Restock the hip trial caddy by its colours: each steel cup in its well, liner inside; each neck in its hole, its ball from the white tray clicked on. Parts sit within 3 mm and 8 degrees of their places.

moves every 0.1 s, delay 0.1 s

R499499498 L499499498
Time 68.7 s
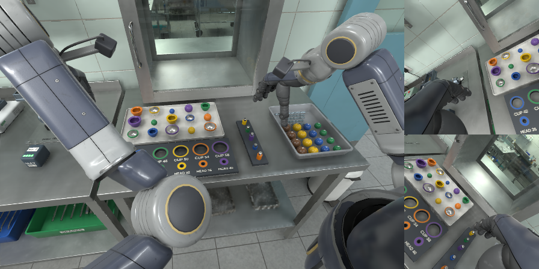C544 R547581358500600500462500593096t515488623i521606624m504606625r487607622l472604602e607579300 L437572343500600500538500407096t515512623i521394624m504394625r487393622l472396602e490570283 E478544

hold
L497497499502500500500
L495492501504499500500e495502503
L492486503506498501500e490503506
L489482504507498501500e487502508
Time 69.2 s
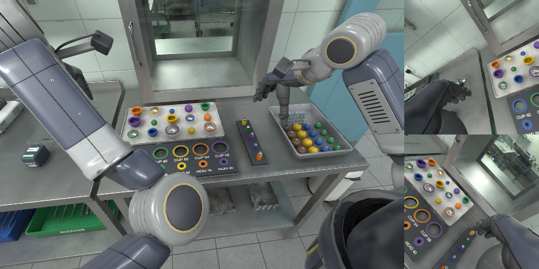C544 R547581358500600500462500593096t515488623i521606624m504606625r487607622l472604602e607579300 L435569344500600504538504408096t515512623i521394624m504394625r487393622l472396602e489570283 E478544

L486477504510498502500e484503509
L484472505512498503500e481503510
L484468505513499503500e477505511
L484464504514499504500e472506512
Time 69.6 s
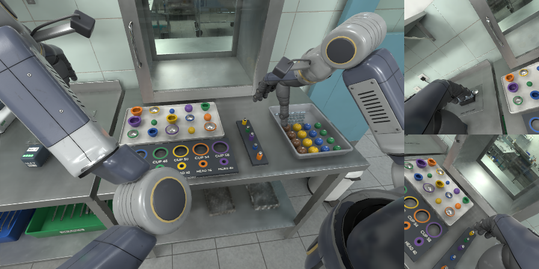C544 R547581358500600500462500593096t515488623i521606624m504606625r487607622l472604602e607579300 L428556347495598521541522411096t515512623i521394624m504394625r487393622l472396602e480572289 E478544

L484461502515499505500e470507511
L487460501515501507500e465506511
L490460501515502508500e461506510
L494462500514503509500e458507508
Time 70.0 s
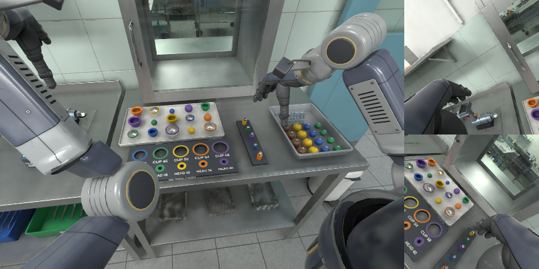C544 R547581358500600500462500593096t515488623i521606624m504606625r487607622l472604602e607579300 L423541350487591540537542417096t515512623i521394624m504394625r487393622l472396602e469573292 E478544

L498465499513505510500e456507505
L503471499511506511500e454508502
L507480500507508512500e451508499
L511490501504509513500e449507495
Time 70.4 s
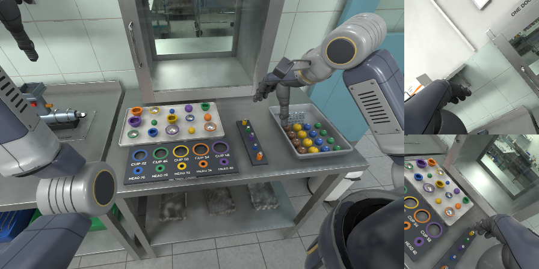C544 R547581358500600500462500593096t515488623i521606624m504606625r487607622l472604602e607579300 L423526351475578557520562424096t515512623i521394624m504394625r487393622l472396602e444577295 E478544

R500499499 L513501502500510512500e448507491
L513515502496511511500e447508486
L511529502492511511500e448507482
L506540501488511509500e448506477
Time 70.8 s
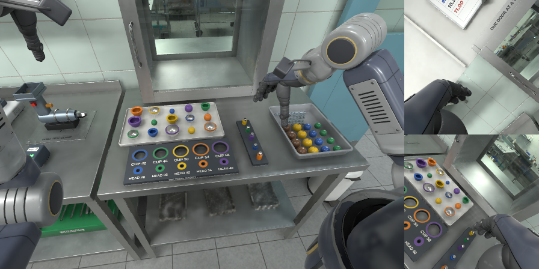C544 R548581358500600500462500593096t515488623i521606624m504606625r487607622l472604602e607579300 L429531353470576557496559420096t515512623i521394624m504394625r487393622l472396602e421580289 E478544

L499549497485510507500e449505472
L491554492484508505500e451505467
L483555488484507503500e454504463
L477551483484506501500e459503461
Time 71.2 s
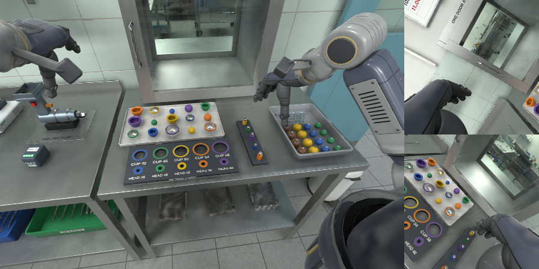C544 R548581358500600500462500593096t515488623i521606624m504606625r487607622l472604602e607579300 L426555350468585542481538409096t515512623i521394624m504394625r487393622l472396602e399582275 E478544

L474546479486505499500e465503460
L473542477487504497500e469502459
L473539475488503496500e473501458
L475535473489502495500e477501458
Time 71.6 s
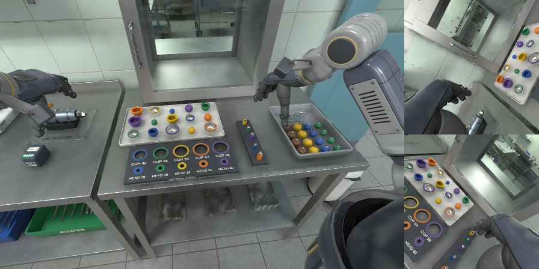C544 R548581358500600500462500593096t515488623i521606624m504606625r487607622l472604602e607579300 L416573342472592527476521405096t515512623i521394624m504394625r487393622l472396602e388583262 E478544

L479533471490501494500e482500460
L482530471491501493500e486501461
L485527472492500493500e489501464
L488524473492500492500e492500468
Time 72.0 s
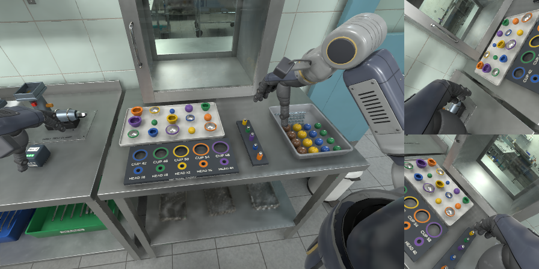C544 R548581358500600500462500593096t515488623i521606624m504606625r487607622l472604602e607580300 L407588329481597514476509403096t515512623i521394624m504394625r487393622l472396602e380584243 E478544

L490521474493500492500e494500469
L492518477495499493500e496500472
L494515480496499493500e498500476
L496512482496499494500e499500481
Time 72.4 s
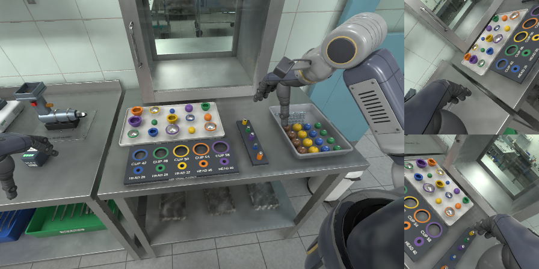C544 R548581358500600500462500593096t515488623i521606624m504606625r487607622l472604602e607579300 L404598317494600504478502403096t515512623i521394624m504394625r487393622l472396602e376584226 E478544

L497509485497499495500e500500485
L499506489498500496500e500500489
L499504493499500498500e500500494
L500502496499499499500e500500498
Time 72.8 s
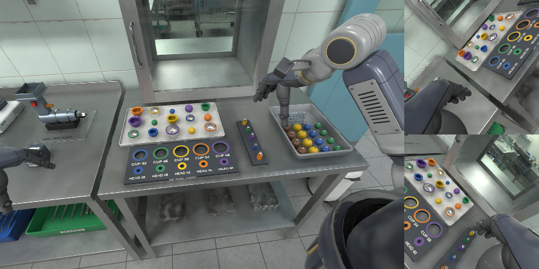C544 R548581358500600500462500593096t515488623i521606624m504606625r487607622l472604602e607580300 L403601313499600500478500402096t515512623i521394624m504394625r487393622l472396602e376584221 E478544

L500500498e500500501
Le500500501
hold
hold
hold
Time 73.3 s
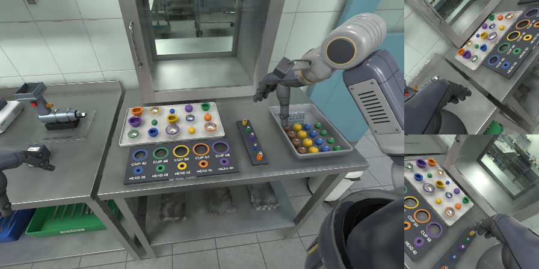C544 R548581358500600500462500593096t515488623i521606624m504606625r487607622l472604602e607580300 L403601312500600500479500402096t515512623i521394624m504394625r487393622l472396602e376584220 E478544

hold
L501499498
hold
L500499498
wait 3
B504500497
B513499490
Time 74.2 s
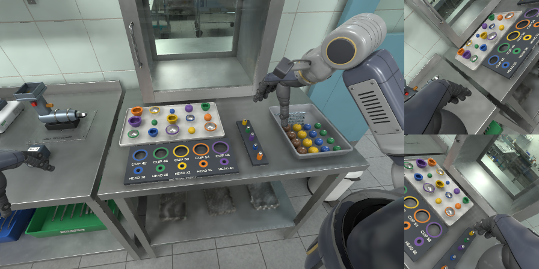C544 R548581358500600500462500593096t515488623i521606624m504606625r487607622l472604602e607580300 L403601312500600500479500402096t515512623i521394624m504394625r487393622l472396602e376584221 E478544

B525497482
B535496476
B542496470
B548495466
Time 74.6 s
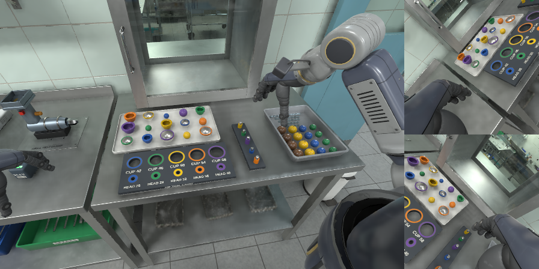C544 R547581359500600500462500593096t515488623i521606624m504606625r487607622l472604602e607580303 L403601313500600500479500402096t515512623i521394624m504394625r487393622l472396602e375585226 E478544

B551494464
B551494463
B549494464
B545494468
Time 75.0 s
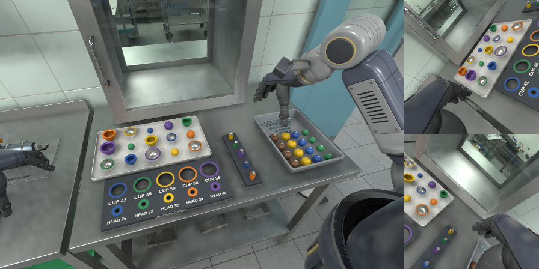C544 R548581358500600500462500593096t515488623i521606624m504606625r487607622l472604602e608579301 L403601312500600500479500402096t515512623i521394624m504394625r487393622l472396602e376584224 E478544

B538495473
B529497478
B519498485
B509499494
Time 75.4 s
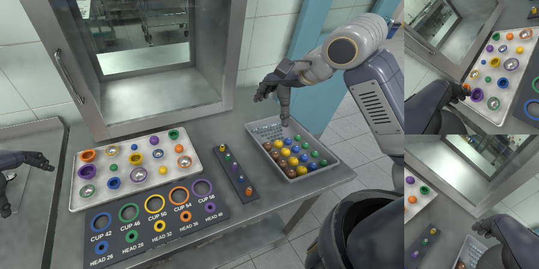C545 R548581357500600499462501593096t515488623i521606624m504606625r487607622l472604602e608579298 L403601311500600499479499402096t515512623i521394624m504394625r487393622l472396602e377584218 E478544

hold
hold
hold
hold
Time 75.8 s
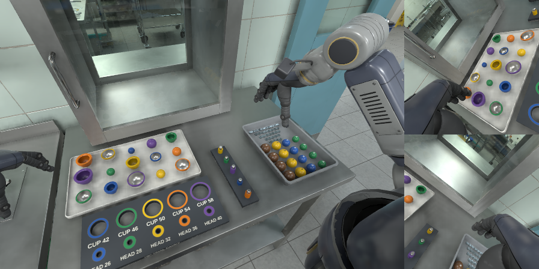C544 R548581358500600500462500593096t515488623i521606624m504606625r487607622l472604602e607580301 L403601312500600500479500402096t515512623i521394624m504394625r487393622l472396602e376584221 E478544

hold
hold
hold
hold
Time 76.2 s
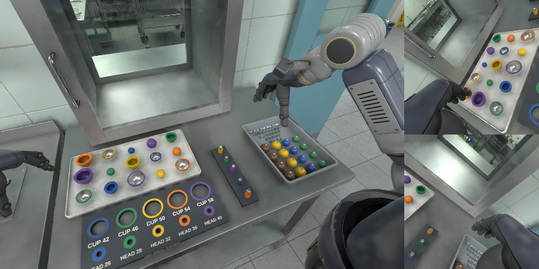C544 R548581358500600500462500593096t515488623i521606624m504606625r487607622l472604602e607579300 L403601312500600500479500402096t515512623i521394624m504394625r487393622l472396602e376584220 E478544

hold
E501500
E514505
E540514
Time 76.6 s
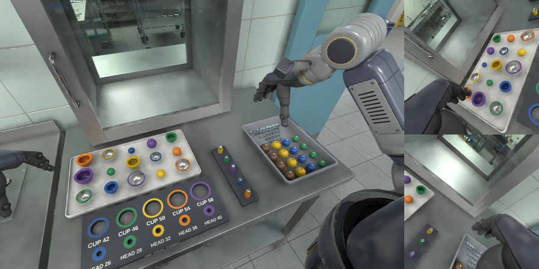C544 R548581358500600500463500593096t515488623i521606624m504606625r487607622l472604602e607580300 L403601312500600500479500402096t515512623i521394624m504394625r487393622l472396602e376584221 E478544

E568523
E581528
E572525
hold
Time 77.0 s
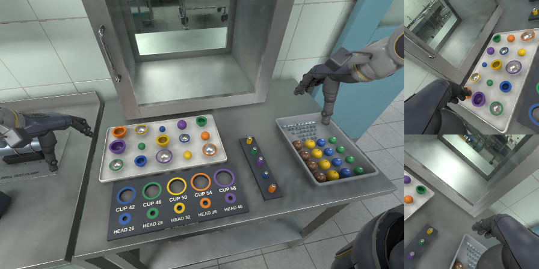C550 R581579342500600500489500599096t515488623i521606624m504606625r487607622l472604602e622578270 L429599337500600500453500412096t515512623i521394624m504394625r487393622l472396602e378583256 E494549

hold
hold
hold
hold
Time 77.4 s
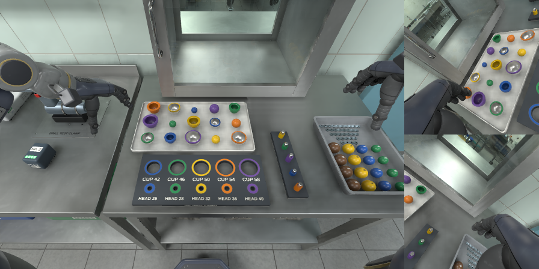C552 R593578333500600500500500600096t515488623i521606624m504606625r487607622l472604602e626577256 L441599345500600500443500418096t515512623i521394624m504394625r487393622l472396602e382582270 E500552

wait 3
Lr500504501
Li501500500m501500500r500524499l501512505
Li502500500m502500500r501557481l504543504
Li502500500r502558455l507562480
Lr503536451l505548456
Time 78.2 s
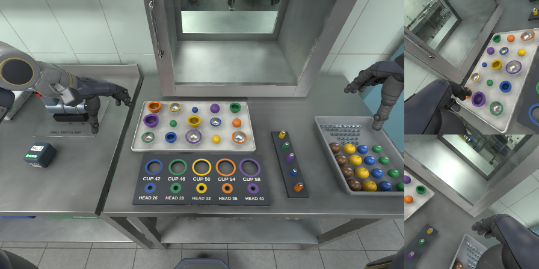C552 R593578333500600500500500600096t515488623i521606624m504606625r487607622l472604602e626577256 L441599345500600500443500418096t515512623i523395624m505394625r488440611l475428609e382582270 E500552

Lr501510469l502520458
Ll500501479
Lr500500495l501500494
Lr500500498l501500498
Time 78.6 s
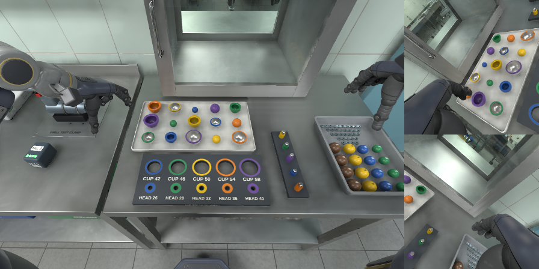C552 R593578333500600500500500600096t515488623i521606624m504606625r487607622l472604602e626577256 L441599345500600500443500418096t515512623i523394624m506394625r490461570l478462563e382582270 E500552

Rr500497501 Lr500500498l501500498
Ri501500500m501500500r500476499l501488505
Ri502500500m502500500r501442481l504457504 Lr500499499
Ri502500500r502441455l507438480 Lr500499499l500499499
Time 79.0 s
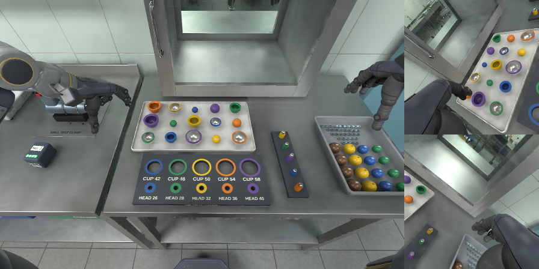C552 R593578333500600500500500600096t515488623i522605624m505606625r487575619l473586609e626577256 L441599345500600500443500418096t515512623i523394624m506394625r490461567l479462561e382582270 E500552

Rr502465451l505452456
Rr501491469l502480458
Rl501499479
Rl501501495
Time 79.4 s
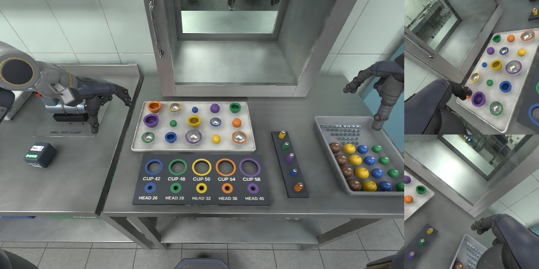C552 R593578333500600500500500600096t515488623i523606624m506606625r489540570l478538563e626577256 L441599345500600500443500418096t515512623i523394624m506394625r490460566l479461560e382582270 E500552

R497501500500499500500t500505501i500491501m500494500r501501496l501501496
R490506505500497500500t500512501i500485501m500488500
R481513510500495500500t500512501i501487500m500488500r500500497
R470520516500492500500t500513500i501489500m500488500
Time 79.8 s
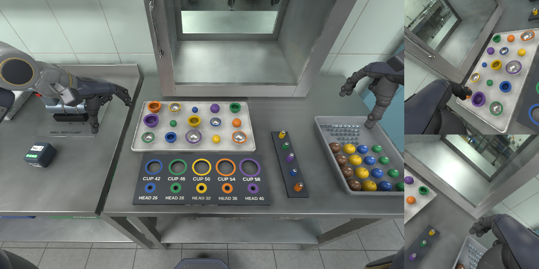C552 R588582335500600500496500600080t515498624i523591625m506595625r490540566l479539559e625579259 L441599345500600500443500418096t515512623i523394624m506394625r490460566l479461560e382582270 E500552

R462525521500489500500t500512500i500495500m500488500
R460526522501488500500t500506500i500495500m501495500e489512523
R460526522501489500500t500504500m501496500e488510523
R461526521501489500500t500504500i500497500m500498500e486511524
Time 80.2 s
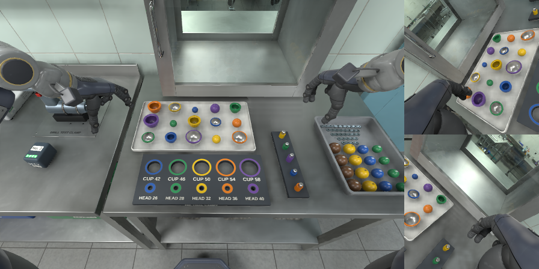C552 R572593345500600500479500598062t515508624i524584625m507586625r490540566l479539559e620584269 L441599345500600500443500418096t515512623i523394624m506394625r490460566l479461560e382582270 E500552

R461527521500489500500t499500500i500499500m500499500e485510525
R460527521500489500500t500501500m500499500e484509525
R460526522501489500500e482509524
R461526522501489501500e480510523
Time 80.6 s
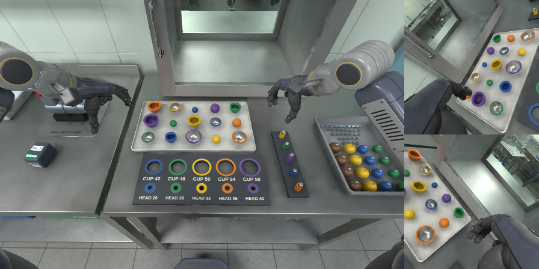C552 R556604354500600499465501594059t515510624i524583625m506584625r490540566l479539559e615586278 L441599345500600500443500418096t515512623i523394624m506394625r490460566l479461560e382582270 E500552

R461526521501489501500e479508523
R461527521501489500500
R461527522501489500500
R462526522501489500500
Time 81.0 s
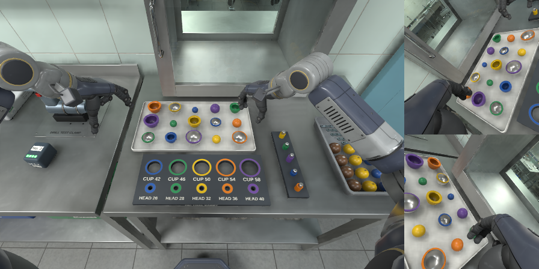C552 R537618365500600500447501585058t515511624i524583625m507584625r490540566l479539559e603591291 L441599345500600500443500418096t515512623i523394624m506394625r490460566l479461560e382582270 E500552

R462526522501489501500t500499500
R462526522500489501500
R465524520500490500500e471499521
R473517515501492500500e477498516
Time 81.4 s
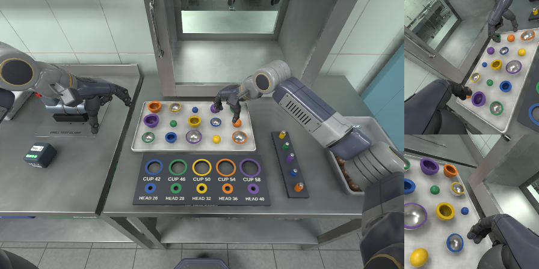C552 R520629375501600499434501575059t515510624i524583625m507584625r490540566l479539559e590592301 L441599345500600500443500418096t515512623i523394624m506394625r490460566l479461560e382582270 E500552

R483510510501495501500e484499510
R493504504501498501500
R499500500
hold
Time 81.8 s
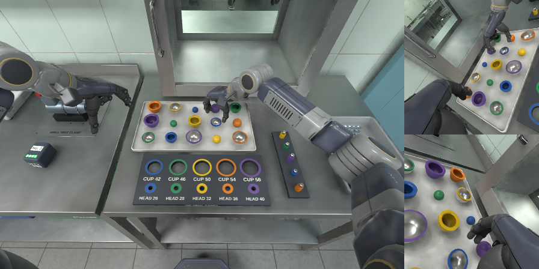C552 R515632378500600500430500572059t515510624i524583625m507584625r490540566l479539559e586591303 L441599344500600500443500418096t515512623i523394624m506394625r490460566l479461560e382582270 E500552

R501499499
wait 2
R501499498
R502498498
hold
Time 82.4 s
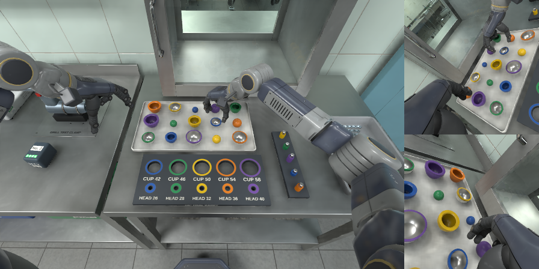C552 R515632378500600500430500572059t515510624i524583625m507584625r490540566l479539559e586592303 L441599345500600500443500418096t515512623i523394624m506394625r490460566l479461560e382582270 E500552

R501499499
hold
Rt500502500i500498500m500498500
R501506499t500505500i500495500m500495500
R501516499t500505500i500495500m500495500
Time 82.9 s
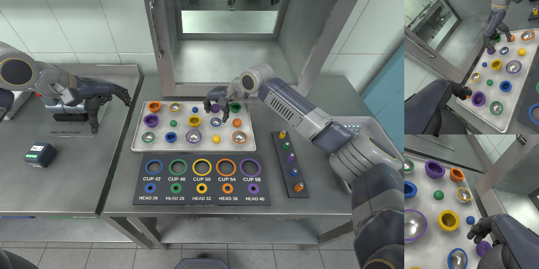C552 R516633378500600500431500572055t515512624i524581625m506582625r490540566l479539559e586592303 L441599345500600500443500418096t515512623i523394624m506394625r490460566l479461560e382582270 E500552

R501520499t500505500i500495500m500495500
R501518499t500504500i500495500m500495500
R501512499t500504500i500495500m500495500
R500507498t500504500i500495500m500495500
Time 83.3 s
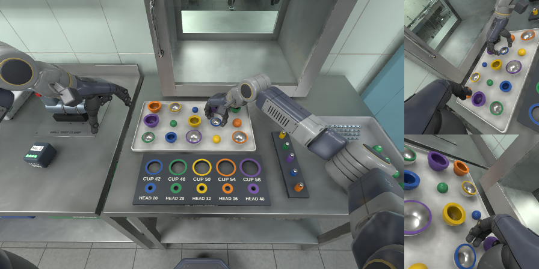C552 R516641378500600500431500572043t515517624i524575625m506575625r490540566l479539559e585596301 L441599345500600500443500418096t515512623i523394624m506394625r490460566l479461560e382582270 E500552

R500502499t500504500i500495500m500495500
Rt500504500i500495500m500495500
R501499499t500499500i499500500m500498500
Rt500507499i499498499m500497499
Rt501516497i499494499m500494498r500500497l500500498
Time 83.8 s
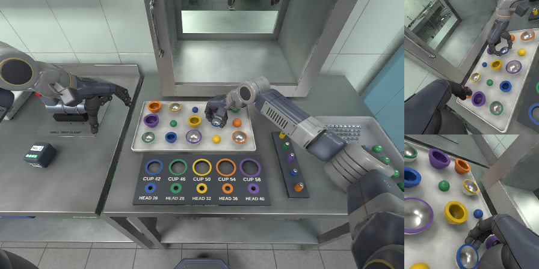C552 R516642378500600500431500572037t515518625i524571626m506571626r490540566l479539559e585596301 L441599345500600500443500418096t515512623i523394624m506394625r490460566l479461560e382582270 E500552

Rt502523495i499490498m499491497
Ri499490498r500500497l501500497
Rt501522494i499488497m500488496r500500497
R500491499t501521495r500500497l501501498
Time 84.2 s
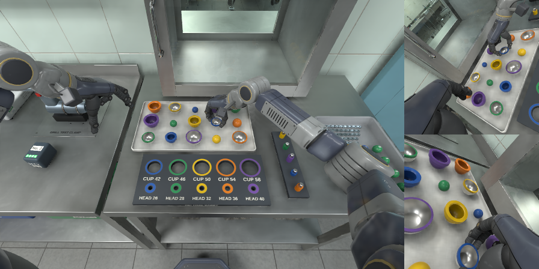C552 R516642378500600500431500572034t515522624i524571625m505571626r490540563l479539556e585596301 L441599345500600500443500418096t515512623i523394624m506394625r490460566l479461560e382582270 E500552

R500481498r500500497l500500498
R491475490
R478476478r500501497l500500498e500491505
R468482469e496494505
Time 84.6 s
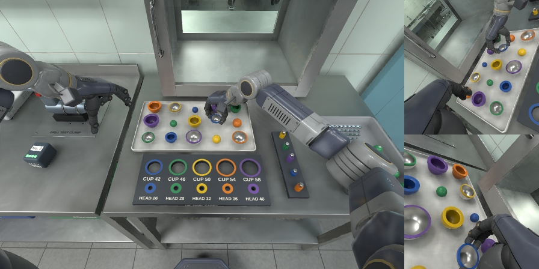C552 R512634375500600500431500572034t515521624i524570625m506570625r490540560l479539554e586593302 L441599345500600500443500418096t515512623i523394624m506394625r490460566l479461560e382582269 E500552

R464491466e492500504
R463498464r500501498l500501498e488504504
R463500464e485504505
R463500464
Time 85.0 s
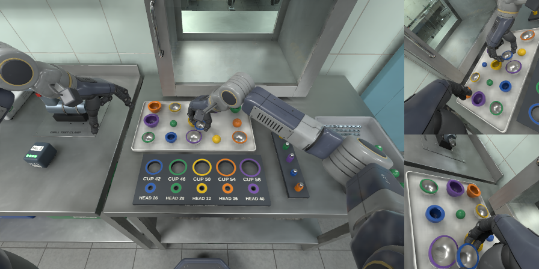C552 R497631361500600500431500572034t515521624i524570625m506570625r490541557l478540552e581594304 L441599345500600500443500418096t515512623i523394624m506394625r490460566l479461560e382582270 E500552

R463500465r499502499l500501499
R463502464
R463503464
R463504465e473501506
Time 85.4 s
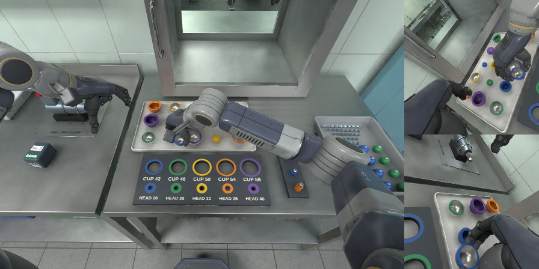C552 R480631345500600500431500572034t515521624i524570625m506570625r490543556l478542551e571596307 L441599345500600500443500418096t515512623i523394624m506394625r490460566l479461560e382582270 E500552

R464504465
R471503471
R479502478
R489501488
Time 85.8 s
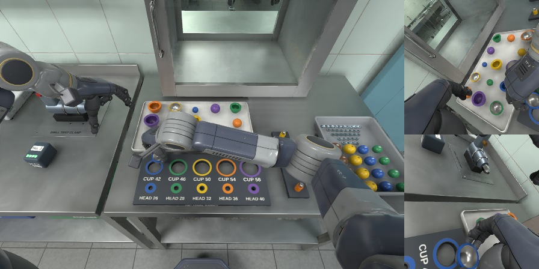C552 R465633332500600500431500572034t515521624i524570625m506570625r490543556l478542551e560597308 L441599345500600500443500418096t515512623i523394624m506394625r490460566l479461560e383582270 E500552

R497500496
hold
hold
R501507499 L506505507500501500500t500498501i500503501m500502500
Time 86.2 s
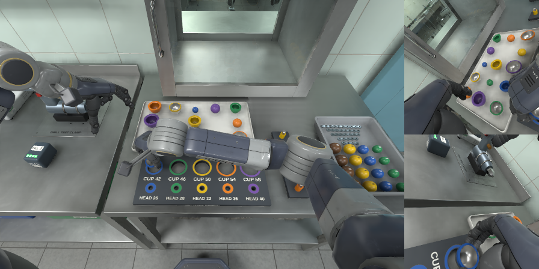C552 R463634330500600500431500572034t515521624i524570625m506570625r490543556l478542551e559597308 L441599345500600500443500418096t515512623i523394624m506394625r490460566l479461560e382582270 E500552

R500514499 L512511517500502500500t500490501i500513501m500510500
R501514499 L519517529500503500500t500489501i500514501m500512500
R501510499 L524522537500504500500t500487501i501511500m500512500
R502505500 L527525539501504500500t500498500i501499500m500501500e521503533
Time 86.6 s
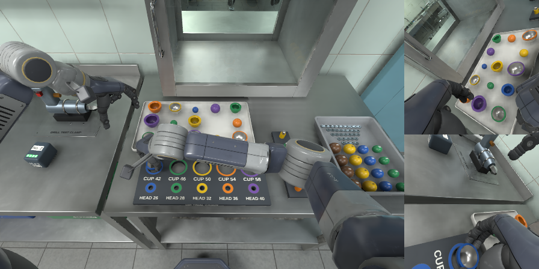C552 R463639330500600500431500572034t515521624i524570625m506570625r490543556l478542551e560600307 L447605355500600499440500420080t515502624i523408626m506405625r490460566l479461560e388584280 E500552

R501501499 L527524540501504500500t500490501i500503500m500504500r500500498l500500499e523501533
L526524539501504500500t500496500m500505500r500500499l501500500e526502532
L526524539501504500500m500505500l501500500e529503531
L526525540501504500500r500500501e533502531
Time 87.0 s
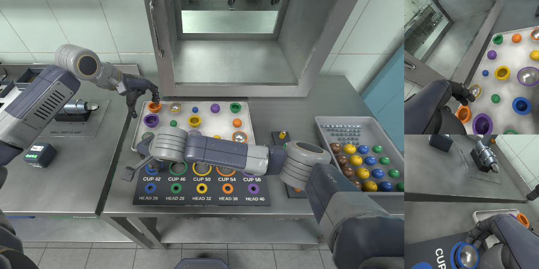C552 R463640330500600500431500572034t515521624i524570625m506570625r490543556l478542551e559600306 L459616372500600499435499424068t515494625i524412626m506411625r490460565l479461559e399584294 E500552

L527525540501504500500t500491500i500505500m500505500r500500499l500500499e536501530
L526524540501505500500t500499500i500501500m500502500r500500501l499500500e540499529
L525522538501504500500t500491500i500505500m500506500r500500498l500500499e543498527
Rt502522494 L520517530501503500500t500504500i500498500m501498500r500500501l500500501e538496521
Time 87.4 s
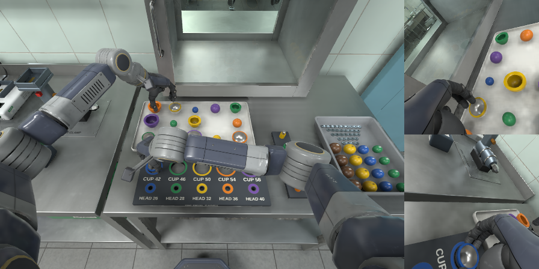C552 R463640330500600500431500572034t515521624i524570625m506570625r490543556l478542551e559600306 L470627390500600499430499429061t515490625i523414626m506414625r490460566l478461559e416584307 E500552

L514511520
L507505510502501500500
Lm500499500
hold
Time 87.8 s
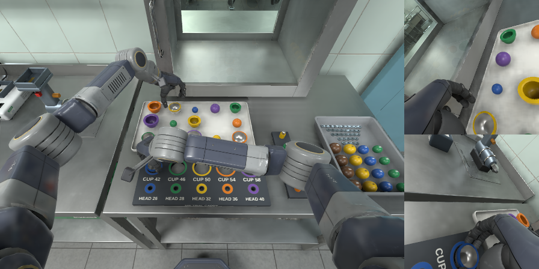C552 R463640330500600500431500572034t515522624i524570625m506570625r490543556l478542551e559600306 L475632398500600500428500431065t515493625i523413626m507412625r490460566l478461560e424583310 E500552

hold
R501501500t502516496i498491498m500491497 L500508499t500498500i500503500m500504500
R501502500t501506499i499497499m500497499 L500516499i500504500m500505500
Rt500499500i500501500m500501500 L501517499t500497500i500504500m500505500
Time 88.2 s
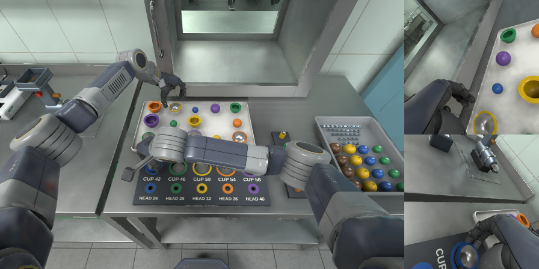C552 R463640330500600500430500572034t515521624i524570625m506570625r490543556l478542551e559600306 L475635398500600500428500430063t515493625i523414626m507415625r490460566l478461560e424585310 E500552

Rt500499500i500502500m500503500 L501514498i500504500m500505500
Rt500498500i500503500m500504500 L500509498500500500500t500497500i500505500m500505500
Rt500497500i500504500m500504500 L500505499i500505500m500505500
Rt500488500i500512500m500513500r500498504l501499504 L501502499t500497500i500505500m500505500
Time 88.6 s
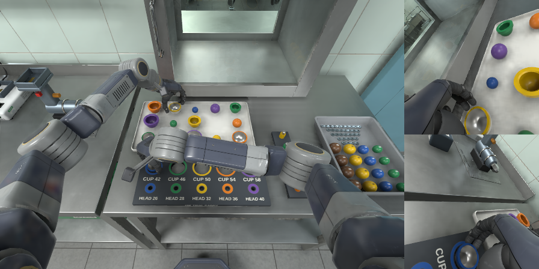C552 R463640330500600500431500572040t515519624i524573625m506574625r490543556l478542551e559600306 L474640398500600500428500430054t515490625i523420626m507421625r490460566l478461560e426587310 E500552

R501499499t500481499i500516500m500520499r500499504l500499503 Lt500497500i500505500m500505500
R503490500t500483499i500512500m500520499r500498507l501498505e503493504 Lt500496500i500505500m500505500
R509481502t500494500m500511499l500499503 Lt500496500i500506500m500505500
R525482509t500502500m500499500r500500503 Lt500500499i500501500m500501500
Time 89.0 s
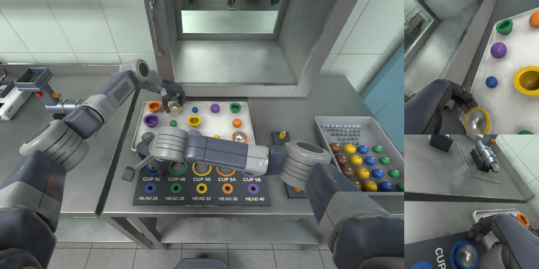C552 R464638331500600500431500572076t515500624i524589625m506595625r490541562l478540555e561598307 L475641398500600500428500430045t515487625i524426626m507427626r490460566l478461560e426587310 E500552

R542488515m500495501r500500502l500500502 Lt500491499i500504499m500503499r500500499l501500499
R551493518t500502500m500495501r500500502e543500490 Lt501482497i499507498m500507497r500500497l501500497
R552496519l501500502e543499487 L501497498t501477496i499510498m499510497
R551497519r500500502e540499484 L501487498i499510498r500500497l501500497
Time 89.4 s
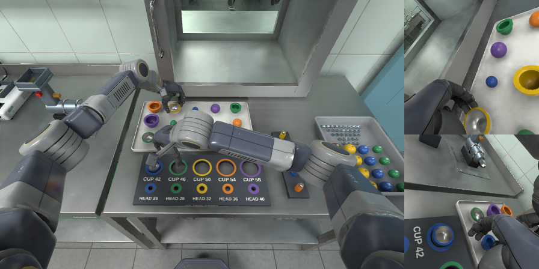C552 R482633338500600500431500572071t515504624i524589625m506591625r490540565l478539558e578598303 L474641398500600500428500430042t515485624i524427625m507428625r490460564l479461558e425587309 E500552

R550498518l501500501e537499482 L502477495t502477496i499513498m500511497r500500497
R550498518e534498482 L508475480r500500497l500500498
R550498518l500500501e531498481 L514478464r500500497l500500498
R551497518e528497481 L518485454
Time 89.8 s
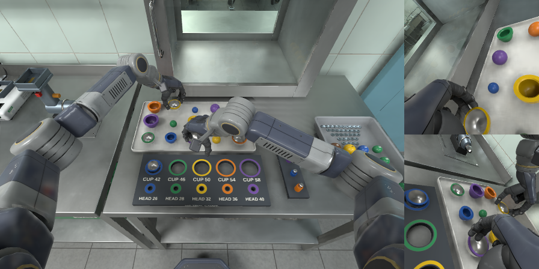C552 R501633345500600500431500572071t515504624i524589625m506590625r490540566l479539559e590598296 L476634394500600500428500430042t515485624i524427626m507429625r490460561l479461555e421585308 E500552

R551497519e524496482 L519493450i498512497r500499497l500499498e479507485
R550498519e521495484 L520498450e483508485
R547498518 L521499451e487509487
R538499514 L521500450r500499498l500499498e491510488
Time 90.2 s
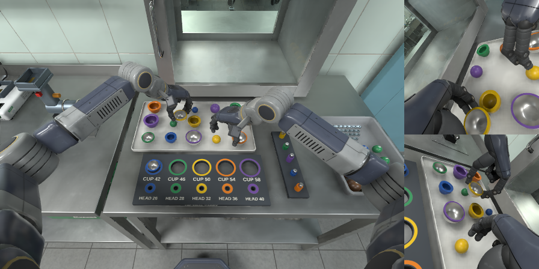C552 R526632355500600500431500572071t515503624i524589625m506590625r490540566l478539560e604596286 L485630371500600501428500430042t515485624i524428626m507429625r490460558l479460553e409590300 E500552

R526499510 L520499450e494509490
R513499504 L520500450e496509491
R503499500 L520502450t503477496r499498499e499510493
R499499499 L520503451e501511494
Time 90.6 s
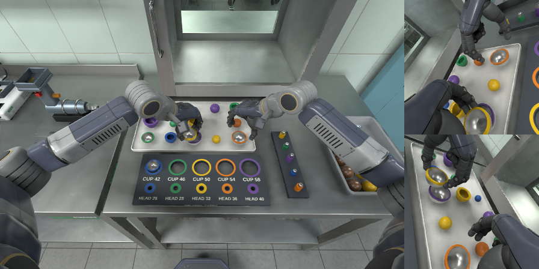C552 R536631359500600500430500572071t515504624i524589625m506590625r490540566l478539560e606595284 L493630352500600500428500430042t515485624i524428626m507429625r490459556l478459551e407593296 E500552

L518505453e504512495
L514505463e504510496
L510504474e504507498
L505502486
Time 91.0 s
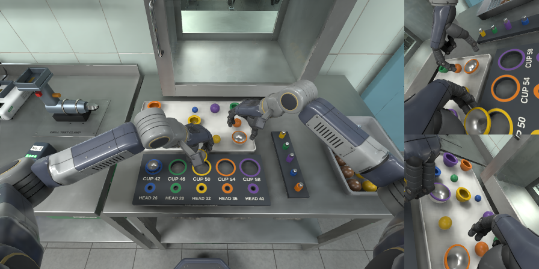C552 R536631359500600500431500572071t515504624i524589625m506590625r490540566l478539560e606595284 L501632332500600500428500430042t516485624i524428626m507429625r490457556l478459551e408599293 E500552

hold
hold
hold
hold
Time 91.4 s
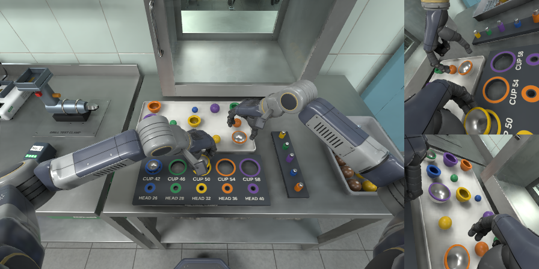C552 R536631359500600500431500572071t515504624i524589625m506590625r490540566l478539560e606595284 L502633330500600500428500430042t516485624i524428626m507429625r490457556l478459551e408599293 E500552

L500499499
R499499498
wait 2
R499500499
hold
L500500499
L500507500
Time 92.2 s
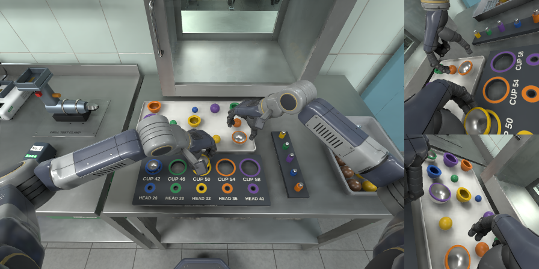C552 R535631359500600500431500572071t515504624i524589625m506590625r490540566l478539560e605595284 L502633330500600500428500430042t516485624i524428626m507429625r490457556l478459551e408599293 E500552

L500514501
L500514501
L500510501
hold
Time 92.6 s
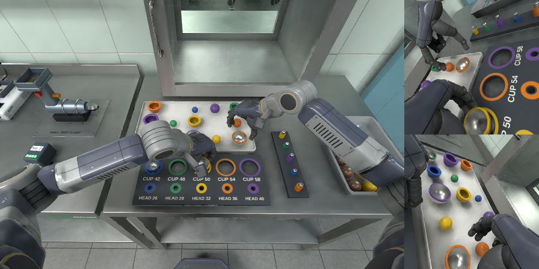C552 R535631359500600500431500572071t515504624i524589625m506590625r490540566l478539560e605595284 L502638331500600500428500430042t516485624i524428626m507429625r490457556l478459551e409602291 E500552

L499501499
hold
hold
L500501498t501482497i499509498m499507498
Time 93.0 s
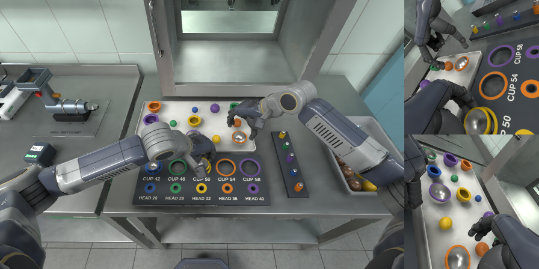C552 R535631359500600500431500572071t515504624i524589625m506590625r490540566l478539560e605595284 L502639331500600500428500430042t516485624i524428626m507429625r490457556l478459551e408602291 E500552

L500502498t500494499i500503499m500503499
Lt500501500i500499500m500499500
L500500499t500502500i500498500m501498500
Lt500503500i500497500m500497500
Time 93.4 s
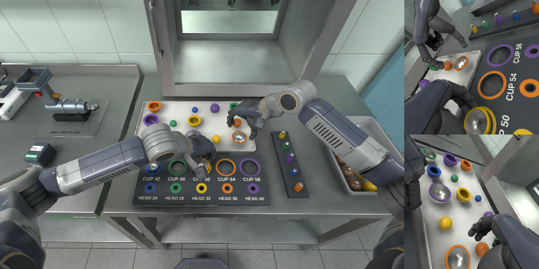C552 R535631359500600500431500572071t515504624i524589625m506590625r490540566l478539560e605595284 L502640331500600500428500430046t516488624i524426626m507427625r490457556l478459551e409602291 E500552

Lt500503500i500496500m500496500
Lt500506500i500491500m500490500r500502504l500500503
L499498499t500502500m500491500r500501504l500501503
L498489501t500499500r500502507l501502506
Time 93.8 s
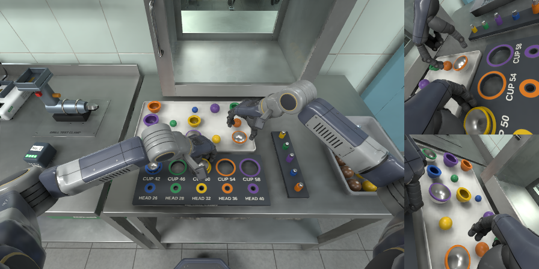C552 R535631359500600500431500572071t515504624i524589625m506590625r490540566l478539560e605595284 L502639331500600500428500430059t515492624i524418626m507418625r490459559l478459553e409602291 E500552

L494481505
L483483516r500500504l500500503e489485503
L470488529r500500502l500500502
L464493535r500500502
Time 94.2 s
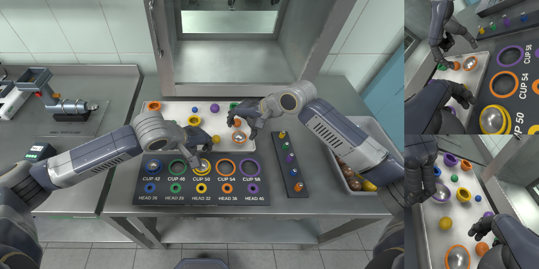C552 R535631359500600500431500572071t515504624i524589625m506590625r490540566l478539560e605595284 L495633338500600500428500430058t516490624i524416626m507416625r490459564l478460558e404597291 E500552

L463497536
L464498536r500500501l501500501
L466498534
L472498526e495492500
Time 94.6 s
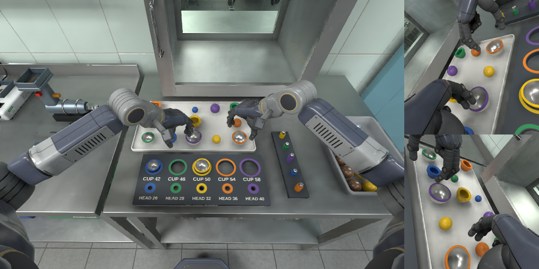C552 R535631359500600500431500572071t515503624i524589625m506590625r490540566l478539560e606595284 L479632354500600500428500430058t516490624i524416626m507416625r490460566l479461559e400594289 E500552

L481499517e497493501
L491499508
L498499502
L500499499
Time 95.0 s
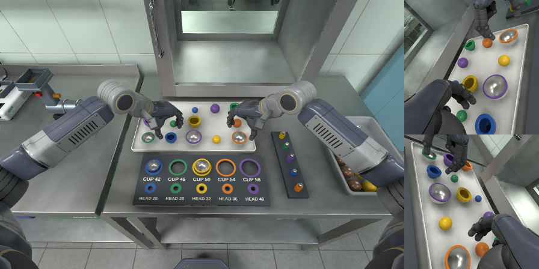C552 R535632359500600500431500572071t515504624i524589625m506590625r490540566l478539560e606596284 L474632360500600500428500430058t516490624i524416626m507416625r490460566l479461560e399592289 E500552

hold
R500500499t500506500i500496500m500496500 L500501499t499496500i500504500m500504500
R500508499t500507500i500495500m500495500 L500509499t499495500i500505500m500505500
R500516499i500495500m500495500 L500517498t500495500i500505500m500505500
R500518499t500505500i500495500m500495500 L500518498t500496500i500505500m500505500
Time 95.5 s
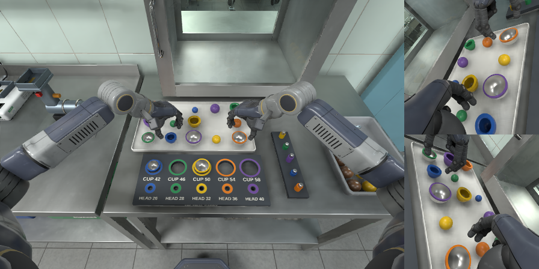C552 R535634359500600500430500572062t515509624i524585625m506586625r490540566l478539560e605597283 L474635360500600500428500430051t515486624i524420626m507420625r490460566l479461560e399594288 E500552

R500516499t500505500i500495500m500495500 L500515499t500496500i500505500m500505500
R500510499i500495500m500495500 L500510499t500496500i500505500m500505500
R500505499t500504500i500495500m500495500 L500505499t500496500i500506500m500505500
Rt500504500i500495500m500495500 L500502499t500496500i500506500m500505500
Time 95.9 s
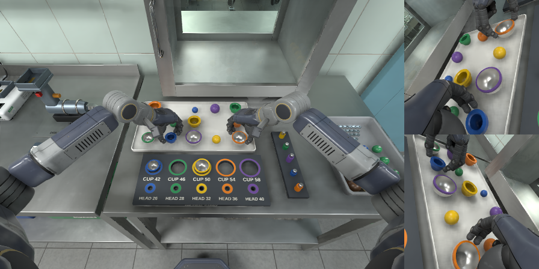C552 R535640359500600500430500572051t515514624i524579625m506580625r490540566l478539560e604600282 L474641359500600500428500430040t515482624i524427626m507426625r490460566l479461560e400597287 E500552

Rt499500500i499500500m500499500 Lt500496500i500506500m500505500
Rt500508499i499497499m500497499r500500499l501500499 Lt500496499i499502499m500502499
Rt501517498i499493499m500493498r500500497l501500497 Lt501487497i499505498m499504498r500500498l500500498
R500500499t502523496i499490498m500490497 Lt502479495i499508498m499508497r500500497
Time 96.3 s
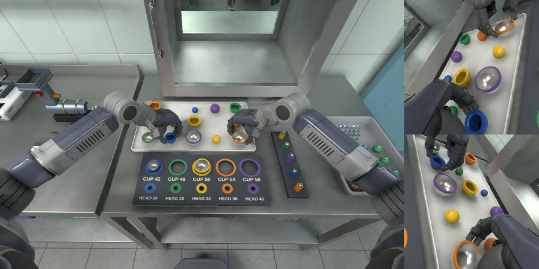C552 R535640359500600500431500572048t515515624i523578625m506578625r490540566l479539559e604600282 L474641360500600500428500430036t515481624i524430625m507429625r490460566l479461559e400597287 E500552

Ri499490499r500500497l501500497 Lt502478495i499510498m500509497r500500497l501500497
Rt501522496i499488499m500489498r500500497 Li499512497m500510497r500500497
R500498499r500500497l500500498 L500498499m500511497r500500497l501499498
R500490498r500500497l500500498 L500490499r500500497l500500498
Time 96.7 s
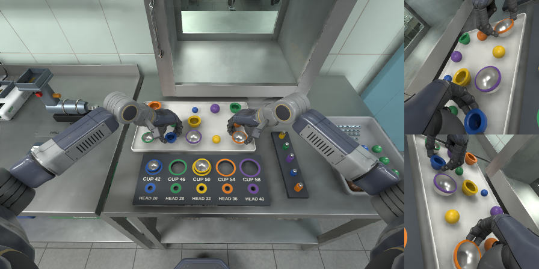C552 R535640359500600500431500572046t515516624i524577625m506578625r490540562l479539556e604600282 L474641360500600500428500430034t515479624i524430625m506429625r490460562l479461556e400597287 E500552

R499482496 L499481497m500510497r500500497l500500498
R493479484t502522496m500489497r500501497l500501498 L495478485e489491495
R486482471 L489479472r500499497l500499498e483494485
R482489462e505502493 L486485462e482500475
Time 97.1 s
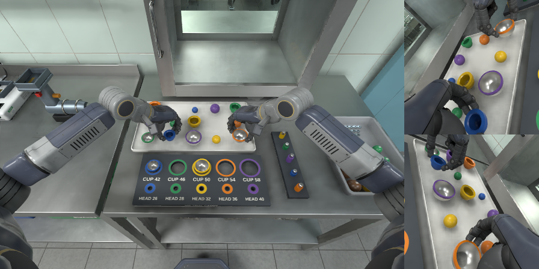C552 R533633354500600500431500572046t515516624i524577626m506577625r490541559l478540553e605599281 L472633355500600500428500430034t515479624i525430625m506430625r490460559l479460554e395594284 E500552

R480496459r500501498l500501498e503505491 L485493458e483505469
R480500460 L485498459r500499499l500499498e485506466
R482501462 L485499461e487505465
R486500470r500501499l500501500 L488499469
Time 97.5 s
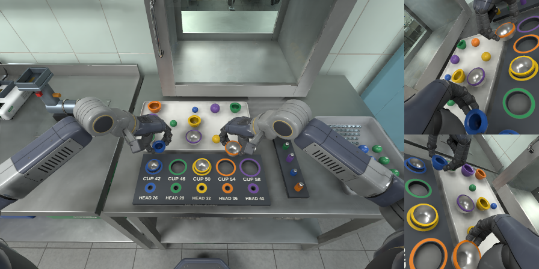C552 R525632337500600500431500572046t515516624i524577626m506577625r490542557l478541551e606602277 L466630338500600501428501430034t515479624i525430625m506430625r490459557l478459551e388596269 E500552

R490500479 L493500478r499499499
R495500489 L497500489
hold
hold
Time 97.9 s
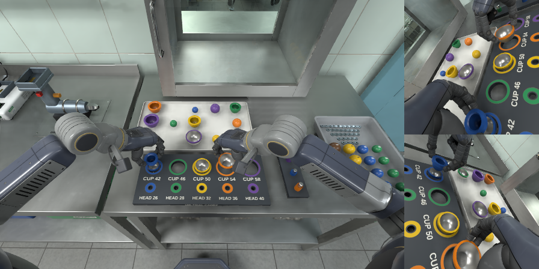C552 R521632330500600500431500572046t515516624i524577626m506577625r490542556l478542551e606603276 L463630331500600500428500430034t515479624i525430625m506430625r490458556l478459551e387597263 E500552

hold
hold
R500507498 L500507499
R499513498 L500514499
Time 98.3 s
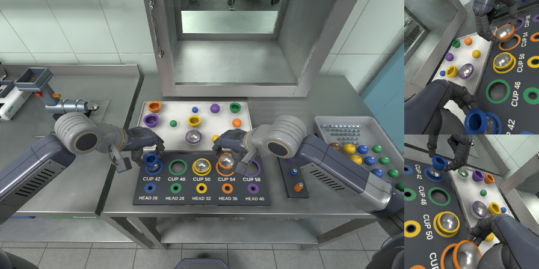C552 R521633330500600500431500572046t515516624i524577626m506577625r490542556l478542551e605604275 L463631331500600500428500430034t515479624i525430625m506430625r489458556l478458551e387598263 E500552

R499513498 L500514499
R500509499 L500512499
R500505499 L500509499
L500505499
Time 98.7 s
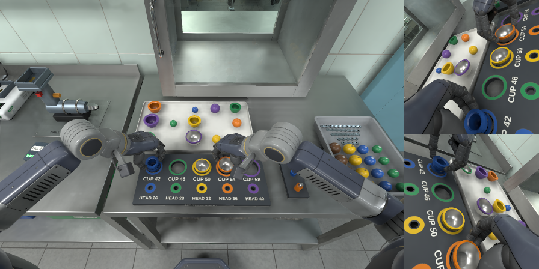C552 R521638330500600500431500572046t515516624i524577626m506577625r490542556l478542551e605606273 L463636331500600500428500430034t515479624i525430625m506430625r489458556l478458551e388600261 E500552

L500502499
hold
hold
R501500499t501511499i499495499m500495499 L501501499t501489498i499506499m500505498
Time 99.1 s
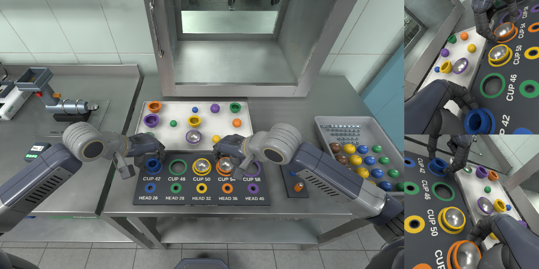C552 R521638330500600500431500572046t515516624i524577626m506577625r490542556l478542551e605606273 L463638331500600500428500430034t515479624i525430625m506430625r489458556l478458551e388601260 E500552

R501501499t500499500i500499500m500499500 L501502499t499500500i500501500m500501500
Rt500499500i500502500m500502500 L500502499t500501500i500498500m500499500
R500500499t500498500i500503500m500503500 Lt500502500i500497500m500497500
Rt500498500i500504500m500504500 L500500499t500503500i500496500m500496500
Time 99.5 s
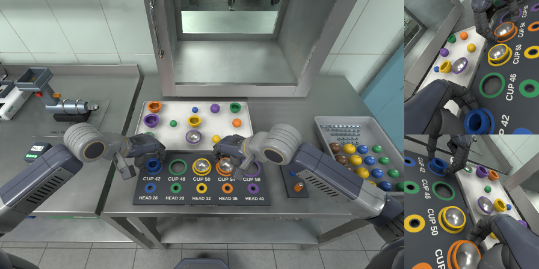C552 R521639330500600500431500572051t515513624i524579626m506579625r490542556l478542551e605606273 L463639331500600500428500430038t515481624i525428625m506428625r489458556l478458551e388601260 E500552

Rt500493500i500508500m500507500r500499502l500499501 Lt500507500i500492500m500491500r500501502l500501501
Rt500489500i500512500m500511500r500497503l501498505 Lt500510500i499488500m500488500r501503503l501502505
R500498499r500499506l500499503 L501497499i499490500r500501506l500501504
R499490501r500499504l501499505 L500489502r500501504l501502504
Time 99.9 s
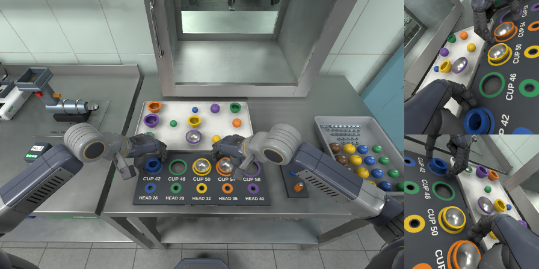C552 R521638330500600500431500572072t515503625i524591626m506590626r490540560l478540555e605606273 L463639331500600500428500430059t515491624i524416625m506416625r490460560l478460554e388601260 E500552

R496482505r500500503l501499504 L497481507r500500503l501501504
R484483517r500500502 L491483524r500500502l501500504e497485521
R472488530r500500502l500500502 L486490542r500500502e501484529
R466493537r500500502l500500501 L484496551r500500502e505487531
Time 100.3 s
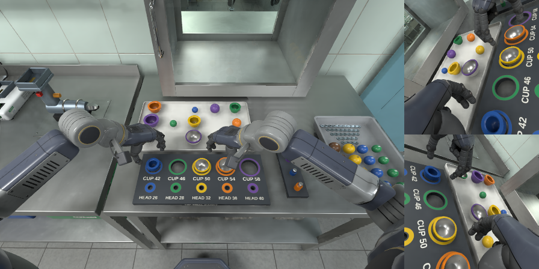C552 R514632338500600500430500572075t515501624i524592626m506591625r490540563l479539559e599602286 L459632342500600500428500430062t515492624i524415625m507415625r490460563l479461559e388596270 E500552

R465497538r500500502 L484500549r500500502l500500501e508490529
R466498536r500500502 L487500537r500500502
R468498533e469486530 L492498524
R475498526e475488522 L496498511
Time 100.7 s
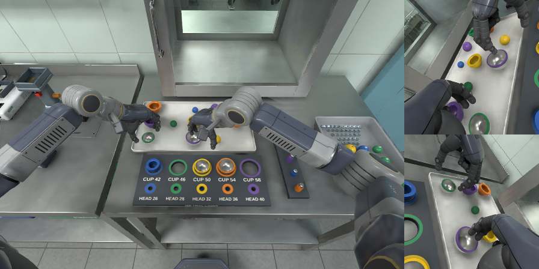C552 R499631353500600499430501572075t515501624i524592626m506591625r490540566l479539559e586596300 L454632359500600499428500431062t515492624i524415625m506415625r490460566l478461560e391592278 E500552

R484498518e482492514
R492499509
hold
hold
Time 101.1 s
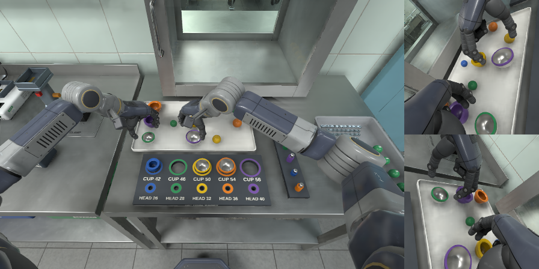C552 R494631359500600500430500572075t515501624i524592626m506591625r490540566l479539559e581594304 L454632360500600500428500430062t515492624i524415625m506415625r490460566l478461560e391592279 E500552

R502500499
hold
hold
R502500499
L502499499
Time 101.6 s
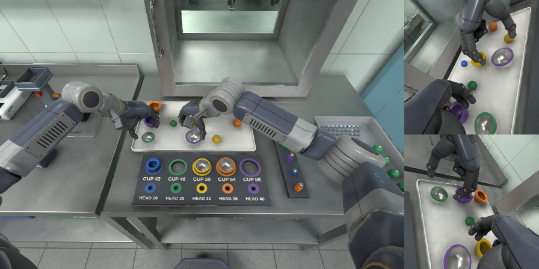C552 R495631359500600500431500572075t515501624i524592626m506591625r490540566l479539559e581594304 L454632360500600500428500430062t515492624i524415625m506415625r490460566l478461560e391592279 E500552

hold
hold
hold
R501509499t500505500i500496500m500495500 L500509499t500494500i500505500m500505500
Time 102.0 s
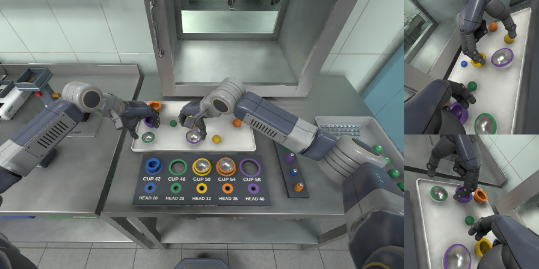C552 R495631359500600500431500572075t515501624i524592626m506591625r490540566l479539559e581594304 L454632360500600500428500430062t515492624i524415625m506415625r490460566l478461560e391592279 E500552

R501517499 L500518499
R501519499t500505500i500496500m500495500 L500519499t500495500i500505500m500505500
R501516499t500505500i500496500m500495500 L500515500t500496500i500505500m500505500
R501510499i500496500m500495500 L501509499t500496500i500505500m500505500
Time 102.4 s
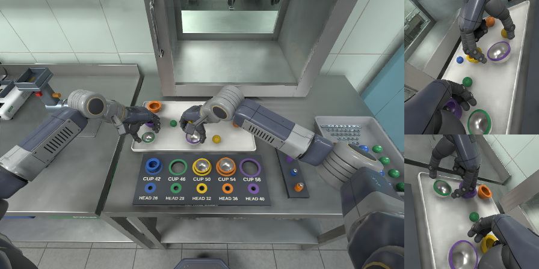C552 R495638359500600500431500572065t516507624i524587626m506586626r490540566l479539559e581597302 L454639360500600500428500430051t515487624i524420625m506420625r490460566l478461560e392595278 E500552

R501505499t499504500i500496500m500495500 L501505499t500496500i500505500m500505500
Rt499504500i500496500m500495500 Lt500496500i500505500m500505500
Rt500504500i500496500m500495500 Lt500496500i500505500m500505500
Rt500504500i500495500m500495500 Lt500501500i499500500m500502500
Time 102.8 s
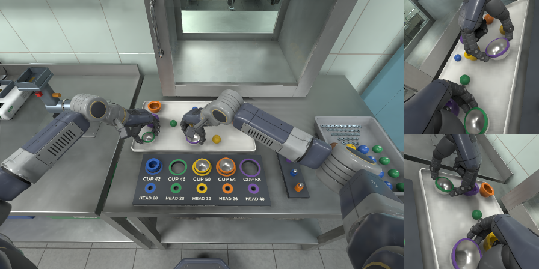C552 R495640359500600500431500572055t515511624i524582626m506580626r490540566l479539559e581598302 L454641360500600500428500430041t515483624i524426625m506426625r490460566l478461560e393597277 E500552

Rt500499500i500495500m500500499 Lt501492499i499503499m500503499r500500499l500500499
Ri500498500 Lt501483497i499507499m500506498r500500497l501500497
Rt501509499i499497499m500495499r500500499 Lt502477495i499510498m500509497
Rt501518498i499494499m500491499r500500497l500500498 Li499510498r500500497l501499497
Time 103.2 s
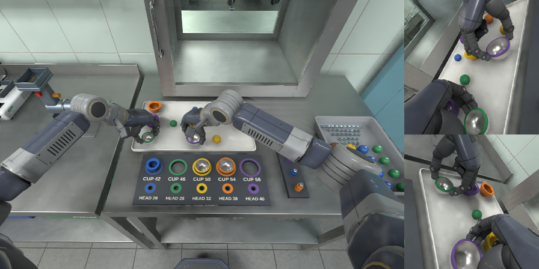C552 R495640359500600500431500572053t515511624i524579626m506579625r490540566l479539559e581598302 L454641360500600500428500430038t515481624i524427625m506427625r490460563l479461557e393597277 E500552

R501498499t502524497i499490499m500489498 L501497499t501478495i499512497m499511496r500500497
R501489499i499490499r500500497l501500497 L501490498l500500498
R503479497t501523496i499488498m500488497r500500497 L503481496i499512498m500511497r500500497l500500498e496489504
R514474490r500500497l501501498 L512476488
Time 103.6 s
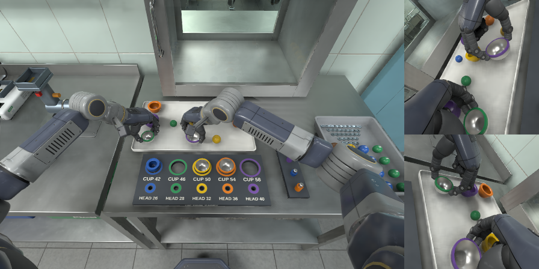C552 R495636359500600500431500572050t515514624i524579625m506578625r490540562l479539556e582597302 L454637359500600500428500430038t515481624i524428625m506428625r490460560l479460555e392595278 E500552

R527475482r500500497l500500498e525494491 L522477477t502478495r500499497l500499498
R536483476e532500482 L529483470
R541492473r500501497l500500498e533506474 L531489468l500499498
R542497473e532508468 L532493468
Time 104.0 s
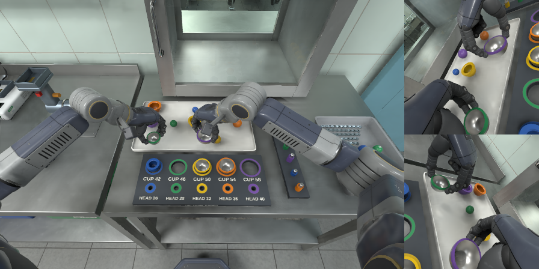C552 R509628350500600501431499572050t515513624i524579625m506577625r491540559l479540554e594597294 L465630348500600500428500430038t515481624i525428626m506428625r490459557l478459552e391593277 E500552

R541499473e530508465 L532496468r500499499l500499498
R541499473t502523496r499501499l500501498e528507462 L531503468
R541500473e526507459 L528509469
R541501473e523506456 L522509476r499499499
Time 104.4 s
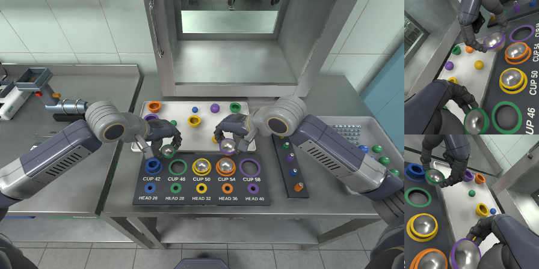C552 R527628338500600501431499572050t515513624i524579625m506577625r490541557l479541551e607601277 L478631334500600500428500430038t515481624i525428626m506428625r490458557l478458551e393596278 E500552

R538504474r500501499l500501499e518506456 L516507483
R529507481 L508503491
R518509488 L502501497
R508506494
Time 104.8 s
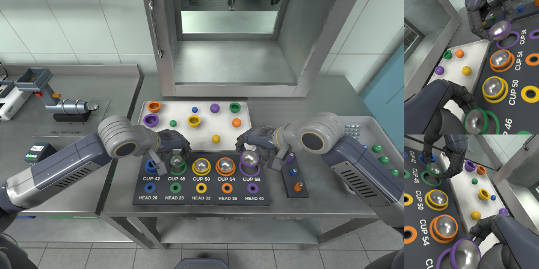C552 R539631331500600501431499572050t515513624i524578625m506577625r490542556l478542551e612603263 L482633330500600500428500430038t515481624i525428626m506428625r490458556l478458551e394599279 E500552

hold
hold
hold
R501507500 L500506499
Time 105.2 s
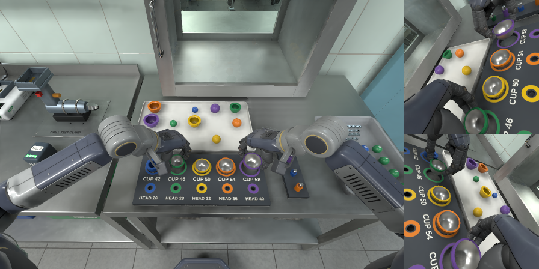C552 R541632330500600500430500572050t515513624i524579625m506577625r490542556l478542551e612604259 L482633330500600500428500430038t515481624i525428626m506428625r490458556l478458551e395599278 E500552

R501515500 L500514499
R500514500 L500514499
R500510500 L499510499
L499505499
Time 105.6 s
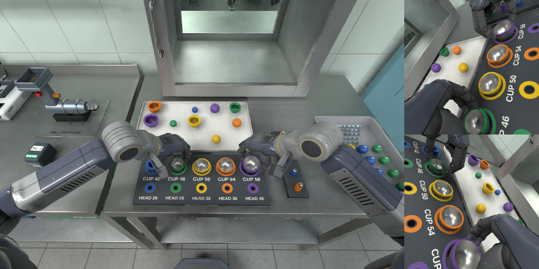C552 R541637330500600500431500572050t515513624i524579625m506577625r490542556l478542551e611606258 L482638331500600500428500430038t515481624i525428626m506428625r490458556l478458551e395601277 E500552

L500501499t503478495i498512497r500499500
hold
hold
hold
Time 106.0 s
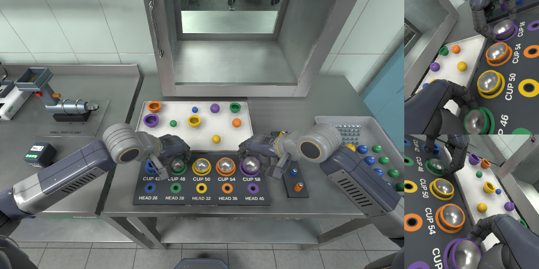C552 R541638330500600500431500572050t515513624i524579625m506577625r490542556l478542551e611607257 L482639331500600500428500430038t515481624i524428625m506428625r490457556l478458551e395602276 E500552

hold
R499499499
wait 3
R499501498t502512499i499494500m500494499 L500501499t501489498i499506499m500505499
R499502498t499500500i500499500m500499500 L499503499t500499500i500501500m500501500
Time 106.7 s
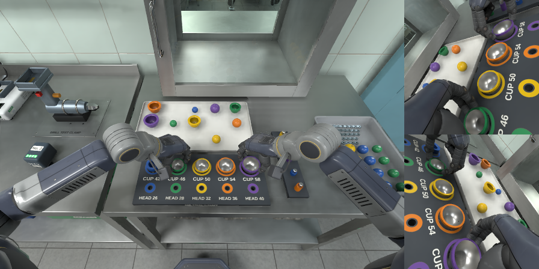C552 R541638330500600500431500572050t515513624i524579625m506577625r490542556l478542551e611607257 L482639331500600500428500430038t515481624i524428625m506428625r490457556l478458551e395602276 E500552

Rt500499500i500501500m500501500 Lt500501500i500499500m500499500
R500500499t500498500i500503500m500503500 Lt500502500i500497500m500497500
Rt500497500i500504500m500504500 Lt500503500i500496500m500496500
Rt500493500i500507500m500508500r500499502l500499501 Lt500507500i500491500m500491500r500501502l500501501
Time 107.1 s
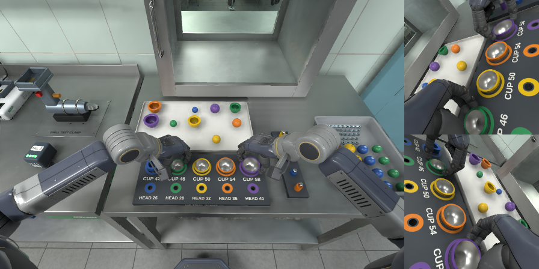C552 R541639330500600500431500572055t515510625i524581625m506580625r490542556l478542551e610607257 L482640331500600500428500430043t515484624i525425626m506426625r490457556l478458551e395602276 E500552

Rt500495500r500497503l501498505 Lt500513500i500485500m500485500r500500504l501503503
R500498499t500498500r500499506l500499504 L500498499t500510500i499488500r500501503l500501504
R498489501i499501500r500499504l501498504 L500489500m500492500r500502506l500501503
R493481505r500500503l500499504 L498480505m500498500r500502505l501501506
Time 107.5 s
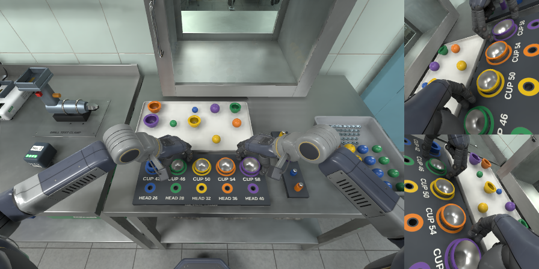C552 R541638330500600500431500572067t515505625i524587625m506587625r490540561l478540555e611606258 L482640331500600500428500430069t515495624i524411626m506411625r490458560l478460554e395601276 E500552

R481483518r500500502l501499504e496488537 L491481521r500501505
R469489532r500500502 L483487537r500500502
R462494539r500500502 L480492545r500500502e500484516
R461497539r500500502 L480496547r500500501e502486517
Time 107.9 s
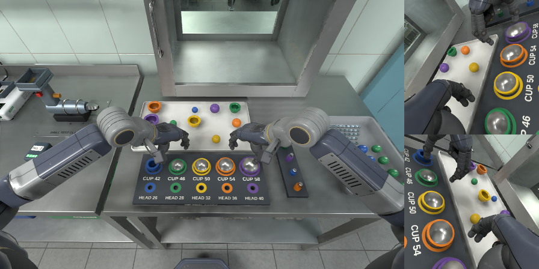C552 R531632341500600500430500572067t515506625i524587625m506587625r490540564l479539559e605602278 L477633342500600500428500430071t515497624i524410626m506410625r490460565l479461559e395595283 E500552

R462498538r500500502 L480497546e505489517
R463498538 L480498545e508490517
R463498538 L480498546e511490519
R463499538 L480498546e513490521
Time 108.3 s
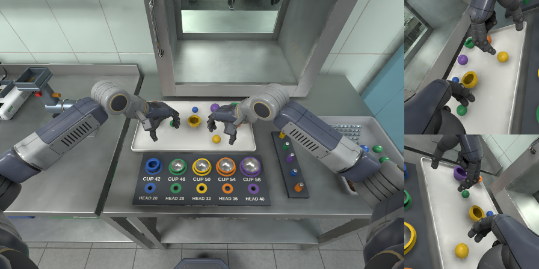C552 R514631358500600499430501572067t515506625i524587625m506587625r490540566l479539559e592596297 L469632363500600499428500430071t515497624i524410626m506410625r490460566l479461559e398590290 E500552

R463500538 L480498546e516490522
R465499537 L480497546e520489524
R472499529 L480498545e524488526
R482499519 L481498543e527487526
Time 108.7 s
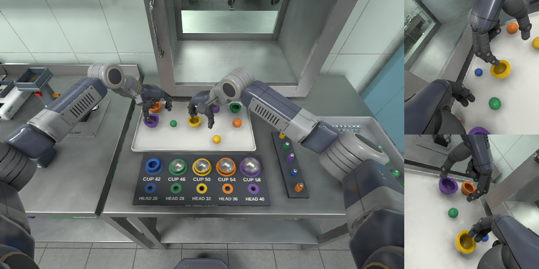C552 R500631373500600499430501572067t515506625i524587625m506587625r490540566l479539559e579591306 L461631381500600499428500431071t515497624i524410626m506410625r490460566l479461559e404586297 E500552

R492499510 L486498534
L491498522
L495499510
L498499502
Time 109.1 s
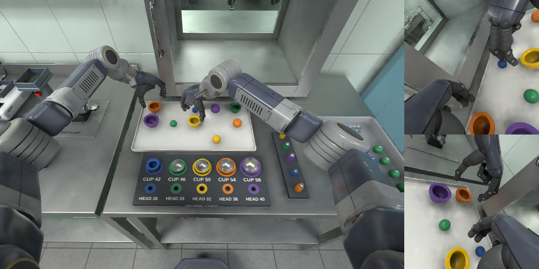C552 R495631378500600500431500572067t515506625i524587625m506587625r490540566l479539559e573588310 L454630398500600499428500431071t515497624i524410626m506410625r490460566l479461559e415581307 E500552

L500499499
hold
hold
hold
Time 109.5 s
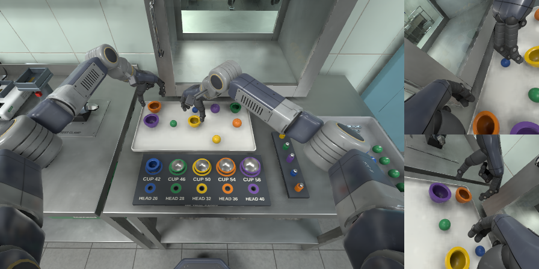C552 R495631378500600500431500572067t515506625i524587625m506587625r490540566l479539559e573588310 L454631398500600500428500430071t515497624i524410626m506410625r490460566l479461559e415581307 E500552

R502500499
hold
hold
hold
R501508498t500504500i500495500m500495500
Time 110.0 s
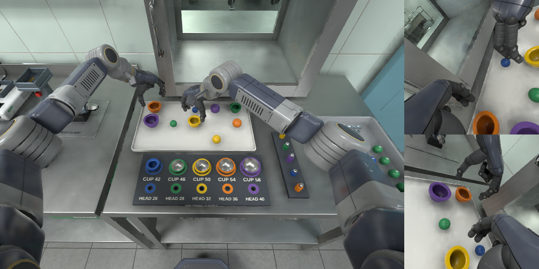C552 R495631378500600500431500572067t515506625i524587625m506587625r490540566l479539559e573589310 L454631398500600500428500430071t515497624i524410626m506410625r490460566l479461559e415581307 E500552

R501517498
R501519499t500504500i500496500m500495500
R501515499t500504500i500495500m500495500
R501510499t500504500i500495500m500495500
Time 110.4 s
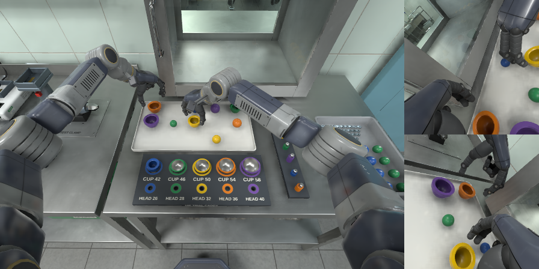C552 R495638378500600500430500572057t515510625i523582626m506582626r490540566l479539559e572592308 L454631398500600500428500430071t515497624i524410626m506410625r490460566l479461559e415581307 E500552

R500504499t500504500i500495500m500495500
R500501498t500504500i500495500m500495500
Rt500504500i500495500m500495500
Rt500504500i500495500m500495500
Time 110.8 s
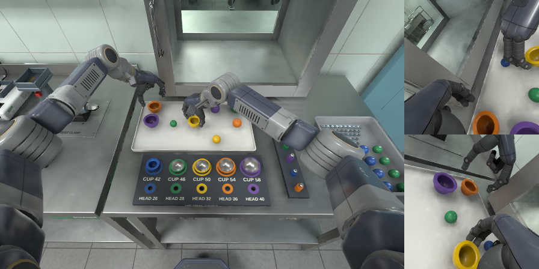C552 R495640378500600500430500572046t515514625i523576626m506575626r490540566l479539559e572593308 L454631398500600500428500430071t515497624i524410626m506410625r490460566l479461559e415581307 E500552

Rt500499500i500500499m500498500
Rt501508499i500497499m500497499r500500499
Rt501518497i499493498m500493497r500500497l500500498
Rt502524495i499489498m500490496
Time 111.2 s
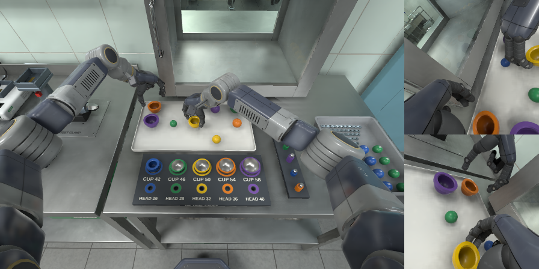C552 R495640378500600500431500572044t515515625i524574625m506573626r490540565l479539559e572593308 L454631398500600500428500430071t515497624i524410626m506410625r490460566l479461559e415581307 E500552

R500498499m500490497r500500497l501500497
R501489498i499488498m500489497r500500497
R501479494r500500497l501501497e504490504
R504477479r500500497e515493499
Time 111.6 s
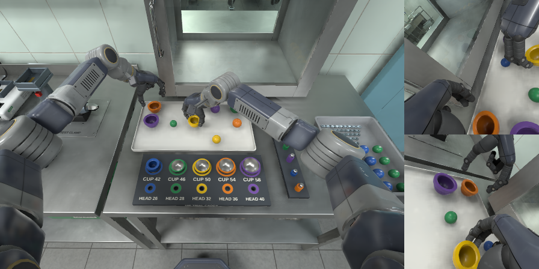C552 R495637378500600500431500572042t515517624i524574625m507573625r490540561l479539556e573591308 L454631398500600500428500430071t515497624i524410626m506410625r490460566l479461559e415581307 E500552

R507480462
R508487452r500501497l500500498
R508493449
R508497448e521511483
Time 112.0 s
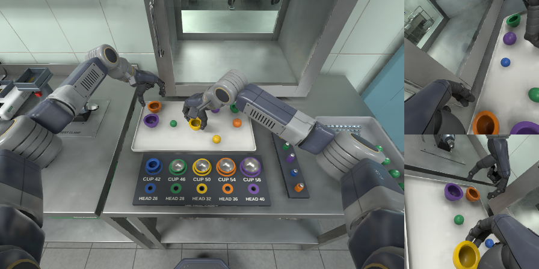C552 R498630362500600501431499572042t515516624i524574625m507573625r491540558l479540553e584594303 L454630398500600500428500430071t515497624i524410626m506410625r490460566l479461559e415581307 E500552

R508498448r499501499l500501499e519510483
R507498449e516511483
R507498451e513511483
R506499461t502522496r500501499l500501499e510508487
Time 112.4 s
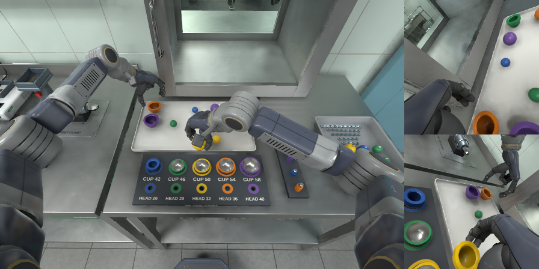C552 R501629340500600501431499572042t515516624i524574625m507573625r490541557l479541552e591599294 L454631398500600500428500430071t515497624i524410626m506410625r490460566l479461559e415581307 E500552

R504500472
R502500485
hold
R500500499
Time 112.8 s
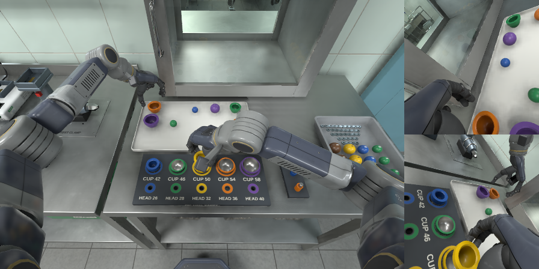C552 R502629330500600500431500572042t515516624i524574625m507573625r490542556l478541551e593601292 L454631398500600500428500430071t515497624i524410626m506410625r490460566l479461559e415581307 E500552

hold
hold
hold
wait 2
R499499499
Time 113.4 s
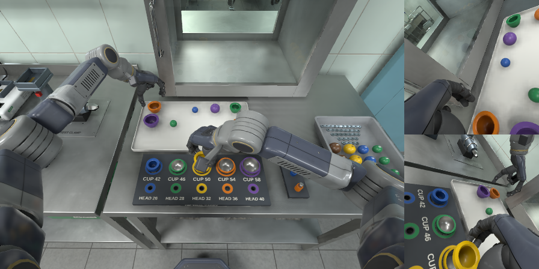C552 R502629330500600500431500572042t515516624i524574625m507573625r490542556l478541551e593601292 L454631398500600500428500430071t515497624i524410626m506410625r490460566l479461559e415581307 E500552

hold
R500500499
R501500499
R501504499
R500511499
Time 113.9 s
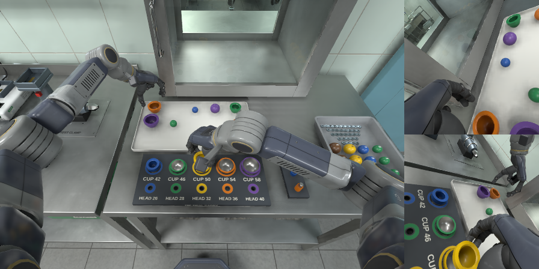C552 R502629330500600500431500572042t515516624i524574625m507573625r490542556l478541551e593601292 L454631398500600500428500430071t515497624i524410626m506410625r490460566l479461559e415581307 E500552

R500516500
R500515500
R500511499
R500508499
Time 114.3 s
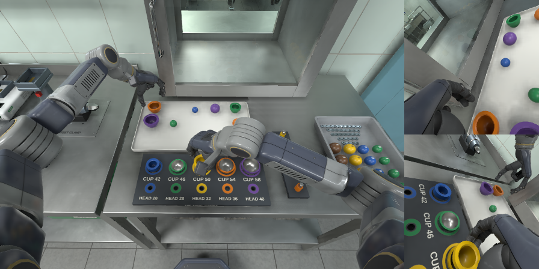C552 R502635330500600500431500572042t515516624i524574625m507573625r490542556l478541551e593604289 L454631398500600500428500430071t515497624i524410626m506410625r490460566l479461559e415581307 E500552

R501505499
hold
hold
hold
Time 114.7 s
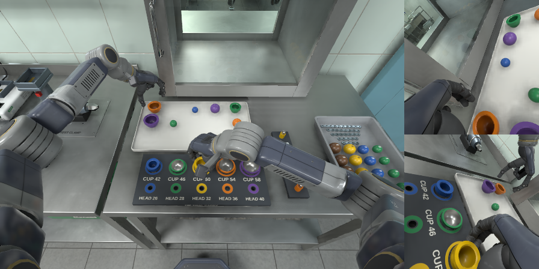C552 R502637330500600500431500572042t515516624i524574625m507573625r490542556l478541551e593605288 L454631398500600500428500430071t515497624i524410626m506410625r490460566l479461559e415581307 E500552

R500500499t501512499i499494500m500495499 L500508498t500495500i500504500m500505500
R499502499t499500500i500499500m500499500 L500517498
Rt500499500i500501500m500501500 L500519499t500495500i500504500m500505500
Rt500498500i500503500m500503500 L500515499t500495500i500504500m500505500
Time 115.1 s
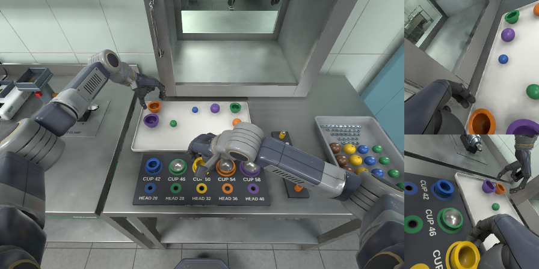C552 R502638330500600500431500572044t515514625i524574625m507573625r490542556l478541551e593605288 L454635398500600500428500430063t515492624i524414626m506414626r490460566l479461559e416583307 E500552

Rt500497500i500504500m500504500 L501509498i500504500m500505500
Rt500493500i500508500m500509500r500499502l500499501 L501505498t500496500i500504500m500505500
Ri500508500m500510500r500497503l501497503 Lt500496500i500505500m500505500
R501498499t501497500i500506500r500499506l500498505 Lt500496500i500505500m500505500
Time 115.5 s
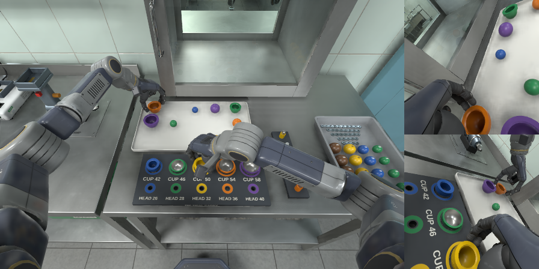C552 R501638330500600500431500572059t514508625i524582625m507583625r490540558l478540552e593605288 L454640398500600500428500430051t515487624i524420626m506421626r490460566l479461559e417585307 E500552

R502489501r500500504l500499503 Lt500496500i500505500m500506500
R504481506r500500503l500500502 Lt500501500i500505500m500500499
R511483521r500500502l501500502e506484510 Lt500496500i500502500m500502499
R519490537r500500502 Lt500487498i500504499m500506498r500500498l500499498
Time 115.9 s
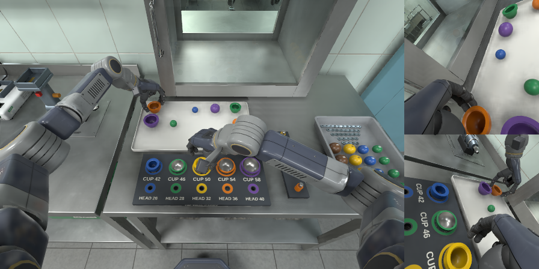C552 R503633333500600500430500572063t515508625i524585625m507586625r490540562l478539556e593603290 L454639398500600500428500430049t515488625i524423626m506423625r490460566l479461559e417585307 E500552

R524495545r500500502l501500502 Lt501478497i499508499m500510498r500500497l501500497
R525498546r500500502l500500502 L500497499t502477496i499510498m500511497r500500497l501500497
R525499545r500500502 L500488498t502477496i499512498m500512497r500500497l501500497
R524500545l500500501e499488509 L502478496r500500497
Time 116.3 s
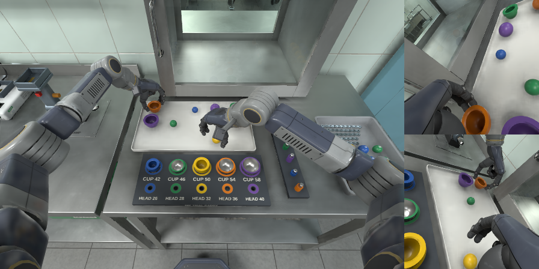C552 R513631352500600500430500572063t515508625i524585625m507586625r490540565l479539559e596597292 L454639398500600500428500430046t515485624i524423625m506424625r490460563l479461556e417585306 E500552

R523500545e497487511 L513472486r500500497l500500498
R523499545e493488513 L524473474r500500497l500500498e482494492
R524500544e489489515 L532483466e483499490
R524500544e486488516 L536493462r500499497l500499498e488505491
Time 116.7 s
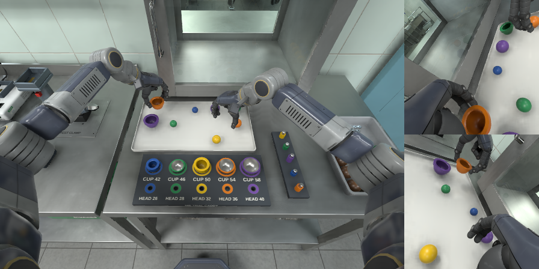C552 R525631375500600499430500572063t515508625i524585625m507586625r490540566l479539559e593591299 L463628389500600500428500430046t515485624i524424625m506424625r490460559l479461553e409583303 E500552

R524500545e482487518 L538498461e492506492
R523500543e479486519 L538498462e495504495
R518500534 L538499461
R512500522 L537498461r500499499l500499499
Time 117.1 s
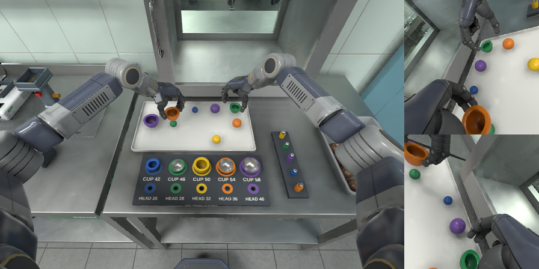C552 R534631394500600499430500572063t515508625i524585625m507586625r490540566l479539559e585585306 L480627372500600500428500430046t515485624i524424625m506424625r490459557l479460552e406585299 E500552

R506499510 L537498461
R502499502 L538498461e507501505
L538498461r499498499l500499500e510500507
L538499461e514501509
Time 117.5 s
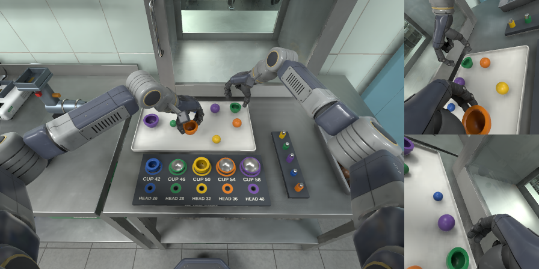C552 R536631397500600500430500572063t515508625i524585625m507586625r490540566l479539559e583584308 L496626355500600500428500430046t515485624i524424625m506424625r490458556l478459551e408586301 E500552

L537499461
L537499461
R500499498 L537500462
L535501464
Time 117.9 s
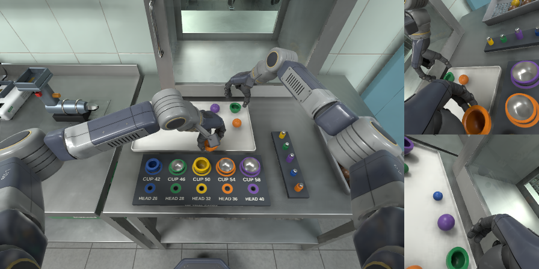C552 R536631397500600500430500572063t515508625i524585625m507586625r490540566l479539559e583584307 L512626339500600500428500430046t515485624i524424625m506424625r490457556l478458551e417588305 E500552

L528503471
L519504479e516501506
L509502489
hold
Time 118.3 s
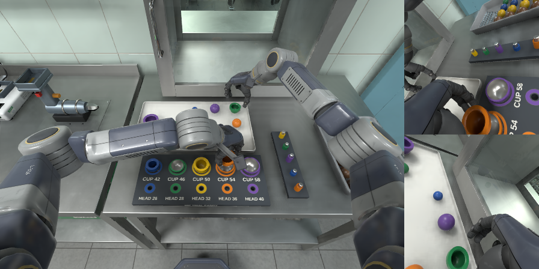C552 R536632397500600500431500572063t515508625i524585625m507586625r490540566l479539559e583584308 L521628330500600500428500430046t515485624i524424625m506424625r490457556l478458551e424589308 E500552

hold
hold
hold
Lt503477496i498512498
L499500499
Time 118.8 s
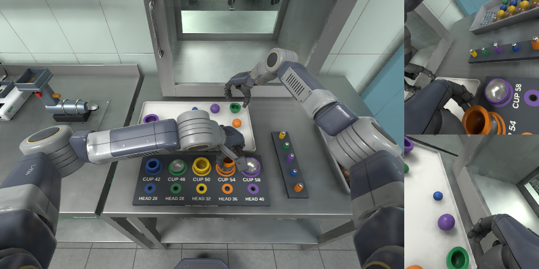C552 R536632397500600500431500572063t515508625i524585625m507586625r490540566l479539559e583584307 L521628329500600500428500430046t515485624i524424625m506424625r490457556l478458551e424589308 E500552

hold
hold
hold
L499508499
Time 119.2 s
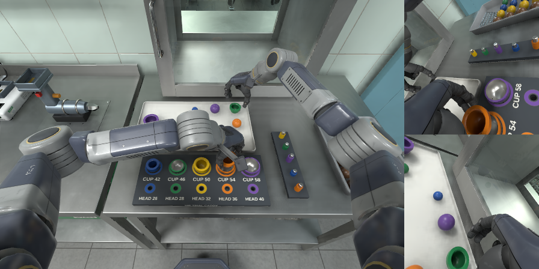C552 R536632397500600500431500572063t515508625i524585625m507586625r490540566l479539559e583584307 L521628330500600500428500430046t516485624i524424625m506424625r490457556l478458551e424589308 E500552

L499515500
L499517500
L499514499
L500510499
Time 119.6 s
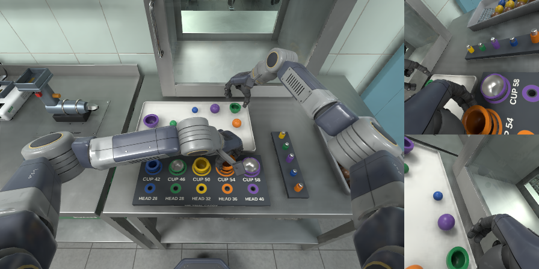C552 R536632397500600500431500572063t515508625i524585625m507586625r490540566l479539559e583584307 L521635330500600500428500430046t516485624i524424625m506424625r490457556l478458551e424593306 E500552

L500506499
L500503499
hold
hold
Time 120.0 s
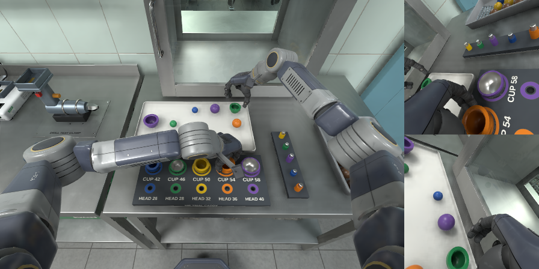C552 R536632397500600500431500572063t515508625i524585625m507586625r490540566l479539559e583584307 L521637330500600500428500430046t516485624i524424625m506424625r490457556l478458551e424594306 E500552

R500508499t500504500i500496500m500496500 L499501498t500482497i499509499m500508498
R500517499i500495500m500495500 L499503498t500494500i500503500m500503500
R499519499t500504500i500495500m500495500 L500502499t500501500i500499500m500499500
R499515499t500504500i500495500m500495500 Lt500502500i500498500m500498500
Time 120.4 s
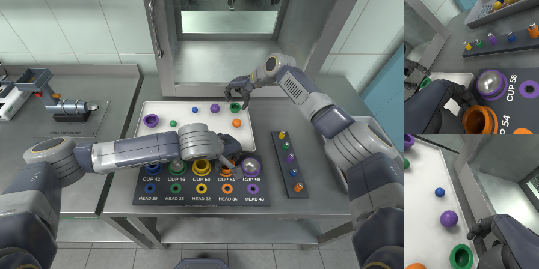C552 R536637397500600500431500572055t515511625i524581625m507582625r490540566l479539559e582586307 L521638330500600500428500430048t516486625i524423626m506424626r490457556l478458551e423594305 E500552

R500510498t499504500i500495500m500495500 Lt500503500i500497500m500497500
R500505498t499504500i500495500m500495500 Lt500504500i500496500m500496500
Rt500504500i500495500m500495500 Lt500510500i500488500m500488500r500502504l501502503
Rt500504500i500495500m500495500 L499498499t499509500i500488500m500488500r500501503l500501503
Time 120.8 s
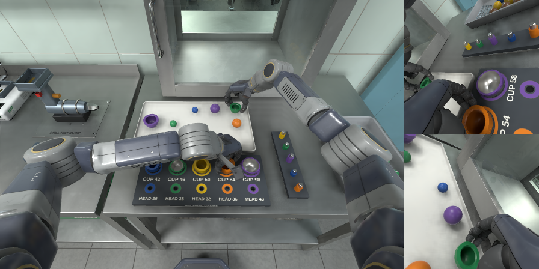C552 R536641397500600500430500572045t515515625i524575626m507576625r490540566l479539559e581588307 L521638330500600500428500430056t516491625i524419626m506419625r490457556l478458551e424594305 E500552

Rt500505500i500494500m500495500 L498490500r500502506l501502505
Rt500500499i499500500m500495500 L494481503r500500504l500501503e495488505
Rt501508499i499496499m500497499 L480482513r500500504e483487500
Rt501517497i499493498m499494497r500500497l500501498 L466488523r500500502l500500502e472490492
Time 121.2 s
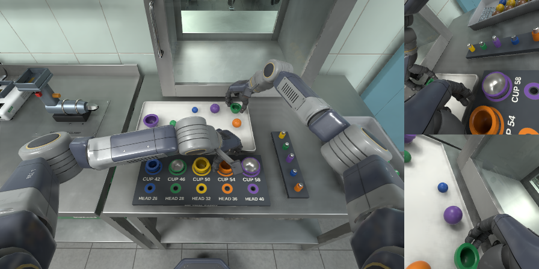C552 R536640397500600500431500572041t515516624i524572626m507571626r490540566l479539559e581588307 L517632333500600500428500430075t515499625i524408626m506409625r490459563l478460556e420590306 E500552

Rt502521496i499491498m499493497l501500497 L459494528r500500502e469493486
R499497499r500500497l501501497 L458498528r500500502l501500502e472495485
R499488498t501520496i499489498m500491498r500500497l501501498 L459499528e475496485
R498478496r500500497l500500498 L460499528r500501501l501500501e479496486
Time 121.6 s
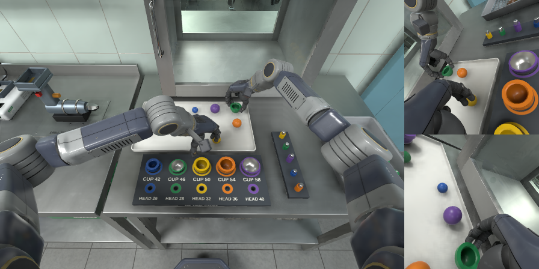C552 R536640397500600500431500572038t515518624i524572625m506571625r490540562l479540556e582588307 L502630344500600500428500430075t515499625i524408626m506409625r490459565l478461558e410588301 E500552

R490473485t501520496r500500497l500500498 L460499528l500500501e481495487
R479475471t502521496m500490497r500500497l500500498 L459499528r500501501e485496489
R471485462t502522495i498488497l500501498 L459499528e488497491
R468495458r500501498l500501498e511506491 L459499528e491497493
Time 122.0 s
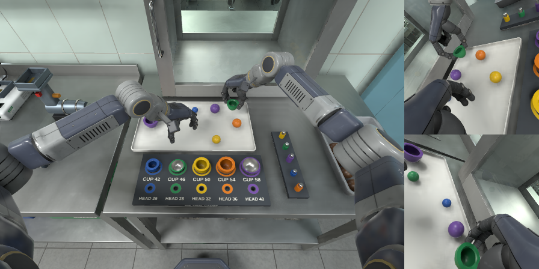C552 R528629387500600500431500572038t515518624i524571626m506571625r490540559l479540553e588587304 L481630359500600500428500430075t515499625i524408626m506409625r490460566l478461559e400586294 E500552

R467500457e508507492 L459499529e494497496
R466500457e503507494 L459499529e496498498
R466500456r499501499l500501499e500508496 L460500528e499498500
R467499457e497507498 L462499526e501497503
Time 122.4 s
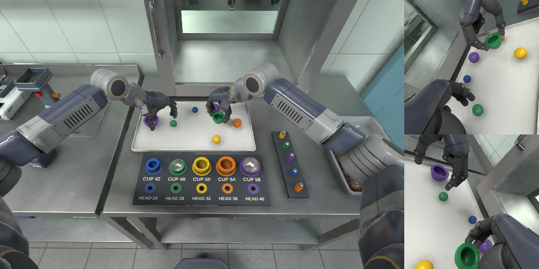C552 R513629368500600500431500572038t515518624i524571625m506571625r490541557l478541552e591591300 L463630372500600500428500430075t515499625i524408626m506409625r490460566l478461559e398585292 E500552

R466500457e494507500 L470499520e503497504
R466500456r500502499e490507502 L480499514
R467500456e488506504 L490499507
R467500457 L498499501
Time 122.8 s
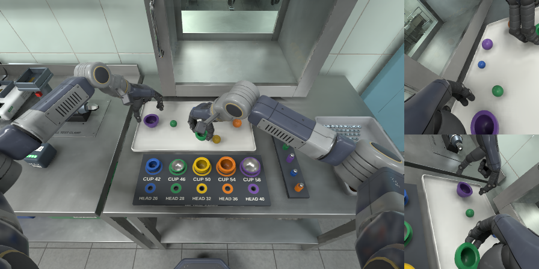C552 R498629349500600500431500572038t515518624i524571625m506571625r490543556l478542551e588594301 L454630379500600500428500430075t515499625i524408626m506409625r490460566l478461559e399584293 E500552

R468500458
R469500459
R475500467
R483500477
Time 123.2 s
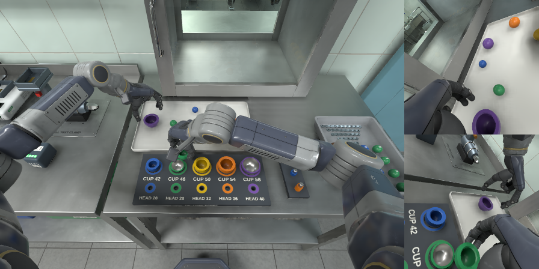C552 R486629334500600500431500572038t515518624i524571625m506571625r490543556l478542551e581596303 L454630379500600500428500430075t515499625i524408626m506409625r490460566l478461559e399584294 E500552

R492500488
Re499497502
hold
hold
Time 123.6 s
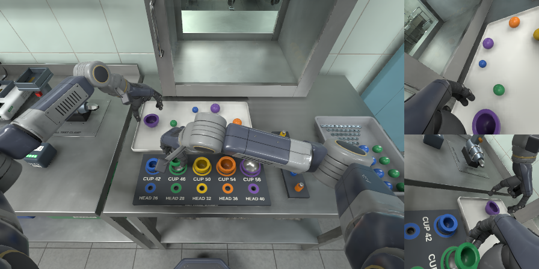C552 R482629330500600500431500572038t515518624i524571625m506571625r490543556l478542551e577596304 L454630379500600500428500430075t515499625i524408626m506409625r490460566l478461559e399584294 E500552

hold
hold
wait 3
R500507499
R499514499
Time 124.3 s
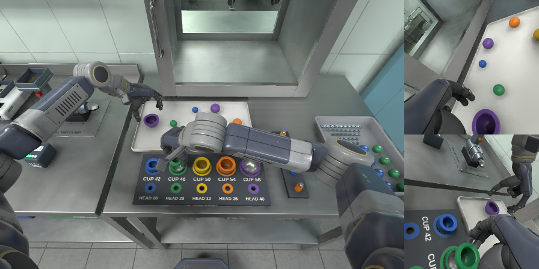C552 R482631330500600500431500572038t515518624i524571625m506571625r490543556l478542551e577597304 L454630379500600500428500430075t515499625i524408626m506409625r490460566l478461559e399584294 E500552

R500515499 L501499499
R501513499
R501509499
R501506499
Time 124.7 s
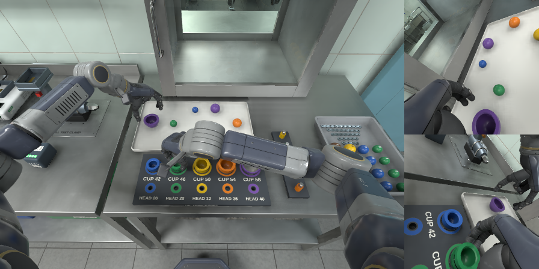C552 R482637330500600500430500572038t515518624i524571625m506571625r490543556l478542551e578600302 L454630379500600500428500430075t515499625i524408626m506409625r490460566l478461559e399584294 E500552

hold
hold
hold
R500501499t501511498i499494499m500495498 L501508498t500496500i500504500m500505500
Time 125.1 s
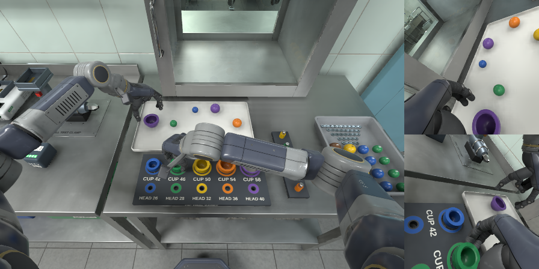C552 R482637330500600500431500572038t515518624i524571625m506571625r490543556l478542551e578600302 L454630379500600500428500430075t515499625i524408626m506409625r490460566l478461559e399584294 E500552

R500502499t499500500i500499500m500499500 L501517498
R500502499t500499500i500502500m500502500 L501518499t500496500i500504500m500505500
Rt500498500i500503500m500503500 L501515499t500496500i500504500m500505500
Rt500497500i500504500m500504500 L501510499t500496500i500504500m500505500
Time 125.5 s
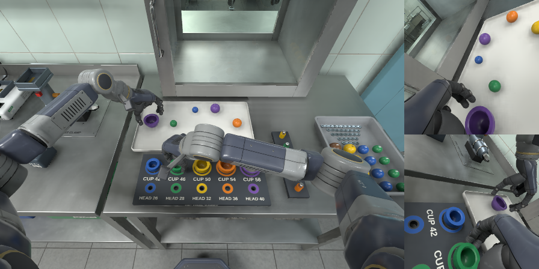C552 R482638330500600500431500572043t514516624i524573626m506573625r490543556l478542551e578601301 L454637379500600500428500430064t515494625i524413626m506415625r490460566l478461559e400588293 E500552

Rt500495500i500507500m500507500r500499502l500499501 L501505499t500496500i500504500m500505500
R501499499t501498500i500505500r500500504l500500503 Lt500496500i500504500m500505500
R501498499t501501500m500503500r500499504l500499504 Lt500496500i500504500m500505500
R503489500r500497504l501497504 Lt500496500i500505500m500505500
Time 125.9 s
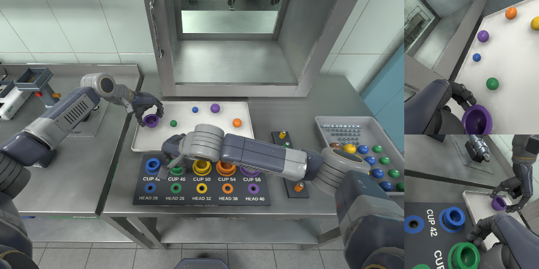C552 R482638330500600500431500572052t515513624i524579626m506580626r490542559l478541554e578601301 L454639379500600500428500430055t515490625i524419626m506421626r490460566l478461559e400589293 E500552

R508481500r500498504l501498505 Lt500501500i500505500m500500499
R524483503r500499505e521490497 Li500505500m500499500
R541488507r500501503 Lt500496500i499501500m500503500
R549492509r500500502l500500501 Lt500486499i499504499m500507499r500500498l501500498
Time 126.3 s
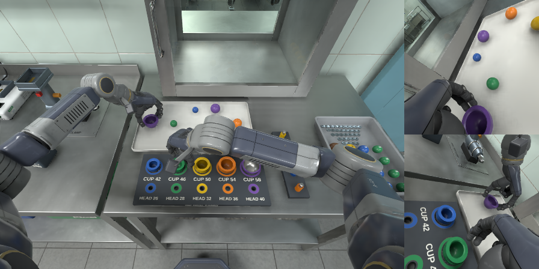C552 R489632332500600500431500572050t515514624i524579626m506580626r490540564l479539558e582598301 L454639379500600500428500430054t515491625i524423626m506421625r490460566l478461559e401589293 E500552

R550496508r500500501l500500501 Lt501478497i499508498m500510497r500500497
R550498508e537497473 Lt501477496i499510498m500511497r500500497l501500497
R549499509e534494473 L500498498t501477496i499512498m500512497r500500497
R549498510 L500488498r500500497l501500498
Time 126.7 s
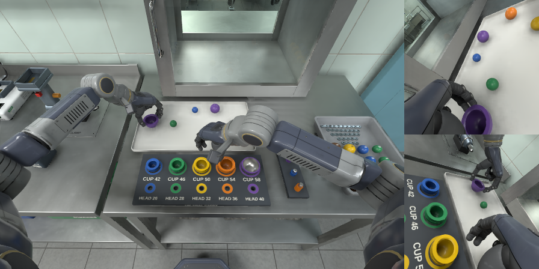C552 R514630336500600500431500572050t515514624i524579626m506580626r490540566l478539560e602597287 L454639379500600500428500430050t515488624i524423625m506423625r490460563l479461556e400589293 E500552

R550498509 L504478497r500500497l500500498e497488504
R550498509 L520476488r500500497l500500498e497487504
R549498509 L536480479e499491504
R550498509 L545487474r500499497l500499498e503496505
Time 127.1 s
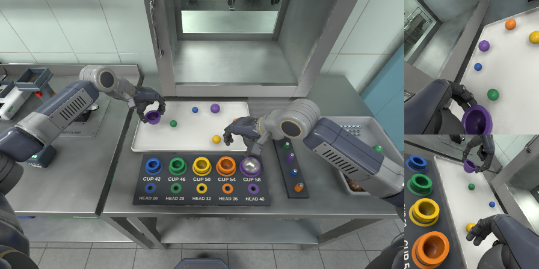C552 R535630341500600500430500572050t515514624i524579626m506580626r490540566l478539560e613595274 L462630374500600500428500430050t515488624i524423625m506423625r490460560l479460554e398584294 E500552

R550498509 L547493473e507498508
R549498509 L547496473e510498510
R548499509 L547497473t502477497r500499499l500499498e512498512
R548498509 L547496472
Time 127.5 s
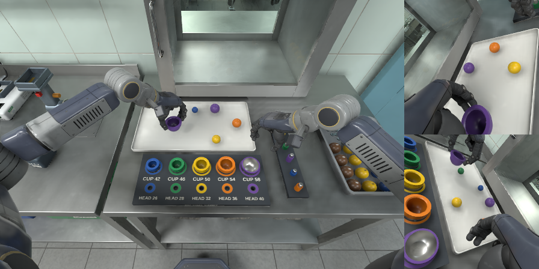C552 R554629345500600500431500572050t515514624i524579626m506580626r490540566l478539560e617593266 L480628364500600500428500430050t515488624i524423625m506423625r490459557l478459552e400584296 E500552

R546499509 L547496472
R537499507 L547496472r500499499
R525499504 L546497472e526498518
R512499502 L546497473e530497519
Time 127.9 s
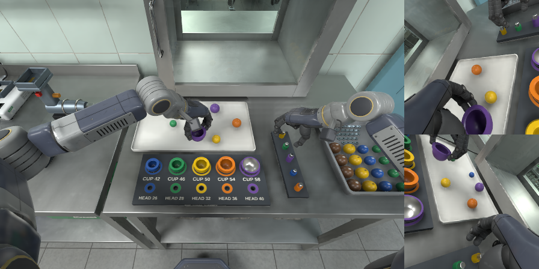C552 R573629348499600500431500572050t515514624i524579626m506580626r490540566l478539560e619592260 L501626352500600500428500430050t516488624i524423625m506423625r490458556l478459551e408583303 E500552

L546497473e533498518
L546497472e536499517
L546498472e539500515
L546499473e542500513
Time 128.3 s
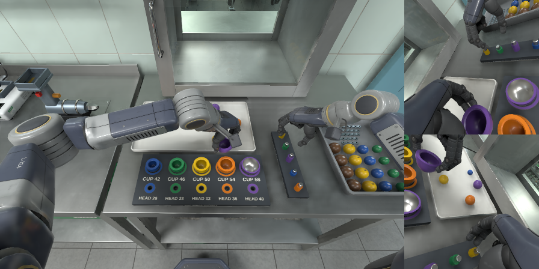C552 R574629349500600500431500572050t515514624i524579626m506580626r490540566l478539560e619592260 L524625339500600500428500430050t516488624i524423625m506423625r490458556l478459551e427582312 E500552

L544500474e541499510
L534502479
L522504486
L510503492
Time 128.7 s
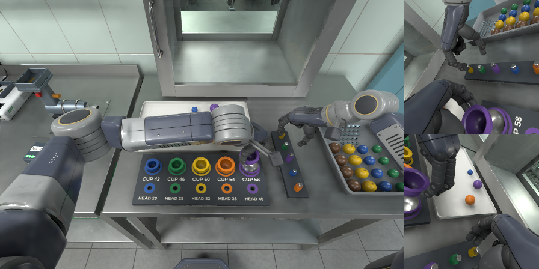C552 R574629349500600500431500572050t515514624i524579626m506580626r490540566l478539560e619592260 L540627330500600500428500430050t516488624i524423625m506423625r490458556l478459551e442583315 E500552

hold
hold
hold
hold
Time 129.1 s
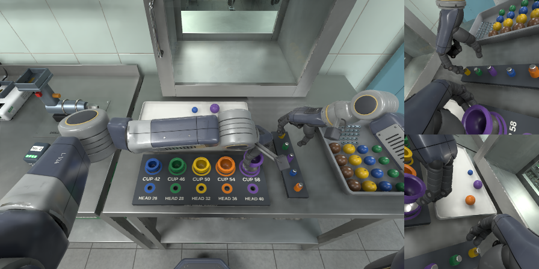C552 R574629349500600500430500572050t515514624i524579626m506580626r490540566l478539560e619592260 L541627329500600500428500430050t516488624i524423625m506423625r490458556l478459551e443583315 E500552

hold
hold
L498500499
hold
L498499499
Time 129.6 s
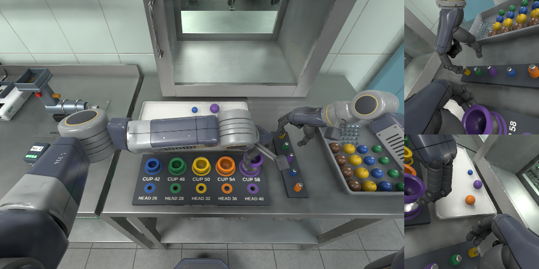C552 R574629349500600500431500572050t515514624i524579626m506580626r490540566l478539560e619592260 L540627329500600500428500430050t516488624i524423625m506423625r490458556l478459551e442583315 E500552

hold
hold
L499508500
L499516501
L499517501
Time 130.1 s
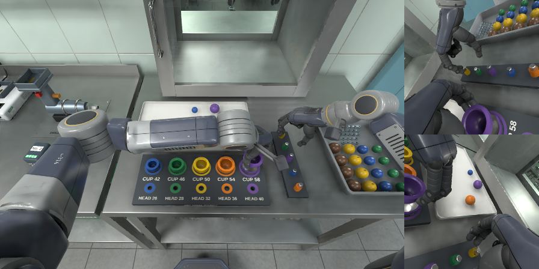C552 R574629349500600500431500572050t515514624i524579626m506580626r490540566l478539560e619592260 L540630330500600500428500430050t516488624i524423625m506423625r490458556l478459551e442585314 E500552

L499514500
L499511499e500503499
L499507499
L499503499t500477496i499511499r499499500
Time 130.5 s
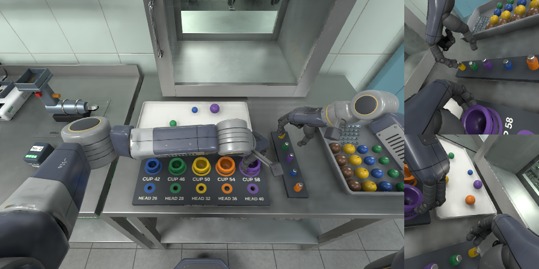C552 R574629349500600500431500572050t515514624i524579626m506580626r490540566l478539560e619592260 L540636330500600500428500430050t516488624i524423625m506423625r490458556l478459551e442587313 E500552

hold
hold
hold
R499502499t500505500i500495500m500495500 L499501498t501488499i499505499m500506499
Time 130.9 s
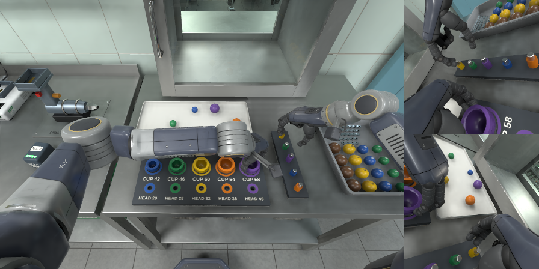C552 R574629349500600500431500572050t515514624i524579626m506580626r490540566l478539560e619592260 L540636330500600500428500430050t515488624i524423626m506423625r490457556l478459551e442587313 E500552

R499504499 L499502498t501500500i499500500m500501500
R499505499t500505500i500494500m500495500 Lt500501500i500499500m500499500
R499504499t500504500i500494500m500495500 Lt500502500i500497500m500497500
R499504499t500504500i500494500m500495500 Lt500503500i500496500m500496500
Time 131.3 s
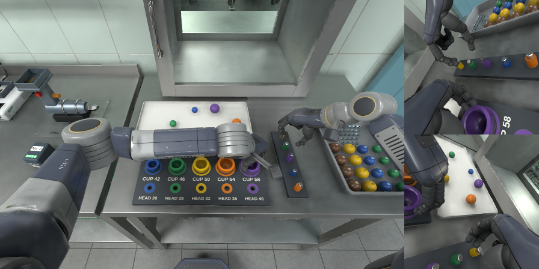C552 R574631349500600500430500572040t515519624i524573626m506574626r490540566l478539560e618593260 L540637330500600500428500430054t515491624i524421626m506421626r489457556l478459551e442588313 E500552

R500505499t500504500i500494500m500495500 Lt500505500i500493500m500493500r500501502l500501501
R500510499t500504500i500494500m500495500e499502499 Lt500502500r500500504l501502505
R499516499t500504500i500494500m500495500e498504499 L499498499t500499500r500501504l500501504
R499516498t500504500i500494500m500495500 L498490500l500501503
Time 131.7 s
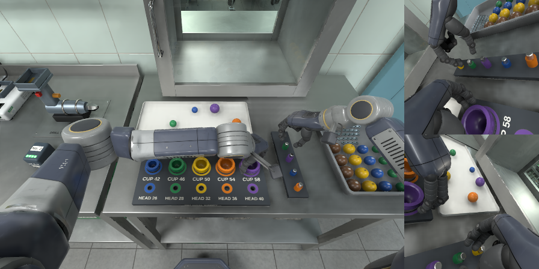C552 R575635349500600500431500572028t515524624i524565626m506567626r490540566l478539560e618595259 L540637330500600500428500430064t515494624i524415626m506414626r490458559l478460554e442588313 E500552

R499513498t500504500i500494500m500494500 L494482503r501502504l501501504
R499509499t500504500i500494500m500494500 L480484513l501501504
R498505499t500505500i500493500m500494500 L466490523r500502503e468494497
Rt500505500i499498499m500494500 L459496528r500500502e464495494
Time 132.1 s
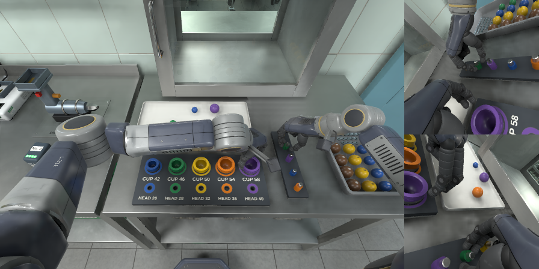C552 R574641349500600500431500572016t516529624i524559626m506560626r490540566l478539560e616597258 L534631334500600500428500430063t515492624i524414626m506414625r490460564l479461558e434585313 E500552

Rt499505500i499500499m500494500 L458500528r500500502l500500501e464498491
Rt500504499i499495499m500498499 L459501528e468499490
Rt501511497i499490498m500496497r500500498l501500498 L460501528e471499489
Rt501516495i498488497m500493496r500500497 L459502528e475499489
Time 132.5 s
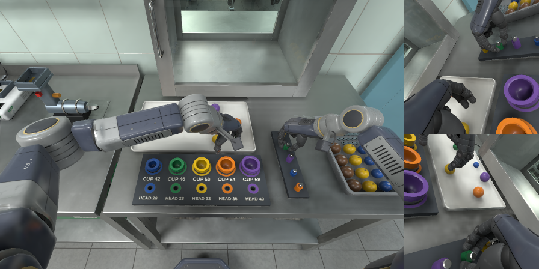C552 R574640349500600500431500572012t515531625i524557626m506557626r490540566l478539560e617597258 L517631347500600500428500430063t515492624i524414626m506414625r490460566l478461559e420584309 E500552

Rt501515495m500493496r500500497l501500497 L459502529e477499489
Rr500500497 L459502529e480499489
R500497499r500500497l501500497 L459502528e483499490
R500488499r500500497 L460502527e486500491
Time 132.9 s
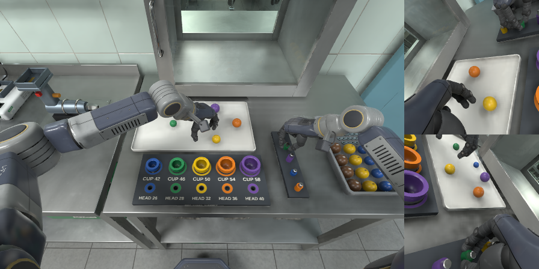C552 R574641349500600500430500572010t515532624i525557627m506557625r490540562l479539556e617597258 L499632360500600500428500430063t515492624i524414626m506414625r490460566l478461560e411584304 E500552

R497477498i497489495m499492496r500500497l500500498 L460502528e489500493
R483471492i497490496m500493497r500501497l500500498 L460501528e493500495
R468471486l500501498 L461501526e495501496
R456480482m500494497 L469502520e498501498
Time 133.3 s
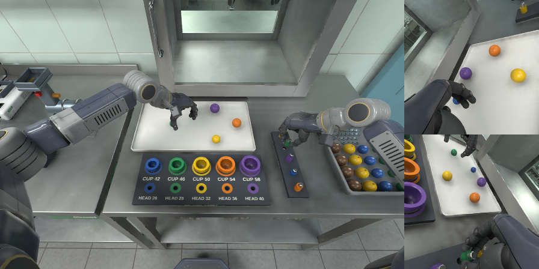C552 R571632347500600500431500572010t514532624i524556626m506557625r490540559l479539554e618594259 L484633372500600500428500430063t515492624i524414626m506414625r490460566l478461560e407583301 E500552

R450491480t503514496r499501498l500501499 L478501514
R448497478l500501499 L489500507
R449499478r499501499e493503517
R449499478r500502499l500501499e491502522
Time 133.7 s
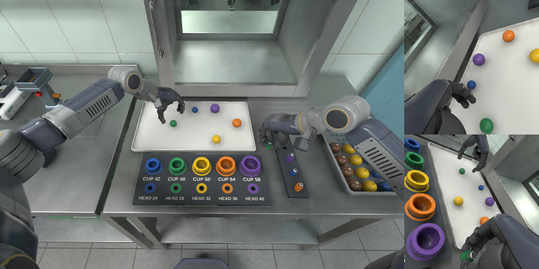C552 R548627338500600500431500572010t515532624i524556626m506557625r490542556l479541552e617594265 L474634379500600500428500430063t515492624i524414626m506414625r490460566l478461560e406584301 E500552

R449499478e487504526
R448500478t502516495
R448500479t502515495
R449500479
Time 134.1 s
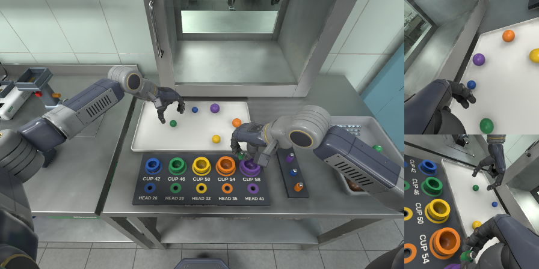C552 R525627329500600500430500572010t515532624i524556626m506557625r490543556l478542551e610596278 L474634379500600500428500430063t515492624i524414626m506414625r490460566l478461560e406584301 E500552

R449501478
R449502478e464506535
R449503478e459504534
R449505479e455505531
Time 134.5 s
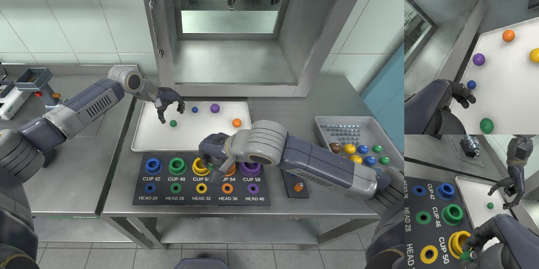C552 R503628320500600500430500572010t515532624i524556626m506557625r490543556l478542551e594599293 L474634379500600500428500430063t515492624i524414626m506414625r490460566l478461560e406584301 E500552

R452506480
R462505483
R474503488
R487501493
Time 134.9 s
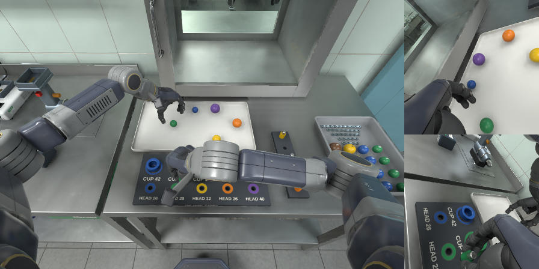C552 R484630313500600500431500572010t515532624i524556626m506557625r490543556l478542551e577601301 L474634379500600500428500430063t515492624i524414626m506414625r490460566l478461560e407584301 E500552

hold
hold
hold
hold
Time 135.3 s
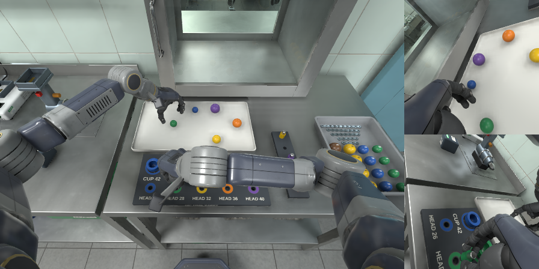C552 R482631312500600500431500572010t515532624i524556626m506557625r490543556l478542551e576602301 L474634379500600500428500430063t515492624i524414626m506414625r490460566l478461560e406584301 E500552

hold
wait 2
L502499499
hold
hold
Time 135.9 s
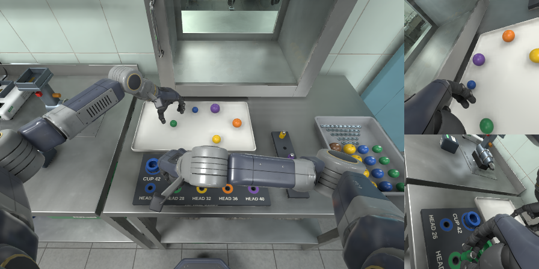C552 R482631312500600500431500572010t515532624i524556626m506557625r490543556l478542551e576602301 L475634379500600500428500430063t515492624i524414626m506414625r490460566l478461560e407584301 E500552

hold
R500508499
R500516499
R500515499
R500509499
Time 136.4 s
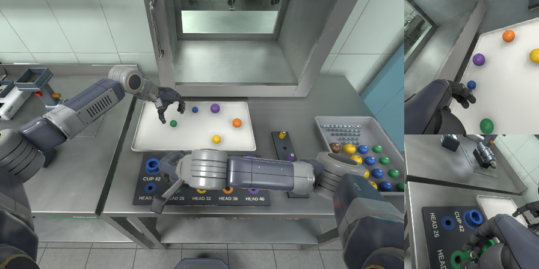C552 R482635312500600500431500572010t515532624i524556626m506557625r490543556l478542551e577604299 L475634379500600500428500430063t515492624i524414626m506414625r490460566l478461560e407584301 E500552

R500506499e503499500
R501505499e503499500
R501505500
R500504499
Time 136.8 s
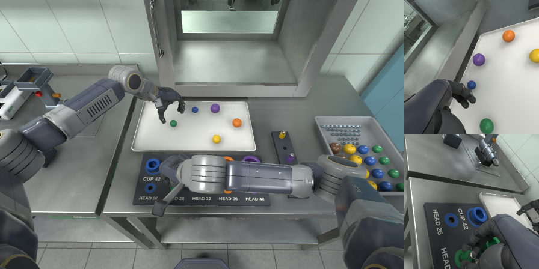C552 R482638312500600500431500572010t515532624i524556626m506557625r490543556l478542551e577604299 L475634379500600500428500430063t515492624i524414626m506414625r490460566l478461560e407584301 E500552

R500502499
hold
hold
R501501498t502511497i499493497m500495498
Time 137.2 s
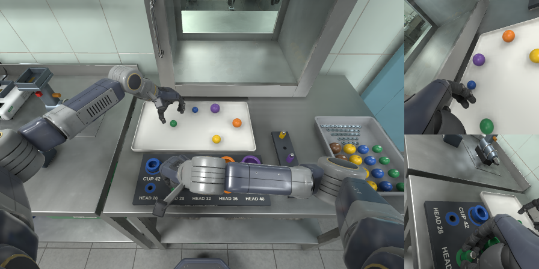C552 R482639312500600500431500572010t515532624i524556626m506557625r490543556l478542551e577605298 L475634379500600500428500430063t515492624i524414626m506414625r490460566l478461560e407584301 E500552

R501502498t501504499i500498499m500498499
Rt500499500i500501500m500501500
R500500499t500498500i499502500m500502500
R500500499t500497500i499503500m500503500
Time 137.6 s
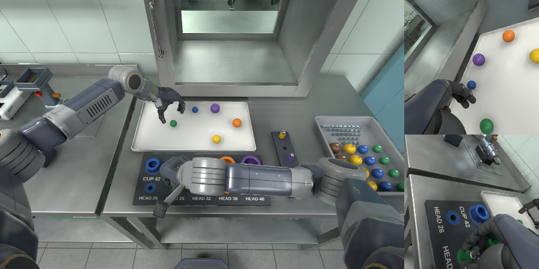C552 R482640312500600500431500572013t515530624i524558626m506558625r490543556l478542551e578605298 L475634379500600500428500430063t515492624i524414626m506414625r490460566l478461560e407584301 E500552

Rt500496500i499504500m500504500
Rt500490500i500513499m500512500r500498504l500498504
R501498499t500494500i500511499l500499503
R501489499t500497500r500498507l501498506
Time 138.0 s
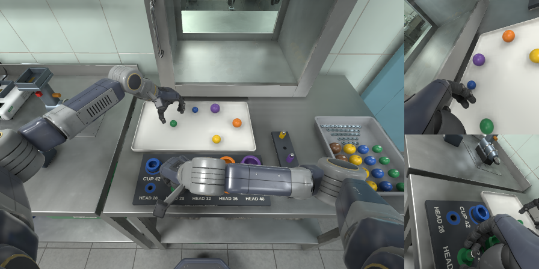C552 R482640312500600500431500572032t515522624i524569625m506569625r490541559l478540554e578605298 L475634379500600500428500430063t515492624i524414626m506414625r490460566l478461560e407584301 E500552

R504480499i500502500r500500504
R519477501t500501500r500500504l500500503
R537480504l500500502e535490490
R547488506r500500502e546491480 L501499498
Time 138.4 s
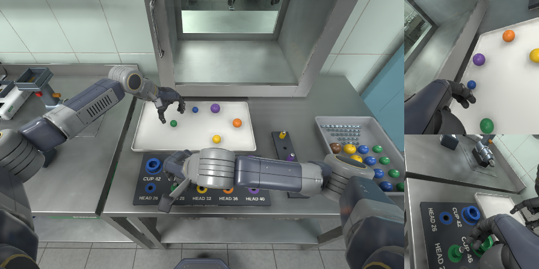C552 R490631313500600500431500572034t515523624i524571625m506571625r490541564l478539558e585602297 L475634379500600500428500430063t515492624i524414626m506414625r490460566l478461560e407584301 E500552

R551495506e549494470
R551498505r500499501l501500501e548494463
R550499505r500499501e545491460
R550499506
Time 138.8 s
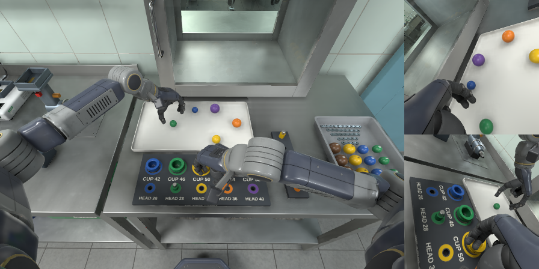C552 R512630316500600500430500572033t515523624i524571625m506571625r490540566l479539559e605599281 L474634379500600500428500430063t515492624i524414626m506414625r490460566l478461560e406584301 E500552

R550499506
R550499506
R551499506
R551499506e521482456
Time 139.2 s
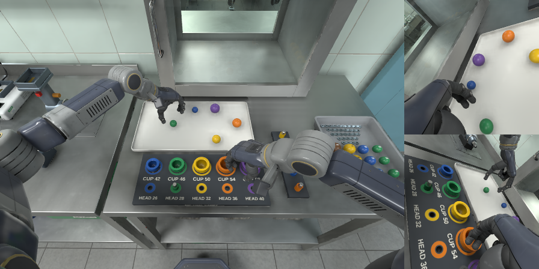C552 R534629319500600500430500572033t515523624i524571625m506571625r490540566l479539560e619593260 L474634379500600500428500430063t515492624i524414626m506414625r490460566l478461560e406584301 E500552

R550499506
R550499506
R550499506
R549499506
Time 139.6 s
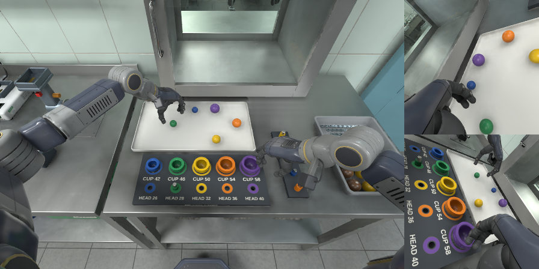C552 R557629322499600500431500572033t515523624i524571625m506571625r490540566l479539560e623587243 L474634379500600500428500430063t515492624i524414626m506414625r490460566l478461560e406584301 E500552

R547499505
R537499504e501495488
R525499502e501495495
R513499501e501497499
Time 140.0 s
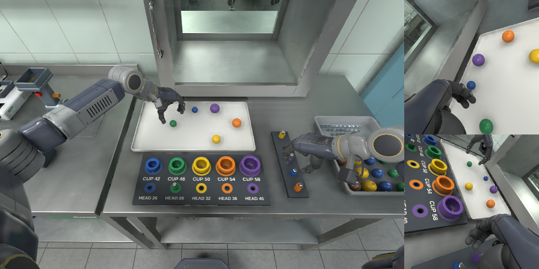C552 R572629324499600500431500572033t515523624i524571625m506571625r490540566l479539560e623586237 L474634379500600500428500430063t515492624i524414626m506414625r490460566l478461560e406584301 E500552

hold
hold
hold
hold
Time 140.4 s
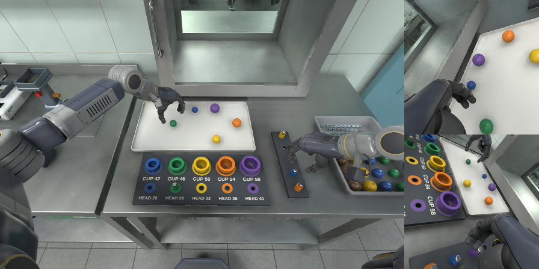C552 R574629324500600500431500572033t515523624i524571625m506571625r490540566l479539560e624585236 L474634379500600500428500430063t515492624i524414626m506414625r490460566l478461560e406584301 E500552

hold
R498500499
hold
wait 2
R499511499t500504500i500495500m500495500
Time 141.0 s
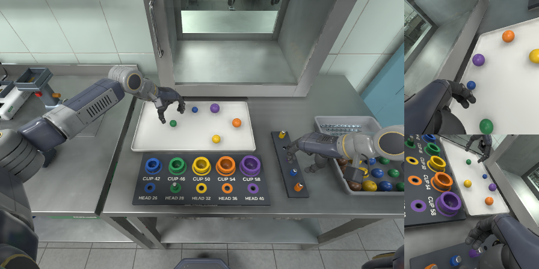C552 R574629324500600500430500572033t515523624i524571625m506571625r490540566l479539560e624585236 L474634379500600500428500430063t515492624i524414626m506414625r490460566l478461560e406584301 E500552

R499523499
R500524499t500504500i500495500m500495500
R500520499t500504500i500495500m500495500
R500514499i500495500m500495500
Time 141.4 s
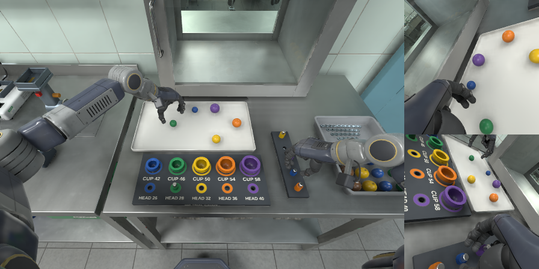C552 R574638324500600500430500572024t515527624i524566625m506566625r490540566l479539560e622590235 L474634379500600500428500430063t515492624i524414626m506414625r490460566l478461560e406584301 E500552

R500507499t500503500i500495500m500495500
Rt500504500i500495500m500495500
R499500499i500495500m500495500
Rt500504500i500495500m500495500
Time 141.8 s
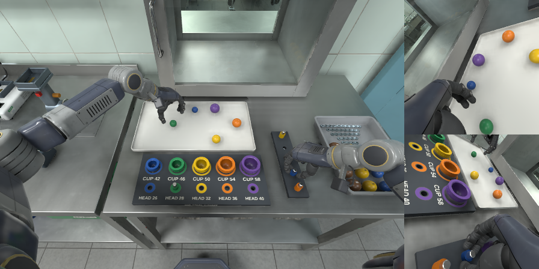C552 R574641324500600500431500572014t515531624i524560626m506559626r490540566l479539560e621591235 L474634379500600500428500430063t515492624i524414626m506414625r490460566l478461560e406584301 E500552

Rt500503499i500498499m500498499
Rt501512496i499495498m500496497r500500498l500500498
Rt502520493i498492496m499492495r500500497
Rt502521492i498490496m499491495r500500497l501500497
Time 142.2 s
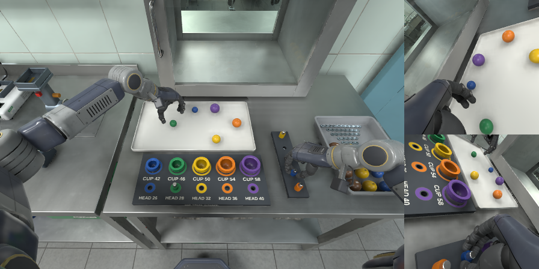C552 R574641324500600500430500572010t516532624i524558625m506558625r490540565l479539559e621591235 L474634379500600500428500430063t515492624i524414626m506414625r490460566l478461560e406584301 E500552

R500497499t502520493m499490496r500500497
R500488499r500500497l501500497
R497479498r500500497e506487504
R485472497i498489496r500500497l500500498
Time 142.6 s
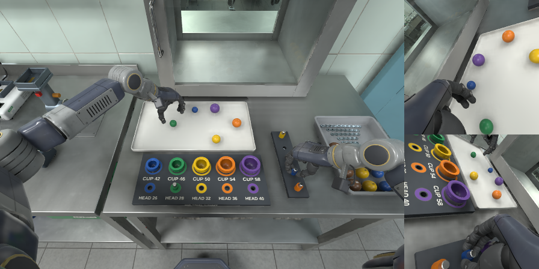C552 R574638324500600500431500572009t516533624i524558625m505557625r490540561l479539555e622589235 L474634379500600500428500430063t515492624i524414626m506414625r490460566l478461560e406584301 E500552

R472470496t501519493r500501497l500500498
R459480495
R452491494l500501498
R449497494r499501499e498502534
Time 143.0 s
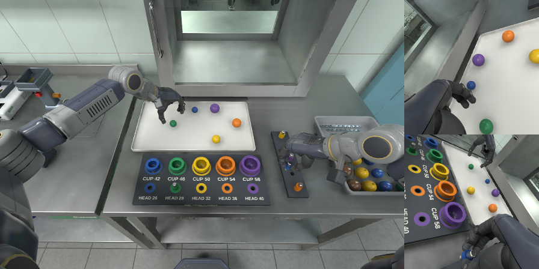C552 R560628322500600500431500572008t515534624i525558625m505557625r491541558l479539553e624586244 L474634379500600500428500430063t515492624i524414626m506414625r490460566l478461560e406584301 E500552

R449498494e495504539
R449498493e491508543
R449499493i497489496r500501499l500501499e486510546
R449499493
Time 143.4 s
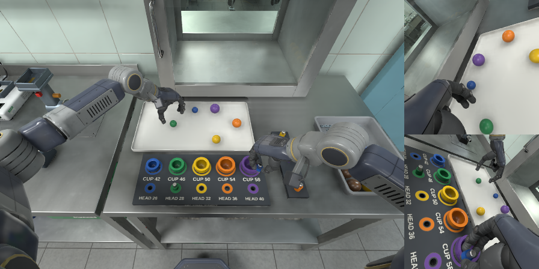C552 R538627320500600500430500572008t515534624i525558625m505557625r490541557l479540552e620589262 L474634379500600500428500430063t515492624i524414626m506414625r490460566l478461560e406584301 E500552

R449499493
R450499494
R450499494
R450499493e459506546
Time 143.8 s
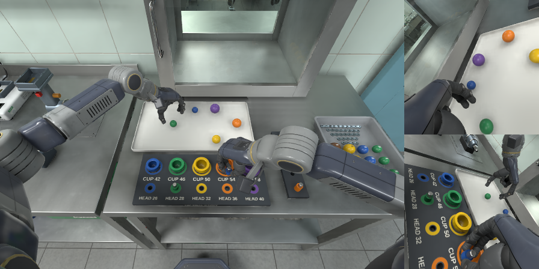C552 R516627318500600500430500572008t515534624i524558625m505557625r490542556l478541551e606595284 L474634379500600500428500430063t515492624i524414626m506414625r490460566l478461560e406584301 E500552

R449499493e456503543
R449499493e452503538
R450499493e450502532
R450500493e449500527
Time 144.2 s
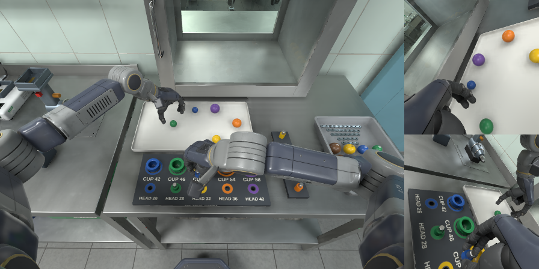C552 R496627316500600500431500572008t515534624i524558625m505557625r490542556l478541551e591595298 L474634379500600500428500430063t515492624i524414626m506414625r490460566l478461560e406584301 E500552

R450501493e449499521
R451505493e451499515
R454508493e455500510
R464508494e466501505
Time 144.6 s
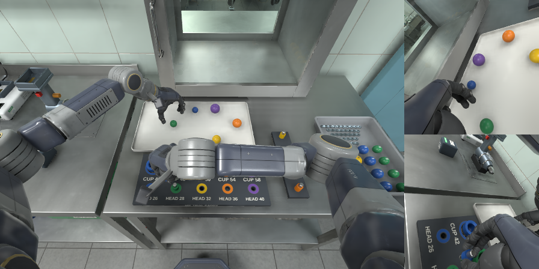C552 R472629313500600500431501572008t515534624i524558625m505557625r490542556l478541551e563595309 L474634379500600500428500430063t515492624i524414626m506414625r490460566l478461560e407584301 E500552

R476506496e478500502
R489503498
R498500499
Ri497488495r500501499l500501500
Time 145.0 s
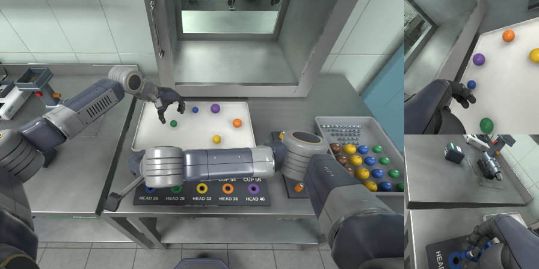C552 R463631312500600500431500572008t515534624i524558625m505557625r490542556l478541551e557595309 L475634379500600500428500430063t515492624i524414626m506414625r490460566l478461560e407584301 E500552

hold
hold
hold
R502500499
hold
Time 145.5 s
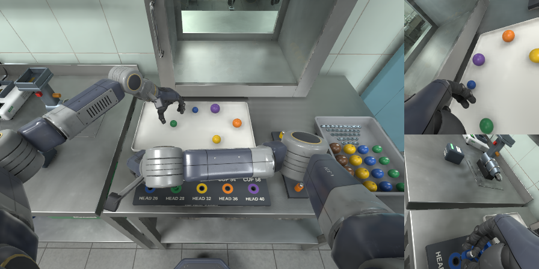C552 R463631312500600500431500572008t515534624i524558625m505557625r490543556l478542551e557595309 L474634379500600500428500430063t515492624i524414626m506414625r490460566l478461560e407584301 E500552

R502499499
hold
hold
hold
R500508499
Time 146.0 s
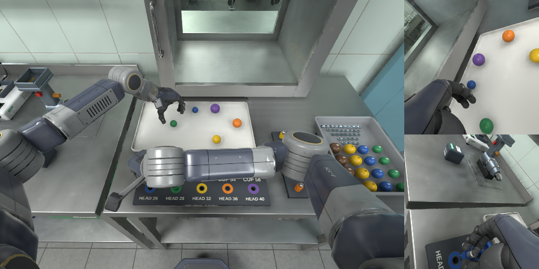C552 R463631312500600500431500572008t515534624i524558625m505557625r490543556l478542551e557595309 L474634379500600500428500430063t515492624i524414626m506414625r490460566l478461560e407584301 E500552

R500516499
R501515499
R501509499
R501506499
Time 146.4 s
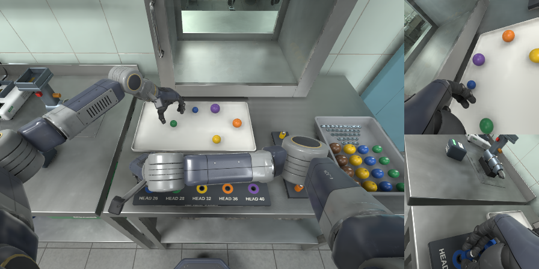C552 R463637312500600500431500572008t515534624i524558625m505557625r490543556l478542551e558598308 L474634379500600500428500430063t515492624i524414626m506414625r490460566l478461560e407584301 E500552

R501505499
R501505499
R501504499
R501502499
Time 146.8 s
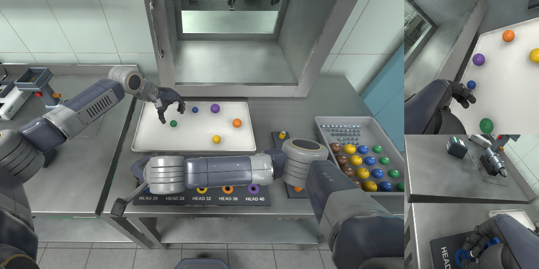C552 R463639312500600500430500572008t515534624i524558625m505557625r490543556l478542551e559599307 L474634379500600500428500430063t515492624i524414626m506414625r490460566l478461560e407584301 E500552

hold
hold
R500501499t501514496i498490497m500494497 L501501499t500496500i499504500m500504500
R500503499t500505499i499497499m500498499 L501503499t500495500m500505500
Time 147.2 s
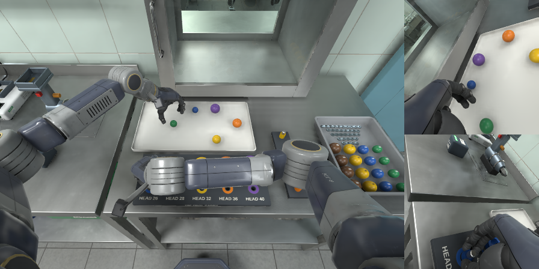C552 R463640312500600500431500572009t515534624i524558625m505557625r490543556l478542551e558599307 L474634379500600500428500430061t515491624i524415626m506415626r490460566l478461560e407584301 E500552

Rt500499500i500501500m500501500 L501504499i500504500m500505500
Rt500498500i500502500m500502500 L501503499t500496500i500505500m500505500
Rt500497500i500503500m500503500 L501503499t500496500m500505500
R501500499t500497500i500504500m500504500 L500504499t500496500i500505500m500505500
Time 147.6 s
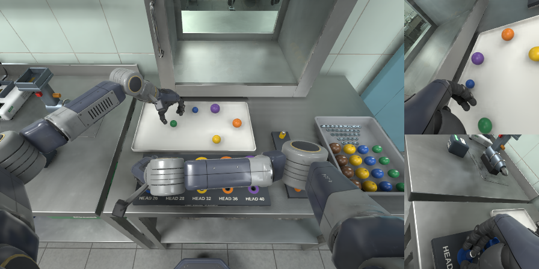C552 R463640312500600500431500572014t515530624i524560625m505559625r490543556l478542551e558600307 L475636379500600500428500430049t515486624i524421626m506422626r490460566l478461560e407585301 E500552

Rt500491500i500512500m500512500r500498504l501498503 L500508498t500496500i500505500m500506500
R501498499t500491500i500513499m501511500r500499504l500499503 L500512498t499496500i500505500m500506500
R501489499t500491500i499512499r500498507l501498505 L501512499t499496500i500506500m500506500
R504479500t500499500i500503500l500499503e502489507 L501510499t500496500i500506500m500506500
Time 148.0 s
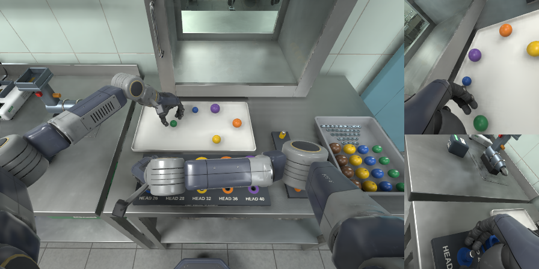C552 R463639312500600500431500572036t515521624i524573625m506571625r490541560l478540554e558599307 L474641379500600500428500430037t515481625i524428626m506429626r490460566l478461560e408588300 E500552

R519477503i500498501r500500504 L501507499t500496500i500506500m500506500
R535479507r500500502l500500502 L501503499t500495500i500506500m500506500
R545486508r500500502 Lt500495500i500506500m500506500
R549494509i500499500e550499487 Lt500495500i500506500m500506500
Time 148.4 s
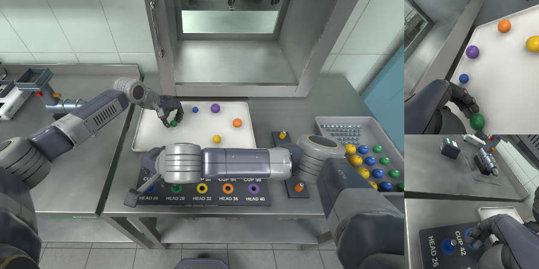C552 R476630315500600500431500572034t515522624i524571625m506571625r490540565l478540557e571597306 L475643379500600500428500430024t515476625i524435626m506437626r490460566l478461560e408589300 E500552

R550498509r500500501l500500502e552498482 Lt500495500i500506500m500506500
R550499510e551497477 L500500499t500499500i500506500m500501500
R549499509e549497473 Lt500494499i500503499m500503499
R549498510e546495470 Lt501485496i499505498m499506497r500499498l501499498
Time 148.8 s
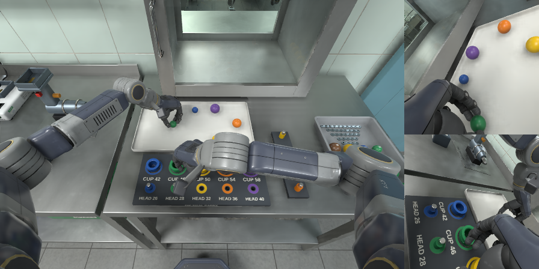C552 R497630320499600500430499572034t515522624i524571625m506571625r490540566l478540559e593596296 L474643379500600500428500430020t515475625i524440626m506440626r490460566l478461560e408589300 E500552

R549499510e543494466 Lt502477493i498508496m499510495r500500497
R550499510e540492463 Lt503477493i498510496m499510495l501500497
R550498510l501499500e536490462 Lt502477493i498512496m500511495r500500497l501500497
R549498511e531489462 L500498499r500500497
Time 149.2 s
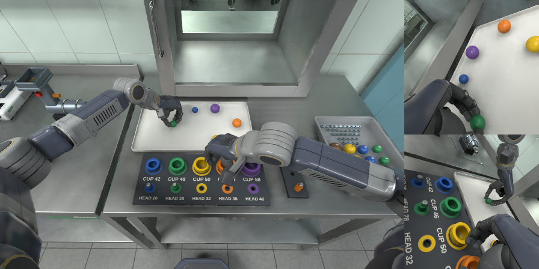C552 R519629324500600500430500572034t515522624i524571625m506571625r490540566l478539559e611592280 L474643379500600500428500430017t515472624i524440625m506441625r491460562l479461556e408589300 E500552

R549499510e525489463 L500489498r500500497l500500498
R549499510e522489464 L500480495r500500497l500500498
R549499510 L502477481e487489495
R549498510 L504478465t503477493m499512495r499499498l500499498e481492488
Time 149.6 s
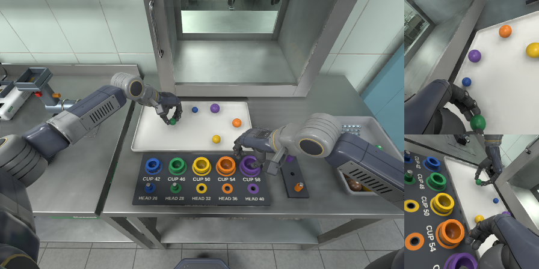C552 R541629329500600500431500572034t515522624i524571625m506571625r490540566l479539559e620588263 L475636375500600500428500430017t515473624i524440626m507440626r491460559l479461554e405585299 E500552

R549498509 L505485455e479497483
R549498509 L505492452e481501481
R548498510 L505495452r500499498l500499499e483502481
R546499510 L506495452
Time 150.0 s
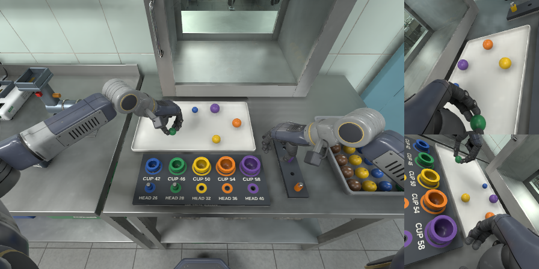C552 R563628334499600500431500572034t515522624i524571625m506571625r490540566l479539559e624585252 L477631356500600501428500430017t515472624i524440626m506441626r490459557l479459552e396585291 E500552

R537499508 L506495452
R525499504 L506495452r500498499l500499499
R512499501 L505495451e491503484
L505496451e491502485
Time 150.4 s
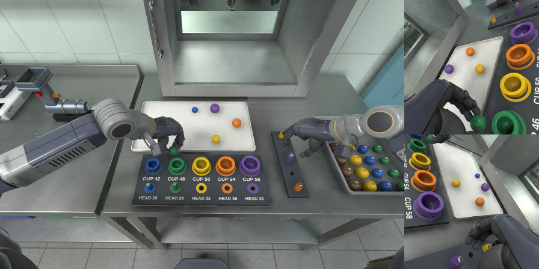C552 R575628336499600500430500572034t515522624i524571625m506571625r490540566l479539559e624585248 L479629334500600500428500430017t515472624i524440626m506441626r490457556l478458551e390588282 E500552

L505497452e494504486
L505497455e496506487
L504497464e497505490
L503498474e499503495
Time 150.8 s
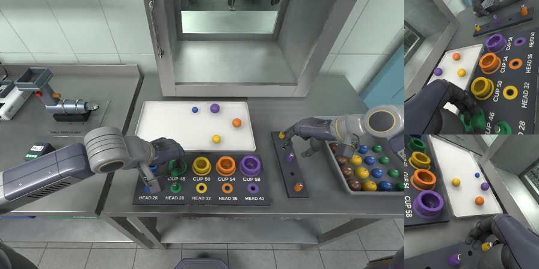C552 R575628336500600500431500572034t515522624i524571625m506571625r490540566l479539559e624585249 L482628316500600501428500430017t515472624i524440626m506441626r490457556l478458551e388590276 E500552

R499500500 L501499486
L500500496
hold
hold
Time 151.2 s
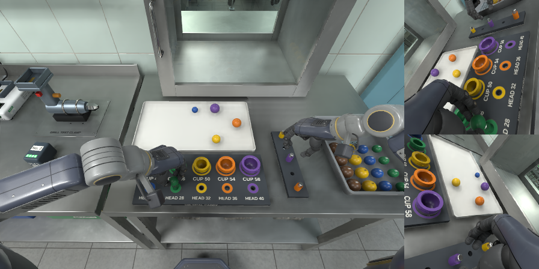C552 R575628337500600500431500572034t515522624i524571625m506571625r490540566l479539559e624585249 L482628313500600500428500430017t515472624i524440626m506441626r490457556l478458551e388590275 E500552

hold
hold
R499499498
L499500499
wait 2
R499499499
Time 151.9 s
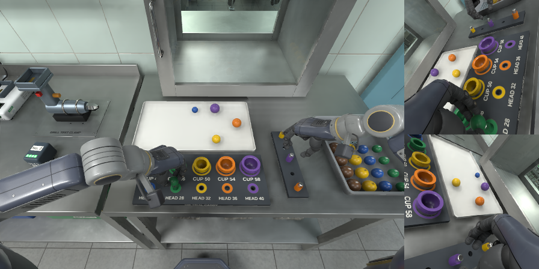C552 R574628336500600500431500572034t515522624i524571625m506571625r490540566l479539559e624585249 L482628313500600500428500430017t515472624i524440626m506441626r490457556l478458551e388590275 E500552

hold
R499506499t500504500i500495500m500496500
R499517499
R499524499t500504500i500495500m500495500
R500523499t500504500i500494500m500495500e496509498
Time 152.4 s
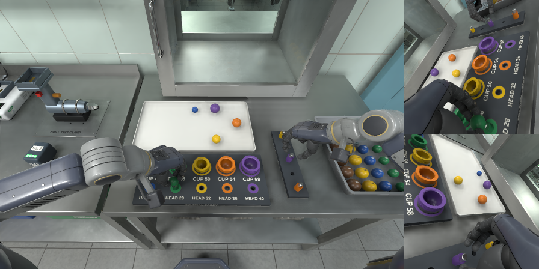C552 R574633336500600500430500572027t515526624i524567626m506568625r490540566l479539559e623587248 L482628313500600500428500430017t515472624i524440626m506441626r490457556l478458551e388590275 E500552

R500517499i500495500m500495500
R500509499t500504500i500494500m500495500
R500504499t500504500i500494500m500495500
R500501499t500504500i500494500m500495500
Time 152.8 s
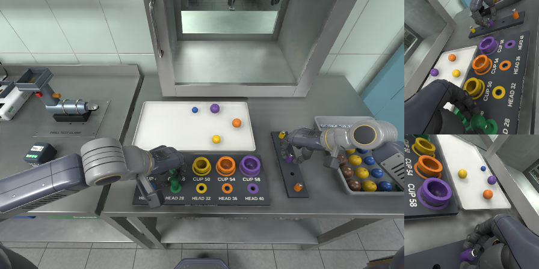C552 R574640336500600500430500572016t515530624i524560626m506561625r490540566l479539559e622590247 L482628313500600500428500430017t515472624i524440626m506441626r490457556l478458551e388590275 E500552

Rt500504500m500495500
Rt500501500m501500500
Rt501509497i499495498m500497498r500500499l500501499
Rt502517494i498491496m500494496r500500497l500500498
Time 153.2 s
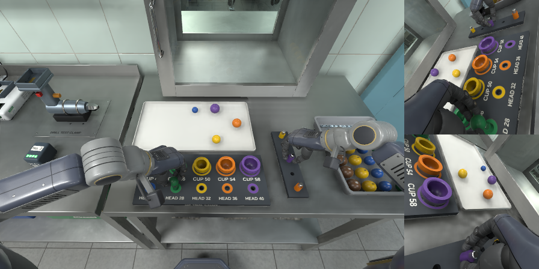C552 R574640336500600500431500572012t515531624i524557626m506559625r490540565l479539559e622591247 L482628313500600500428500430017t515472624i524440626m506441626r490457556l478458551e388590275 E500552

Rt502522492i497489495m499491495l501500497
Rt502520493m499491496r500500497l501500497
R500494499i497488496r500500497
R500484499m500491496r500500497l500500498
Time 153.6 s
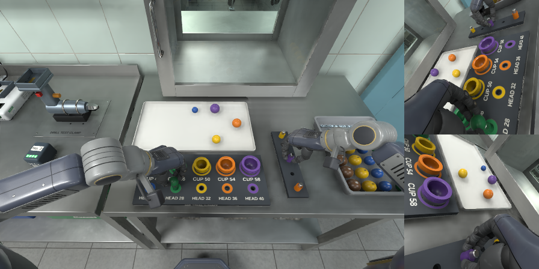C552 R574639336500600500431500572009t515533624i523557626m506558625r490540562l479539556e622590247 L482628313500600500428500430017t515472624i524440626m506441626r490457556l478458551e388590275 E500552

R494476495r500500497l500500498
R484472487
R475477480t502520493i498488495r500501497l500501498e504490498
R467489475e503494497
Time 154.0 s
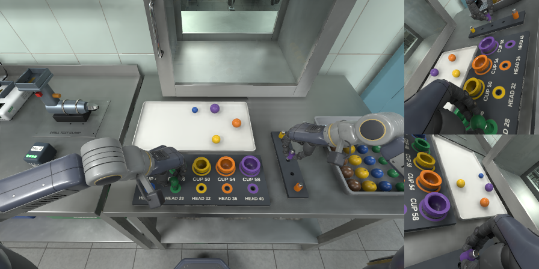C552 R568629332500600500431500572009t515533624i524557626m506558625r491540558l479540553e624586247 L482628312500600500428500430017t515472624i524440626m506441626r490457556l478458551e387590275 E500552

R462498472e500501497
R462502471r499501499l500501499e498505498
R462503472e497506502
R463502472
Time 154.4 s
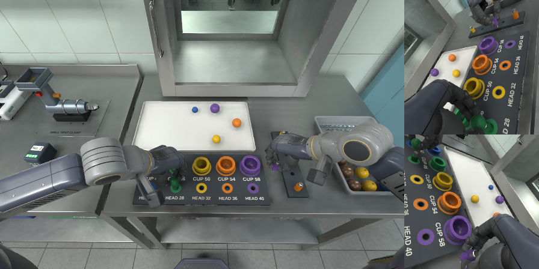C552 R552629320500600500431500572009t515533624i524556626m506558625r490542557l478541552e623587246 L482628313500600500428500430017t515472624i524440626m506441626r490457556l478458551e388590275 E500552

R468501475r500501499l500501499
R475501481
R485501488
hold
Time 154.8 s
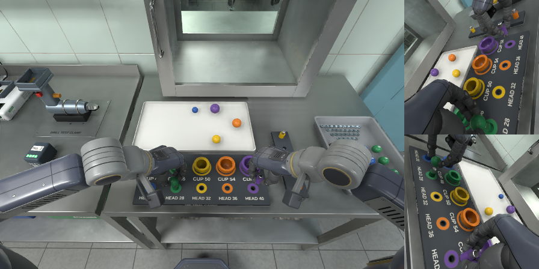C552 R541630312500600500431500572009t515533624i524556626m506558625r490542556l478542551e622591248 L482628313500600500428500430017t515472624i524440626m506441626r490457556l478458551e388590275 E500552

R499500498
hold
hold
R499508499
R498516499
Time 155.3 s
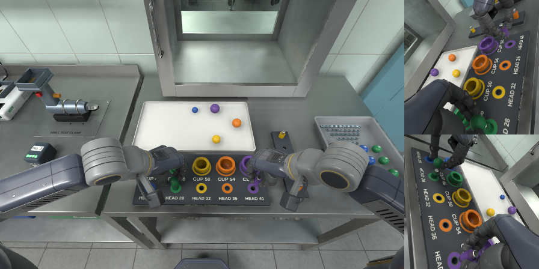C552 R540630312500600500431500572009t515533624i524556626m506558625r490542556l478542551e621592248 L482628313500600500428500430017t515472624i524440626m506441626r490457556l478458551e388590275 E500552

R499515499
R500509500
R500506500
R500505499
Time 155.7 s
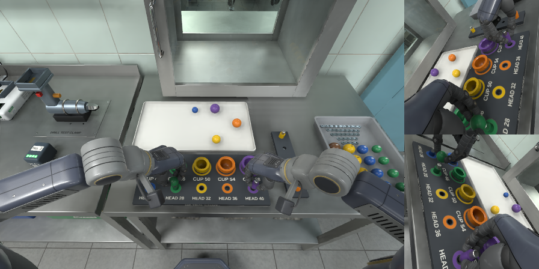C552 R540636312500600500431500572009t515533624i524556626m506558625r490542556l478542551e620594247 L482628313500600500428500430017t515472624i524440626m506441626r490457556l478458551e388590275 E500552

R500505499
R500504499
R500502499
hold
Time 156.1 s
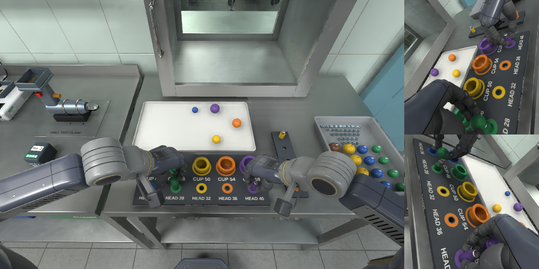C552 R540638312500600500430500572009t515533624i524556626m506558625r490542556l478542551e620595246 L482628313500600500428500430017t515472624i524440626m506441626r490457556l478458551e388590275 E500552

R500500499t504520493r500501500
hold
hold
hold
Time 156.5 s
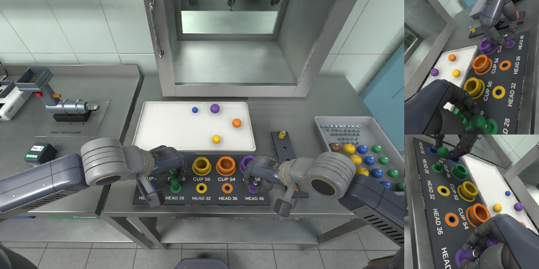C552 R540639312500600500431500572009t516533624i524556626m506558625r490543556l478542551e620595246 L482628313500600500428500430017t515472624i524440626m506441626r490457556l478458551e388590275 E500552

R500501499t501510497i499494498m500495498 L500505500t505471489i497515494m499515492
R500502499t499500500i500499500m500499500 L500510500t505470489i497516494m499516492
R500502499t500499500i500501500m500502500 L500510500
Rt500498500i499503500m500503500 L500509500
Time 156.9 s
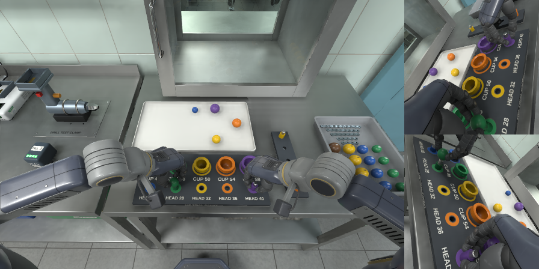C552 R540639312500600500430500572012t515531624i525557626m507558625r490543556l478542551e620595245 L482631313500600500428500430016t516472624i524440626m506441626r490457556l478458551e388592274 E500552

Rt500497500i500504500m500504500 L500510499
Rt500492500i500511499m500508500r500499502l500499501 L500512498t503469488
Rt500492500i500512499m500510500r500500504l501497503 L499514499
R499498499t500495500r500499504l500499504 L498516499
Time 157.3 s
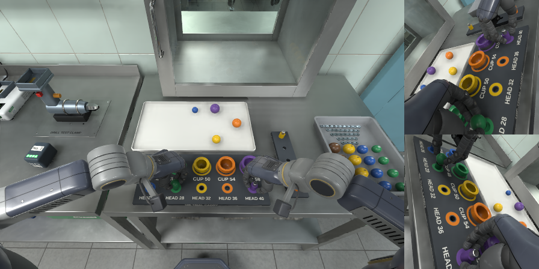C552 R540639312500600500431500572025t515526624i524565625m507565625r490542557l478541551e620595246 L482634313500600501428501430016t516472624i524440626m506442626r490457556l478458551e388594273 E500552

R499489499i500503500r500497504l500499503 L499512499t502469488i497515494m500514493
R502480500r500498504l500501504
R515475501r500499505l501499504 L499507499
R528476500l501499504 L500501498
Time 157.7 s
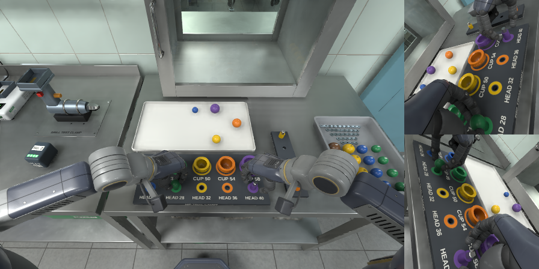C552 R541634312500600500430500572034t515522624i524571625m507571625r490540563l478540557e622592246 L482635314501600501428501430017t516473624i525440625m507442625r490457556l478458551e388594273 E500552

R540485500 L500497498
R547495499 L500494498
R549499498 L500494498
R546500498
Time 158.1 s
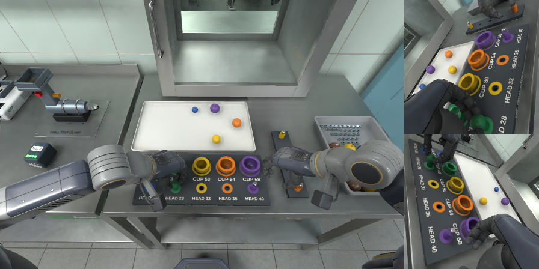C552 R559628312500600500431500572034t515522624i524571625m507571625r490540566l479539560e623584229 L482633313500600500428500430016t515472624i525440625m507441626r490457556l478458551e388593273 E500552

R536501499
R525501500 L499499499
R512500499 Lm498516491
hold
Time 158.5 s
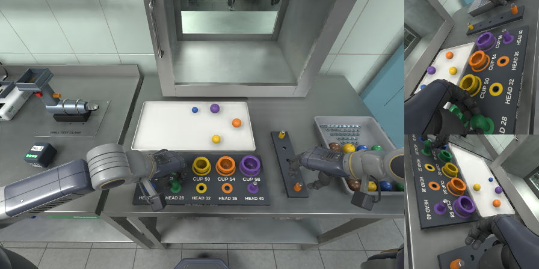C552 R574629312499600500431500572034t515522624i524571625m507571625r490540566l479539560e622583223 L482633313500600500428500430016t515472624i525440625m507441626r490457556l478458551e388593273 E500552

R500500499
hold
hold
R499511499t500504500i500497500m500496500e500501500 L500503499t503477492i498511496m500512494
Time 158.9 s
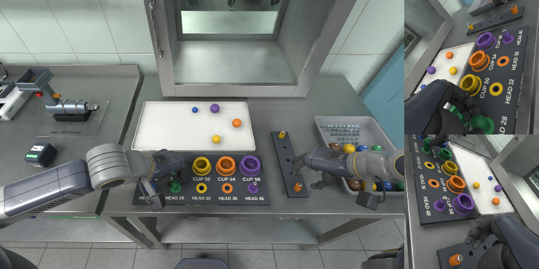C552 R574629312500600500431500572034t515522624i524571625m507571625r490540566l479539560e622583223 L482633313500600500428500430016t515472624i524440625m505441626r490457556l478458551e388593273 E500552

R499522499t500505500i500496500 L500505499t501492498i499504499m500504498
R499523499i500496500m500495500 L500504499t500501500i500499500m500499500
R500519499t500504500i500496500m500495500 Lt500502500i500498500m500498500
R500513499t500504500i500496500m500495500 L499500499t500503500i500497500m500496500
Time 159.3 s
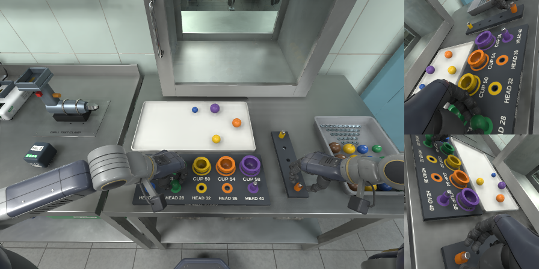C552 R574637312500600500430500572024t515527624i524567625m507566625r490540566l479539560e620587222 L482634313500600500428500430019t515474624i525439626m505440626r490457556l478458551e388594273 E500552

R500507499t500504500i500496500m500495500 Lt500503500i500496500m500496500
Rt500504500i500496500m500495500 Lt500510500i499488500m500486500r500502504l500502503
R499500499t500504500i500495500m500495500 L500498500t500514500i499482500m500481500l500501503
Rt500504500i500495500m500495500 L500489501t500510500r500502507l501502506
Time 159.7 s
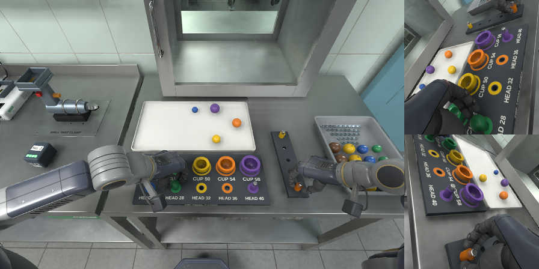C552 R574640312500600500431500572014t515532624i524561625m507560625r490540566l479539560e620588222 L482634313500600500428500430036t515481624i524429626m506430626r490458558l478459552e388594273 E500552

Rt500499500i499495500m499500500 L502480506m501493500l501500504
Rt500506498i499498499m499498499 L509483523r500500504l500500503e509488528
R500500499t501514495i499496498m499494497r500500498l500501498 L516491541r500500502l500500502e517489537
Rt502517495i499495498m500493497r500500497l501500497 L520497549t500499500r500500502e523493538
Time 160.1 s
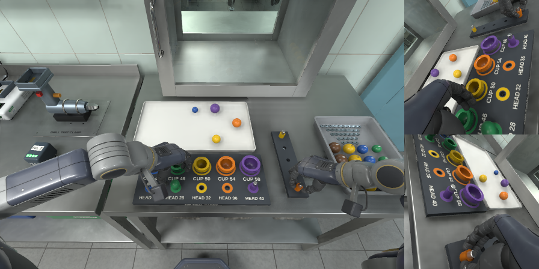C552 R574640312500600500431500572012t515532624i524559626m506558625r490540566l479539559e620588223 L485628321500600500428500430055t515489624i524418626m506419626r490460564l478460557e392589284 E500552

R500498499t502515496i499493498l501500497 L520500550r500500502e525495534
R500489498t501513496i498492497r500500497l501500497 L519501550l500501501e526494531
R498479498t501513496m500493497r500500497 L519502550e527493529
R486471499r500500497l500500498 L519502550e529494527
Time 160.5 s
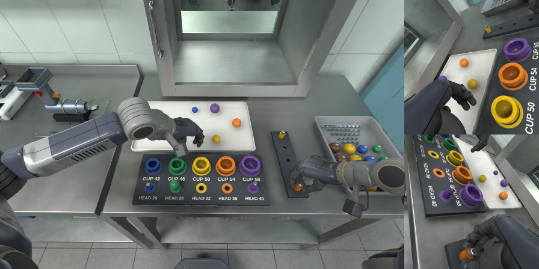C552 R574637311500600500431500572009t515534624i524560625m506558625r490540562l479539556e620586222 L494628343500600499428499430054t515488624i524418626m506419626r490460566l478461559e404586298 E500552

R473469500t501514495r500500497l500500498 L519502550e531494525
R462476499t501515495l500500498 L518503551l501500500e533494523
R455486499i498491497m499492496r500501498l500501498 L518504551e536493522
R451492499 L518503551e539493520
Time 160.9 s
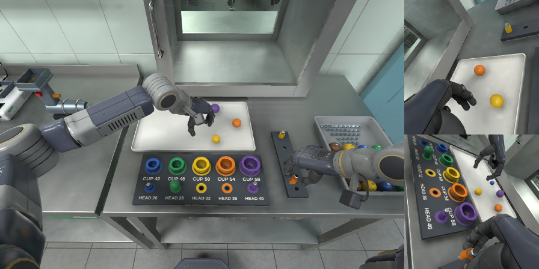C552 R561626311500600500430500572009t515534624i524560625m506558625r491540559l479539553e624582233 L503630366500600499428499430054t515488624i524418626m506419626r490460566l479461559e419583309 E500552

R451494499t501516494r499501498l500501499 L518503550e543493518
R452497499r499501499l500501499 L517503548e547492516
R454500499t501517494i498490496 L516502546e551491512
R455506499m500491496r500502499l500501499 L513502537e548491508
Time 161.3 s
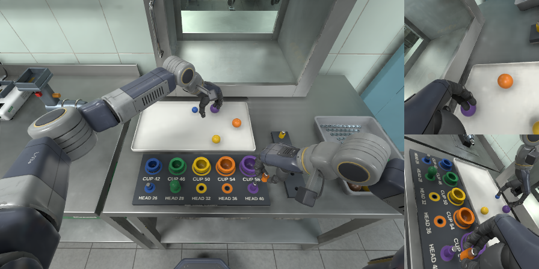C552 R540624312500600500430500572009t515535624i524560625m505558625r490541557l478541551e623586255 L512631387500600499428499431054t515488624i524418626m506419626r490460566l479461559e440579316 E500552

R455512498 L509502526
R463513498t502518494 L503501515
R473510498t502519493i498489496
R485506498 L498499499
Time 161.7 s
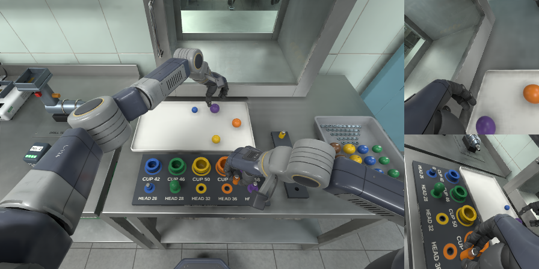C552 R524628311500600500430500572009t515535624i523560625m505558625r490543556l478542551e616592269 L515632397500600499428499430054t515488624i524418626m506419626r490460566l479461559e451577317 E500552

hold
hold
hold
hold
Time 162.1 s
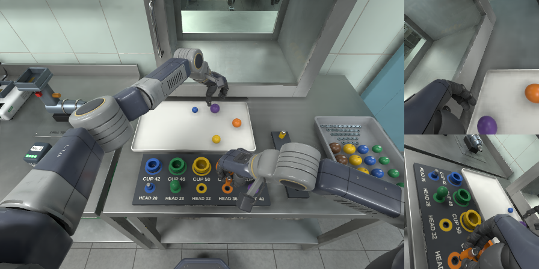C552 R521630311500600500431500572009t515535624i523560625m505558625r490543556l478542551e614594272 L515631398500600500428500430054t515488624i524418626m506419626r490460566l479461559e451577317 E500552

hold
L498499498
hold
R499499499
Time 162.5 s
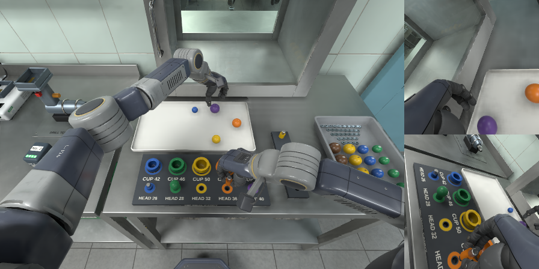C552 R521630311500600500431500572009t515535624i523560625m505558625r490543556l478542551e614594272 L515631398500600500428500430054t515488624i524418626m506419626r490460566l479461559e451577317 E500552

L499499498
hold
Rt501518493
R499503499
R499511499
R499515499
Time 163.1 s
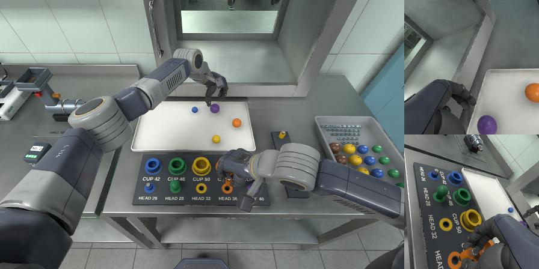C552 R521632312500600500430500572009t515535624i523560625m505558625r490543556l478542551e613595271 L515631398500600500428500430054t515488624i524418626m506419626r490460566l479461559e451577317 E500552

R499512499
R499508499
R499506499
R500505499
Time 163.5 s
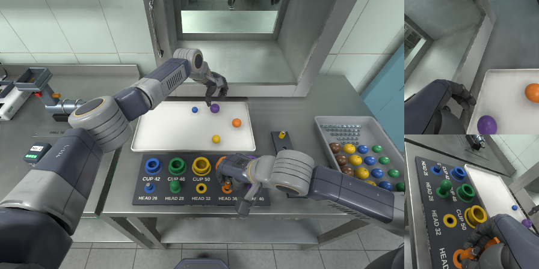C552 R521637312500600500431500572009t515535624i523560625m505558625r490543556l478542551e613597269 L515631398500600500428500430054t515488624i524418626m506419626r490460566l479461559e451577317 E500552

R500505499
R499504499
hold
hold
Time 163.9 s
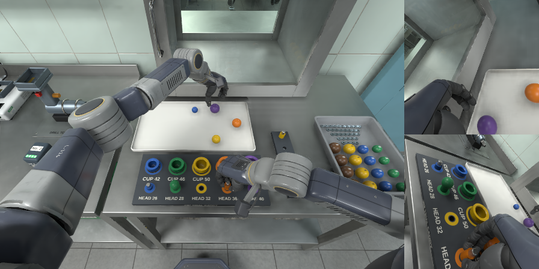C552 R521639312500600500430500572009t515535624i523560625m505558625r490543556l478542551e613598268 L515631398500600500428500430054t515488624i524418626m506419626r490460566l479461559e451577317 E500552

R499502499t501515495i499490497m500492496 L499508498t500497500i500502500m500503500
R499504499t500506499i499496499m500496499 L499517498t500495500i500505500m500506500
Rt500499500i500501500m500501500 L499519498t500495500
Rt500499500i499502500m500502500 L499515499t500496500i500505500m500506500
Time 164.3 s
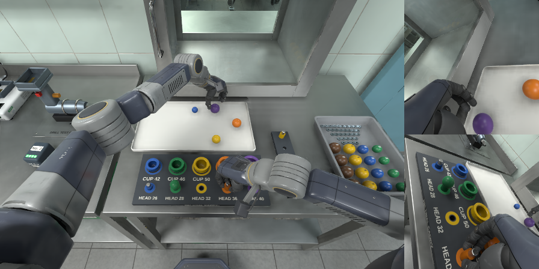C552 R521639312500600500431500572011t514533624i524560625m505558625r490543556l478542551e613598268 L515637398500600500428500430045t515484624i524422626m506424626r490460566l479461559e452579316 E500552

Rt500498499i500504500m500504500 L499510499t500496500i500506500m500506500
Rt500497500i500504500m500504500 L499505498t500496500i500506500m500506500
Rt500490500i500509500m500511500r500498503l500499503 Lt500496500i500506500m500506500
R499498498t501492500r500497504 Lt500496500i500506500m500506500
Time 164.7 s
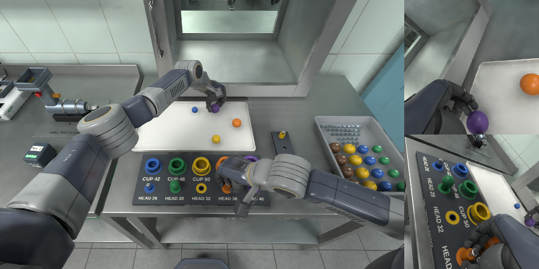C552 R521640312500600500431500572022t514528624i524566625m505564625r490542557l478541551e613598268 L515641397500600500428500430034t515480625i524429626m506431626r490460566l479461559e453581315 E500552

R499488498t501494500m501507500r500498506l501498506 Lt499500500i500506500m500501500
R502478501 Lt500499499i500502499m500502499
R512474511l500500503 Lt500490498i499504499m500505498r500500499
R523476522r500500502l500500502 Lt502482496i499506498m500508497r500500497l500500497
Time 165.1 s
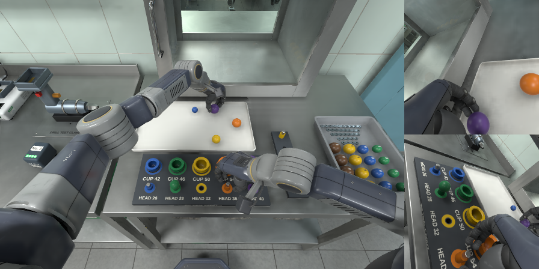C552 R523632314500600500431500572033t515523624i523571625m506571625r490540563l479540557e615594270 L515641398500600500428500430032t515480624i524433625m506433626r490460566l479461559e453581316 E500552

R532485530r500500502l500500502 Li499507498
R537494534r500500502e514481487 L500497498i499508498m499508497r500500497l501500497
R539499535r500500502e511484489 L500488497r500500497l501499498
R538501535 L500478494l501499498
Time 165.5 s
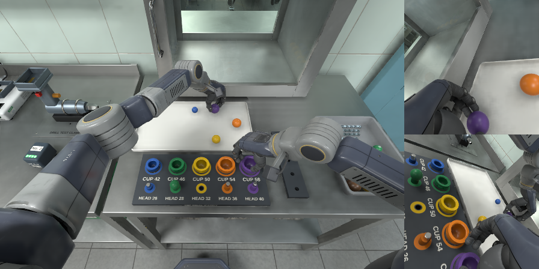C552 R539628328500600500430500572034t515522624i523571625m506571625r490540565l478540559e620586265 L515639397500600500428500430030t515478624i524433625m506434625r490460562l479461556e452580316 E500552

R535500533 L504476481r500500497l500500498
R532500530 L508480466l500500498e470497500
R533501531 L511486455t501483497m500508497r500500497l500500498e470498498
R536501533 L513491449t501481496i499509498m500509497l500499498e476501497
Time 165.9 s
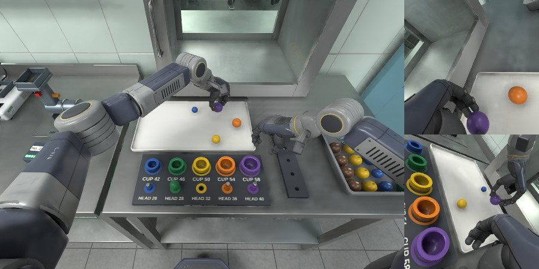C552 R555629343500600500431500572034t515522624i523571625m506571625r490540566l478540559e621584264 L519630385500600501428500430029t515478624i524433625m506434625r491460559l479460553e440579316 E500552

R538501534 L515494446t501479495i499510497m500510496r499499498e480502496
R538500535 L516494445t501478494i499511497m500511496e486501497
R532500530 L516494446l500499499e492501498
R523500521 L516494446r500499499e497501499
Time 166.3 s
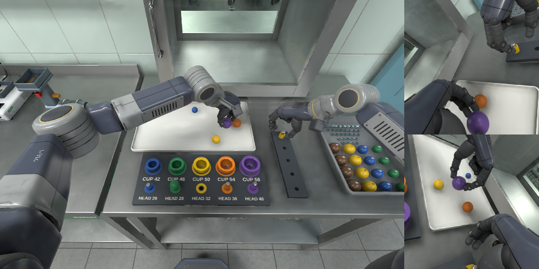C552 R569629356499600500431500572034t515522624i523571625m506571625r490540566l478540559e620583268 L524628364500600501428500430029t515477624i524433625m506433625r490459557l479459552e433579315 E500552

R512500511 L515493446e500501500
R504499503 L515493446e504501501
L515494445r500498499e509500502
R499499499 L515494446e513501502
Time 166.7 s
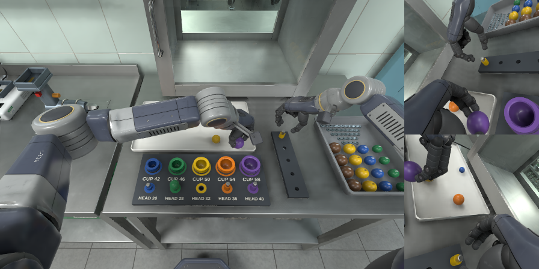C552 R574629361500600500430500572034t515522624i523571625m506571625r490540566l478540559e619582271 L532625338500600500428500430029t515477624i524433625m506433625r490458556l478458551e434580315 E500552

L515495447e518503502
L514496448e520501503
L512497455
L509497467
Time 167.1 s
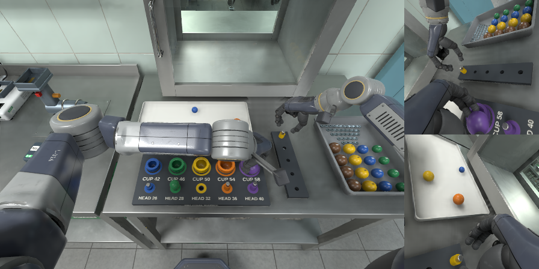C552 R574630361500600500431500572034t515522624i523571625m506571625r490540566l478540559e619582271 L538624316500600500428500430029t515477624i524433625m506433625r490457556l478458551e442580316 E500552

L505498480t503479495
L501499491
hold
hold
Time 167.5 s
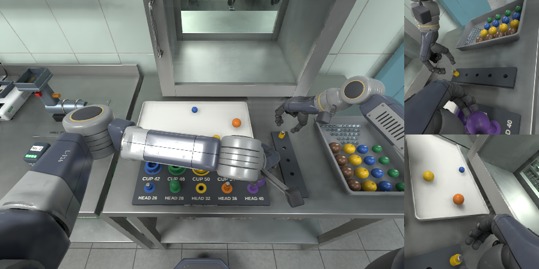C552 R574629361500600500430500572034t515522624i523571625m506571625r490540566l478540559e619582271 L540623311500600500428500430029t516478624i524433625m506434625r490457556l478458551e445581316 E500552

hold
hold
L500499500
hold
hold
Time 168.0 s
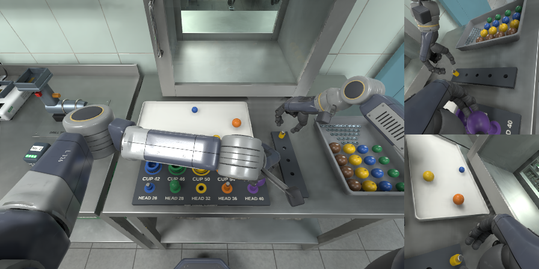C552 R574629361500600500431500572034t515522624i523571625m506571625r490540566l478540559e619582271 L540623312500600500428500430029t516478624i524433625m506434625r490457556l478458551e445581316 E500552

L499501499
L499505499t502472491i497514495m499514494
L499510499t503471490i497515495m499515494
L499510500t503469490i498516495m500516494
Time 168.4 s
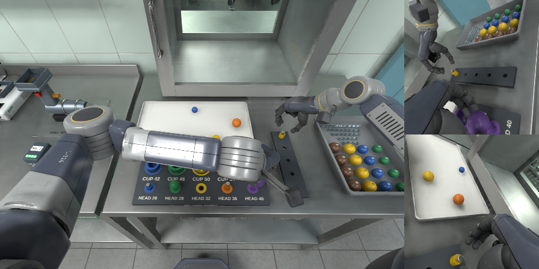C552 R574629361500600500431500572034t515522624i523571625m506571625r490540566l478540559e619582271 L540626312500600500428500430028t516477624i523433625m506434625r490457556l478458551e445582315 E500552

L499509500
L499510499e498502499
L498512499
L498514499
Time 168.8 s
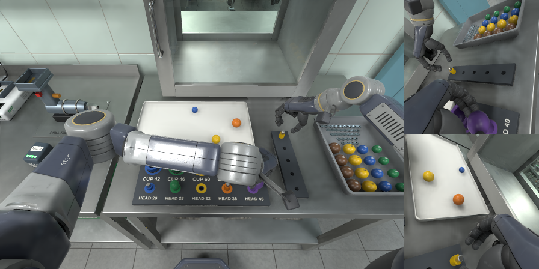C552 R574630361500600500431500572034t515522624i523571625m506571625r490540566l478540559e619583271 L541629312501600500428501430028t516477624i525434625m507434626r490457556l478458551e445584315 E500552

L498516498
L498515498
L498511499
L499506499
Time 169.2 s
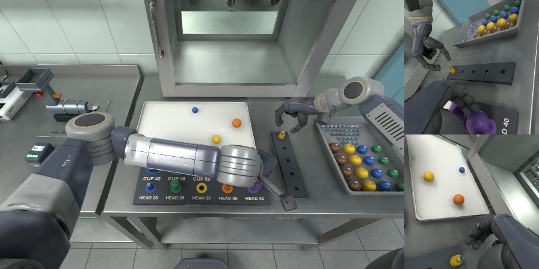C552 R575630362500600500431500572034t515522624i523571625m506571625r490540566l478540559e620583272 L541631313501600501428501430028t515478624i525434625m507434625r490457556l478458551e445585315 E500552

L499501498
L499497498
L499493498
L499493498
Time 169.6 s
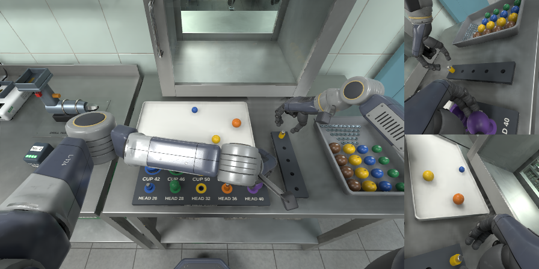C552 R574630361500600500431500572034t515522624i523571625m506571625r490540566l478540559e619583271 L540629312500600500428500430028t515477624i525434625m507434626r490457556l478458551e445584314 E500552

hold
hold
hold
R499510499t500503500i500496500m500496500 L499502499t502476493i498511497m499512495
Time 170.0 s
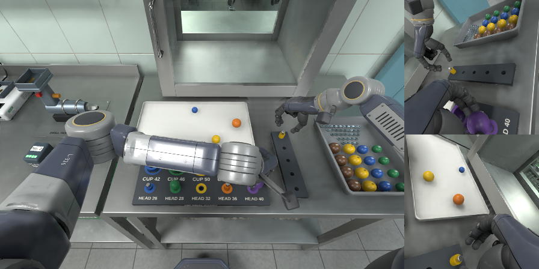C552 R574630361500600500431500572034t515522624i523571625m506571625r490540566l478540559e619583271 L540629312500600500428500430028t515477624i525434625m507434626r490457556l478458551e445584315 E500552

R499521499t500504500i500495500 L499505499t501492498i499504499m500504498
R499523499i500495500m500495500 L499504499t500501500i500499500m500499500
R499518499t500503500i500495500m500495500 Lt500502500i500498500m500498500
R499512499t500503500i500495500m500495500 Lt500503500i500497500m500497500
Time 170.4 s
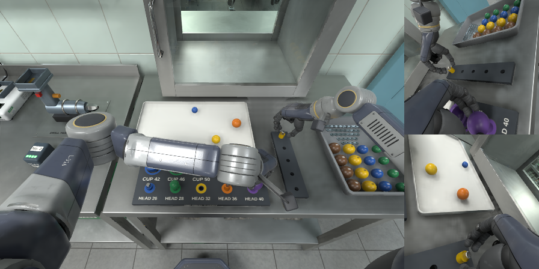C552 R574639361500600500431500572024t515526624i523565625m506565625r490540566l478540559e617588271 L540630312500600500428500430032t515480624i525432625m507432626r490457556l478458551e445585314 E500552

R499506499i500495500m500495500 Lt500503500i500496500m500496500
R499502499t500503500i500495500m500495500 Lt500505500i499493500m500492500r500502504l500500503
Rt500503500i500495500m500495500 L499498499t500501500r500501503l500501503
Rt500503500i500495500m500495500 L498489500m499497500r500502506l501502506e500492503
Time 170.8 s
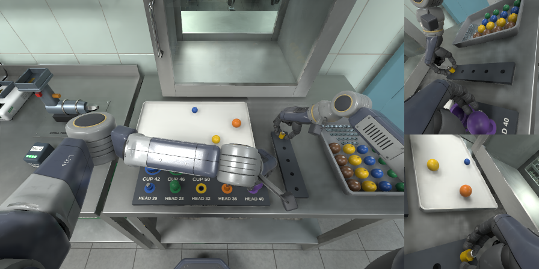C552 R574641361500600500430500572014t515530624i524559626m506559625r490540566l478540559e617589271 L540630312500600500428500430043t515484624i524425625m507425626r490458559l478459553e445585314 E500552

Rt500504500i500500499m500495500 L497480503r500501504l500501504e498486505
Rt500502499i500497499m500499499 L489480519t500499500r500500504l500500503
Rt501510497i499493498m500496497r500500498l501500499 L480486535r500500502l500500502
Rt501515495i498491497m499494496r500500497l501500497 L474495543r500500502
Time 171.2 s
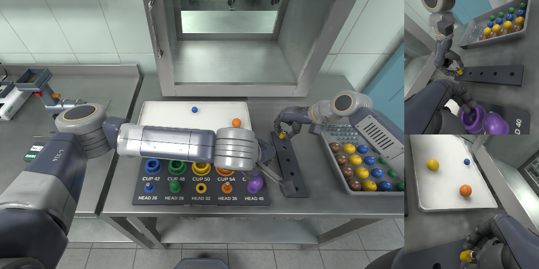C552 R574640361500600500430500572011t516531624i524558626m506557625r490540565l479540559e617589271 L536622320500600500428500430042t515482624i524424625m506424626r490459563l478460558e439580316 E500552

R499497499t501513496r500500497 L473502545r500500502e470498495
R499488499t501513496i498491497r500500497l500500498e503492502 L474506545r500500502l500500501e474498494
R497478497m500494498r500500497l500500498e504487503 L475507545r500501501e479500494
R488472490r500500497l500500498e505486500 L475507545r500501501e483502494
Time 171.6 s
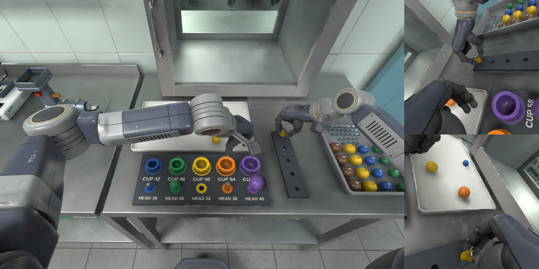C552 R574636361500600500431500572010t515532624i524557626m506556624r490540561l479540556e618586270 L525625341500600500428500430042t515482624i524424625m506424626r490459566l478460559e428579313 E500552

R477471483r500500497l501501498e506487498 L474507545l501501501e487502495
R466480477e504492497 L474507544e491501497
R460491473t502514496r500501498l500501498e502497498 L474507544e495501498
R458496472t502517495i498490496m500493497r500501498l500500498e501499500 L474507545e500502499
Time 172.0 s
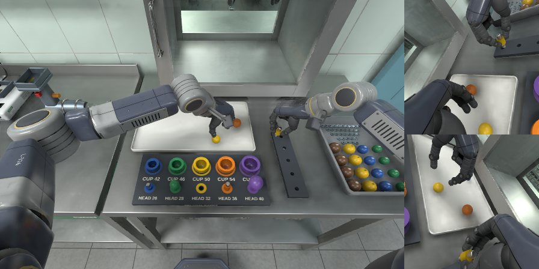C552 R561627352500600500431500572010t515532624i524557626m506556625r490540559l479541553e621582269 L514628361500600500428500430042t515482624i524424625m506424626r490460566l479461560e423580312 E500552

R458498471t502519494i498489496l500500498e499500502 L475508545e502502500
R458498471m500492496r499501499l500501499e498500506 L475507544e507502502
R459499471e496501509 L475507544e511502503
R459499471i497488495r500501499l500501499e494503513 L475507544e517501505
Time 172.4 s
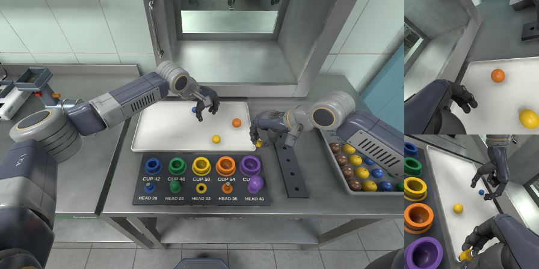C552 R543627340500600500431500572009t515533624i525557626m506556625r490541557l478542551e620582270 L503631382500600499428500430042t515482624i524424625m506424626r490460566l479461560e426580312 E500552

R458499471e491505516 L476507542e521499506
R458500471e488507520 L480506533
R458500471i497489496r499501499e484508524 L486504523
R459501471 L492501511
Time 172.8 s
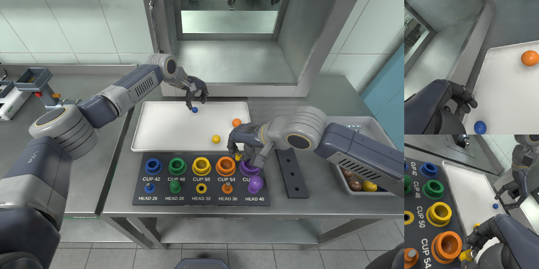C552 R525627327500600500430500572009t515532624i525557625m507556625r490542556l478542551e615584278 L495634397500600499428500431042t515482624i524424625m506424626r490460566l479461560e434580314 E500552

R459502471
R459505471t502516495i497490496m499493497r500501500
R461507473t502513496i497492497m499494497
R469506478 L500500499
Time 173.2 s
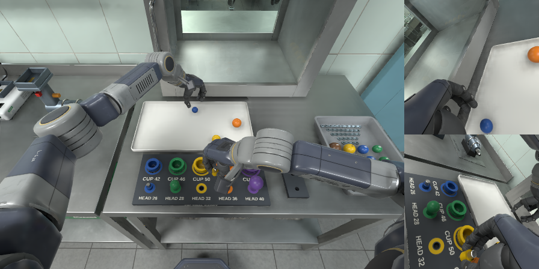C552 R507629316500600500431500572009t515532624i524557626m506556625r490543556l478542551e603591290 L495634398500600500428500430042t515482624i524424625m506424626r490460566l479461560e434580315 E500552

R479504485e481506514
R490502492i499491497
hold
R500500498 L500499498
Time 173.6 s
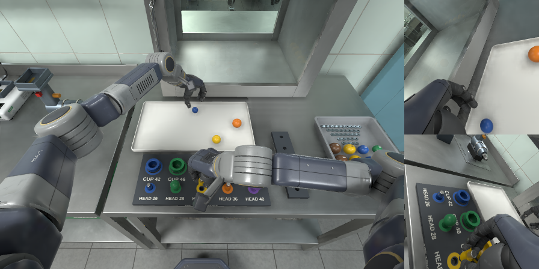C552 R501630312500600500431500572009t515532624i524557626m506556625r490543556l478542551e598593294 L495635398500600500428500430042t515482624i524424625m506424626r490460566l479461560e435580315 E500552

hold
R500501499
R500508499
R500515500
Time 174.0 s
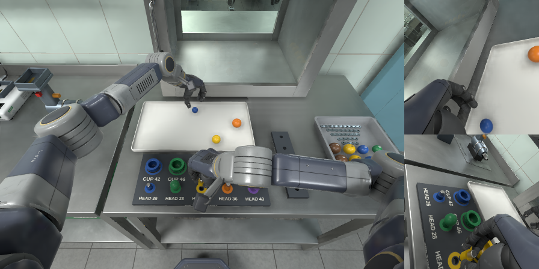C552 R501632312500600500430500572009t515532624i525557626m506556625r490543556l478542551e598594293 L495635398500600500428500430042t515482624i524424625m506424626r490460566l479461560e435580315 E500552

R500514500
R500509500
R500506499
R500505499
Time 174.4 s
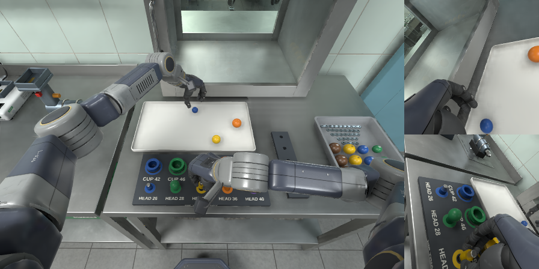C552 R501637312500600500430500572009t515532624i525557626m506556625r490543556l478542551e598596291 L495635398500600500428500430042t515482624i524424625m506424626r490460566l479461560e435580315 E500552

R499505499i497490496m500495498
R499505499
hold
hold
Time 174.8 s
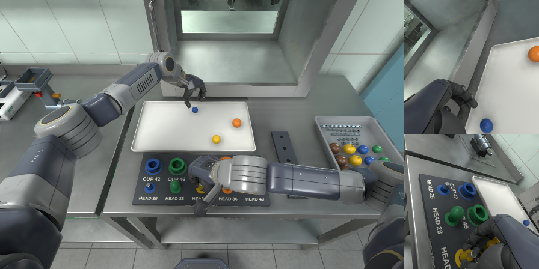C552 R501639312500600500430500572009t515532624i524557626m506556625r490543556l478542551e598597291 L495635398500600500428500430042t515482624i524424625m506424626r490460566l479461560e435580315 E500552

hold
R500501499t501507498i499495498m500498499
R500503499t500501500i500499500m500499500
Rt500499500i500501500m500502500
Rt500497500i500503500m500503500
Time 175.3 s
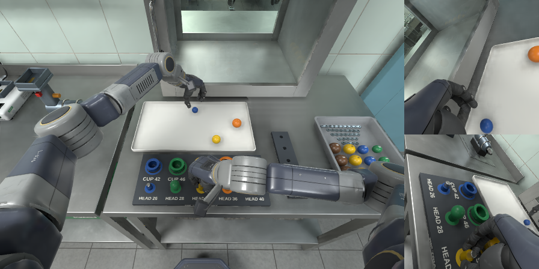C552 R501640312500600500431500572011t515531624i524558626m506556625r490543556l478542551e598598290 L495635398500600500428500430042t515482624i524424625m506424626r490460566l479461560e435580315 E500552

Rt500496500i500504500m500504500
R500500499t500492500i500511500m500511500r500499502l500499501
Rt500485500i500517499m500518500r500497503l501497503
R500498499t500487500i500516499m500517500r500499505l500499504
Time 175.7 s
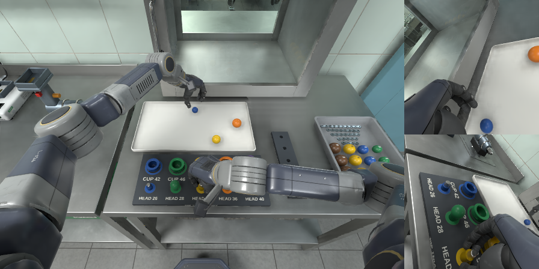C552 R501640312500600500431500572027t515524624i524567626m506565625r490542557l478541551e598598290 L495635398500600500428500430042t515482624i524424625m506424626r490460566l479461560e435580315 E500552

R500488499t500492500r500499503l500499503
R501478502r500501504l501499506e502488509
R508477515r500500504e507481507
R516480531
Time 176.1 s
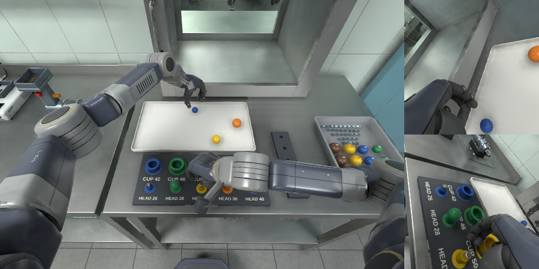C552 R502634313500600500430500572051t515514624i524580625m506579625r490541562l479539557e600593293 L495634398500600500428500430042t515482624i524424625m506424626r490460566l479461560e435580315 E500552

R522489542r500500502
R524497546r500499501
R525501547r500499501
R524501546r500499501e507489499
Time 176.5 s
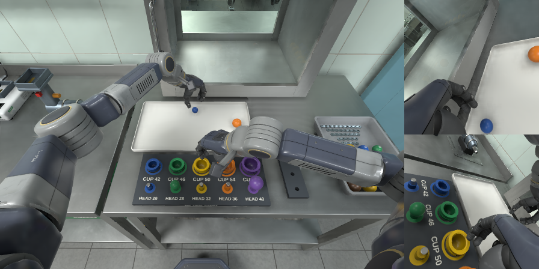C552 R512630332500600500430500572051t515514624i524580625m506579625r490541565l479539559e605587290 L495635398500600500428500430042t515482624i524424625m506424626r490460566l479461560e435580315 E500552

R524501546e504489502
R524502547e500492504
R524502547
R524502546
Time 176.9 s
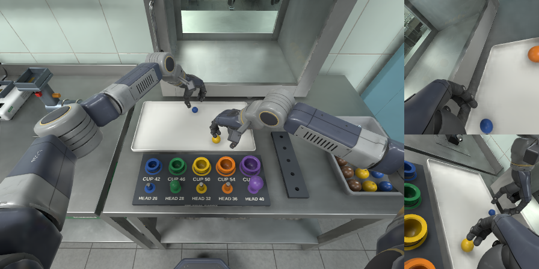C552 R523631353500600499431500572051t515514624i524580625m506579625r490540566l479539559e606583292 L495634398500600500428500430042t515482624i524424625m506424626r490460566l479461560e435580315 E500552

R524502545
R522501544
R517501535e489496512
R512501523
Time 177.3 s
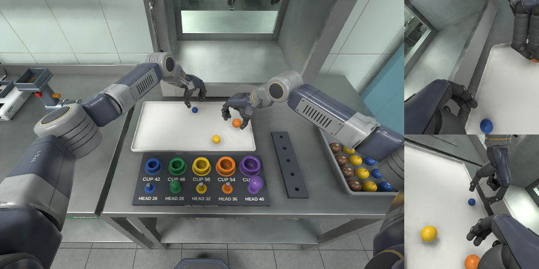C552 R533632373500600499430500572051t515514624i524580625m506579625r490540566l479539559e601582296 L495635398500600500428500430042t515482624i524424625m506424626r490460566l479461560e434580314 E500552

R506500511
hold
R500499498
hold
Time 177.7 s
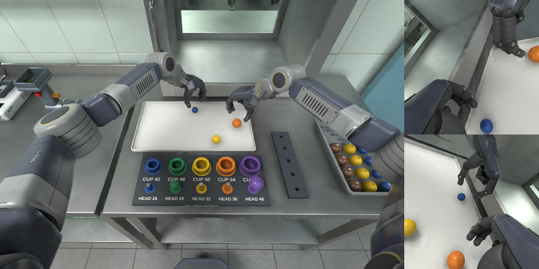C552 R536632378500600500430500572051t515514624i524580625m506579625r490540566l479539559e601582297 L495634398500600500428500430042t515482624i524424625m506424626r490460566l479461560e434580314 E500552

R499501499t500504500i500496500m501496500 L499501499t500496500i500504500m500505499
R499508499t500505500i500495500m501495500 L499508499t500495500i500505500m500506499
R500516498t500505500i500495500m500495500 L500516498t500495500i500505500m500506500
R500518498t500504500i500496500m500495500 L500518498t500496500i500505500m500505500
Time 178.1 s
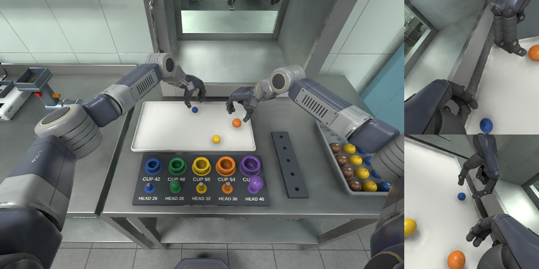C552 R536635378500600500430500572043t515517624i524576625m507575625r490540566l479539559e600584297 L495637398500600500428500430034t515478624i524428625m506429625r490460566l479461560e435582314 E500552

R500516499t500504500i500496500m500495500 L499515498t500496500i500505500m500505500
R499510499i500496500m500495500 L499509498t500496500i500505500m500505500
R499505498t500504500i500496500m500495500 L499505498t500496500i500505500m500505500
Rt500504500i500496500m500495500 Lt500495500i500505500m500505500
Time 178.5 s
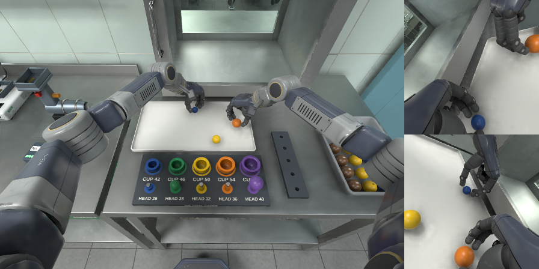C552 R536641378500600500430500572033t515522624i524571625m506569625r490540566l479539559e599587296 L495643398500600500428500430023t515474624i524435625m506436625r490460566l479461560e437584313 E500552

Rt500504500i500496500m500495500 Lt500495500i500505500m500505500
Rt500499500i500496500m500501500 Lt499500500i500501500m500502500
Ri500496500m500501500 Lt500492497i499504498m500503498r500500499l500500499
Rt500502499i500501500m500498499 Lt502483495i498507498m500506497r500500497l500500497
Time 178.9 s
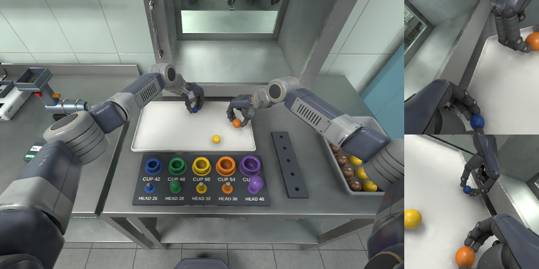C552 R536641378500600500431500572029t515522625i524567625m506567625r490540566l479539559e599587296 L495643398500600500428500430019t515473625i524438626m506439626r490460566l479461560e437584314 E500552

Rt501511498i499498499m500494498r500500499l500500499 Lt503477493i498510497m500509496l501500497
Rt501515497i499496499m500493498r500500497l500500497 Lm500509496r500500497
R499498499t500512498l501500497 L500497498i498512496m499511495r500500497l501499497
R499489499t500512498i499494499m499493498r500500497 L500489498t502480493r500500497
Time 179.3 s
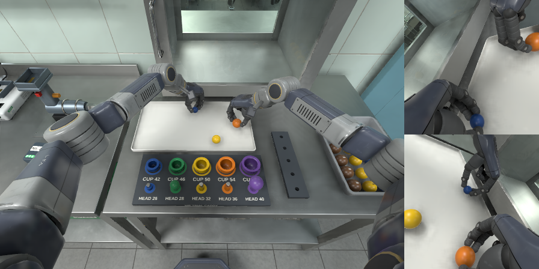C552 R536641378500600500431500572026t516525624i524567625m507566625r490540564l479539558e599587296 L495643398500600500428500430016t515469624i524438626m506439625r490460563l479461557e437584313 E500552

R499480496t501514497i499493498m499492497r500500497l501501497e504488502 L498480495r500500497l500500498
R496476481 L492477482m500510496r500500497l500500498
R493478466t501516496i499492498m500490497r500500497l500500498 L487480466e458498489
R490484456t501518496i499492498r500501497l500500498 L483487455e454502483
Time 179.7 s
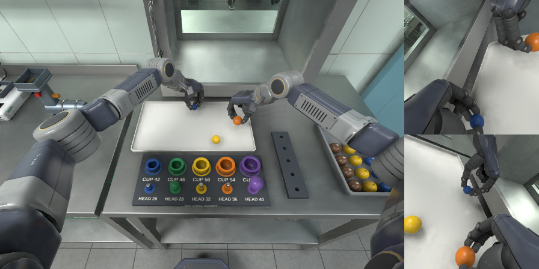C552 R535635374500600500431500572025t515525624i524566625m506565625r490540561l479540554e602583295 L493637394500600500428500430015t515470624i524438625m505440625r491460560l479461554e430582312 E500552

R489490452t501520495i499491498m500489496 L482492453r499499498l500499498e458505479
R489493452t502522494i498490497m500488495r500501498l500501498 L483496453e462505477
R490494452 L483498453
R490494452r499501499l500501499 L483498452t501480493r500498499l500499499
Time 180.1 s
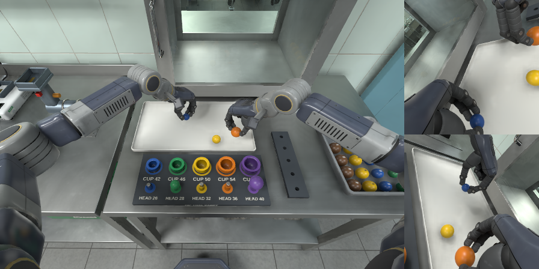C552 R530629353500600501431500572025t515526624i524566625m506565626r490541557l479540552e611583285 L485632373500600501428501430015t515470624i524438625m506440625r490459557l479459551e407584301 E500552

R489494452e509501487 L483497452
R489494452e508499489 L482497452e473504470
R489494452i499490497r500501499l500501499e506501490 L482497453e474503469
R489495452 L482497453e477504467
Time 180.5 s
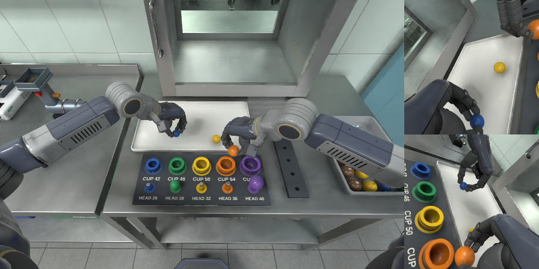C552 R525626332500600501431500572025t515526625i523566625m507565626r490542557l478541551e615584279 L477631352500600501428501430015t515470624i524438625m506440625r490458556l478459551e394587287 E500552

R490496454 L483498453e479505464
R492497462 L483497453e481503462
R494498473 L483497453e482503459
R497499486 L483498453e484501457
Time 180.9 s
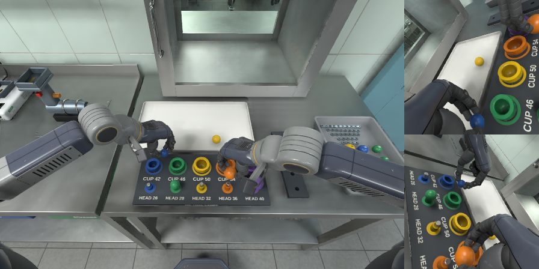C552 R521625314500600500431500572025t515526625i524565625m507565626r490542556l478542551e616586277 L470630332500600501428501430015t515470624i524438625m506440625r490458556l478459551e385589269 E500552

L483498455e486498455
L486498464
L491498475
L496499486
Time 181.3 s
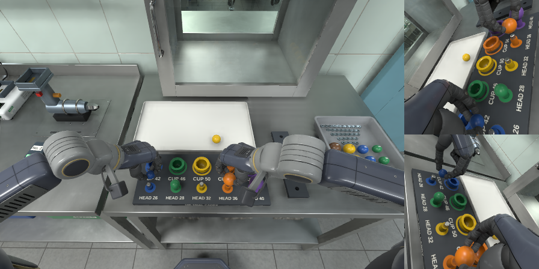C552 R521625312500600500431500572025t515526625i524565625m507565626r490542556l478542551e616586278 L463629315500600501428501430015t515470624i524438625m506440625r490458556l478459551e380588252 E500552

hold
hold
hold
hold
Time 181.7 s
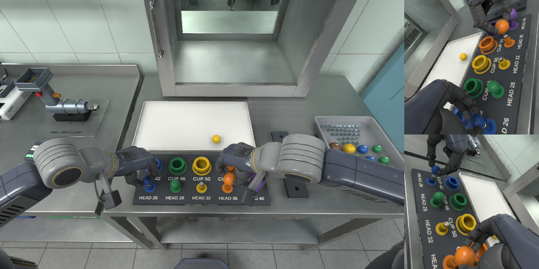C552 R521625312500600500431500572025t515526625i524565625m507565626r490542556l478542551e616586277 L463629313500600500428500430015t515470624i524438625m506440625r490458556l478459551e380588251 E500552

hold
R500505498t502525492i498489497m499485494r500501500
R500510499t503528490i498487496m499484492
R500511499t503529490m499483492
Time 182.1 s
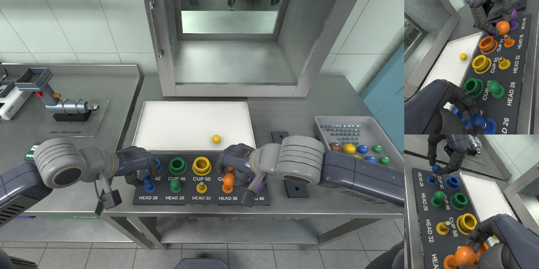C552 R521627312500600500431500572024t515526624i524565625m506565626r490543556l478542551e615587277 L462629313500600500428500430015t515470624i524438625m506440625r490458556l478459551e380588251 E500552

R500509499
R500509499
R501512499
R501515499
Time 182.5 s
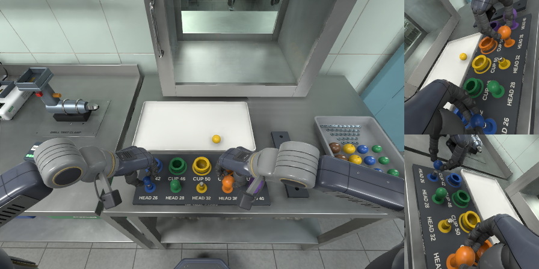C552 R521630313500600500431499572024t515526624i524565625m506565626r490543556l478542551e615589276 L462629313500600500428500430015t515470624i524438625m506440625r490458556l478459551e380588251 E500552

R501516499t503530489i498487496m499485493
R501515499
hold
R501506499
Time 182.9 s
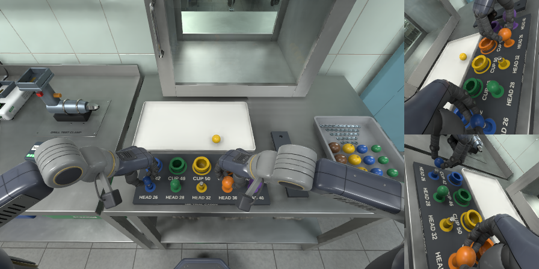C552 R521632313499600501430499572024t514526624i524565625m506565625r490543556l478542551e615590275 L462629313500600500428500430015t515470624i524438625m506440625r490458556l478459551e380588252 E500552

R501501499
R501497499
R501493499
R500493498
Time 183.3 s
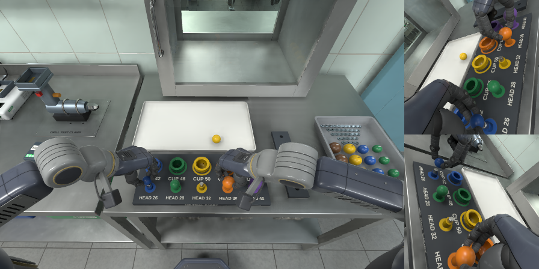C552 R521630312500600500431500572024t514526624i525565625m506565625r490543556l478542550e615589275 L463629313500600500428500430015t515470624i524438625m506440625r490458556l478459551e380588251 E500552

hold
hold
hold
hold
L500500499
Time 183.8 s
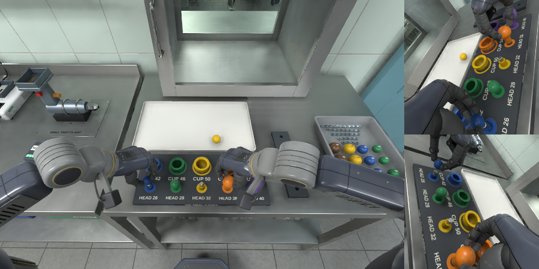C552 R521630312500600500431500572024t514526624i525565625m506565625r490543556l478542551e615589275 L462629313500600500428500430015t515470624i524438625m506440625r490458556l478459551e380588251 E500552

R501500499
hold
R501500500
hold
hold
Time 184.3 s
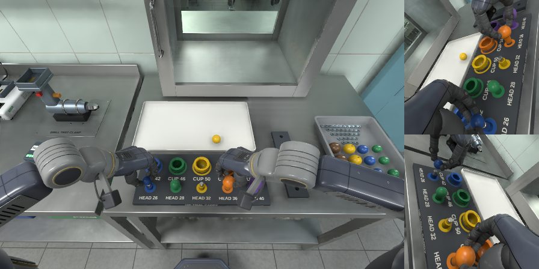C552 R521630313500600500430500572024t514526624i525565625m506565625r490543556l478542551e615589275 L462629313500600500428500430015t515470624i524438625m506440625r490458556l478459551e380588251 E500552

hold
R500502499t502515496i498493498m500492497 L500505499t501474491i498515495m500513494r500499500
R500505498t500499500i500499500m500499500 L499510498t501473489i498515494m500514493
R500504499t500499500i500501500m500502500 L499511499t502472489
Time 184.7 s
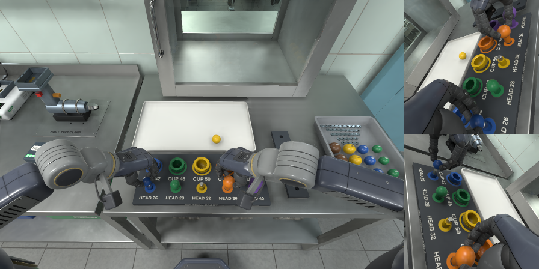C552 R521631312500600500431500572025t514525624i524566625m506565625r490543556l478542550e615590275 L462631313500600500428500430015t514470624i524439625m506440625r490457556l478459551e380589250 E500552

R500501499t500498500i500503500m500503500 L500510499
Rt500498500i500504500m500504500 L500510499
Rt500493500i500508500m500508500r500499502l500499501 L500512499
Rt500492500i500509500m500509500r500500504l501498505 L500514499t506471489i497512496
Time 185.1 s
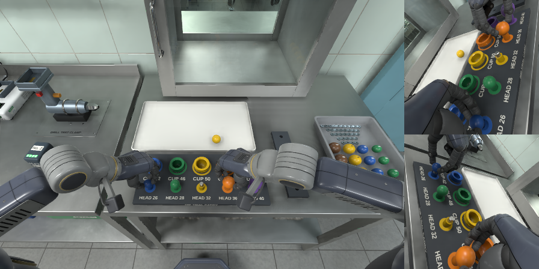C552 R521631313500600500431500572035t514521624i525571625m506571626r490543556l478541551e615590275 L462635313501600501428501430015t512470624i524441624m506440625r490457556l478459551e381591249 E500552

R500498500t501494500r500499504l500499504 L499515498
R500490501t501498500i499503500r500497504l501498504 L498515498
R499481505r500498504l501499504 L498511499
R497482521r500499505l501499504 L498504499
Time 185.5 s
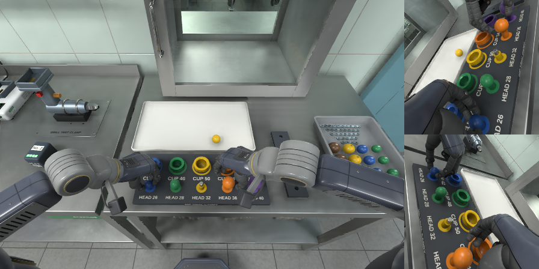C552 R521627314500600500431500572046t515516624i524578625m506577626r490540562l479539556e615588277 L462637313501600501428501430015t513471624i524440625m506440624r490457556l478459551e381592249 E500552

R494488538e491486525 L498499499
R493497546e488489525 L499495499
R493504548r500500501e486495522 L499492498
R494509546e484500520 L500493498t504471488i497515494
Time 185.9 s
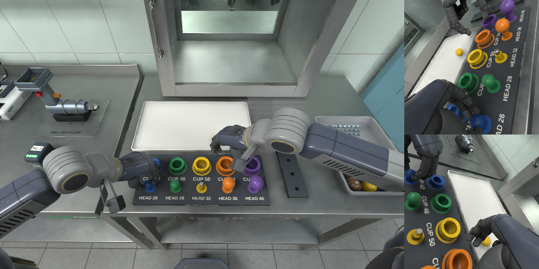C552 R519626332500600499430501572046t515516624i524578625m506577626r490540566l479539559e610584287 L462635313500600500428500430015t514470624i524439625m506440625r490457556l478459551e381591248 E500552

R495511545l500500501e483501519
R495513545e482501519
R495513544e481501518
R496510535
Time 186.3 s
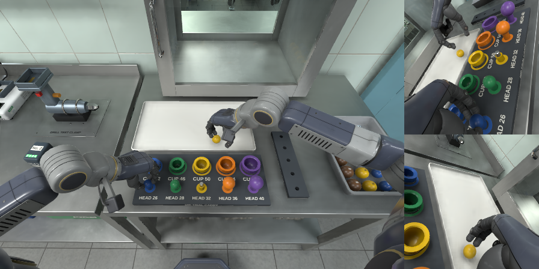C552 R516631353500600499430501572046t515516624i524578625m506577626r490540566l479539560e602584295 L462634313500600500428500430015t514470624i524439625m506440625r490457556l478459551e381591249 E500552

R497507523 Lt503472489
R499504511 L500499498
hold
hold
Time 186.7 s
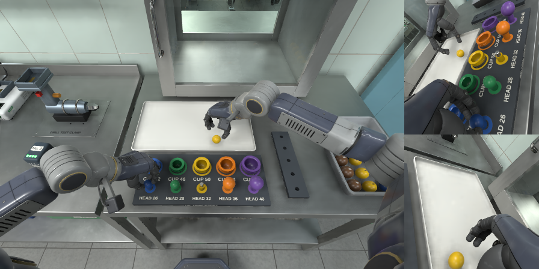C552 R515633359500600500430500572046t515516624i524578625m506577626r490540566l479539560e599584298 L462634312500600500428500430015t514470624i524439625m506440625r490457556l478459551e381591248 E500552

hold
R500508499t500504500i500496500m500495500 L500503499t502478492i498511496m499511495
R500517499t500505500i500495500 L500507499t500492498i499504499m500504499
R500519498t500505500i500495500m500495500 Lt500501500i500499500m500499500
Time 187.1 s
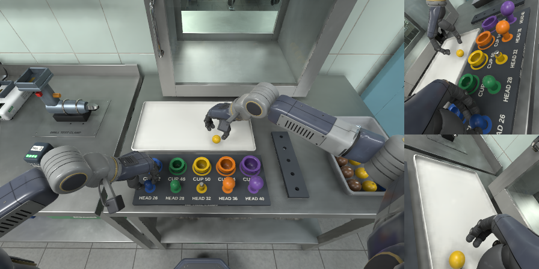C552 R515637360500600500431500572040t515519624i524574625m506574626r490540566l479539560e599587297 L462636313500600500428500430016t514470624i524438625m506440625r490457556l478459551e381591248 E500552

R501516498t500504500i500495500m500495500 Lt500502500i500498500m501498500
R500510499t500504500i500495500m500495500 Lt500503500i500497500m500497500
R500505499t500504500i500495500m500494500e499499501 Lt500504500i500496500m500496500
Rt500504500i500495500m500494500 Lt501507500i500491500m500491500r500501502l500500503
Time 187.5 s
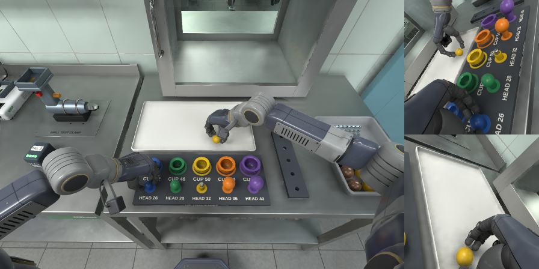C552 R515642359500600500431500572029t515524624i524568625m506567626r490540566l479539560e598589297 L462636313500600500428500430023t514474624i524435626m506436625r490457556l478459551e381591248 E500552

R501500499t500504500i500495500m500494500 L500498499t501505500i500493500r500502506l500501503
Rt500501500i500495500m500494500 L499490499t501502500i500496500r500501505l501502506
Rt500503499i500498499m500498499 L496480501l500501503
Rt501513497i499496498m500495497r500500498l500501498 L482475506r500500502
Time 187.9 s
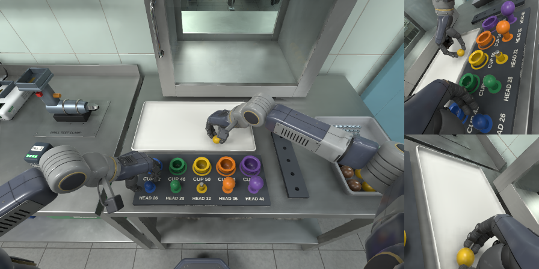C552 R515642359500600500431500572024t515524625i524564626m506563626r490540566l479539560e598589297 L462633313500600500428500430035t515479624i524428626m506428625r490459562l479460556e381591248 E500552

Rt502521494i499493498m500493496r500500497l501500497 L467474510r500500502l500500502
Rt502522494i499491498m500491496r500500497l501500497 L459477512
R500497499t501521494i499490497m500489496r500500497l501501497 L457480513r500500502
R500489498r500500497l501500497 L456481514l500500501
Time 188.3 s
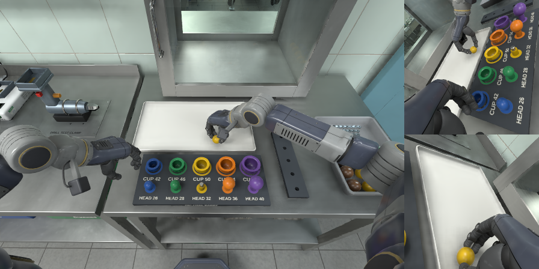C552 R515642359500600500431500572021t516528624i524564625m506563626r490540563l479539556e599589297 L445622319500600500428500430035t515478624i524428626m506428625r490459564l478460558e377581241 E500552

R499479495i498490497r500500497l500500498 L456482514l500500501e497489492
R495475481m499489495r500500497l500500498 L457482514r500501501e497489496
R491475465 L459482513e498491501
R488480455r500501497l500501498 L467486509r500501501l501501501e498492501
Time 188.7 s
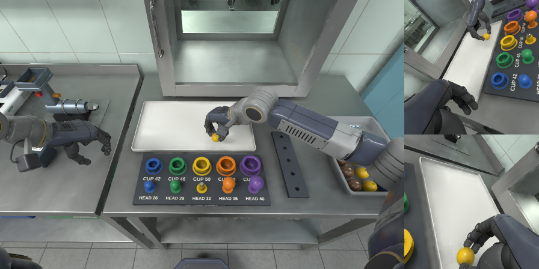C552 R513632351500600500431500572021t515527624i524564625m506563626r490540559l479540553e601585296 L425614325500600500428500430035t515478624i524428626m506428625r490459565l478460559e376577238 E500552

R487488450 L478491506e499496504
R486492449 L489495503e499498503
R487494450r499501499l500501499
R487495450
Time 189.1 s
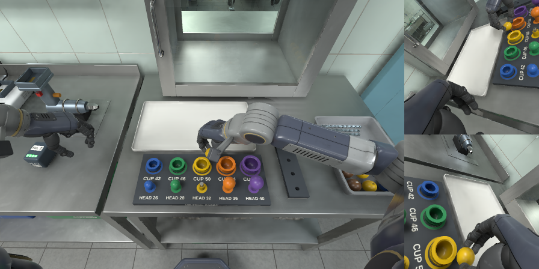C552 R507627330500600500431500572021t515527624i524564625m506563626r490541557l479541552e602586295 L419611327500600500428500430035t515478624i524428626m506428625r490460566l479461560e376575239 E500552

R487495452e492504505
R490497461r500502499l500501499
R493498473
R497500486
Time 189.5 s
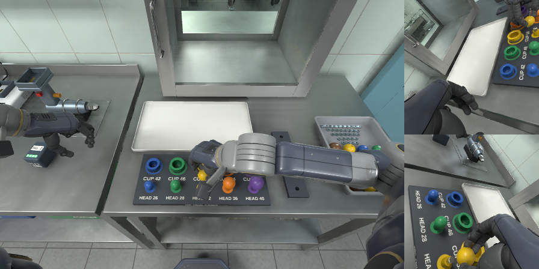C552 R502626314500600500431500572021t515527624i524564625m506563626r490543556l478542551e599588296 L419611327500600500428500430035t515478624i524428626m506428625r490460566l479461560e376575239 E500552

hold
hold
L501499499
R501499499
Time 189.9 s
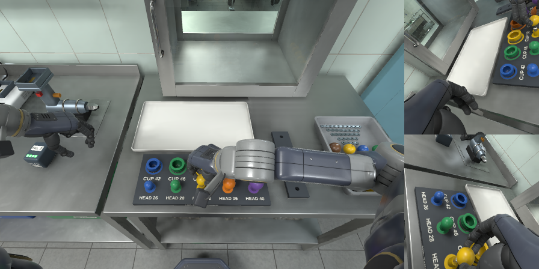C552 R502626312500600500431500572021t515527624i524564625m506563626r490543556l478542551e598589297 L419611327500600500428500430035t515478624i524428626m506428625r490460566l479461560e376575239 E500552

hold
L501499499
L502499499
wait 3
R500505499t502527491i498487496m500486494
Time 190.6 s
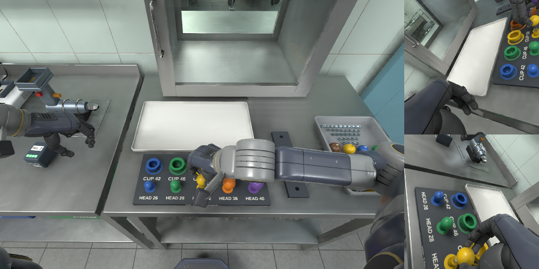C552 R502626312500600500431500572021t515527624i524564625m506563626r490543556l478542551e598589297 L419611327500600500428500430035t515478624i524428626m506428625r490460566l479461560e376575239 E500552

R500511499t502528490i498486495m500485493
R501511499t502529489i498485495m500484493
R501509499
R501510498
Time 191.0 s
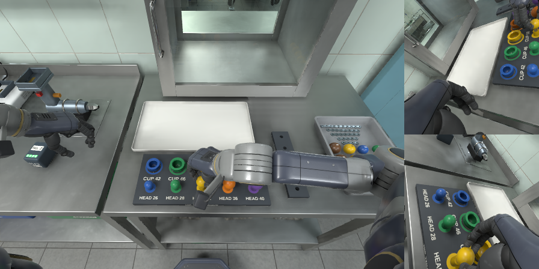C552 R502630312500600500431500572020t515528624i524563625m507563626r490543556l478542551e598592295 L419611327500600500428500430035t515478624i524428626m506428625r490460566l479461560e376575239 E500552

R501512498
R501514499
R501517499
hold
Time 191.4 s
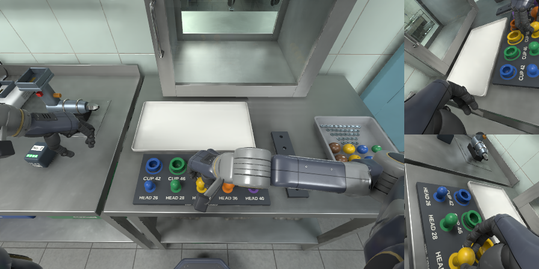C552 R501633313499600501430499572021t513527624i524562625m507563625r490543556l478542551e598594294 L419611328500600500428500430035t515478624i524428626m506428625r490460566l479461560e376575240 E500552

hold
R502507499
R502501499e500496503
R501497499
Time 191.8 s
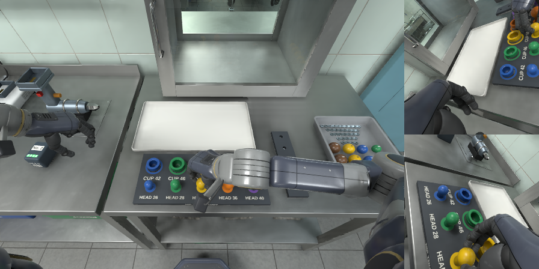C552 R501633313499600500431499572020t513527624i524562625m507563626r490543556l478542551e599593295 L419611328500600500428500430035t515478624i524428626m506428625r490460566l479461560e376575240 E500552

R501494498
R501494497
R501496498
hold
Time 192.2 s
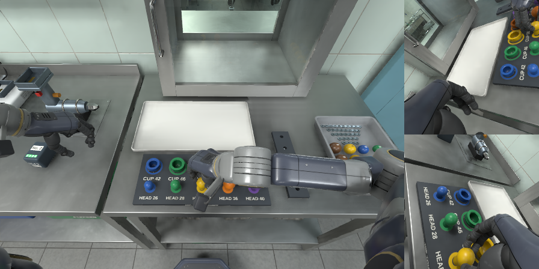C552 R502631312500600500431500572020t513527624i524562625m507563626r490543556l478542551e598591295 L419611327500600500428500430035t515478624i524428626m506428625r490460566l479461560e376575239 E500552

hold
R501503499t503523493i498490497m499488495
R501506499t501508498i499496499m500496498
Rt500499500i500501500m500501500
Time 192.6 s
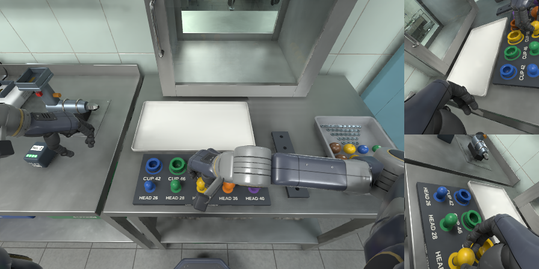C552 R502632312500600500431500572021t513527624i524563625m507563626r490543556l478542551e599592295 L419611327500600500428500430035t515478624i524428626m506428625r490460566l479461560e376575239 E500552

R501501499t500498500i500502500m500502500
Rt500497500i500503500m500503500
Rt500496500i500504500m500504500
Rt501492500i500509500m500511500r500498504l500498504
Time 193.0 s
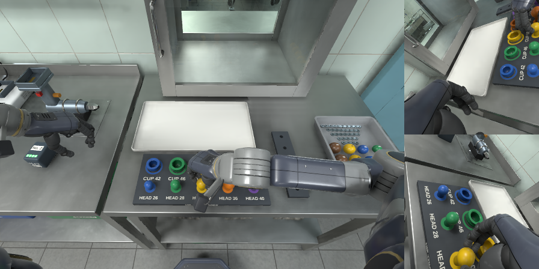C552 R502633312500600500431500572027t513524624i525566625m507566626r490543556l478542551e599592295 L419611327500600500428500430035t515478624i524428626m506428625r490460566l479461560e376575239 E500552

R501498499t501495500i499508500m500508499r500499503l500499503
R501489499t501498500r500498506l501498506
R505479499t501500500r500499504l501500503
R520475502r500500504l500500503
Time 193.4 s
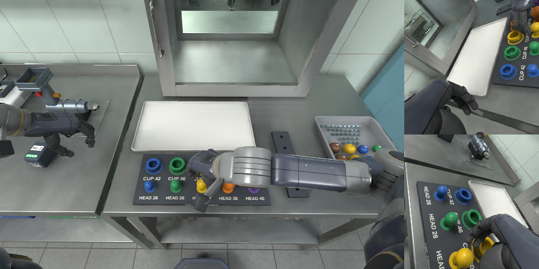C552 R502630312500600500431500572041t514519624i524574625m507575625r490541561l478540556e599590295 L419611327500600500428500430035t515478624i524428626m506428625r490460566l479461560e376575239 E500552

R537476505r500500502l500500502e535480477
R548483507r500500502e543480462
R552489507r500500502
R552492507r500500502l501500501
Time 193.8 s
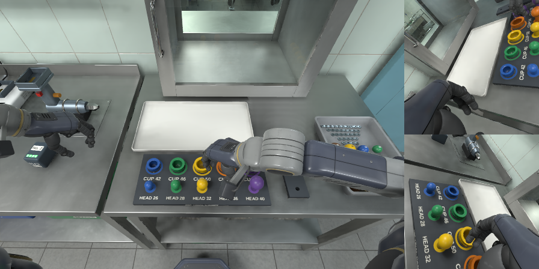C552 R518621315500600500431500572041t515519624i524574625m507575625r490541564l478540558e616583280 L419611327500600500428500430035t515478624i524428626m506428625r490460566l479461560e376575239 E500552

R551492507
R551492508r500499501l500499501
R552492508l500499501e516488451
R552493507
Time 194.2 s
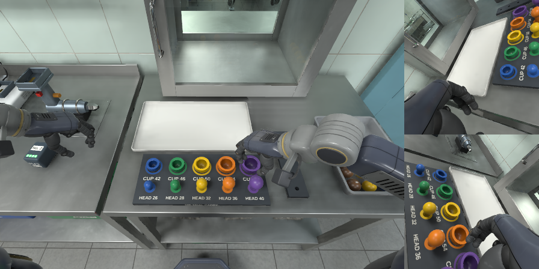C552 R541618319500600500431500572041t515519624i524574625m507575625r490540566l478539559e626578256 L419611327500600500428500430035t515478624i524428626m506428625r490460566l479461560e376575239 E500552

R552492507
R551492507
R551492508e501497476
R550493508e500498482
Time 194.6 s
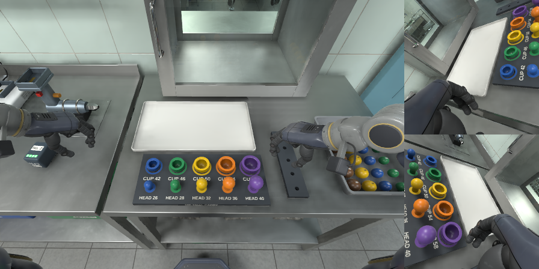C552 R563614322499600500431499572041t515519624i524574625m507575625r490540566l479539560e627577241 L419611327500600500428500430035t515478624i524428626m506428625r490460566l479461560e375575240 E500552

R548493507e500498486
R538494505e500498492
R527495503e500498497
R513498501e500499500
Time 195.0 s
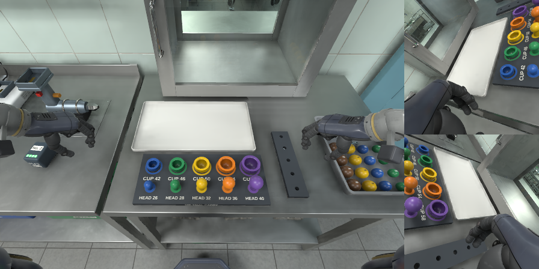C552 R582612325499600500430500572041t515519624i524574625m507575625r490540566l479539560e627577237 L419611327500600500428500430035t515478624i524428626m506428625r490460566l479461560e375575240 E500552

R504499500e500499502
Re500500502
hold
hold
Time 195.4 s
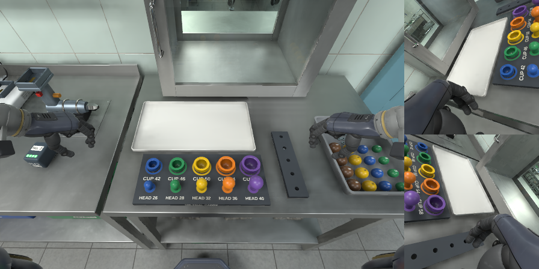C552 R584611325500600500430500572041t515519624i524574625m507575625r490540566l479539560e627577237 L419611327500600500428500430035t515478624i524428626m506428625r490460566l479461560e375575240 E500552

hold
hold
hold
hold
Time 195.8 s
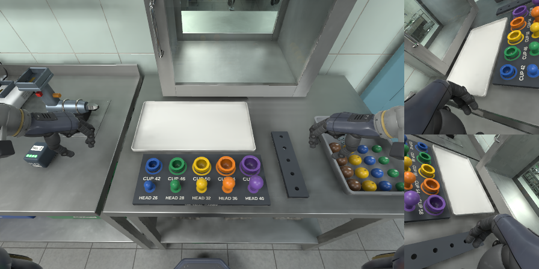C552 R584611325500600500430500572041t515519624i524574625m507575625r490540566l479539560e627577237 L419611327500600500428500430035t515478624i524428626m506428625r490460566l479461560e375575240 E500552

hold
hold
hold
hold
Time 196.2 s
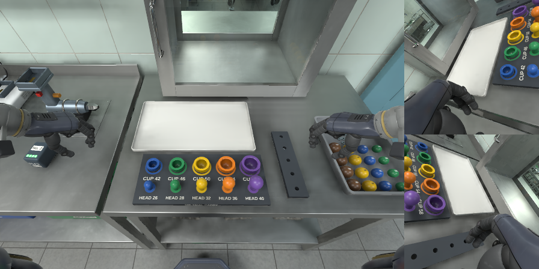C552 R584611325500600500430500572041t515519624i524574625m507575625r490540566l479539560e627577237 L419611327500600500428500430035t515478624i524428626m506428625r490460566l479461560e375575240 E500552

done
